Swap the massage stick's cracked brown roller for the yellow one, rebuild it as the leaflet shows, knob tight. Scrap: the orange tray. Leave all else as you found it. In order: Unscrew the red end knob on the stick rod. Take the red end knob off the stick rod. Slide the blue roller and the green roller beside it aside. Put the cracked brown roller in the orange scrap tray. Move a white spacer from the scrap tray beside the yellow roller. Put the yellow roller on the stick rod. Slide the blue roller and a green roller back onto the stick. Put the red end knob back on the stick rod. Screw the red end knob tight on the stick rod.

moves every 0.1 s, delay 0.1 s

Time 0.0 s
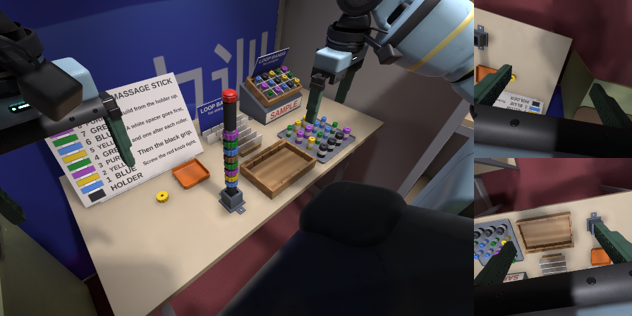C542 R548566361500600500428500430110e609545327 L454552295501600500429501430110e412511231

hold
B503499494
B511495480
B521491462
B529488448
B533486442
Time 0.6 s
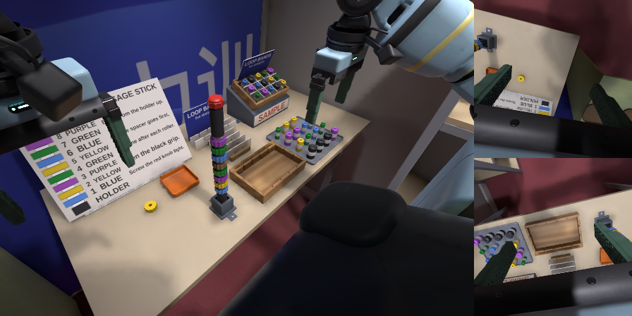C542 R548565361499600501428500430110e607545328 L454552295501600500429501430110e412511228

B531487445
B524490457
B513494475
hold
hold
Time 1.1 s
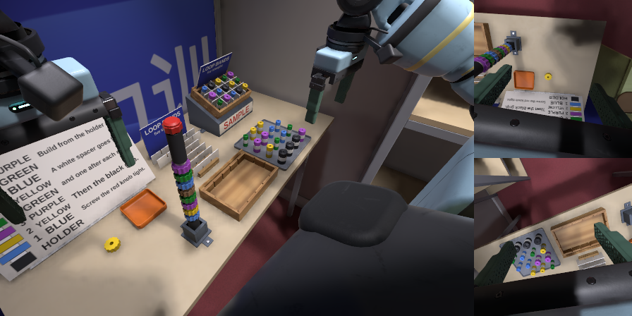C542 R548566360499600500428500430110e609545326 L454553294501600500429500430110e412511230

hold
hold
hold
hold
hold
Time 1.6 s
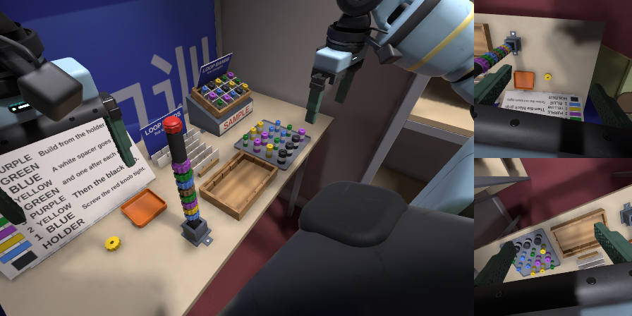C542 R548566361500600500428500430110e609545327 L454552295501600500429501430110e412511231

hold
hold
hold
R500500500500501500500
R500498500500503500500
R500495501501505500500
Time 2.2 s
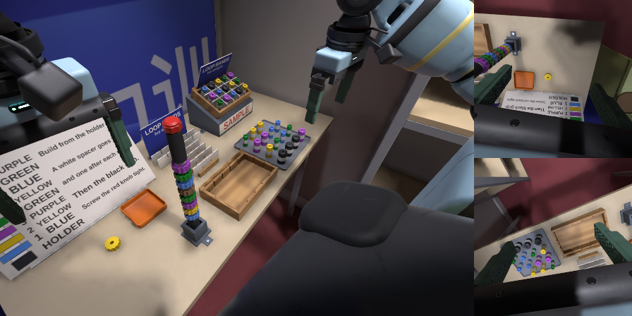C542 R548565361500600500427500432110e609545327 L454552295501600500429501430110e412511231

R500493502501508499500
R499491502501512499500
R499488502501514500500
R497486502502517500500e499485500
R495484502502519500500e496481501
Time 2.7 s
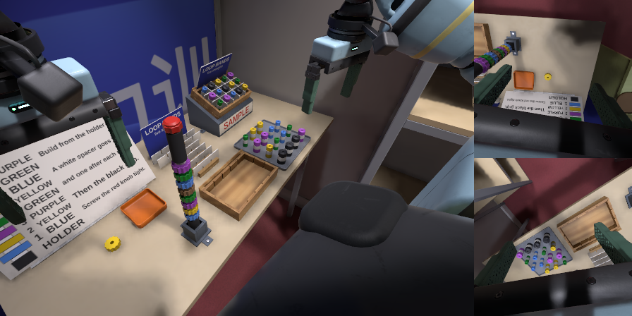C542 R548560362500600502415502447110e609539327 L454552295501600500429501430110e412511231

R492483501502520499500e495478501
R489481501503522500500
R486481501503523500500
R482479500503524501500e487472502
R478480498503524501500e484475504
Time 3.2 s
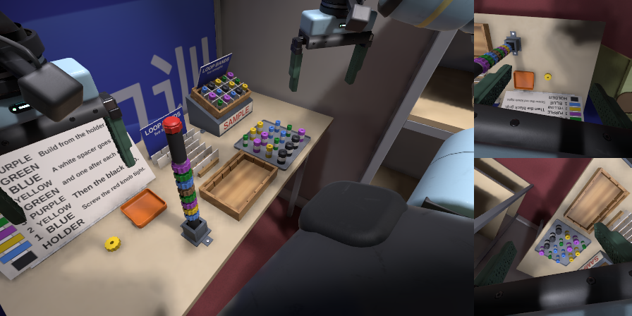C542 R542551362503600506401504486110e605526327 L454553295501600500429501430110e412511231

R474482497503525502500e481475504
R470482496503525502500e478474504
R466484493502524502500e475476505
R463486490501523503500e473478506
R461490489501522503500e473481505
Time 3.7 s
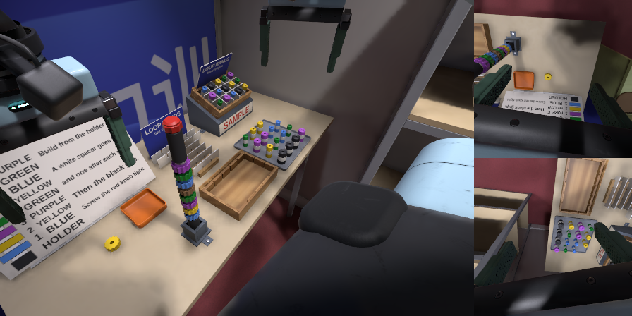C542 R524540358503600509406500535110e591510330 L454552295501600500429501430110e412511231

R460492487500521503500e471483505
R460494484499519503500e471486505
R461496483499518503500e471488505
R463499482498517503500e472490504
R465500481498516502500e473493504
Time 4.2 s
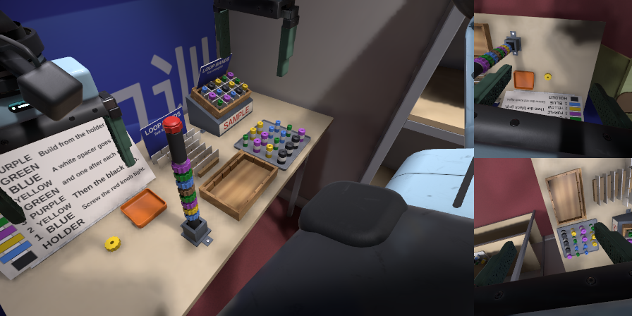C542 R504537351502600508423497564110e578503332 L454552295501600500429501430110e412511231

R468501482498514502500e474495504
R471502483497512502500e477497503
R476503484497510501500e480498502
R480503485497509501500e483499502
R484502488498507501500e487500502
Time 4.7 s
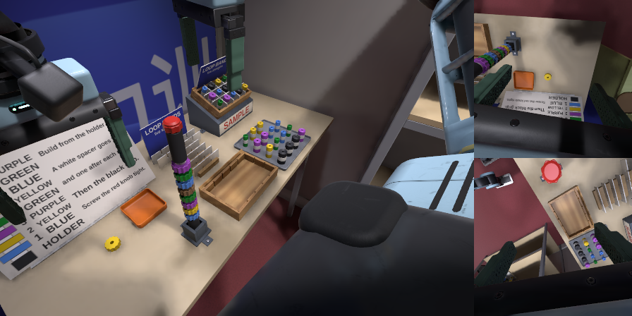C542 R489538341501600502440499580110e564500334 L454552295501600500429501430110e412511231

R488502491498505501500e490500501
R493501494e494501501
Re498500500
R500500500500500500500
hold
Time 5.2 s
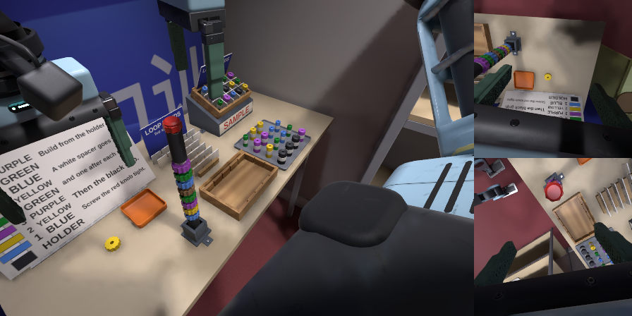C542 R485539338500600500445500584110e560500334 L454552295501600500429501430110e412511231

hold
R499501500500500500460 L500503502500498498460
R498502499500499500460 L501506504501496496460
R496503498500498500460 L502512507501492492460
R494504498500498500471 L503517511502488488469
R492505498500497500500 L503522514502484485500
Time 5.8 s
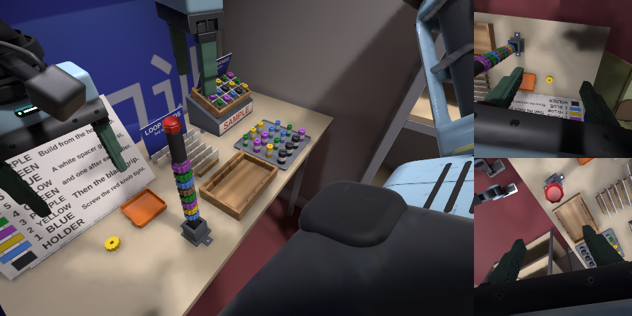C542 R483540337500600500444500583070e558500334 L455556297510600502435507424065e409516232

R492506498500497500500 L503524516501482483500
R492506497500498500500 L504525517500481483500
R492506497500498500500 L504525517500480483500
R492505497500498500500 L504525516500480483500e489526496
R492505497500497500500 L503524516499480483500e490525495
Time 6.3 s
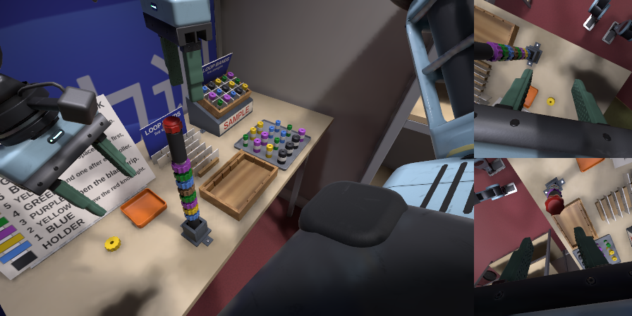C542 R479542336500600500441500580058e555500334 L457568305535593510466522409056e404529231

R492506497500497500500 L503524517498479483500e492526496
R492506497500498500500 L503525518497479483500
R492505497500498500500 L502524518497479483500
R492506497500497500500 L501524517496478483500
R492506497 L501523517496479483500
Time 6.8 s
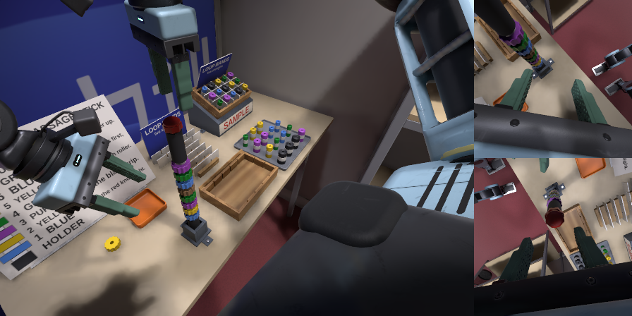C542 R475545334500600500437500578058e551500334 L458581314556579524511521403056e400543229

R492506497500498501500 L502523517495479484500
R493505498500497500500 L501521516495481485500
R494504498500497500500 L500518514496483487500
R495503498 L500513510497488491500
R497502499500499500500 L500507506499493495500e500504499
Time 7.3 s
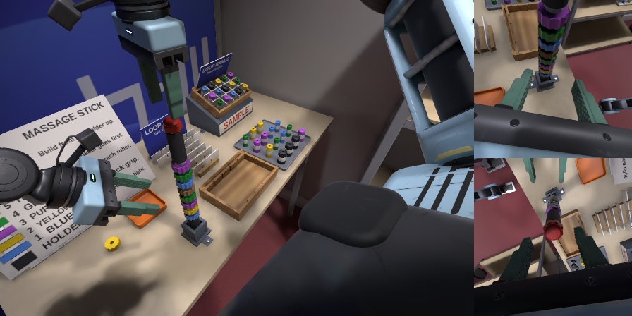C542 R471548333500600500433500574058e548501334 L458593323565564540550504413056e399557227

L501503502500497498500
hold
L500500500500500500500
hold
R500500500500501500488
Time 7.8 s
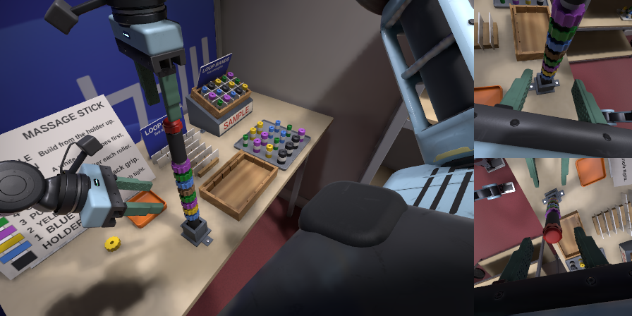C542 R470549333500600500433500574058e547501334 L458595325566562544555500417056e399558227

R502501500500508500500
R504503501500514500500e505502502
R504510502500515500500
R504517502500514500500
R502520501 L500501500
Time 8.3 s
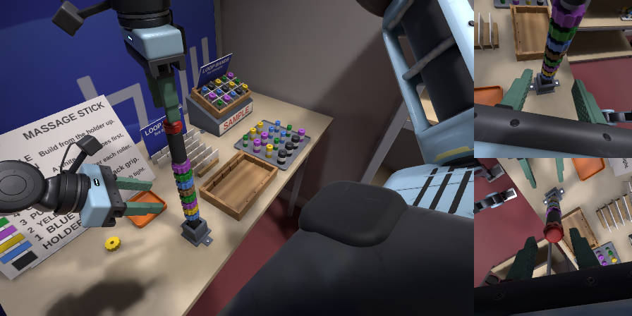C542 R471551333500600500445500584046e548502335 L458595325566561544555500417056e399558227

R501518500500503500476
R500512500
hold
hold
R500501500500496500500
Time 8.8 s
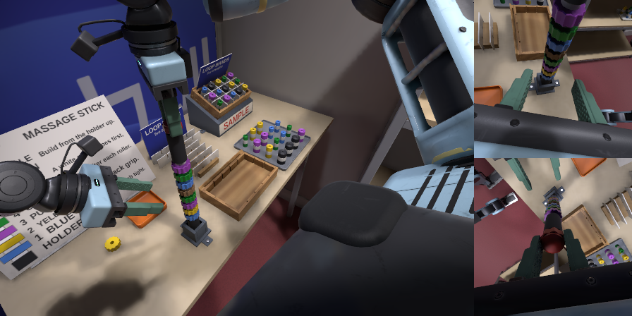C542 R472558334500600500452500588030e549503336 L458595325566562544555500417056e399558227

R500500500500476501500
R500500500500454501500e501511506
R500500500499443500500
R500500500499441500490
R500500499500442500500e500512506
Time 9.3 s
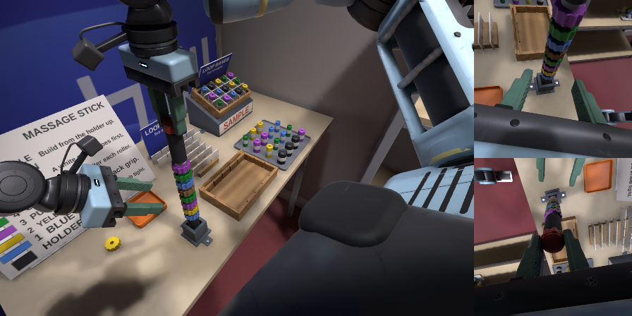C542 R472558334500600500408500539030e549507338 L458595325566562544555500417056e399558227

R500500499500442500500
R500500500499442500500
R500500500499442500500e499510504
R500500500499442500500
R500500500499442500500e499510504
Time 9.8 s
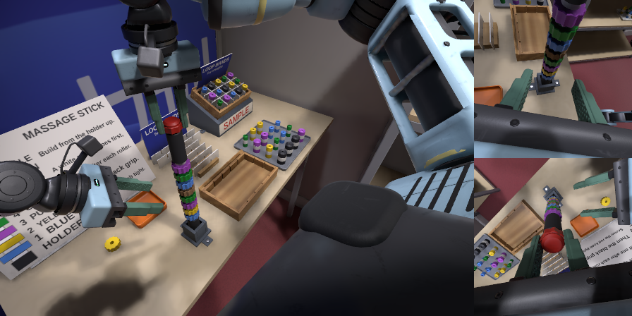C542 R472558334500600501416500446030e548512340 L458595325566562544555500417056e399558227

R500500499499442500500
R500500499499442500500e499510504
R500500499499442500500
R500500500499442500500e498509503
R500500500499442500500
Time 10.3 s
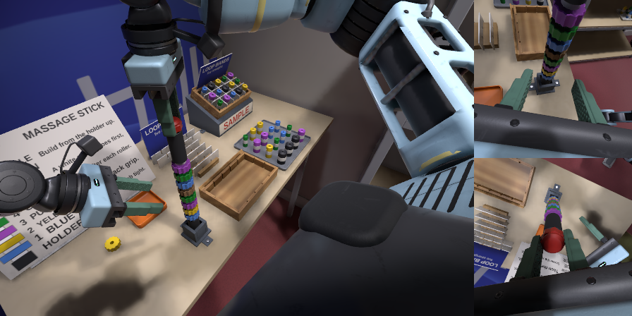C542 R472558334500600501509501400030e548517342 L458595325566562544555500417056e399558227

R500500499499442500500e499509503
R500500499499442500500
R500500500499442500500e498510503
R500500499499442500500
R501500499499441500500
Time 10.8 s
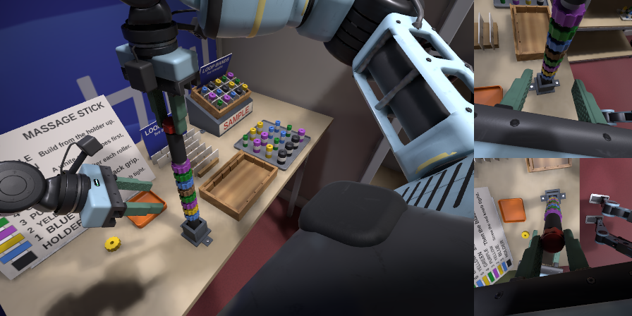C542 R472558334500600500592500461030e547521344 L458595325566562544555500417056e399558227

R500500499499442500500e498508502
R500500500499442500500
R500500500500442500500e498508502
R500500500500442500500
R500500500500444500500e499497499
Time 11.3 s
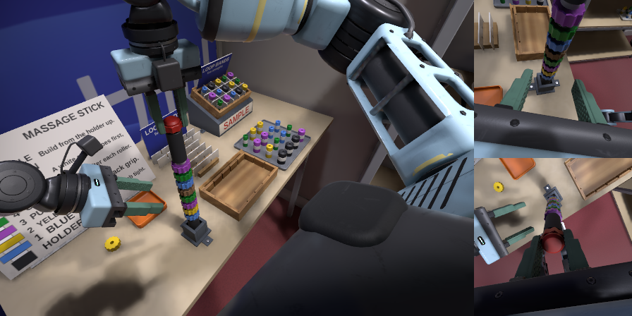C542 R472558334499600500577500563030e546525345 L458595325566562544555500417056e399558227

R500500500500448500500
R500500500500465500500
R500500500500485500500
hold
hold
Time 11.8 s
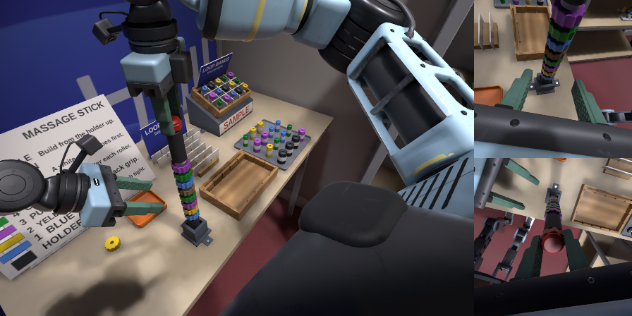C542 R472558333500600500514500599030e546524344 L458594325566562544555500417056e399558227

R500500500500525500511
R500500500500550500500
R500500500500560499500
R500500500500560499500
R500500500500560500500e502493498
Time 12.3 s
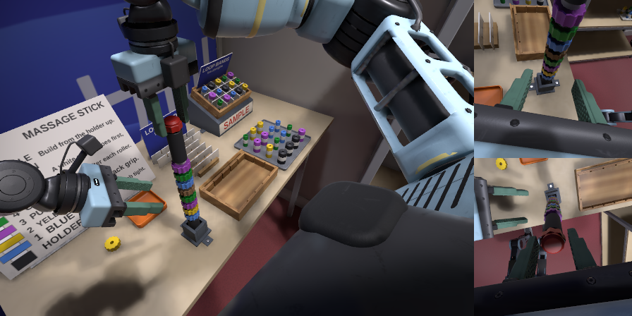C542 R472558333500600500567500574041e547520343 L458595325566562544555500417056e399558227

R500500500500560500500
R500501500500560500500e502493498
R500500500500560499500
R500500500500560499500e500492497
R500500500501560500500
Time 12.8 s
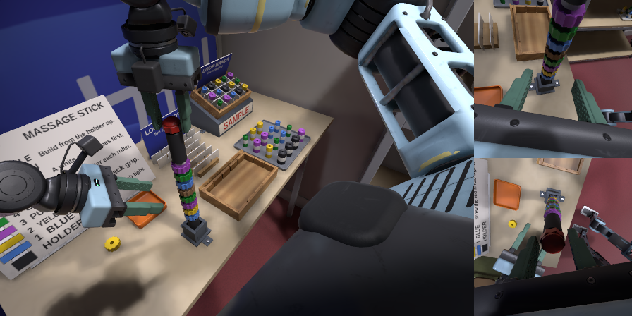C542 R472558334500600500596500472041e548516342 L458595325566562544555500417056e399558227

R501500500500560500500e502492497
R500499500500559500500
R500500500500559499500e500493497
R500500500500560499500
R500500500500560500500
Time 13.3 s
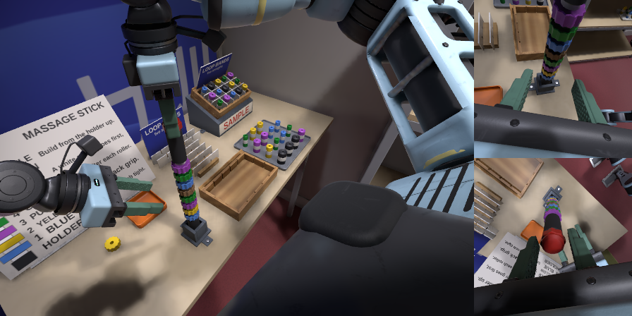C542 R472558333500600500517500401041e548512340 L458595325566562544555500417056e399558227

R500500500500560500500e501489495
R500500500500560500500
R500500500500560500500e500490495
R500500500500560499500
R500500500500560499500e500490494
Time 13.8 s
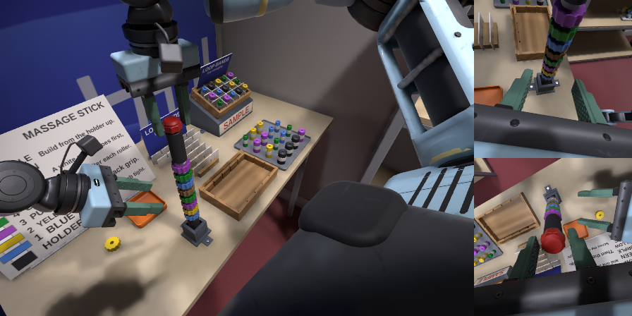C542 R472558334500600500418500443041e549506338 L458595325566562544555500417056e399558227

R500500500500560500500
R500500499500560500500
R500499500501560499500e499488493
R500500500500551499485
R499501500500510500500e501508505
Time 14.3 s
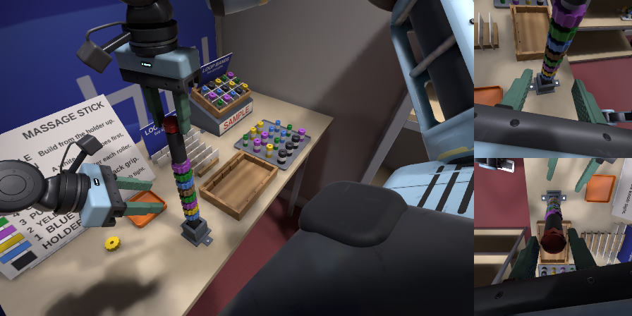C542 R472558334500600500418500557038e549499333 L458595325566562544555500417056e399558227

R500500500500466501500
R501500501500444501500
R500500500500439501492e500514508
R499500500500439501500
R499500500499440501500
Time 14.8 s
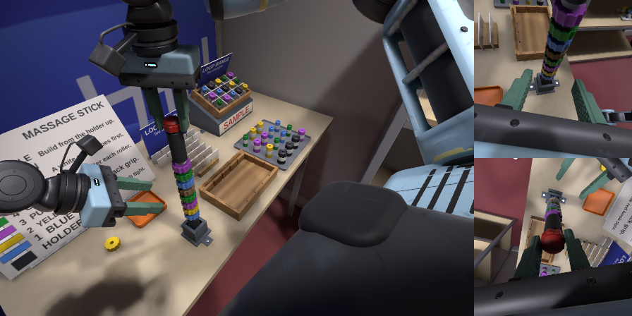C542 R472558333500600500400500502032e549504337 L458595325566562544555500417056e399558227

R500500500499440501500e500513507
R500500500499440501500
R500500500499443501500
R499500499499446501500
R499500499499445501500
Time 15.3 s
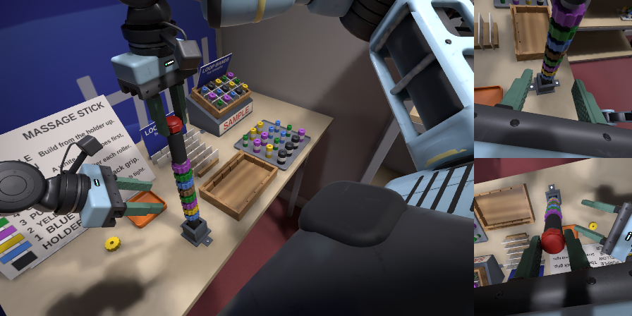C542 R472558334501600500463501407032e548511340 L458595325566562544555500417056e399558227

R500500499499443501500
R500500499499441500500e500510504
R500500499499440500500
R500500500498439500500
R500500500498440500500e498511504
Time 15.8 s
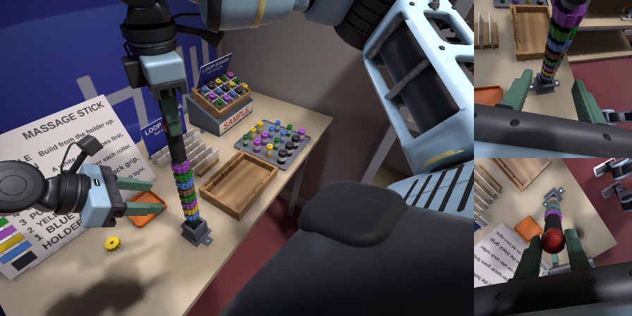C542 R472558333500600501556501417032e548514341 L458595325566562544555500417056e399558227

R500500499499440500500
R501500499499440500500
R500500500499440500500e498509503
R500500500500439500500
R500500500500440500500e496510503
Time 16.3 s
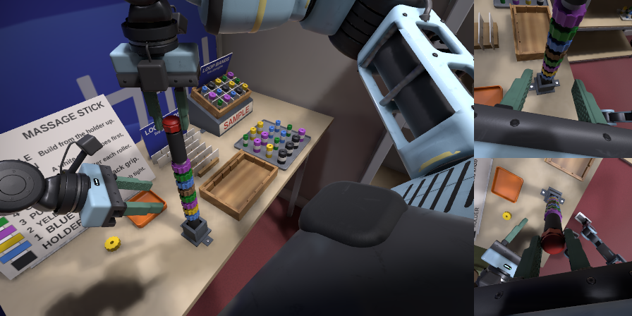C542 R472558334500600500599500514032e547518343 L458594325566562544555500417056e399558227

R500500500500440500500
R500500500500440500500
R500500499500440500500e497508502
R500500499500458500500
R500500500499482500500
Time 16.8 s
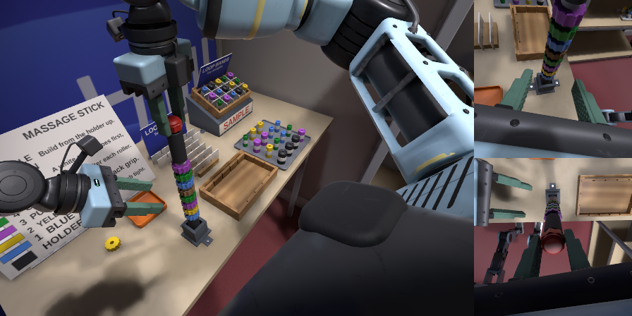C542 R472558333500600500530500595032e546523344 L458595325566562544555500417056e399558227

R500500500499496500500
hold
R500500500500501500510
R500500500500518500509
R500500500499542500500
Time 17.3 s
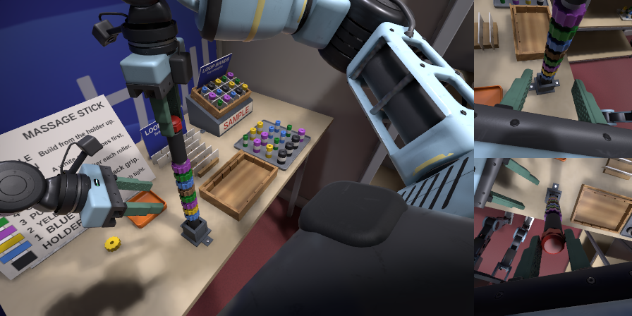C542 R472558334500600500515500599039e546523344 L458595325566562544555500417056e399558227

R500500500500556500500
R500501500500559500500
R500500499500560500500
R500500500500560499500e501494498
R500500500500560499500
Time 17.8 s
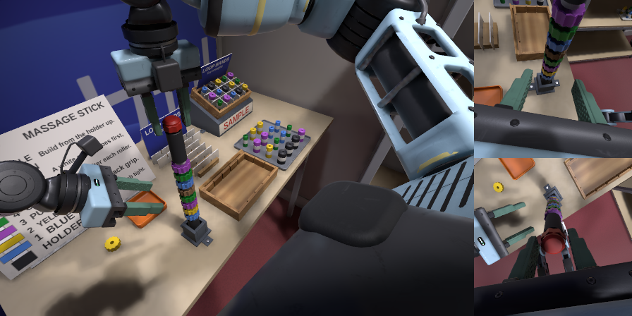C542 R472558333500600500594500534041e547518343 L458595325566561544555500417056e399558227

R500500500500560500500
R500499500500560500500e502491497
R501500500500560499500
R500501500500560499500
R500500500500560500500e501493497
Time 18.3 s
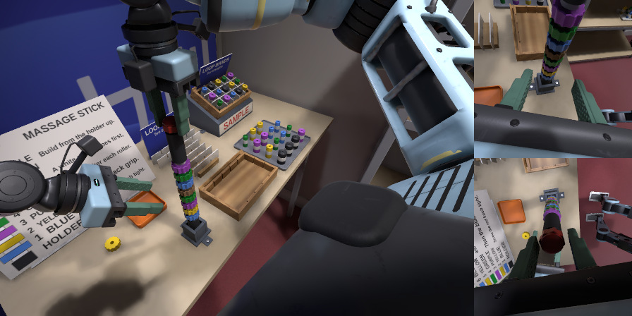C542 R472558334500600500579500439041e548514341 L458595325566562544555500417056e399558227

R500500500500560500500
R500500500500560499500
R500499500500560499500e501489495
R500500500500559500500
R500501500500560500500
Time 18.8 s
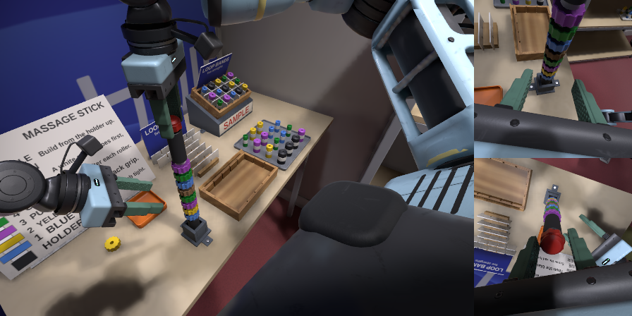C542 R472558334500600499467499405041e549507338 L458595325566561544555500417056e399558227

R500500500500560499500e500489494
R500499500500560499500
R500500500500559500500e500490494
R500500500501559500500
R500500500500560499500
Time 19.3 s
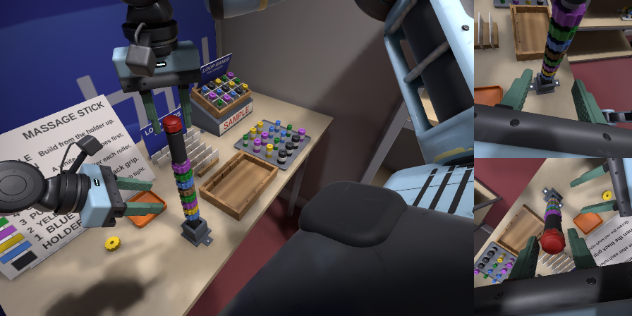C542 R472558333500600499403500477041e549502336 L458595325566562544555500417056e399558227

R500500500500560500500e499488492
R500500500500559500484
R500500500500524500500e500500500
R500499500500476500500
R500500500500448500500
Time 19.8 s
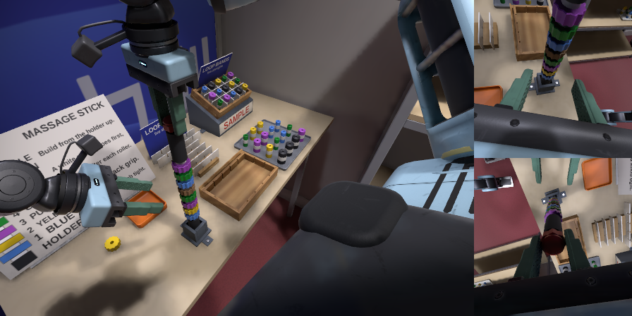C542 R472558333500600500419500558032e549499333 L458594325566561544555500417056e399558227

R500499500500441501500e501515510
R500499500500439501493
R500499500500440501500
R499499500500440501500e500513507
R499499500500440501500
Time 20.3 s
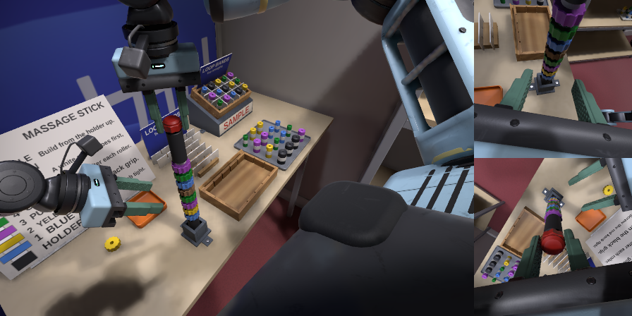C542 R472558333500600500411500454032e549506337 L458595325566562544555500417056e399558227

R500499500499440501500
R500499499499440501500e500510505
R500499499499440501500
R500499499499440501500e500511505
R499499499499440501500
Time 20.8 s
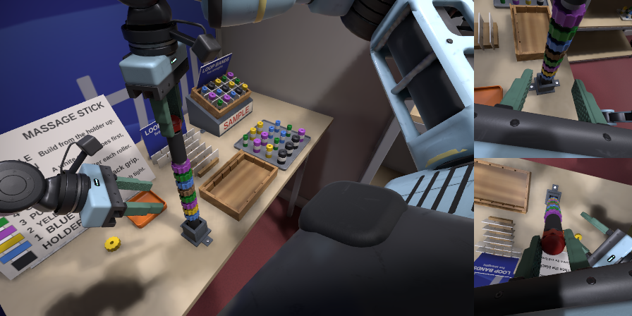C542 R472558334500600500492500400031e548510340 L458595325566562544555500417056e399558227

R500499500499440500500e498510504
R500499500499440500500
R500500499499440500500e500510504
R500499499499440500500
R500499499499440500500e497509503
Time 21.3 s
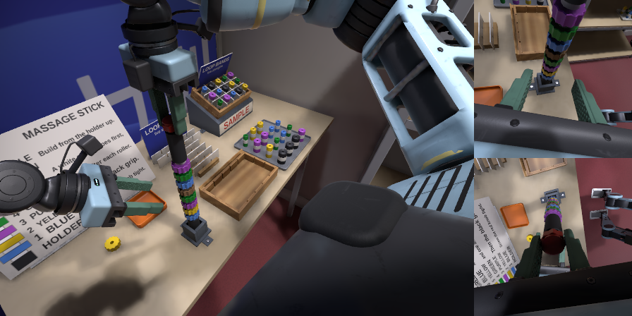C542 R472558334500600500592500460031e548516342 L458595325566562544555500417056e399558227

R500499500499440500500
R501499500499440500500e498509503
R501499499500440500500
R500499499500439500500e497507502
R500499500500440500500
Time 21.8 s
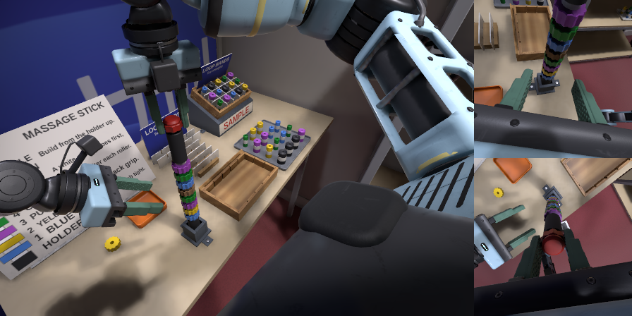C542 R472558333500600500583500556031e547520343 L458595325566562544555500417056e399558227

R500499500499441500500e497508502
R500499500499458500500
R500499499500481500500
hold
hold
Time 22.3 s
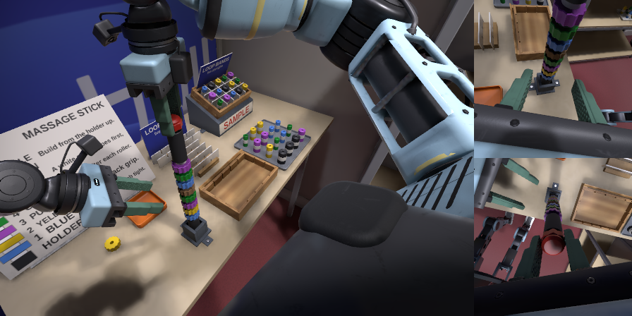C542 R472558333500600500515500599031e546522344 L458595325566562544555500417056e399558227

hold
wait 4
R500499500500525500510e503489497
R500499500500550500500
R500499499500559500500
R500500500500560500500
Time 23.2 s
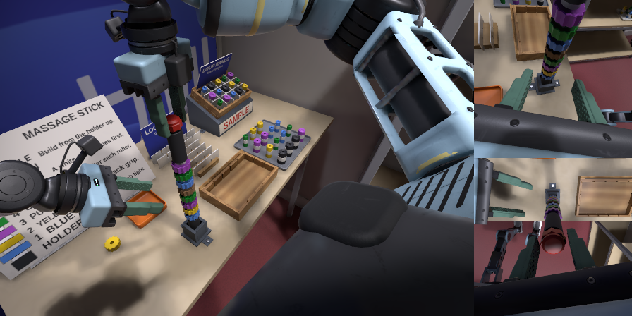C542 R472558333500600500558500582041e547518343 L458595325566561544555500417056e399558227

R500500500500560500500e502494498
R500500500500560500500
R500500500500560500500
R500499500500560500500
R500500500500560500500e501492497
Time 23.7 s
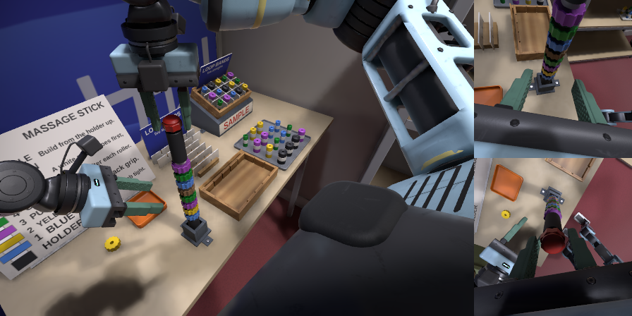C542 R472558333500600500600500494041e548514341 L458595325566562544555500417056e399558227

R500500500500559499500e500495498
R500501500500557499500e500498499
R500500500500555500500
R500500500500554500500
R500499500500557500500e501491496
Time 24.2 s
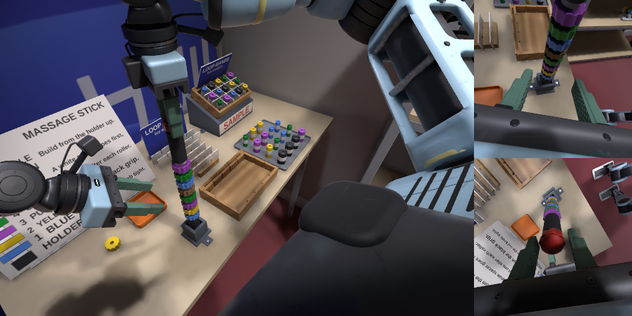C542 R472558333500600500542500409041e549511340 L458595325566562544555500417056e399558227

R500500500500559500500
R500500500500560500500
R500500500499560499500
R500500500500560499500e500490494
R500500500500560500500
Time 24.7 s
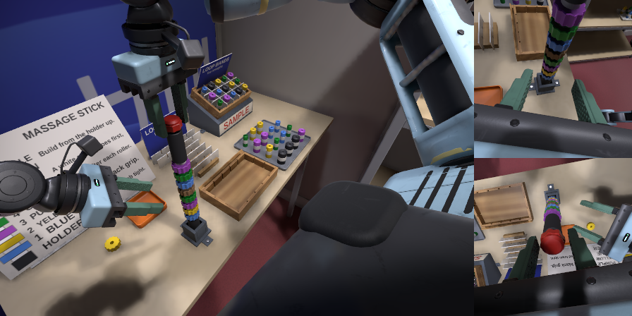C542 R472558333500600499438499422041e549504337 L458595325566562544555500417056e399558227

R500500500500560500500
R500499500500559500500
R500500499500560500500e499489493
R500500500500560499500
R500500500500558499484
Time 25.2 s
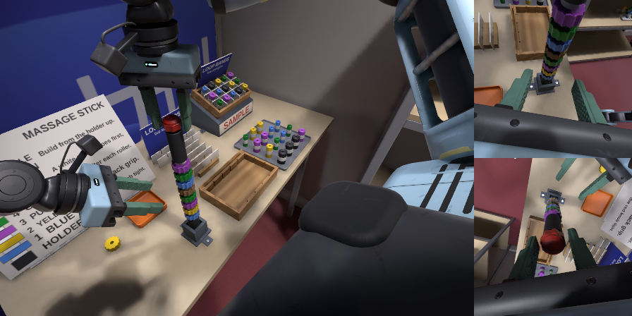C542 R472558333499600500403499522041e549498333 L458595325566562544555500417056e399558227

R500500500500524500500e501506504
R500500500500476501500e503526518
R501500501500448501500
R500500501500440501500e501518511
R499500500500439501492
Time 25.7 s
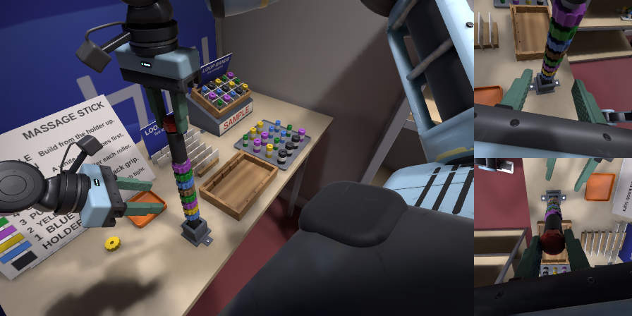C542 R472558333500600500402500520032e549504336 L458595325566562544555500417056e399558227

R499500500500440501500
R500500500500440501500
R500500500499440501500e500512506
R500500500499440501500
R499500499499440501500e499513506
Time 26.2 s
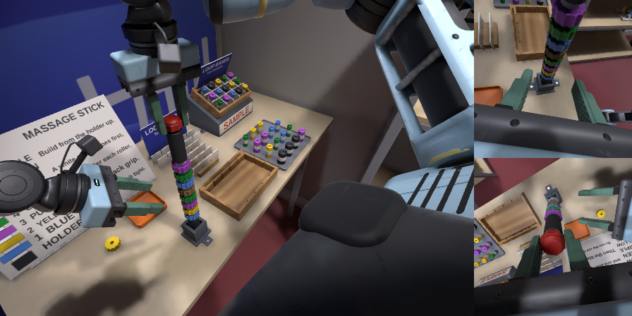C542 R472558334500600500432500427032e549508339 L458595325566562544555500417056e399558227

R499500499499442501500
R500500499499446501500
R500500499499446500500
R500500499499443500500
R500500500499441500500
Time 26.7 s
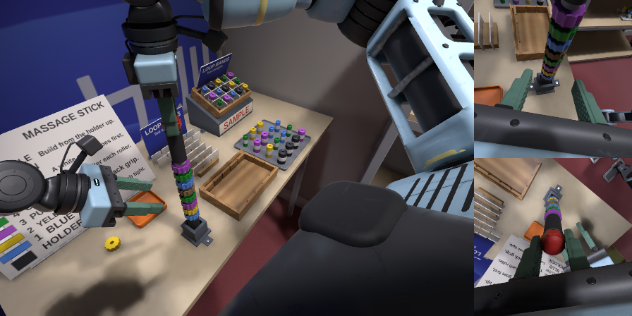C542 R472558333500600500531500405032e548513341 L458595325566562544555500417056e399558227

R500500500499440500500e498510504
R500500500499440500500
R500500500499440500500
R500500499500440500500e498509503
R500500499500440500500
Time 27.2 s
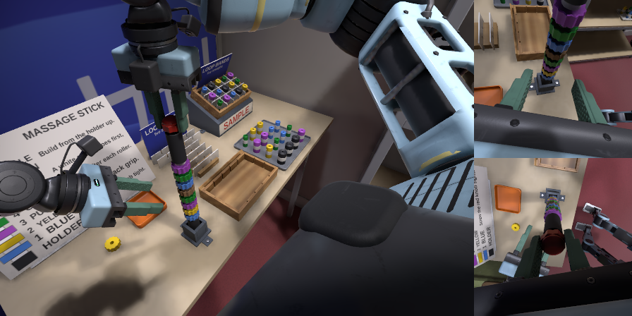C542 R472558334500600500600500497031e547518343 L458595325566562544555500417056e399558227

R501500500500440500500e498510503
R500500500499440501500
R500500500499440500500
R500500499500440500500e498507502
R500500499499451501500
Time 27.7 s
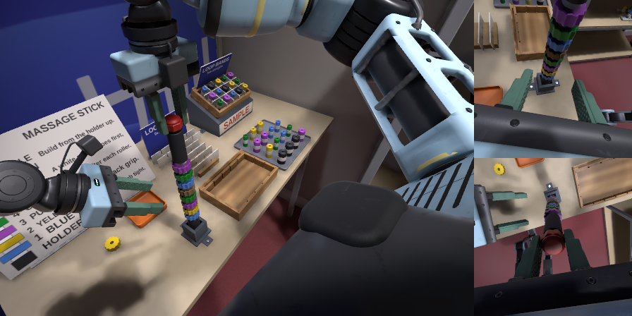C542 R472558333500600500546500589031e546522344 L458595325566562544555500417056e399558227

R500500500499474500500
hold
hold
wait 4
R500501500
hold
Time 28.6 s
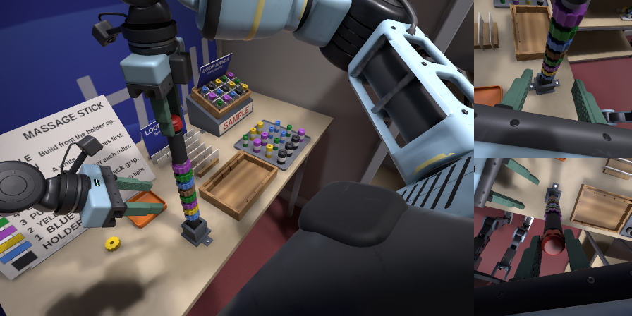C542 R472558334500600500514500599031e546523344 L458595325566562544555500417056e399558227

hold
R500501499499525500510e505489497
R500501499499550500500
R501501500500560500500e503490497
R500500500500560500500
R500500500500560500500
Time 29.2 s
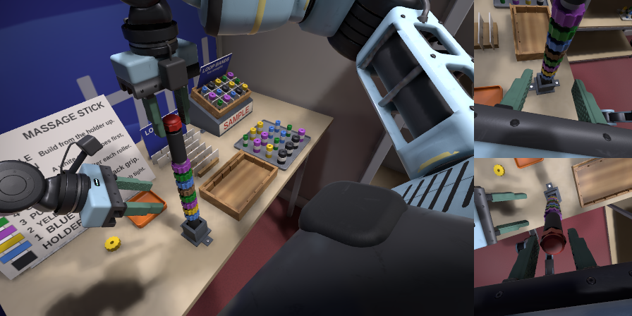C542 R472558333500600500575500567041e547518343 L458595325566562544555500417056e399558227

R500500500500560499500e501492497
R500499500500560499500
R500500500500560500500
R500500500500560500500e502492497
R500500500500559499500e501495498
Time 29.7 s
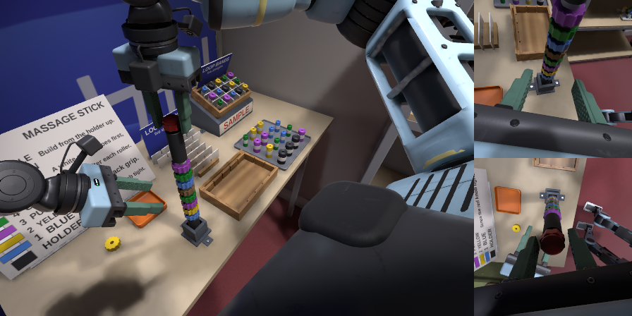C542 R472558333500600500592500461041e548513341 L458595325566562544555500417056e399558227

R500500500500556499500e500498499
R500500500500554500500
R500500500500555500500
R500500499500558500500e501491496
R500500500500559499500
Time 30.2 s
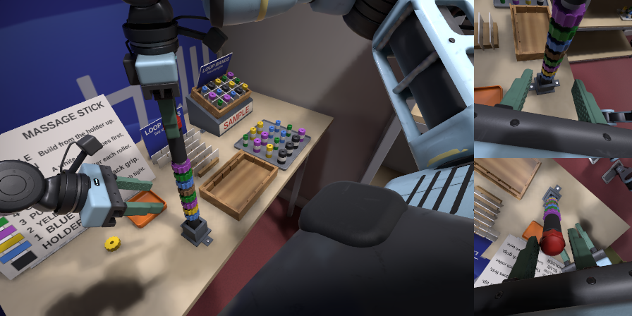C542 R472558333499600499512499401041e549509339 L458595325566562544555500417056e399558227

R500501500500560499500
R500500500500560500500e501490495
R500500500500560500500
R500500500499560500500
R500500500500560500500
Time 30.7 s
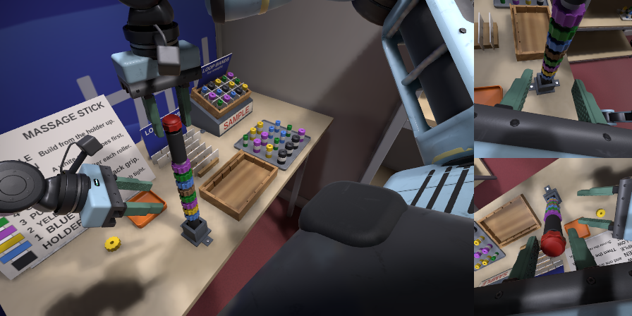C542 R472558333499600499410499456041e549503336 L458595325566562544555500417056e399558227

R500500500500560499500e499489493
R500500500500559499500
R500500500500560500500
R500500500500558500484
R500500500500525500500e500506504
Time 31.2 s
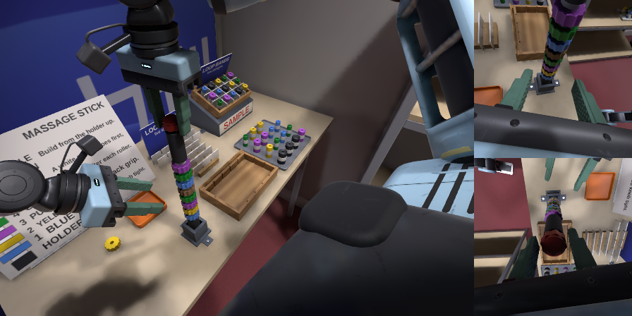C542 R472558333499600500415499553041e549497332 L458595325566562544555500417056e399558227

R500500500500480500500e502525517
R500501501500453500500
R500500501500445501500e501518511
R500500500500444501492
R500500500500444501500
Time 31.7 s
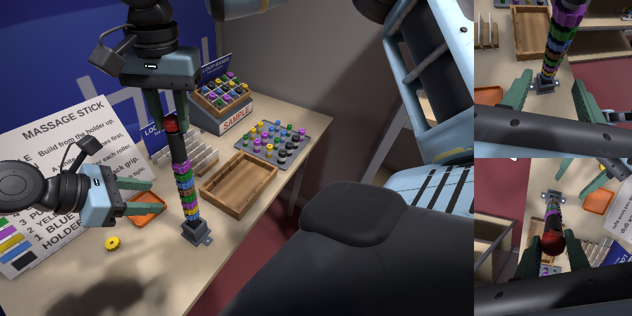C542 R472558333500600500400500505032e549504336 L458595325566562544555500417056e399558227

R499500500500445501500
R499500500500445501500e500512506
R500500500499445501500
R500500500499444501500
R500500499499445501500e500511505
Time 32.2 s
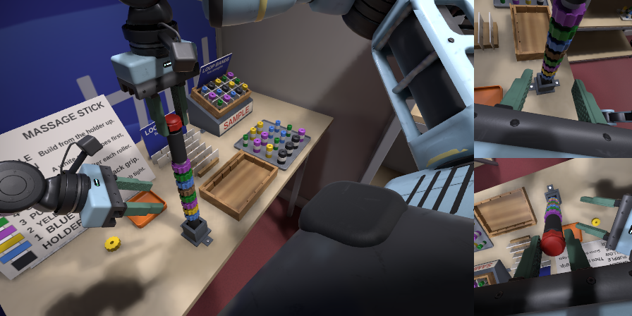C542 R472558334500600500445500416032e549509339 L458595325566562544555500417056e399558227

R499500499499447501500
R499500499499447501500
R500500499498446501500
R500500499498445501500
R500500499499445500500
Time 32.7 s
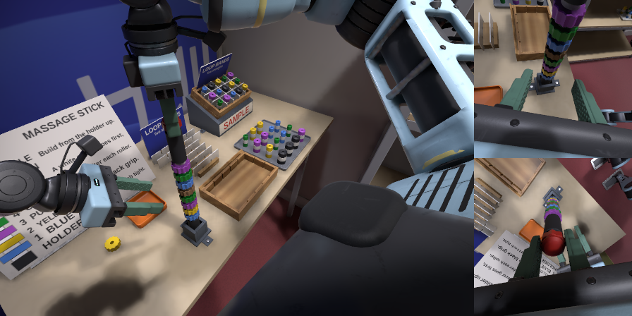C542 R472558333500600500551500414032e548514341 L458595325566562544555500417056e399558227

R500500499499445500500e498508503
R500500500499444500500
R501500500499444500500e497509503
R501500500499445500500
R500500500500445500500e498509503
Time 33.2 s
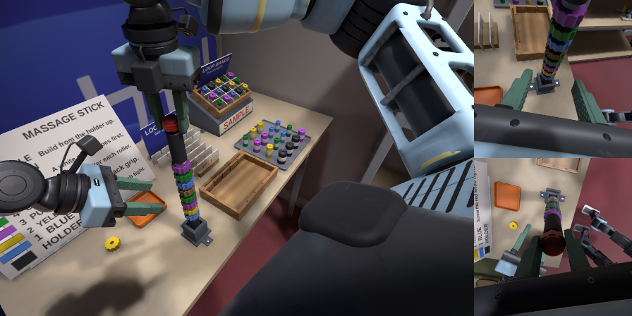C542 R472558333500600500599500490032e548517342 L458595325566562544555500417056e399558227

R500500499500445500500
R500498499500445500500
R500495500500445500500e498507502
R500495500500459500500e498507502
R500498500499481500500e498501500
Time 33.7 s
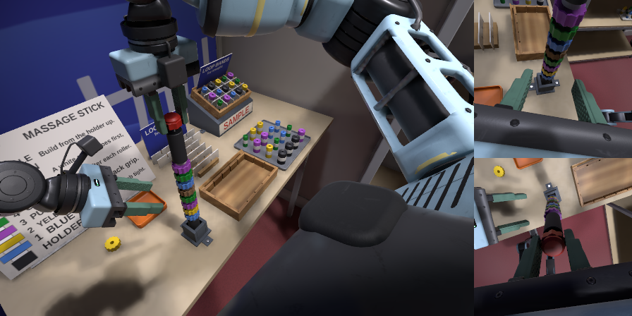C542 R472557333500600500562500579032e546521344 L458595325566562544555500417056e399558227

hold
hold
R500498500 L501499501
R501493501e502493498 L505499504
R503487504500501500500e505486496 L511497508500501500500
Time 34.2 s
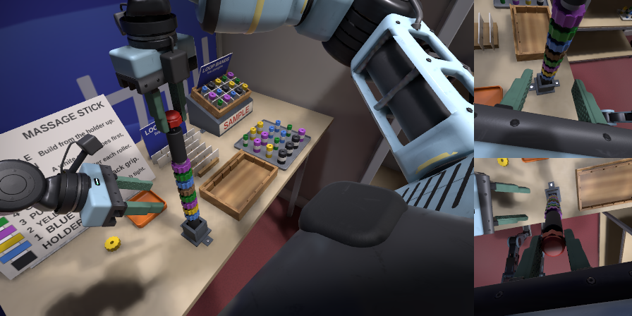C542 R472556333500600499555500584032e546521343 L459594325566562544555500417056e399558227

R512488512500504500500 L517495513500502500500
R522494520500506500500 L523494517500502500500
R530499528500508500500e532497499 L524496517
R535499533501510500500e534498498 L522497515500501500500
R537498534501510500500e534505499 L517499511
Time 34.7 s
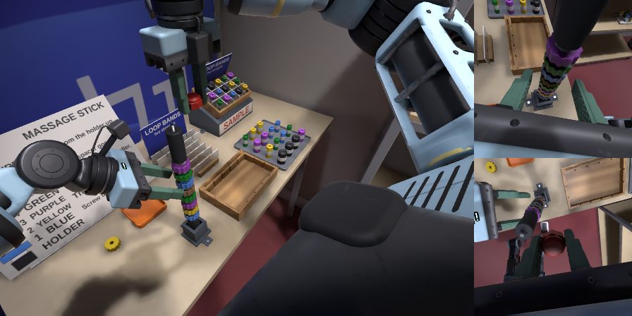C542 R484552345500600500565500576032e559517342 L470592333567562541553500415056e409557237

R537499534500510500500e529509500 L514499509500500500470
R536499535500510500500e528504497
R535500533500509499500e525500495 L502500502
R528499525500508499500
R519499517501506500500
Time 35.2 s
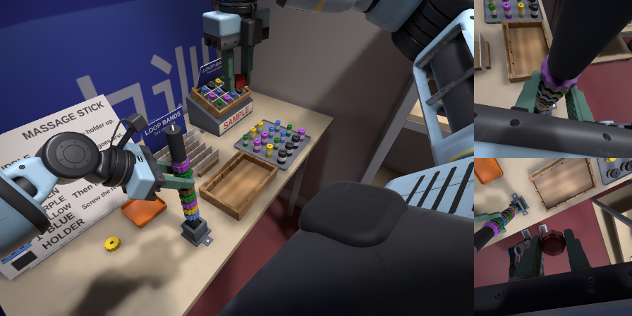C542 R502551361500600499576501565032e572519341 L474592336567562541553500415034e412557240

R509500509
R503500503
L500500500500500500490
hold
hold
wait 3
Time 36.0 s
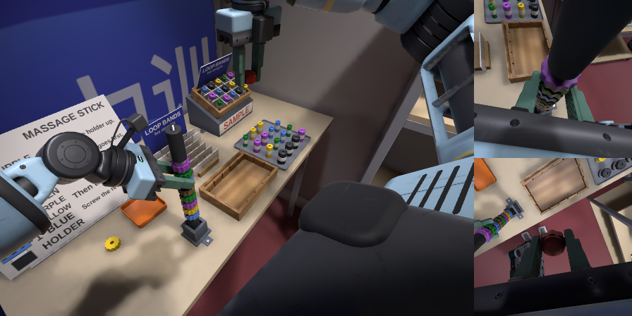C542 R505551365500600500578500562032e575520341 L474592336567562541553500415034e412557240

hold
R499500500
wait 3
L500493500
L500484500
L500472500
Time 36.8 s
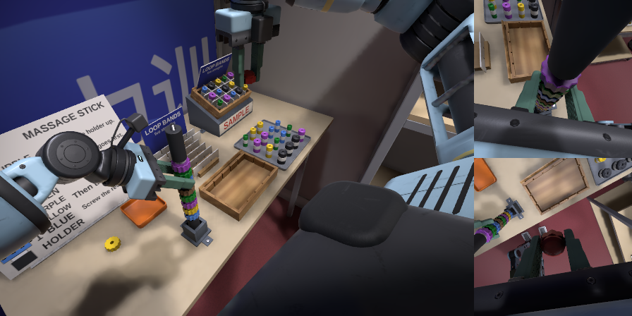C542 R505551365500600500578500562032e575520341 L474590336567562541553500415034e412555240

L500463500
L499454500e498471500
L500448500
L500446500
L500449500
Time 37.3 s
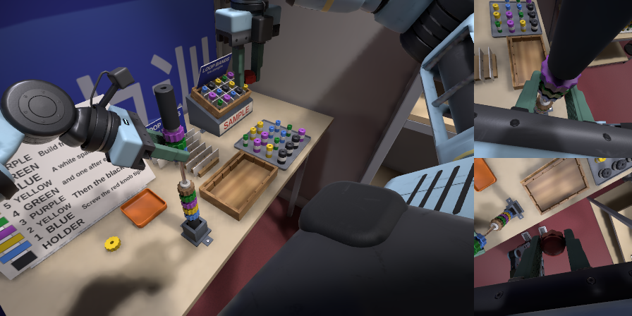C542 R505551365500600500578500562032e575520341 L474570336567562541553500415034e411544241

L499456500
L497466500
L492478498
L486489497e495491494
L481499496e491498492
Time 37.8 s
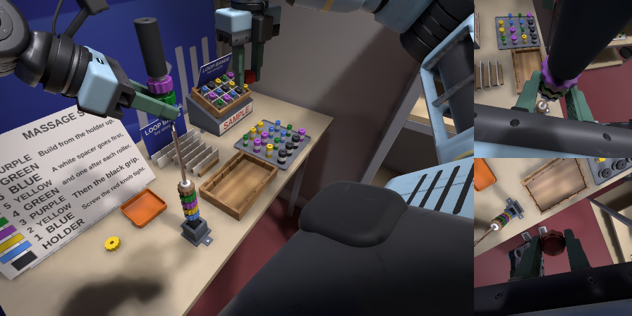C542 R505551365500600500578500562032e575519341 L472549335567562541552500415034e413533241

L478509494
L480522492
L484533490
L489544489
L493551488
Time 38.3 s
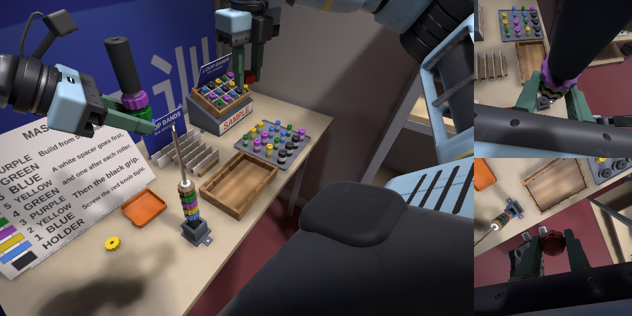C542 R505551365500600500578500562032e575520341 L462557332567562541553500415034e406538236

L497554488e488529487
L499555488e491527489
L499554488e493527488
L499554488e495529489
L499554488e497530489
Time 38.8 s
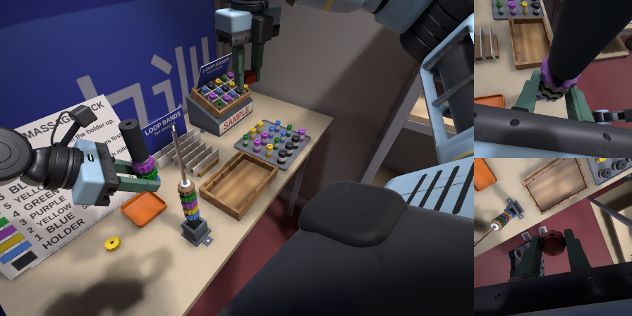C542 R505551365500600500578500562032e575520341 L460586325567562541553500415034e400554229

L500555488e499531490
L500554489e501530490
L500554489e503530490
L499553489e505529490
L499553489e507529490
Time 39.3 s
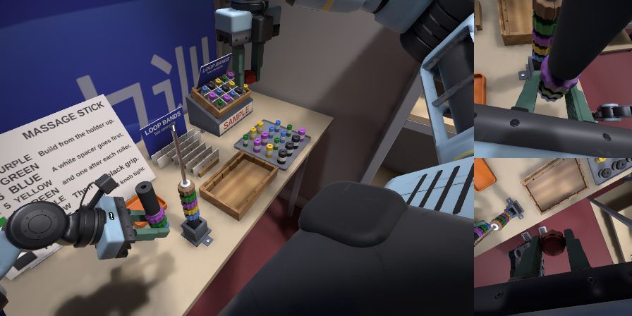C542 R505551365500600500578500562032e575519341 L460615319567562541553500415034e400570224

L499548491e508527492
L499541494e509523495
L500529497e509516498
L500518499e507510500
L500509500e504505500
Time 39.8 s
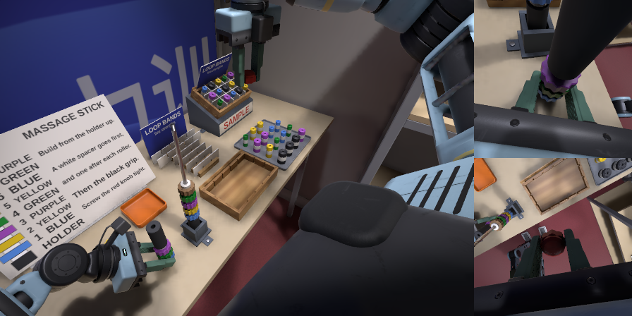C542 R505551365500600500578500562032e575519341 L459639315567562541553500415034e405584220

Le501502500
hold
hold
L500503500
L500507500
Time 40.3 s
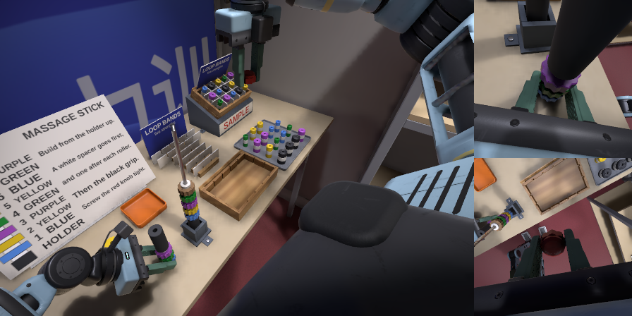C542 R505551365500600500578500562032e575520341 L459642315567562542553500415034e406585220

L500508500
L500505500501500500500
L500502500
hold
hold
hold
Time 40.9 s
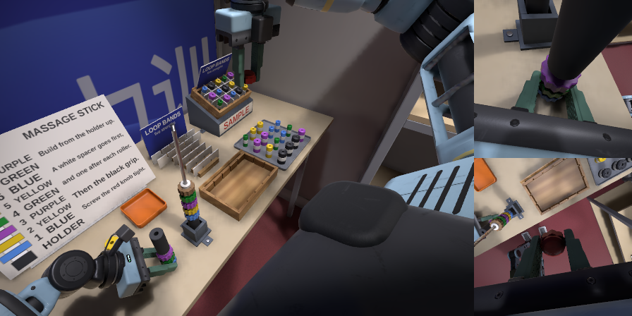C542 R505551365500600500578500562032e575520341 L459644315567561542553500415034e407587220

L500501500
L500502500
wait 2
L500501500500500500520
L500500500
hold
L499499499
L492498495
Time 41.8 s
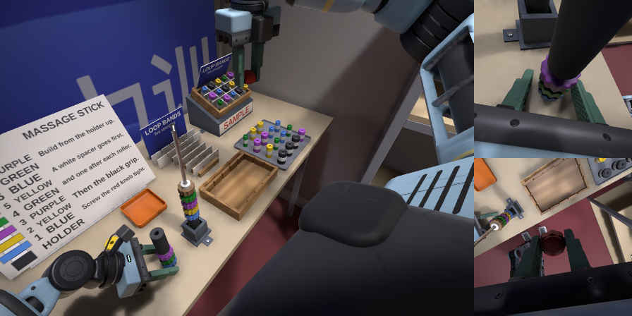C542 R505551365500600500578500562032e575520341 L459644315567561542553500415054e407587220

L483496490
L476493486
L474487487
L478476494e484483491
L484465502
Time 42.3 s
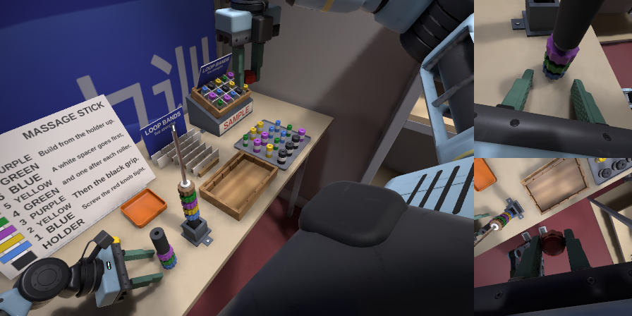C542 R505551365500600500578500562032e575520341 L450641310567561542553501415054e402585214

L488456507
L490453509
L493451512
L498451515
L511457519e502474519
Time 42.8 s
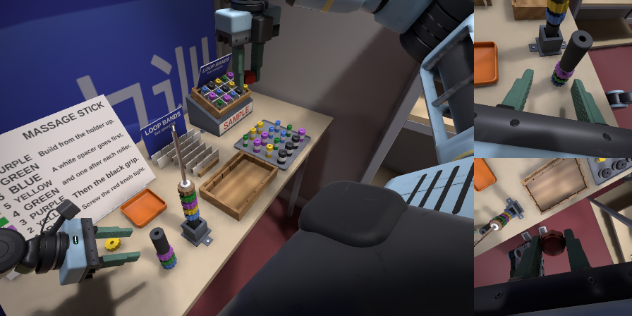C542 R505551365500600500578500562032e575520341 L443618314567561542553501415054e396573215

L523463522
L533474524
L539483524
L537489521
L532493518
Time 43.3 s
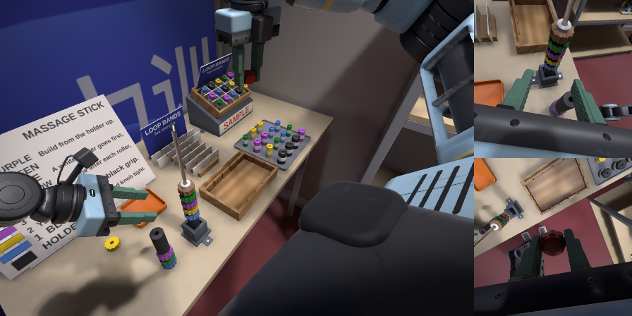C542 R505551365500600500578500562032e575520341 L456600325567561542553500415054e401563228

R500500500 L526497516
L524498515e517495517
L521499513
L517499511
L510501506
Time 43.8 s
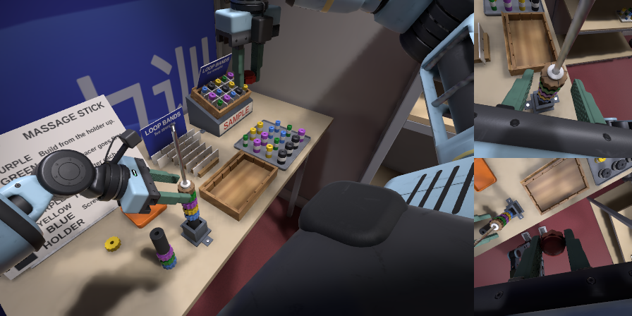C542 R505551365500600500578500562032e575520341 L471598334567561542553500415054e410561238

hold
hold
L500500500500500500477
hold
hold
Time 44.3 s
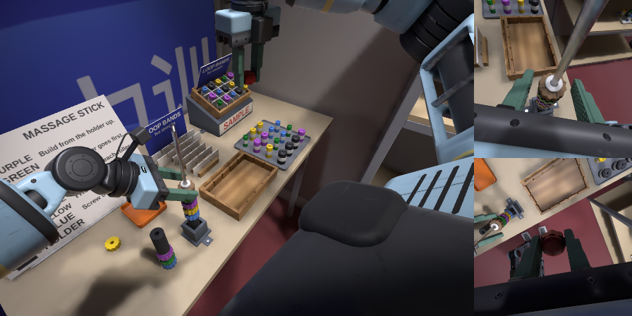C542 R505552365500600500578500562032e575520341 L474599336567561542553500415040e412561240

hold
hold
L500500500500500500496
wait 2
L500492500
L500483500
L499470500
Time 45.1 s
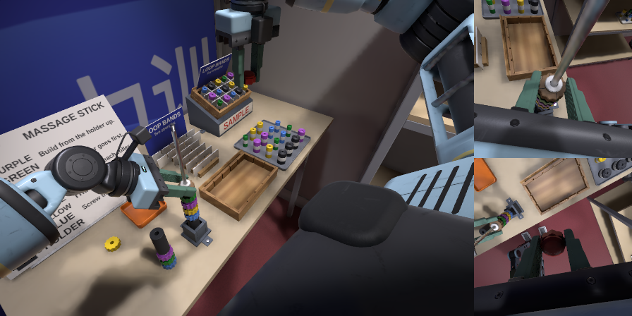C542 R505552365500600500578500562032e575520341 L474597336567561542553500415034e412560240

L500460500
L500452500e497470502
L500449500
L500448500
L500449500
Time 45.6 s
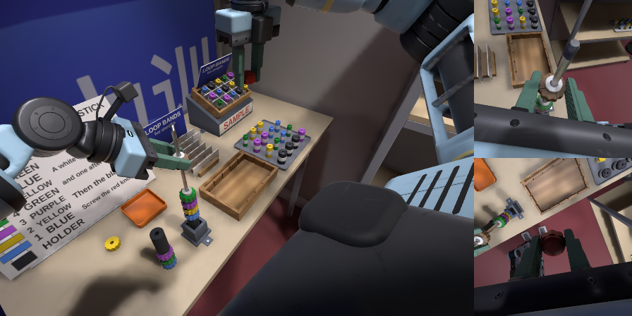C542 R505551365500600500578500562032e575520341 L474575335567561542553500415034e411547240

L500450501
L500455501500499500500e506473503
L497467502e504477499
L492479503500498500500e503486501
L484492506500496500500
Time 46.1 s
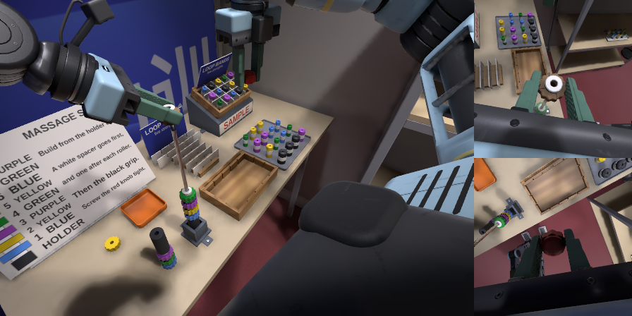C542 R505551365500600500578500562032e575520341 L473550336567562542553500415034e413533241

L477505510500494500500
L473519511500492500500
L473532511500491500500
L475541511500488500500
L477547511500485500500e488517491
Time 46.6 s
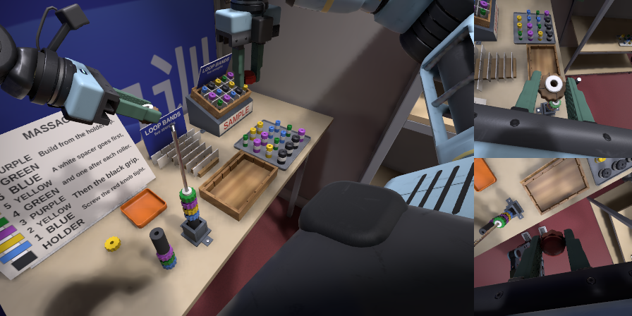C542 R505551365500600500578500562032e575520341 L460559341560562551565500424034e409539239

L478549510501485500500e489516492
L479550509501486500500
L480551509500487500500
L481549509500487500500
L480551509500487500500
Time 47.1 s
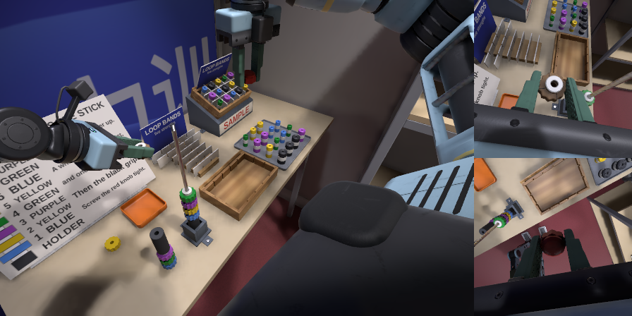C542 R505551365500600500578500562032e575520341 L450582346546561564581500441034e406547236

L480551508500487500500e504515502
L480550508500487500500
L481548509500487501500
L483549508500487501500e512512509
L483544507500488500500e516500514
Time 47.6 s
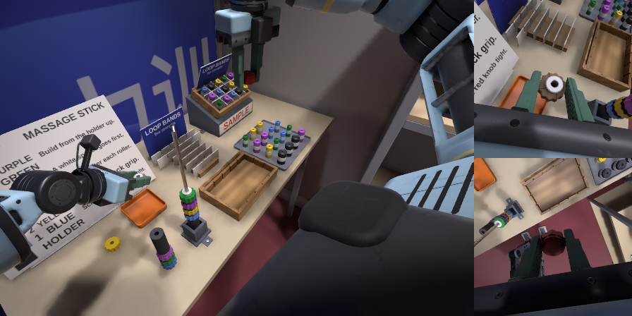C542 R505552365500600500578500562032e575520341 L439610351530562573593500462034e409557237

L483541506500490500500e519501515
L484540506500491501500e521512513
L490537504500493501500e518522508
L495526503e513521503
L499515501e508513501
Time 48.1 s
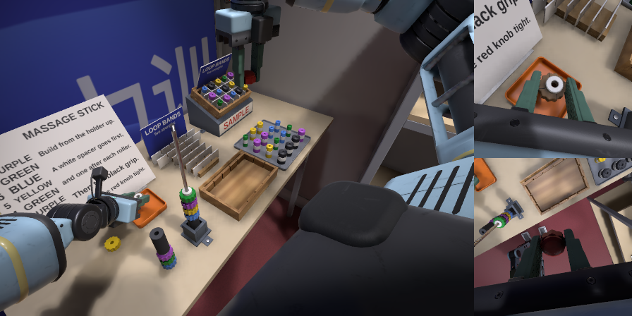C542 R505551365500600500578500562032e575520341 L431634354515562577598500480034e419565243

hold
hold
L500501500
L501505502
L502510503
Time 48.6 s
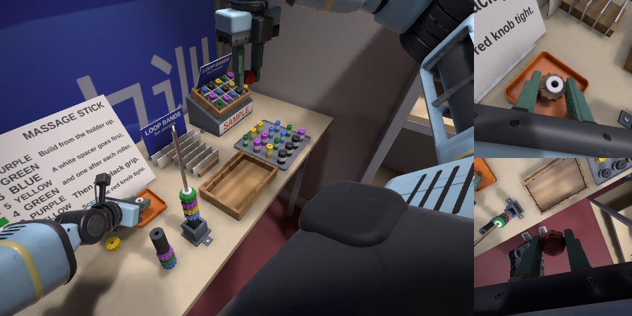C542 R505551365500600500578500562032e575520341 L431637354515562577598500480034e421568243

L502513504
L502514504
L501512502
L500507501
L500503500
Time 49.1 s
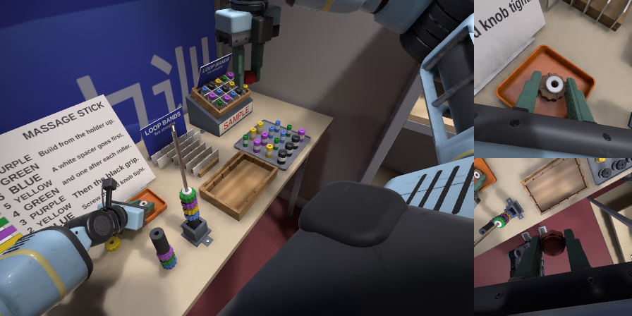C542 R505551365500600500578500562032e575520341 L432643356515562577598500480034e426576244

hold
hold
L500501500500500500516
hold
L500500500
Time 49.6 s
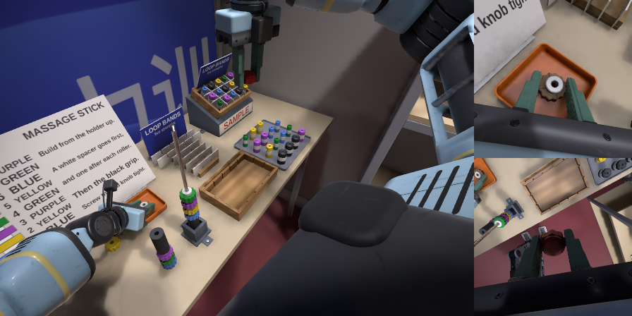C542 R505551365500600500578500562032e575520341 L432644356515562577598500480036e427577244

hold
hold
hold
L500499500
L500496500
L500493499
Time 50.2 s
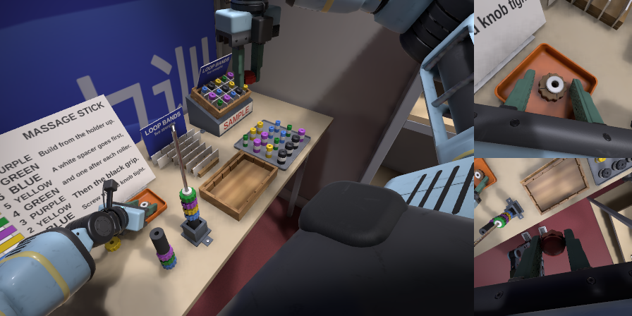C542 R505551365500600500578500562032e575520341 L432644356515562577598500481050e427577244

L500491498
L500491497
hold
L500499499
hold
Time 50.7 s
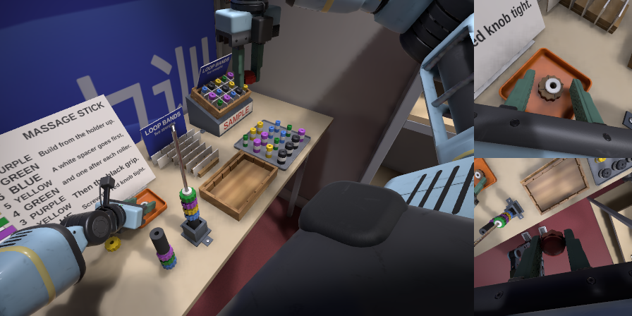C542 R505551365500600500578500562032e575520341 L431640355515562577598501481050e422571243

L500499500500500500467
hold
hold
hold
hold
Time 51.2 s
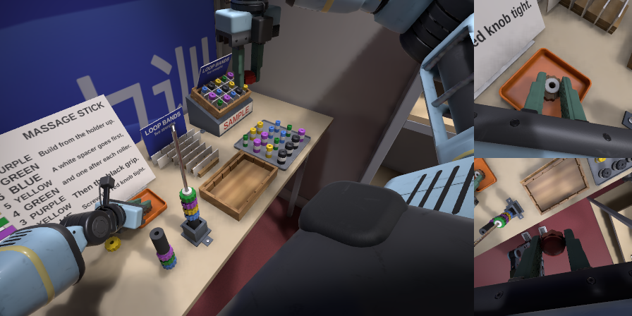C542 R505551365500600500578500562032e575520341 L432640355515562577598500481020e422571243

hold
L500491500500500500497
L499484498
L494485489500504500500
L490492479499509499500
L482497470499513499500
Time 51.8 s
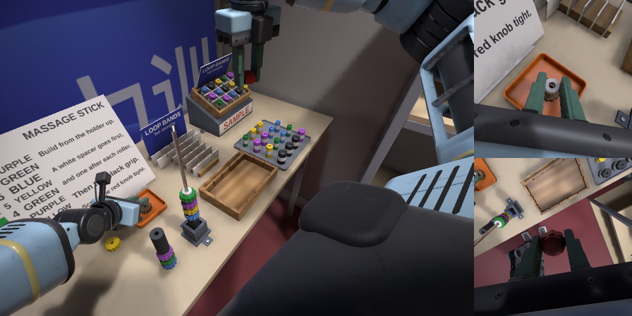C542 R505551365500600500578500562032e575520341 L431635353517562577598500478020e417565242

L479501464500516500500
L478505464501517500500
L478506466501517499500
L477509467500517499500e491516479
L476509467500517500500
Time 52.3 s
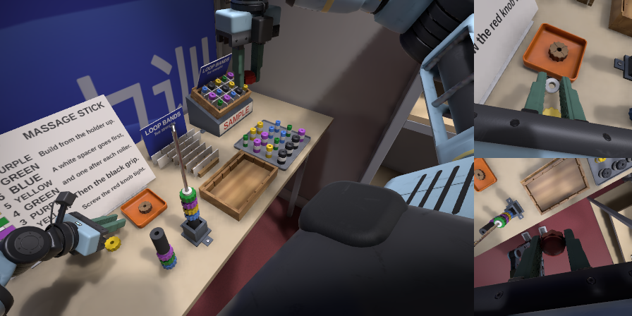C542 R505551365500600500578500562032e575520341 L420636335537562569588500452020e404577224

L480508472500514500500
L485506479500511500500
L493503489
hold
hold
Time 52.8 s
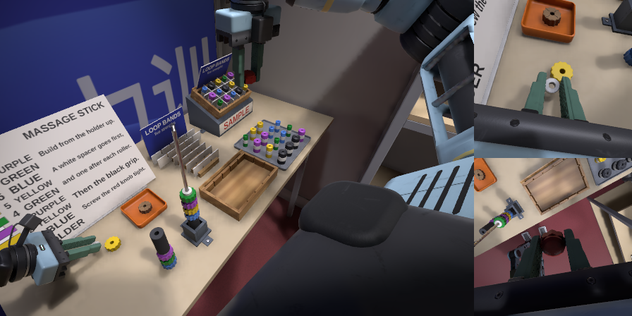C542 R505551365500600500578500562032e575520341 L411639322552561560575500434020e402580219

hold
L507500504
L515500507
L519501509
L518502508
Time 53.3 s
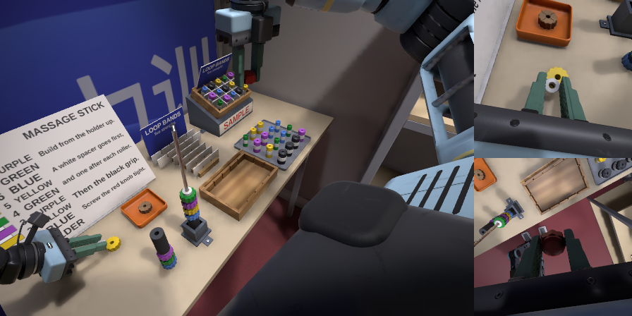C542 R505551365500600500578500562032e575520341 L415639324552561559575500434020e403580220

L511503505
L504504502
hold
L500501500
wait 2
L500501500499500500529
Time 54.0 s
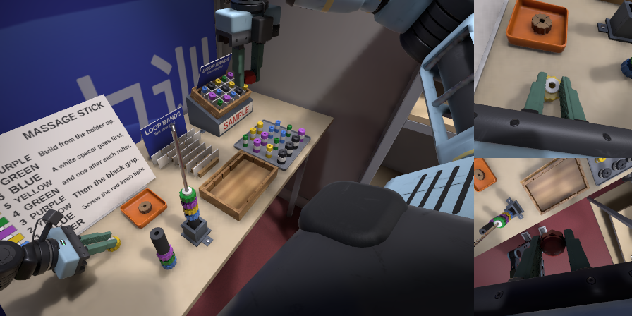C542 R505551365500600500578500562032e575520341 L419640326552561560575500434020e404581222

hold
hold
hold
hold
hold
hold
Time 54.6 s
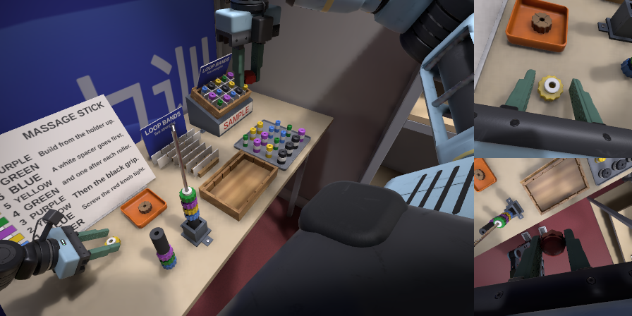C542 R505551365500600500578500562032e575520341 L419641326552562559575500434049e405581222

hold
L500502500500501500500
L501506501500502500500
L501509501500503500500
L501509501500503500500
L501507500500502500500
hold
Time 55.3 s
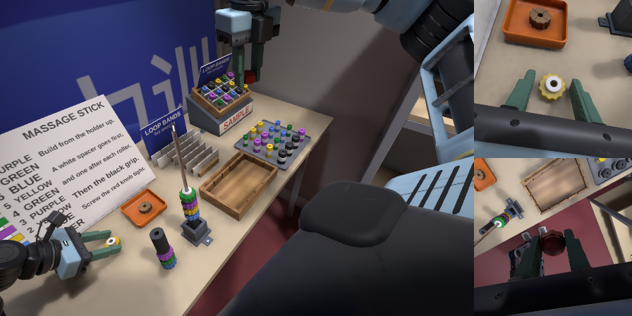C542 R505551365500600500578500562032e575520341 L419644326554562557573500431049e408583225

L499501500
L499500500500500500482
hold
hold
hold
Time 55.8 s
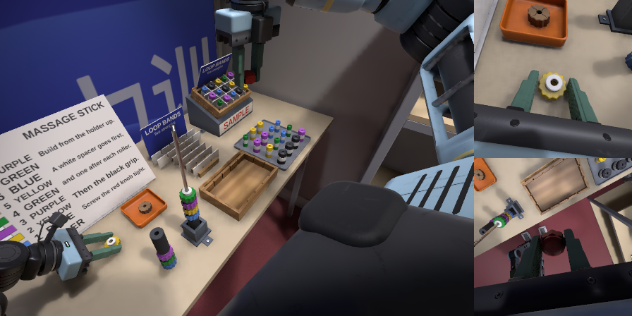C542 R505551365500600500578500562032e575520341 L420645326555562557572500431036e409583226

hold
L500499500500500500493
L500499500500500500504
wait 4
L500494500
L500486500
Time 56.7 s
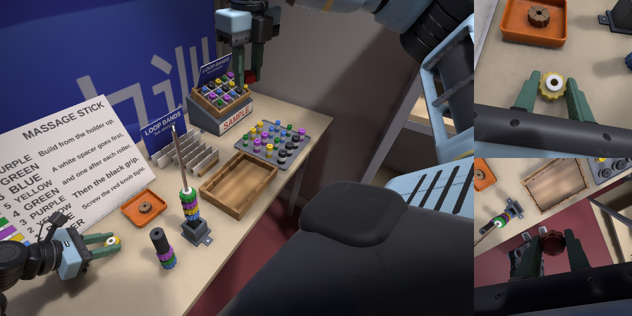C542 R505551365500600500578500562032e575520341 L420644326555562557572500431036e408583225

L502475500
L506466500e482480492
L512458501500502500500e482474494
L519454501500504499500e485474497
L524454502500505499500
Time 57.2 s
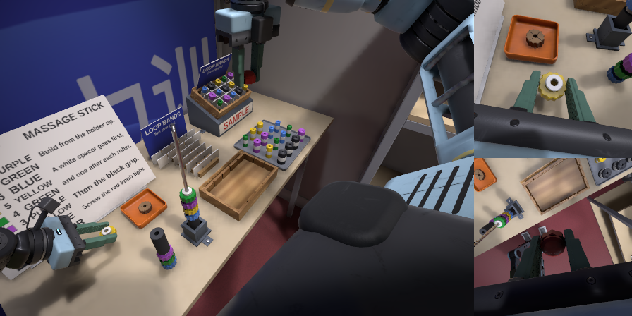C542 R505551365500600500578500562032e575520341 L422630327555562556572500430036e401575222

L525454502500505500500
L525454502500504500500
L525455502500504500500
L525455502500504500500e498472506
L525454502500504500500e500471507
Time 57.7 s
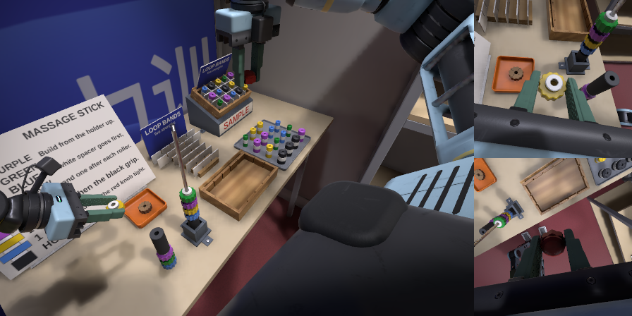C542 R505551365500600500578500562032e575520341 L435605328559562552566500425036e397562223

L525455501500504499500e502473508
L526455502500504499500
L526454502500504500500
L525454502500504500500
L525454502500504500500
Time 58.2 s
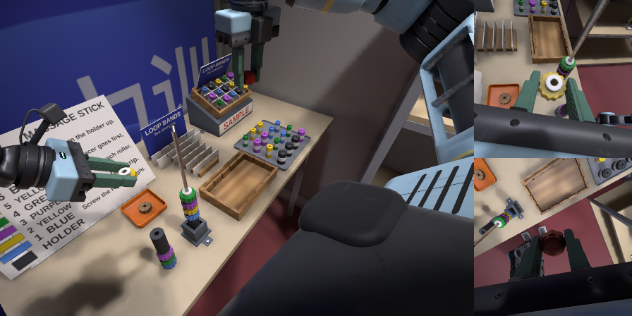C542 R505552365500600500578500562032e575520341 L449580329563562547560500420036e398547227

L524456502500504500500
L522459502500504500500e512476511
L519465502500503500500e511477508
L514474501500502500500
L510483501500502499500
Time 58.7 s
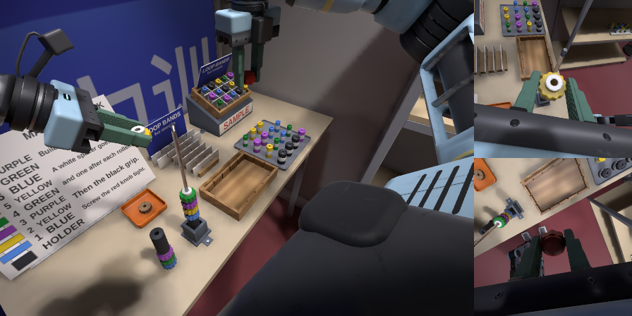C542 R505551365500600500578500562032e575520341 L462557330566562542554500416036e404534233

L504492501
hold
L500500500
hold
L501500500
L504500502
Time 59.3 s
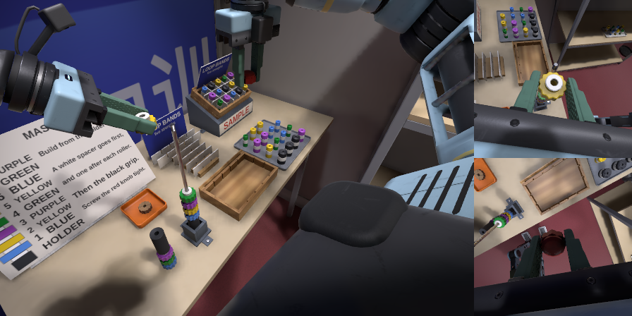C542 R505551365500600500578500562032e575520341 L464553330567561541553499415036e406532234

L510500505501500500500
L516500509501500499500
L520501511501500498500
L518501510501500498500
L512501507501499498500
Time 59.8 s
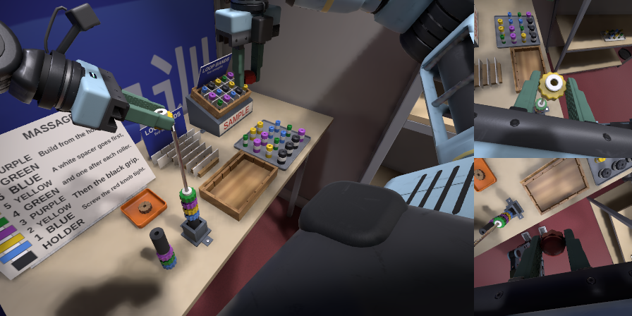C542 R505551365500600500578500562032e575520341 L472553334569560542553499415036e410533238

L506502503
L502504501
L500504500
L500504500
L500503500
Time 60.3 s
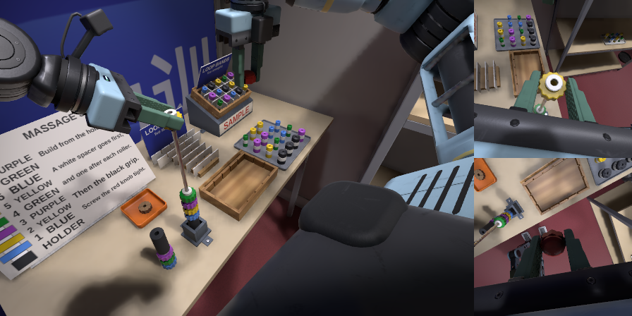C542 R505551365500600500578500562032e575520341 L474554335569558543553499415036e411534240

hold
hold
hold
L499504499
L499509499
L499514500
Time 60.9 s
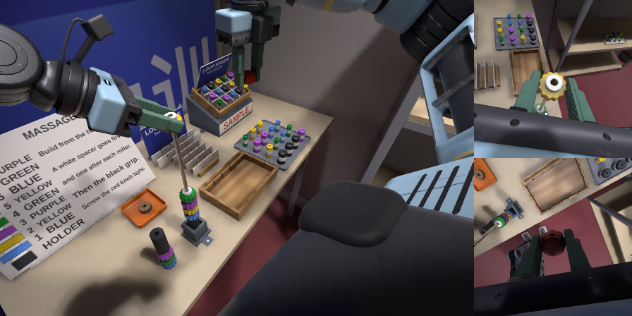C542 R505551365500600500578500562032e575520341 L474557335569558543553499415036e411536239

L499518500500500501500
L500528500499500503500e500508501
L501536500499500504500e501510502
L502543500e500518502
L501547500e500525502
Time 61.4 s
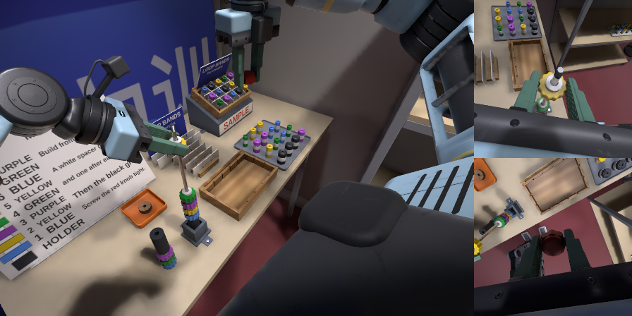C542 R505552365500600500578500562032e575520341 L474571335567561542553500415036e410540240

L500548500e501527501
L499546501500500500500e503526501
L500540500e503524501
L500531500e503518501
L500519500
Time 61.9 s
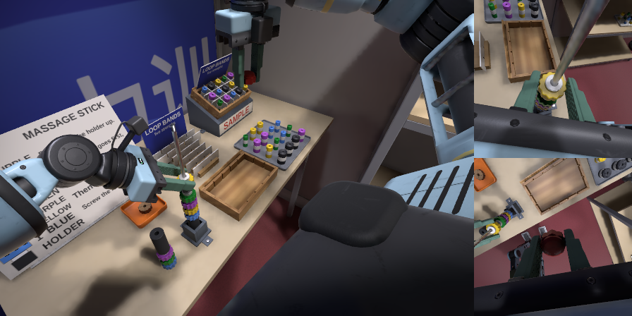C542 R505551365500600500578500562032e575520341 L474596336567561542553500415036e412555240

L500510500
L500505500
hold
hold
L500501500500501500518
hold
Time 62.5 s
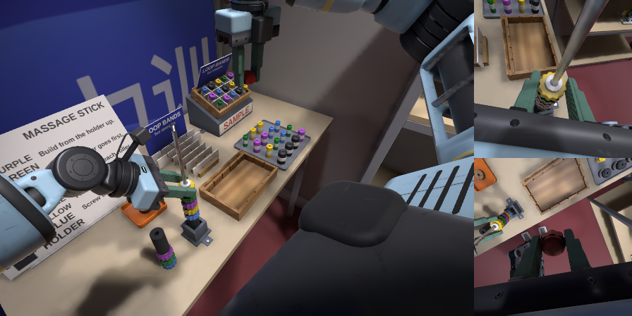C542 R505551365500600500578500562032e575520341 L474599336567561542553500415036e412557240

L500500500
hold
hold
hold
L495500497
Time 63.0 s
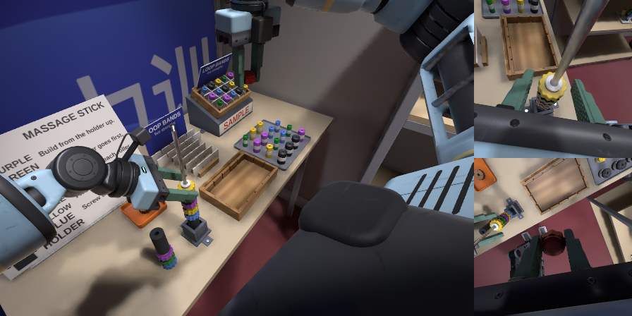C542 R505551365500600500578500562032e575520341 L474599336567561542553500415054e412557240

L488500492
L478500487
L469501482
L463504478
L459508476499500500500e476503473
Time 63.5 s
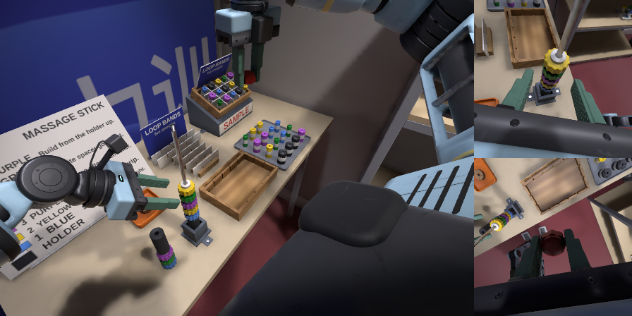C542 R505551365500600500578500562032e575520341 L463599329567561542553501415054e405558234

L460514476
L462520476
L471530477
L483539481
L495546484e500524487
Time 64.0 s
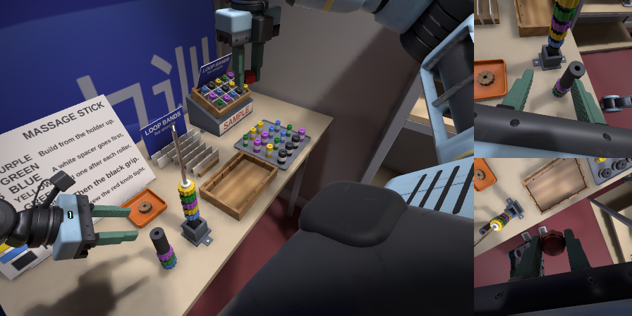C542 R505551365500600500578500562032e575520341 L444610316567562542553500415054e395563219

L503549487e504524492
L508548489e507525494
L510549489e509527496
L509541491e509523497
L507532493e508518498
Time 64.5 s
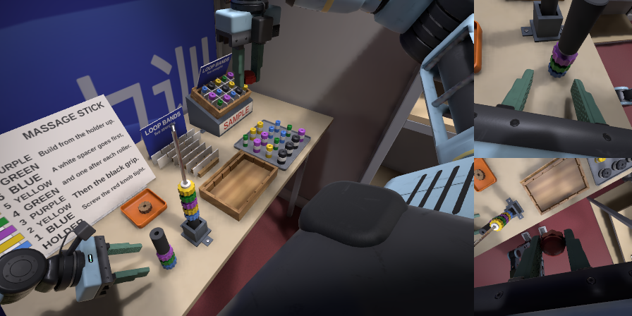C542 R505551365500600500578500562032e575519341 L447636310567562541553500415054e397577215

L503519497e505510499
L501508498
hold
L500500500
hold
L503501502
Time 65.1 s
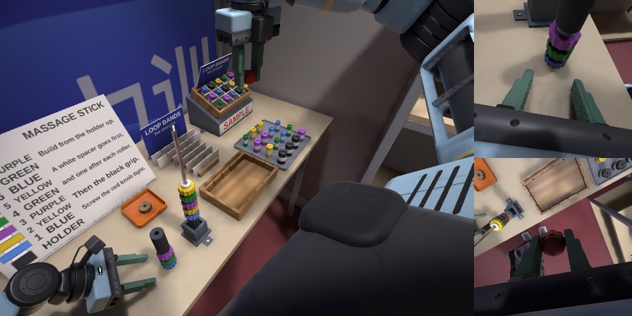C542 R505551365500600500578500562032e575520341 L448643308567562542553500415054e400582214

L508501504500499500500
L513502507
L518502511500499500500
L519502512500499500500
L517501511
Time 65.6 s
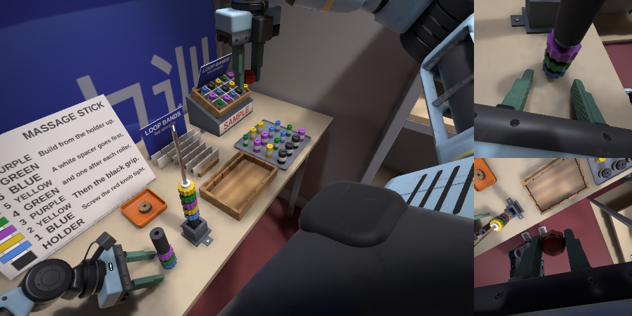C542 R505551365500600500578500562032e575520341 L453644311566562542554500416054e402583217

L512501508
L508500505
L505500503
hold
hold
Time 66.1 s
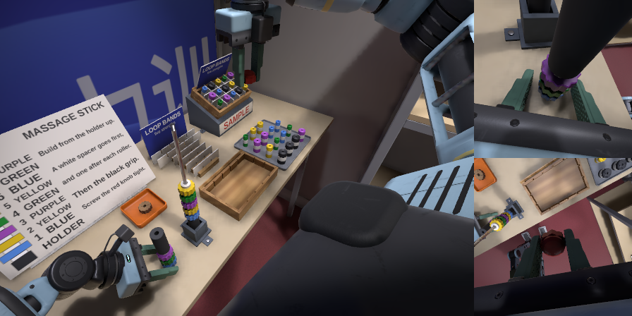C542 R505551365500600500578500562032e575520341 L459644315566562543554500416054e406584221

L500500500500500500472
hold
L500499500
hold
hold
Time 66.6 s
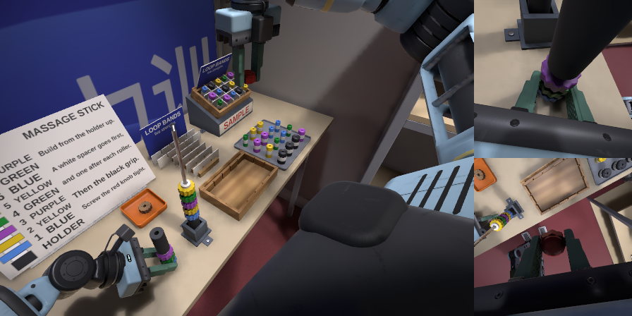C542 R505551365500600500578500562032e575520341 L459644315566562543554500416034e406584222

hold
L499493500
L500485500
L500474500e489481500
L501464501e487474501
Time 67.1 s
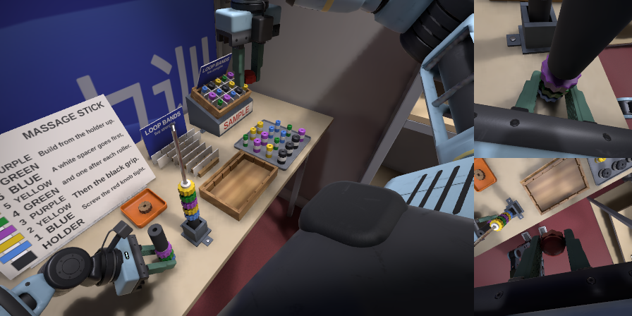C542 R505551365500600500578500562032e575520341 L459640315566562543554500416034e405582221

L503454503e488470503
L506450504e490469504
L507449505e492468505
L507448506e494468506
L507447507e496468506
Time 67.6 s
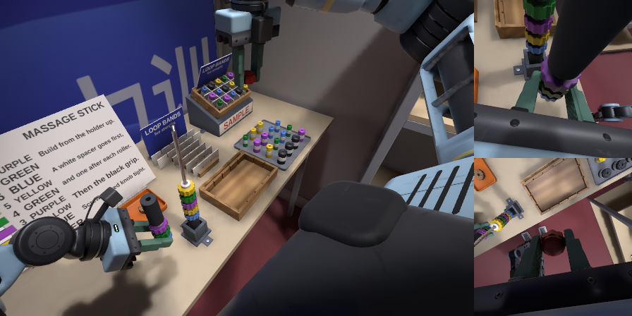C542 R505551365500600500578500562032e575520341 L462615317566562543554500416034e399566223

L507449506e498470506
L507448506e500469506
L507448506e502470506
L507448506e503471506
L507448506500501500500e505472507
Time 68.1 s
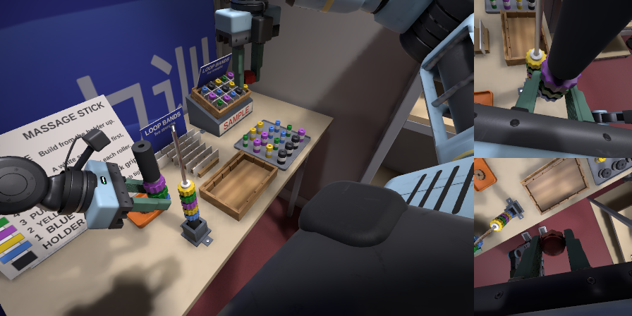C542 R505551365500600500578500562032e575520341 L466583321566562543554500416034e398546227

L507448507e507471507
L507449507
L506453506
L506460504
L504470503
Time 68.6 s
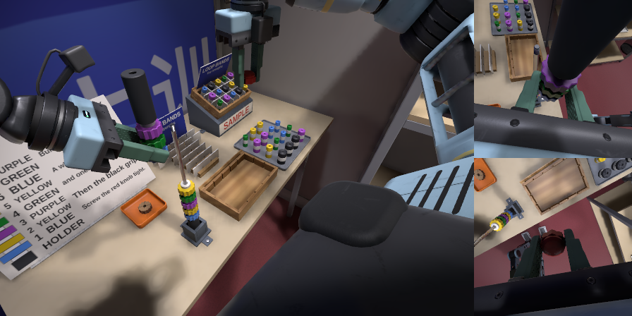C542 R505551365500600500578500562032e575520341 L469559324566562542553500415034e401534230

L502481502
L501491502
hold
hold
hold
L501500505
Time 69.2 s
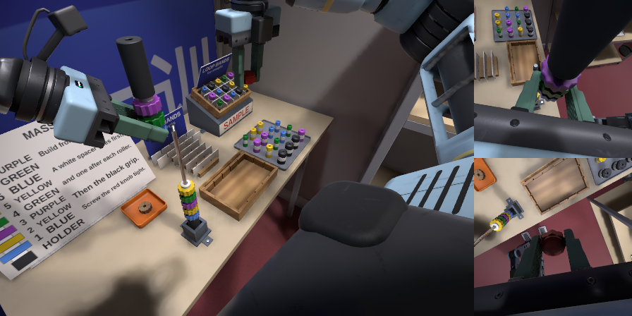C542 R505551365500600500578500562032e575520341 L470552325567562542553500415034e404530232

L504500511500500501500
L507500518499500502500
L509500522499500502500
L508501520499500502500e520495515
L505501514
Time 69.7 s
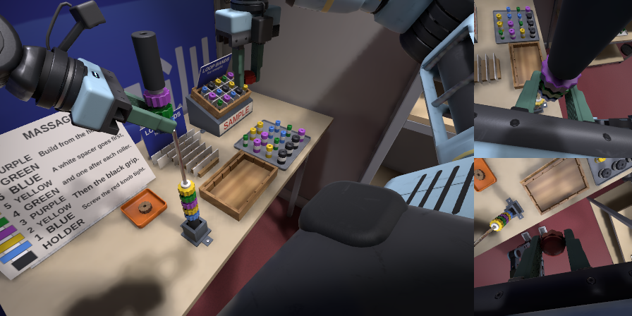C542 R505551365500600500578500562032e575520341 L473552332566564541553500415034e410530238

L502501507
L500504502
L500505501
L500504500
L500502500
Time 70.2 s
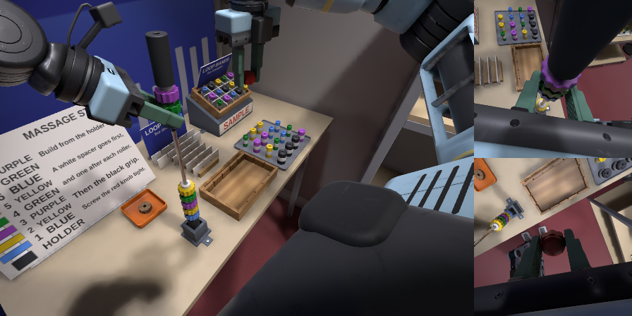C542 R505552365500600500578500562032e575520341 L474554336565564541553500415034e414530241

hold
hold
hold
L501503500
L502506500
L501508501
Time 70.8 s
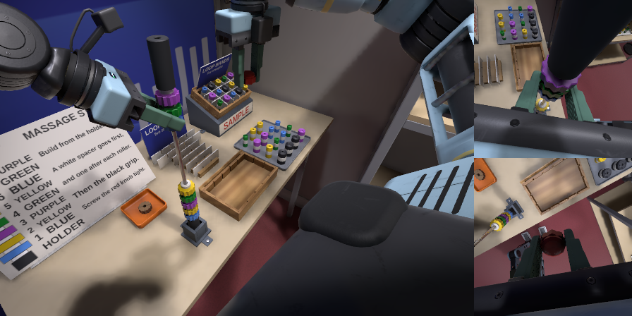C542 R505552365500600500578500562032e575520341 L474556336565564541553500415034e414530241

L500508500
L500505500
hold
hold
L500506500
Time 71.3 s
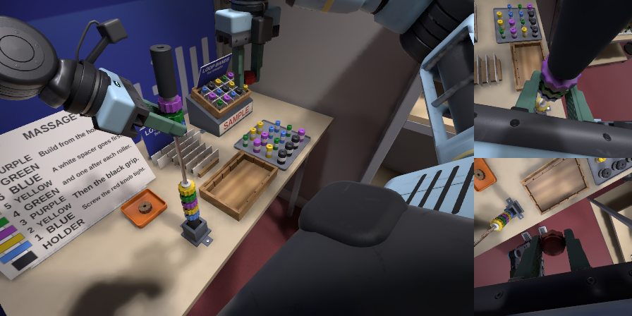C542 R505552365500600500578500562032e575520341 L474558336565564541553500415034e414532241

L500513500501500499500
L500517500
L499517500
L500518499
L500518499
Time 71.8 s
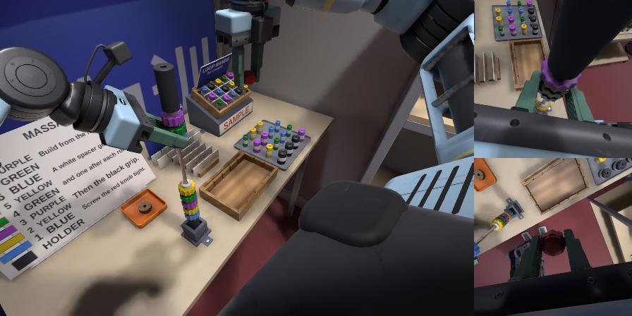C542 R505552365500600500578500562032e575520341 L474566336565563541553500415034e412536241

L500519500
L500519500500500499500
L500520500e499511500
L499521500501500499500e498511499
L499525499e498515499
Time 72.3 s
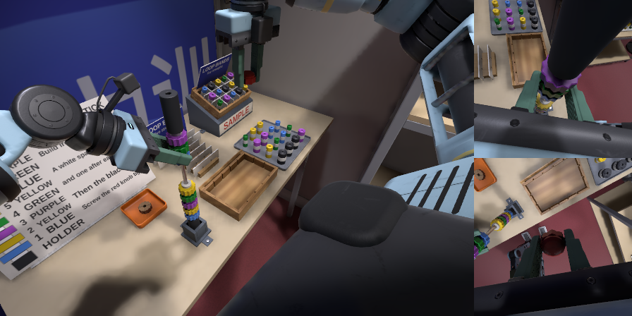C542 R505552365500600500578500562032e575520341 L474576336566563541553500415034e412542241

L499529499501500499500e498519499
L499528500e500518500
L499525500e501516500
L500518500e501511500
L500511500e501506500
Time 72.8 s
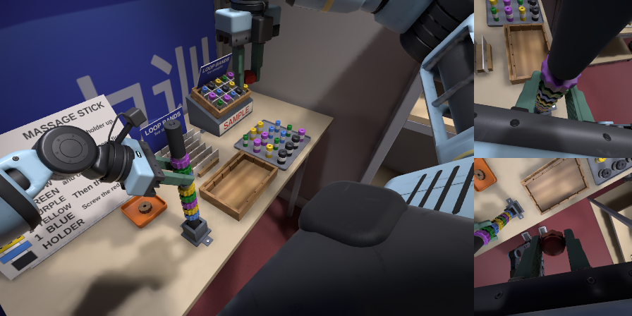C542 R505551365500600500578500562032e575520341 L474590336567562542553500415034e411551240

L499504500e500502500
hold
L500501500
hold
R499500499500499500500 L500500500500500500522
R494500493500496500500 L500500500
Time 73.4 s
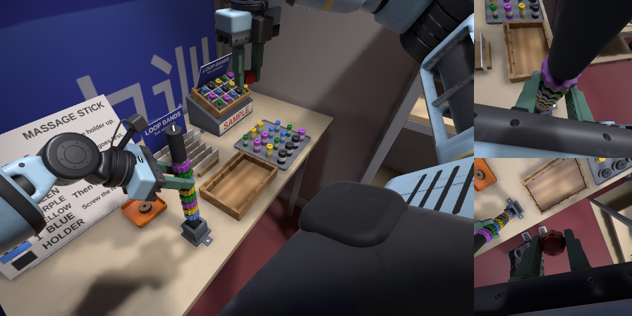C542 R505551365500600500578500562032e575520341 L474592336567562542553500415034e411553240

R488501485499492500500
R480501474499486500500
R473502466500481500500 L499500499
R469502460500477500500e479494502 L493500496
R468502459500477500500e475496503 L485500491
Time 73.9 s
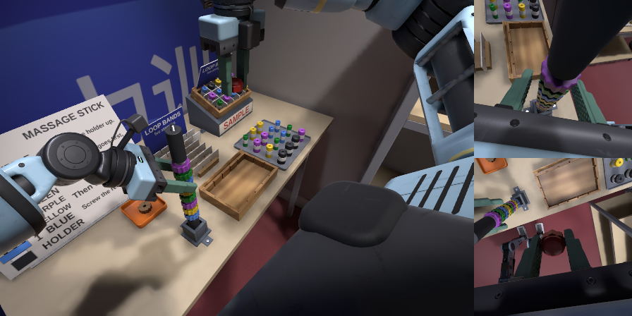C542 R497552354500600500564500577032e570517341 L474592336567562542553500415056e411553240

R468502460499477500500 L474500484
R470501462499479501500 L466500479
R476501470500484501500 L463501477e476501475
R484500480500489501500 L465500478e478500475
R493501490499494500500 L472500483e484501480
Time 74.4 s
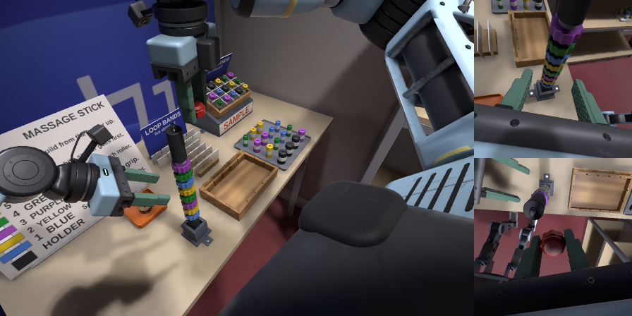C542 R481553334500600500530500595032e557514341 L460592327566562542553501415056e401553230

L481501488e490502486
L491499494e495500493
L497500498e498500497
hold
hold
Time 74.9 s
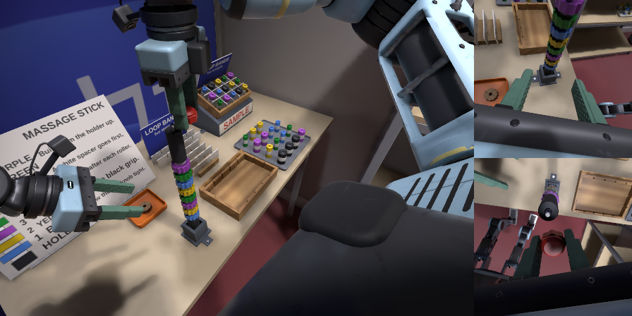C542 R480553332500600499525501597032e555514341 L450592321566562542553501415056e396554223

R492502502
R485504504
R481506505
R483506505
R490505503
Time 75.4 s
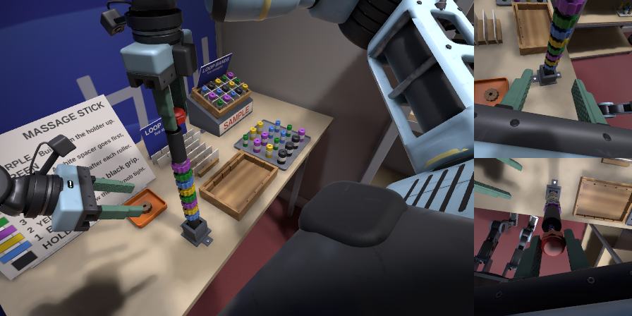C542 R473555333501600499525501597032e550513341 L450592321567562542553501415056e396554223

R497505501501500501500
R500505500
R500505500
R500504500
R500503500
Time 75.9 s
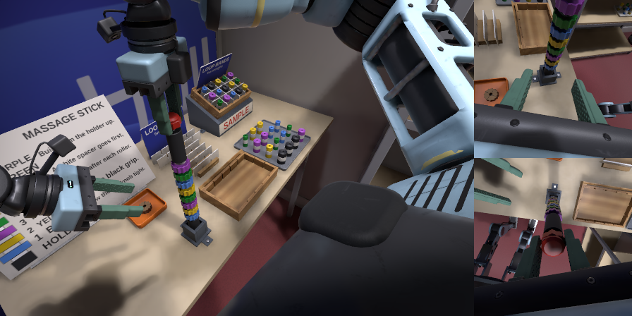C542 R472558334500600500525500597032e548514341 L450592321566562542553501415056e396554223

hold
hold
R500500500499504500500
R500500500499524500500
R500500500499546500500e501495498
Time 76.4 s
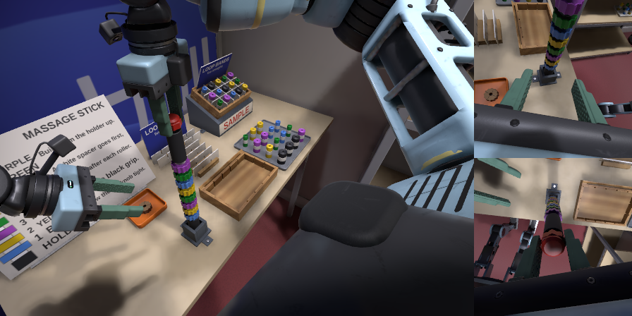C542 R472558334500600500531500595032e548514341 L450592321566562542553501415056e396554223

R500500499499556500500
R500500499499558500500
R500500499499558500500e501493497
R500500500499559500500
R499500500500559500500
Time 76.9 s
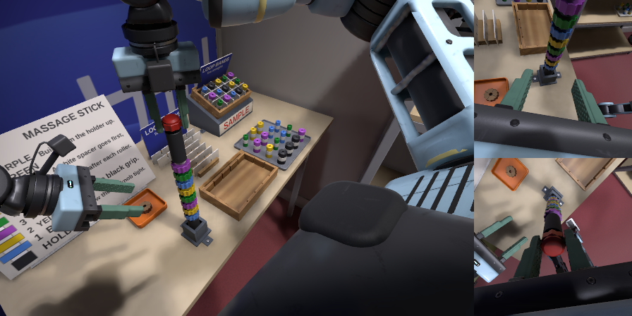C542 R472558334500600500598500520032e549510340 L450592321567562542553501415056e396554223

R500500500500558500500
R500501500500558500500e500490495
R500501500500558500500
R500501500500558499500
R500501500500559499500e499490494
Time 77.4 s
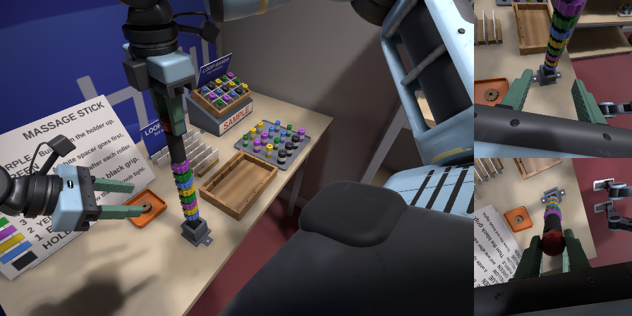C542 R472558334499600500563500423032e549504337 L450592321566562542553501415056e396554223

R500501500500559500500
R500501500500558500500
R500501500500558499500
R500501500500558499500 L500500500
R501501500499558500500
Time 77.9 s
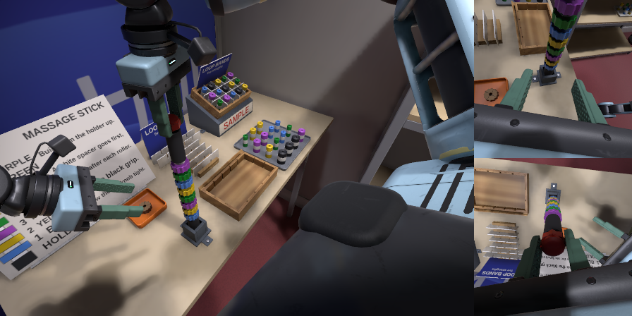C542 R472558334500600501460500408032e548498332 L450592321566562542553501415056e396554223

R501501500499559500500e498491493
R500501500500559499500e498496497
R500501500500558499500e498500500
R500501500500558500500e499501500
R500501500499559500500e500501500
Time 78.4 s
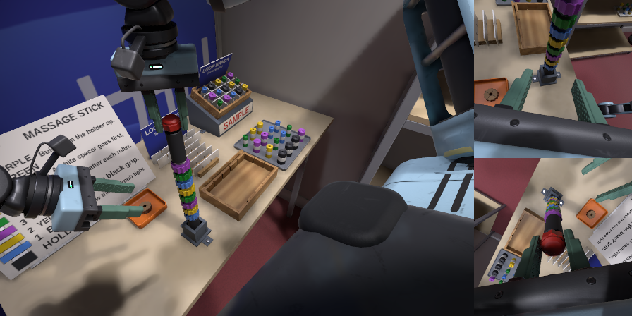C542 R472558334500600500400500494032e548493329 L450592321566562542553501415056e396554223

R500501500499558499500e499501501
R500501500500558499500e499500501
R501501500500558499500e500500500
R501501500499555499500e500501500
R501501500499534499500
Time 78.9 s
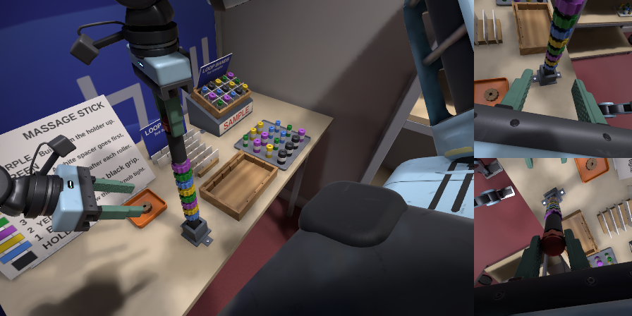C542 R472558334500600500448500585032e548493329 L450592321567562542553501415056e396554223

R500501500500512499500
hold
R500501500499500500500
R501500500499500500500
hold
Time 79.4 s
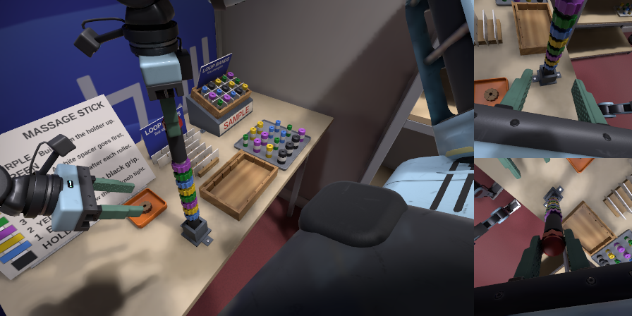C542 R472558334500600500466500594032e548493329 L450592321566562542553501415056e396554223

hold
hold
R500501499500479499510e501516513
R500501500500457499509
R500500501499446500500
R500499500499443500500
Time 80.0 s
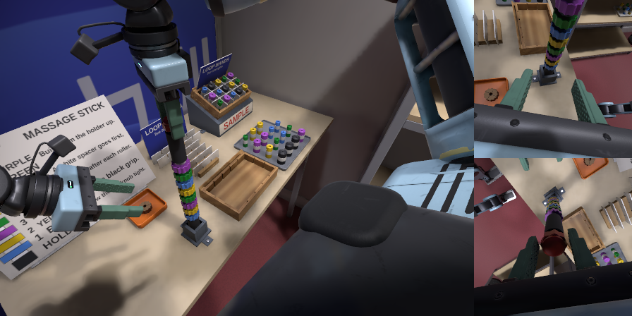C542 R472559334500600500439500579041e548498333 L450592321566562542553501415056e396554223

R500499500499440500500
R500500500499440500500
R500501500499440501500
R500501500500440501500e500513507
R500500500500440500500
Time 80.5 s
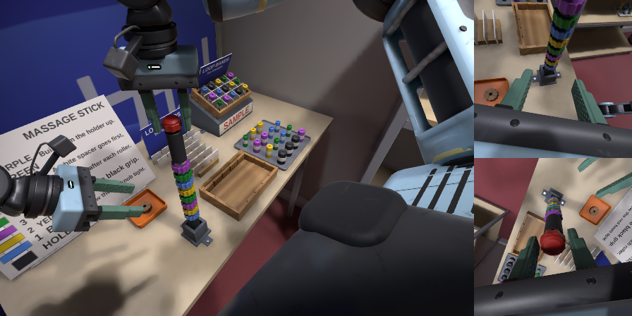C542 R472559334500600499405500470041e549505337 L450593321566562542553501415056e396554223

R500500500500440500500
R500499500500440500500e499512506
R500500500500440500500
R500501500499440500500
R500500500499441500500e499511505
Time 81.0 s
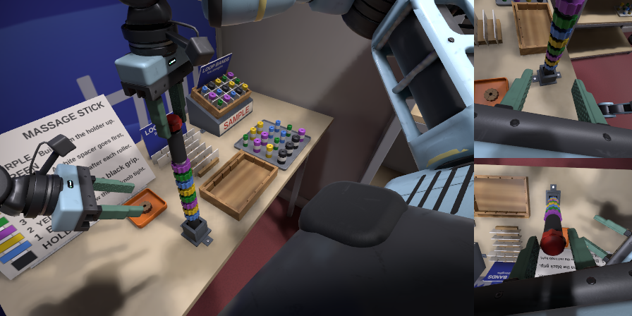C542 R472558334500600500475500403041e549510339 L450592321566562542553501415056e396554223

R500499500500440500500
R500500501500440500500
R500500500500440500500e499510504
R500500500499440501500
R500501500499440501500
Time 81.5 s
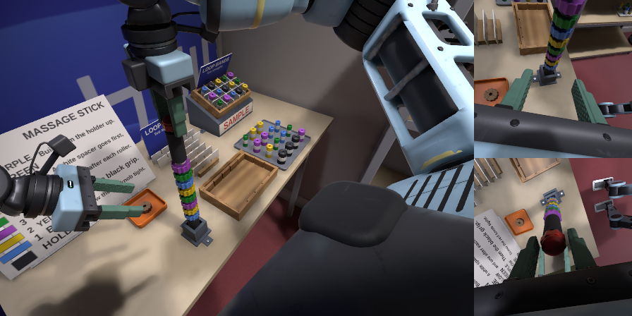C542 R472558334500600500583500444041e548516342 L450592321566562542553501415056e396554223

R500500500500440500500e498509503
R500500500500439500500
R499500500500440500500
R500499500500440501500e497507502
R500500499500441501485
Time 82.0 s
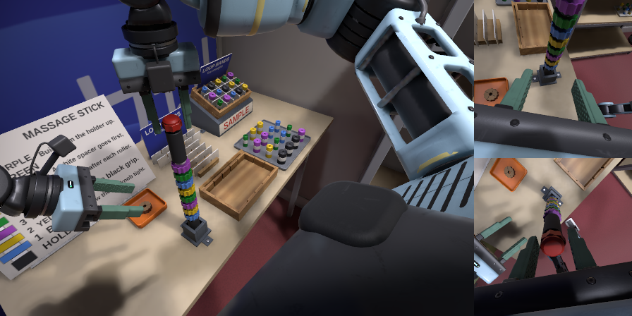C542 R472558334501600500591499540041e547519343 L450592321566562542553501415056e396554223

R500501500500476500500e500497499
R500500500500524500500
R500500500500552500500
R500500500500559499500
R500500500500560499492
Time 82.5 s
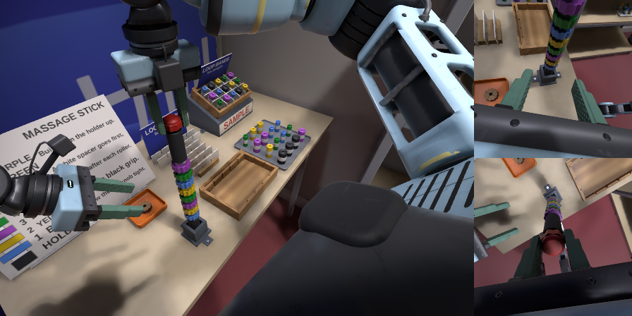C542 R472558334500600500587500549032e548517342 L450592321566562542553501415056e396554223

R500500500500560500500e502492497
R501500500500560499500
R500500500500561499500
R500500500500558499500e500495498
R500500500500554499500e499500500
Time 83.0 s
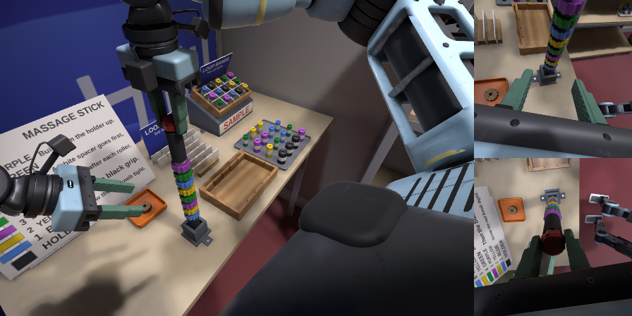C542 R472558334500600500582500442032e549511340 L450592321567562542553501415056e396554223

R501500500500554499500
R501500500500557499500
R500500499500559499500e500489495
R500500500500560499500
R500500500500560499500e500491495
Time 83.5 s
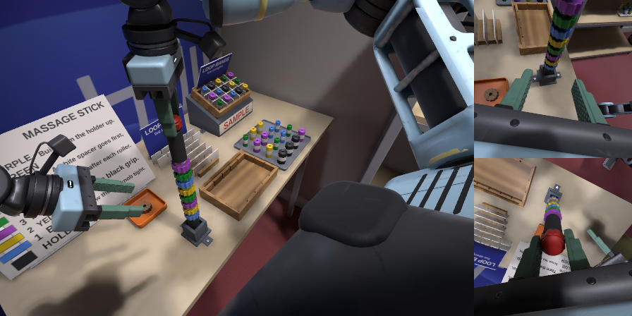C542 R472559334500600500479500402032e549507338 L450592321566562542553501415056e396554223

R500500500500560500500
R500500500500560500500
R500500500500560500500
R500500500500560499500e499489494
R500500500500560499500
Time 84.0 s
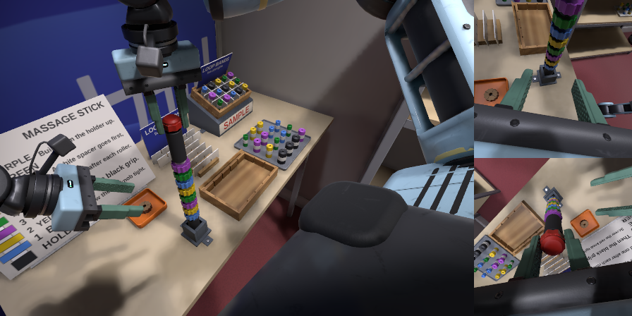C542 R472558334500600500406500466032e549501335 L450592321566562542553501415056e396554223

R500500500500560500500
R501500500500560499500
R500500500500559499500e498487490
R500500500500558499500e498491492
R500500500500548499500e498495496
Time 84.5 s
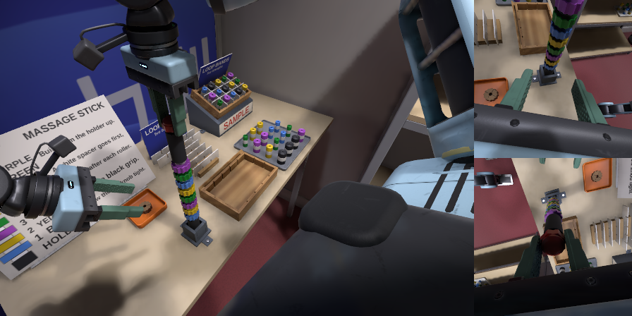C542 R472559334500600500436500577032e548494330 L450592321567562542553501415056e396554223

R501500500500527499500
hold
hold
hold
R500500499500478499510e501515511
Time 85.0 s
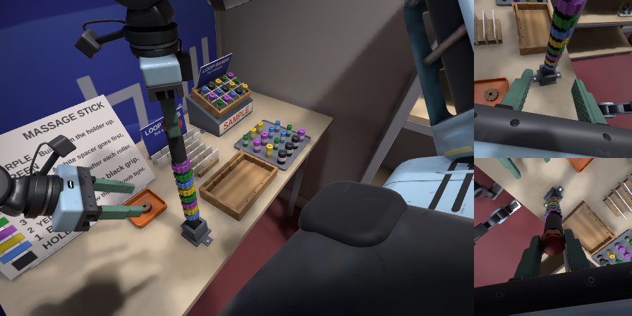C542 R472559334500600500466500594032e548493329 L450593321566562542553501415056e396554223

R500500500500457500500
R501500501499447500500
R500499500499443500500
R500500499500441500500
R500500500500440500500
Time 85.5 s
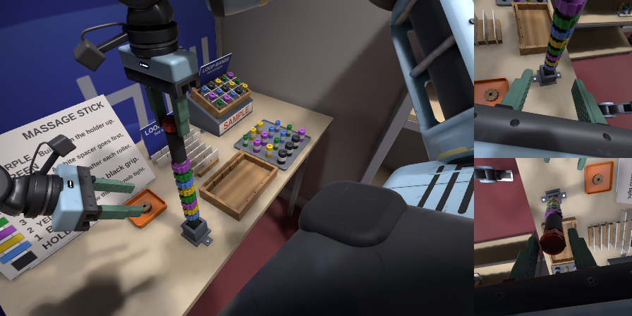C542 R472558334500600500412500547042e549500334 L450592321566562542553501415056e396554223

R500500500499439500500
R500500501499440500500e499514508
R500500500500440500500
R500501500500440500500
R500500500500440500500e499512506
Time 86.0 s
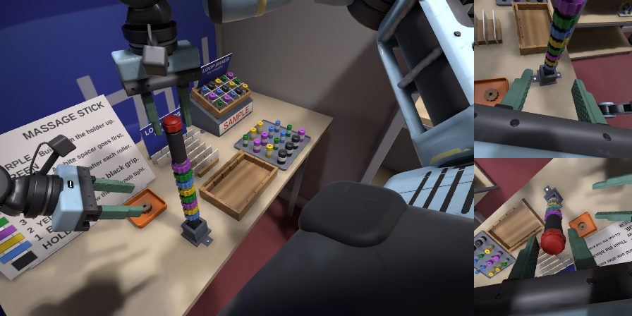C542 R472558334501600500420500440042e549506338 L450592321566562542553501415056e396554223

R500500500499440500500
R500500500499440500500
R500500500500440501500e499509504
R500500500500441501500
R500500500500440500500e498510504
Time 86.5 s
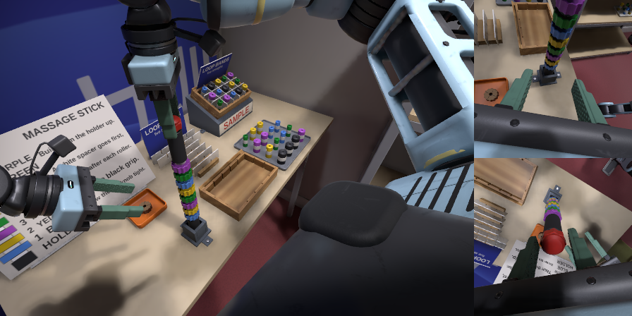C542 R472558334500600500519500402042e548512340 L450592321566562542553501415056e396554223

R500500500500440500500
R500500500499440500500e498511504
R500500500499440500500
R500501500500441500500
R500500500500440501500e499509503
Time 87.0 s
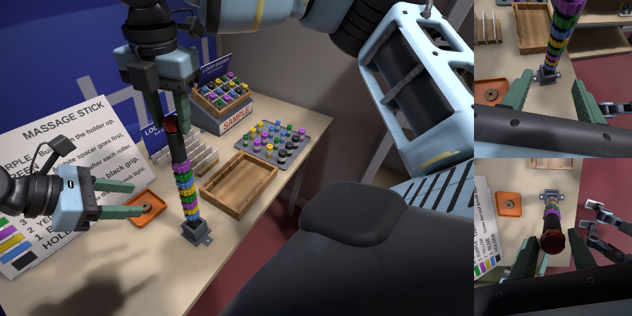C542 R472558334501600500597499475042e547517342 L450592321566562542553501415056e396554223

R500500500500439501500
R500500500500439500500
R500500500500442500484e497507502
R499500500500476500500e500497499
R500500500500524500500
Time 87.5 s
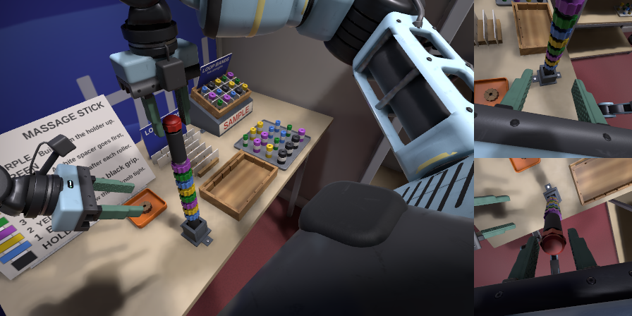C542 R472558334500600500565500576041e547521344 L450592321566562542553501415056e396554223

R500499500500552500500
R500499500500560500500
R500499500500560500494e502491497
R500499500500560499500
R500499500501560499500
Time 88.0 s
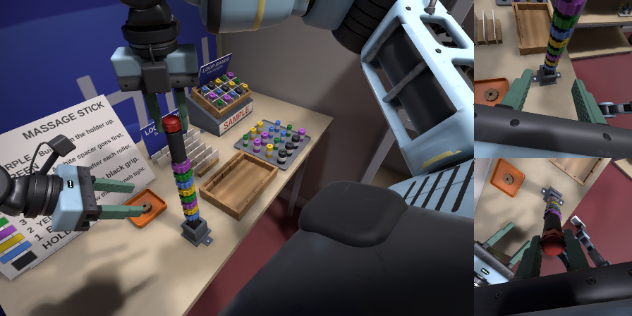C542 R472559334500600500600500506031e548515342 L450592321566562542553501415056e396554223

R500499500501559499500e501491496
R501499500500557500500e501498499
R501499500500555500500
R500499500500555500500e500493497
R500499499500557499500
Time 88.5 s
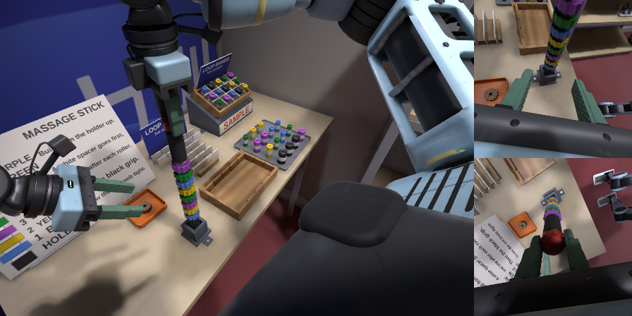C542 R472558334500600500552500414031e549511340 L450592321566562542553501415056e396554223

R500499499500559499500e500491496
R500499500501560499500
R500499500501560500500
R500499500501560500500e501491495
R500499500500560499500
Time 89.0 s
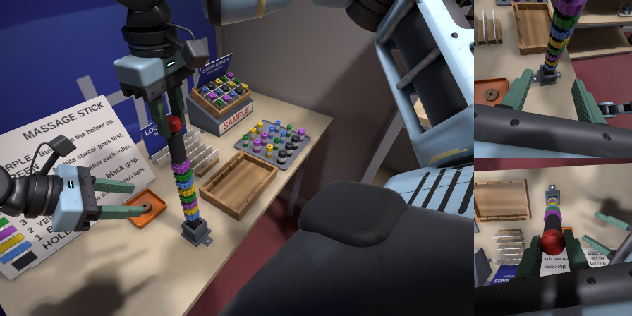C542 R472559334500600500438500421031e549505337 L450593321567562542553501415056e396554223

R500499500500560499500
R500499500501559499500
R501499500501560499500
R501499500500560499500e499488492
R500500500500560499500
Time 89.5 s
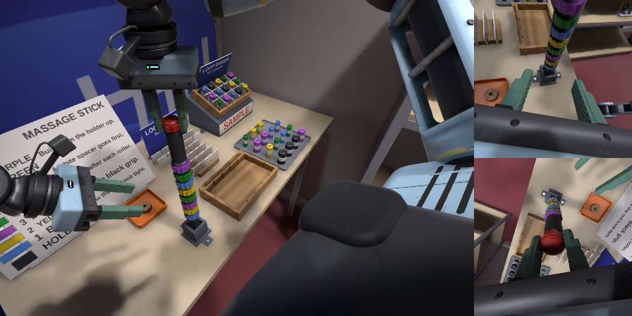C542 R472559334500600500401500511030e549499333 L450592321567562542553501415056e396554223

R500500500500560499500
R500500500500558499500e498489491
R500499499500548500500e500495496
R501499500500527500500
hold
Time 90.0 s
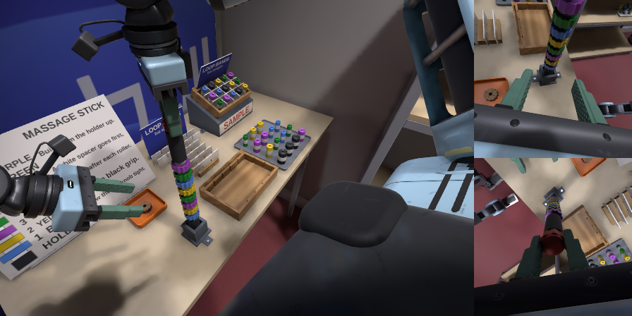C542 R472559334500600500460500592030e548493329 L450592321567562542553501415056e396554223

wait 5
R500498499
hold
hold
hold
R500499500500478500511e502515512
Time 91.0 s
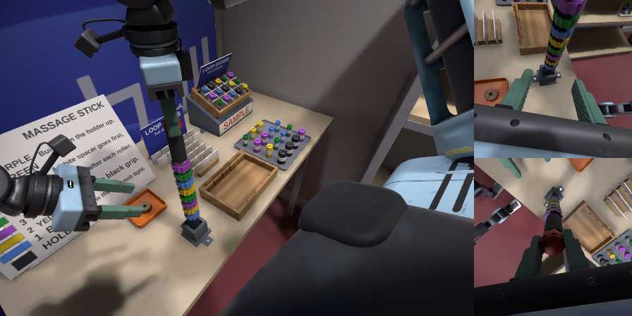C542 R472558334500600500466500594030e548493329 L450592321566562542553501415056e396554223

R500499500500457500500
R501500501499447500500
R500500500499442500500
R500500500500440500500
R500500500500440500500
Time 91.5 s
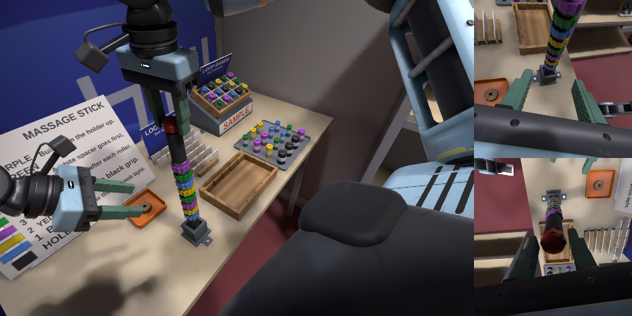C542 R472558334500600500407500536041e549500334 L450593321566562542553501415056e396554223

R500501500499441500500
R500501500499440500500e500513507
R500500500500440501500
R500500500500440501500e500513507
R500499500500440500500
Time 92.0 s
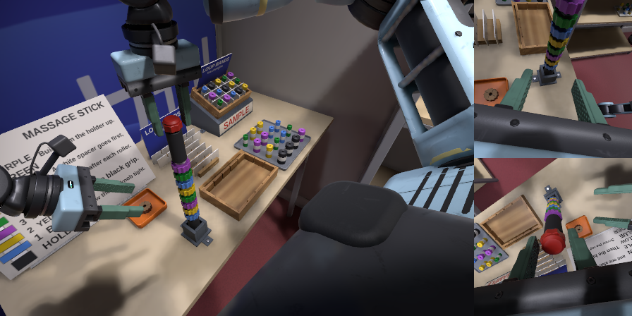C542 R472558334500600500435500424041e549507338 L450592321566562542553501415056e396554223

R500500500500440500500
R500500500500440500500e498511505
R500500500500440500500
R500500500499441500500
R500500500500440500500e498510504
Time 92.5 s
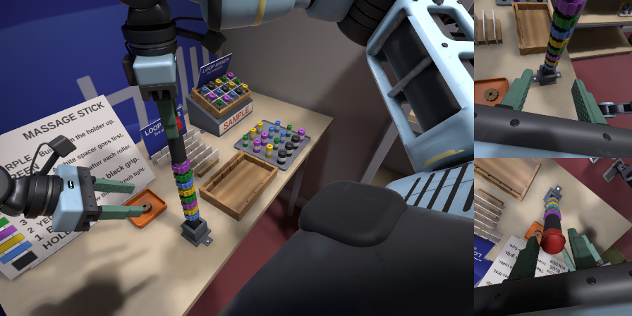C542 R472558334500600500530500405041e548512340 L450593321566562542553501415056e396554223

R500500500500440500500
R500500500500440500500
R500500500500441501500e498509503
R500500500499440500500
R500500500499440500500e498509503
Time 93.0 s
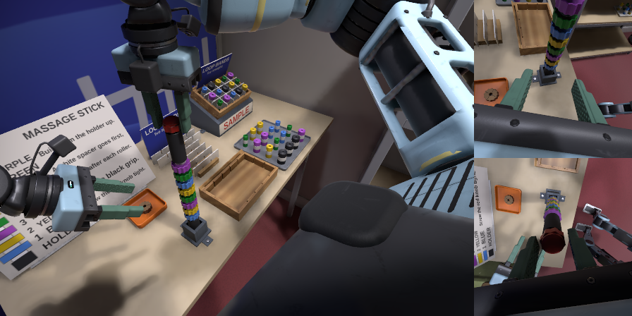C542 R472558334500600500599500486041e548516342 L450592321567562542553501415056e396554223

R500499500500440501500
R500501500500440501500e499509503
R500500500500441500484
R500500500500476500500e500497499
R500500500500523500500
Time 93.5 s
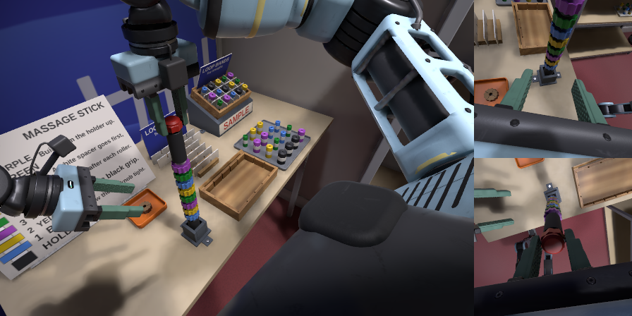C542 R472558334500600500561500579033e547521343 L450593321566562542553501415056e396554223

R500500500500552500500
R500500500500560500492
R500500500500560499500
R500500500500560499500e501492497
R500500500500560499500
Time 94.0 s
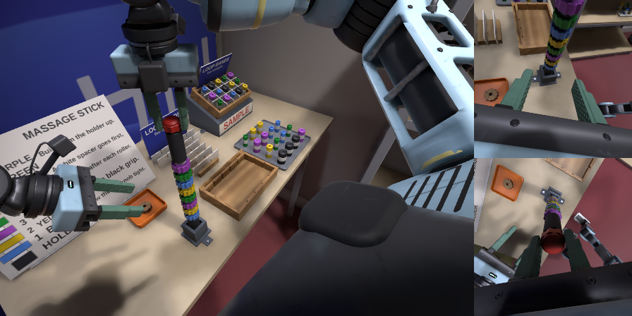C542 R472558334500600500600500495032e548515341 L450592321567562542553501415056e396554223

R501500500500560499500
R501500500500558499500e500495498
R501500500500555499500
R500500500500554499500e499494497
R500500499500556499500
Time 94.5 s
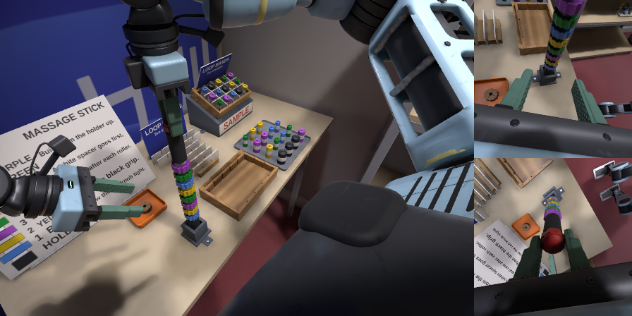C542 R472558334499600500534500406032e549510340 L450593321567562542553501415056e396554223

R500500499500559499500e499492496
R501500500500560499500
R500500500499560499500
R500500500499560499500
R500500500500560499500e499490494
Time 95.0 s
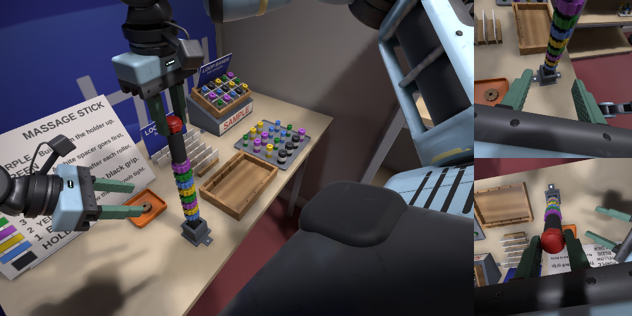C542 R472558334500600500439500421032e549506337 L450592321566562542553501415056e396554223

R501500500500561499500
R501500500500560499500
R500500500500560499500
R500500499500559499500e498488492
R500500499500560499500
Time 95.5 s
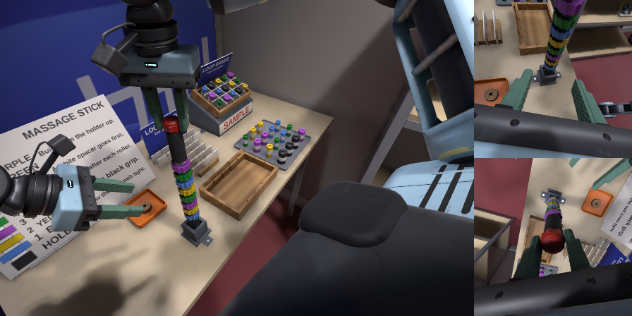C542 R472558334500600500405500532032e549497332 L450592321566562542553501415056e396554223

R501500500500559499500
R501500500500559499500e498489492
R501500500500549499500e498496497
R500500500500527499500
hold
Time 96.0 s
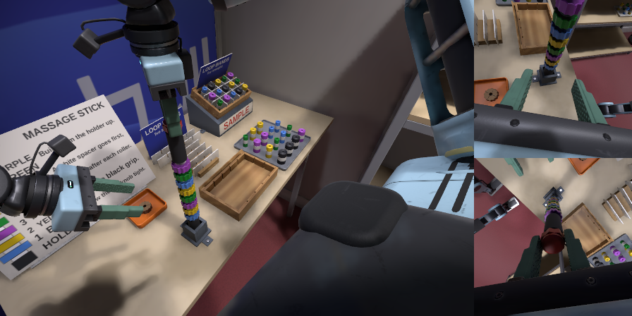C542 R472558334499600500466500594032e548493329 L450592321567562542553501415056e396554223

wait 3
R501501500
hold
hold
R500501500499475499510e501516512
R500501500499450499509e502529521
R501501501499441500500e502528519
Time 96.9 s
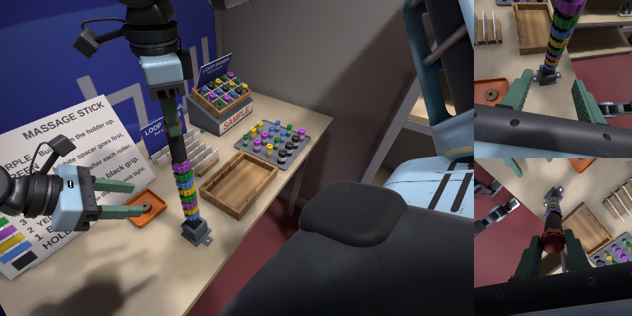C542 R472558334500600500453500588038e549496331 L450592321566562542553501415056e396554223

R500500501500441500500
R500500500500441500500e499514508
R500500499499440500500
R500501500499440500500
R500500500499441501500e499512506
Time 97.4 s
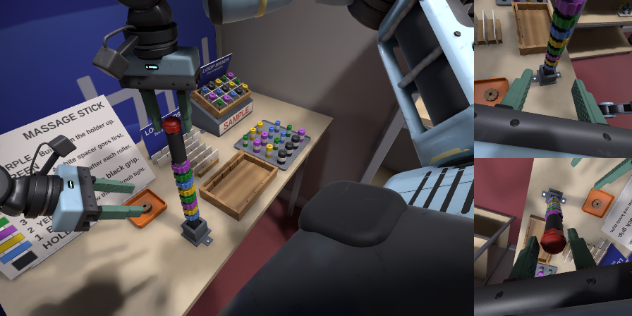C542 R472559334501600499401501486041e549507338 L450593321566562542553501415056e396554223

R500500500500440501500
R500500500500441500500
R500500500500444500500e497510504
R500500500499446500500
R500501500499445500500
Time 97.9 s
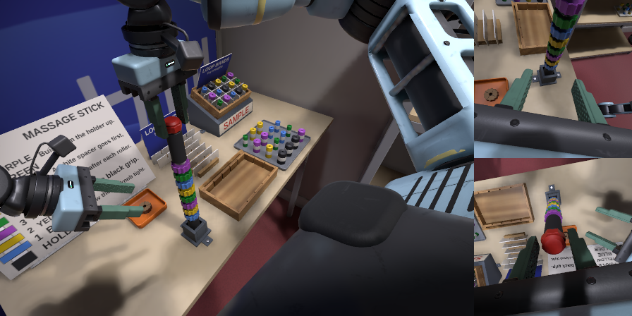C542 R472558334501600500466500406041e548513341 L450592321567562542553501415056e396554223

R500499500500443501500
R500500500500441500500
R500500500500441500500
R500501500500440500500e497511504
R500500500499440500500
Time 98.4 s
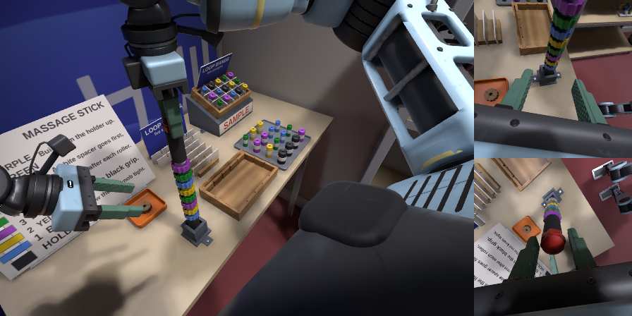C542 R472558334501600500566500425041e547516342 L450592321566562542553501415056e396554223

R500500500499440500500
R500500500500440501500e499506502
R500500500500440501500
R500500500499440500500e497510503
R500500500499440500500
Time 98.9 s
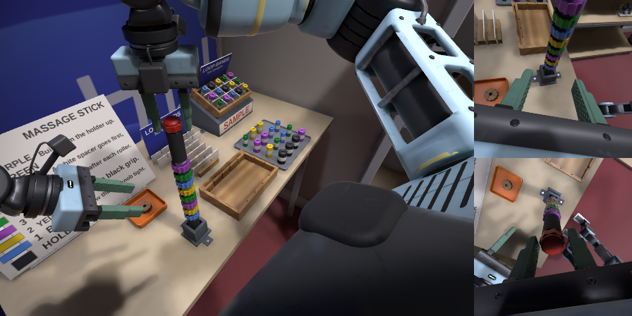C542 R472558334500600500599500517041e547519343 L450592321566562542553501415056e396554223

R500501500500442500481
R500500500500475501500e502496499
R500500500500522500500
R500500500500549500500
R500500500500556500500
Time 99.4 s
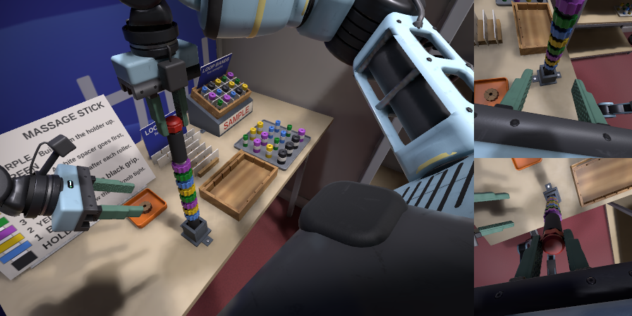C542 R472559334501600500575499566030e547519343 L450592321566562542553501415056e396554223

R500500500500556500500
R500500500501557500490e500492497
R500500500501557499500
R500500500501556499500
R500500500501555499500e500493497
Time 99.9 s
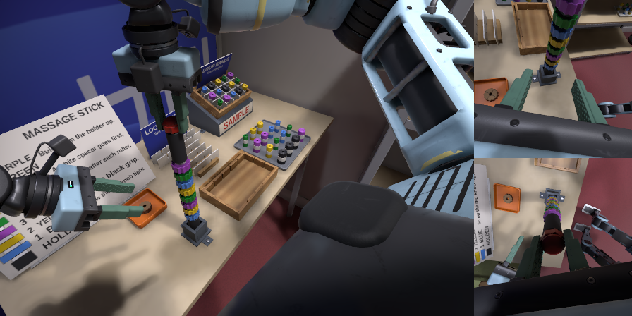C542 R472559334500600500590500457030e548513341 L450592321567562542553501415056e396554223

R501500500501554499500
R501500501501553499500e499497499
R501500501500554498500
R501500501500556498500
R501500500501556498500e499492496
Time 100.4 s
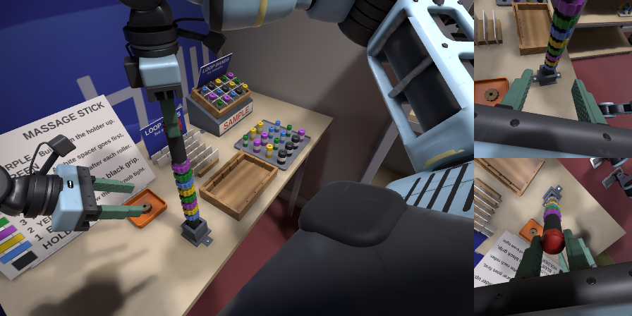C542 R472559334499600499521499402030e549512340 L450592321566562542553501415056e396554223

R501500499500557498500
R501500500500556498500
R501500500500556498500
R501500499500556498500e498489494
R501500499499544498500
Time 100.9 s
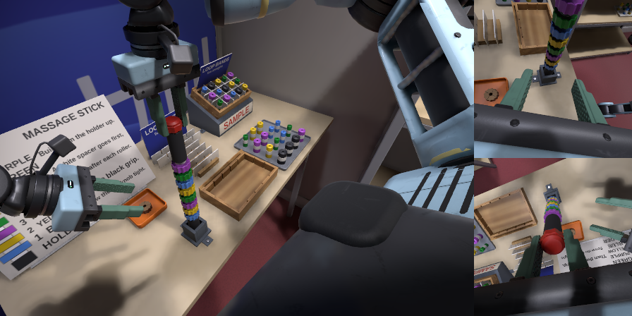C542 R472559334499600500426499433030e549506337 L450592321566562542553501415056e396554223

R500500500499522499500
R500500500
hold
hold
R501500500499505499500
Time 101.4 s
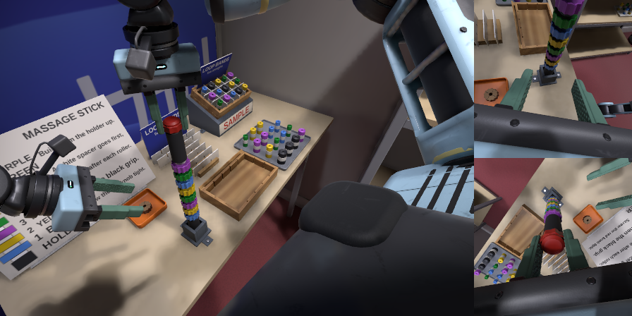C542 R472559334499600500405500468030e549504336 L450592321566562542553501415056e396554223

R501500500499510499500
R500500499500512499500
R500500499500513499500
R501500500499512499500
R501500500499512499500
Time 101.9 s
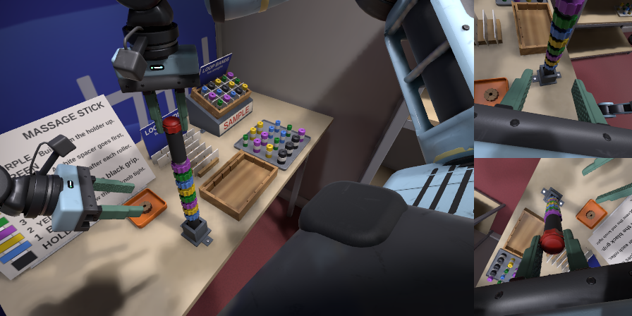C542 R472559334500600500401500483030e549502336 L450592321566562542553501415056e396554223

R501500500499513499500
R500500499500513499500e498500500
R500500499500513499500
R501500500499512499500
R501500500499509499500
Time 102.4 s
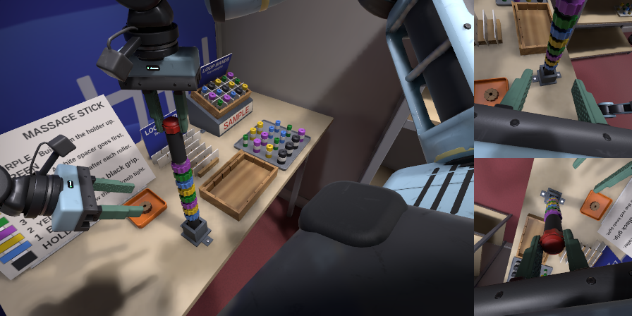C542 R472559334499600500400499505030e549502335 L450592321566562542553501415056e396554223

R500500500500500500500
hold
hold
hold
hold
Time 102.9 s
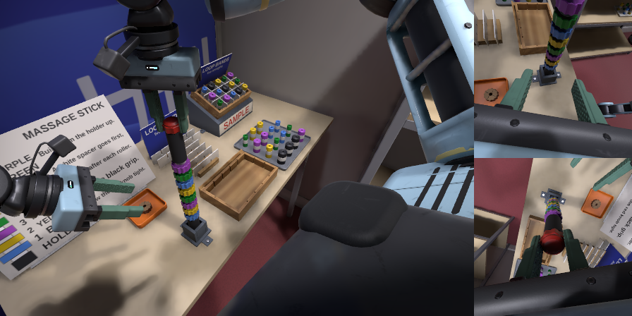C542 R472559334500600500400500508030e549502335 L450592321566562542553501415056e396554223

R500500500500500500528
hold
hold
hold
hold
R500494500
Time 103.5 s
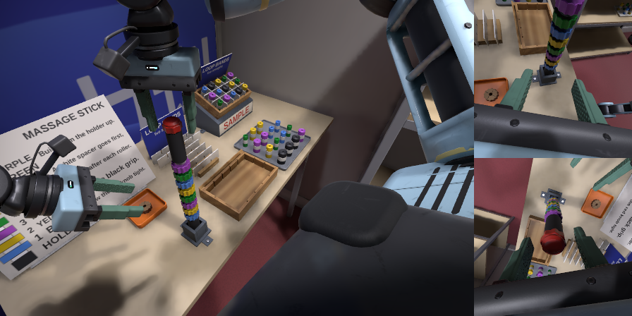C542 R472559334500600500400500509058e549502335 L450592321566562542553501415056e396554223

R500485500
R501474500
R503466500
R511469498
R522478497
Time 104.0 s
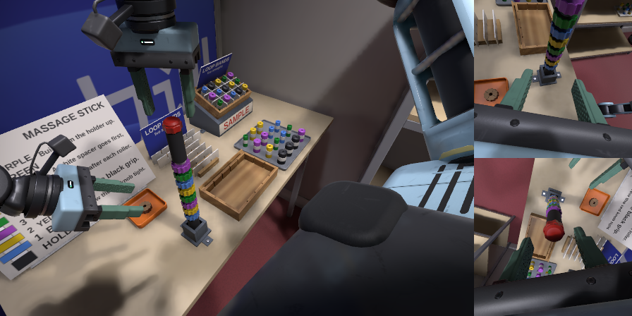C542 R473549334500600500400500508058e550498333 L450592321567562542553501415056e396554223

R533488496
R540493495e538507502
R538496495
R530498496
R518499497
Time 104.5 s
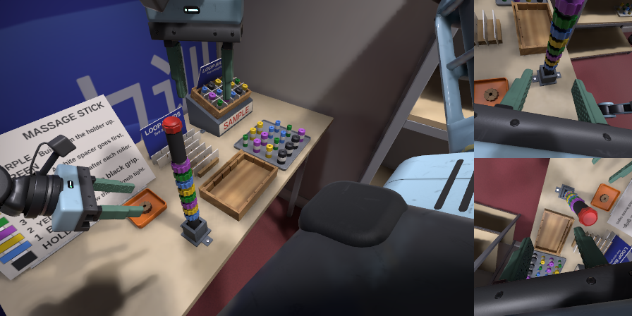C542 R491542331499600500400499508058e569499332 L450592321566562542553501415056e396554223

hold
hold
hold
hold
hold
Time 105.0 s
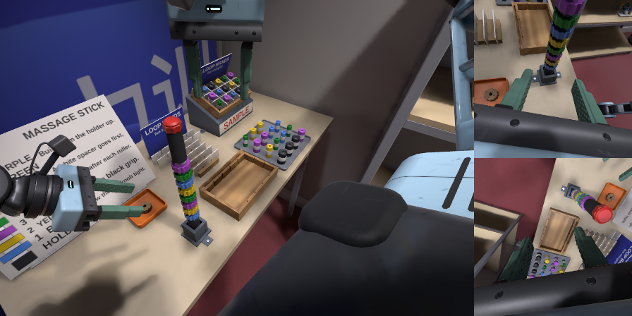C542 R494541331500600500400500508058e571500332 L450592321567562542553501415056e396554223

hold
hold
hold
hold
hold
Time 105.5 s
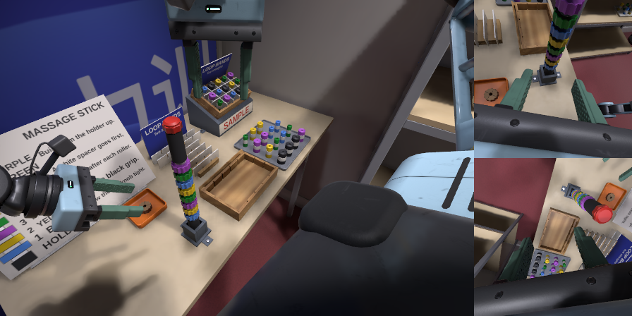C542 R494541331500600500400500508058e570500332 L450592321566562542553501415056e396554223

hold
hold
hold
hold
hold
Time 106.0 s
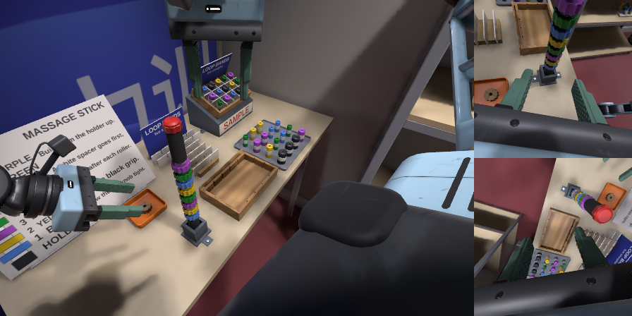C542 R494541331500600500400500508058e570500332 L450592321566562542553501415056e396554223

done
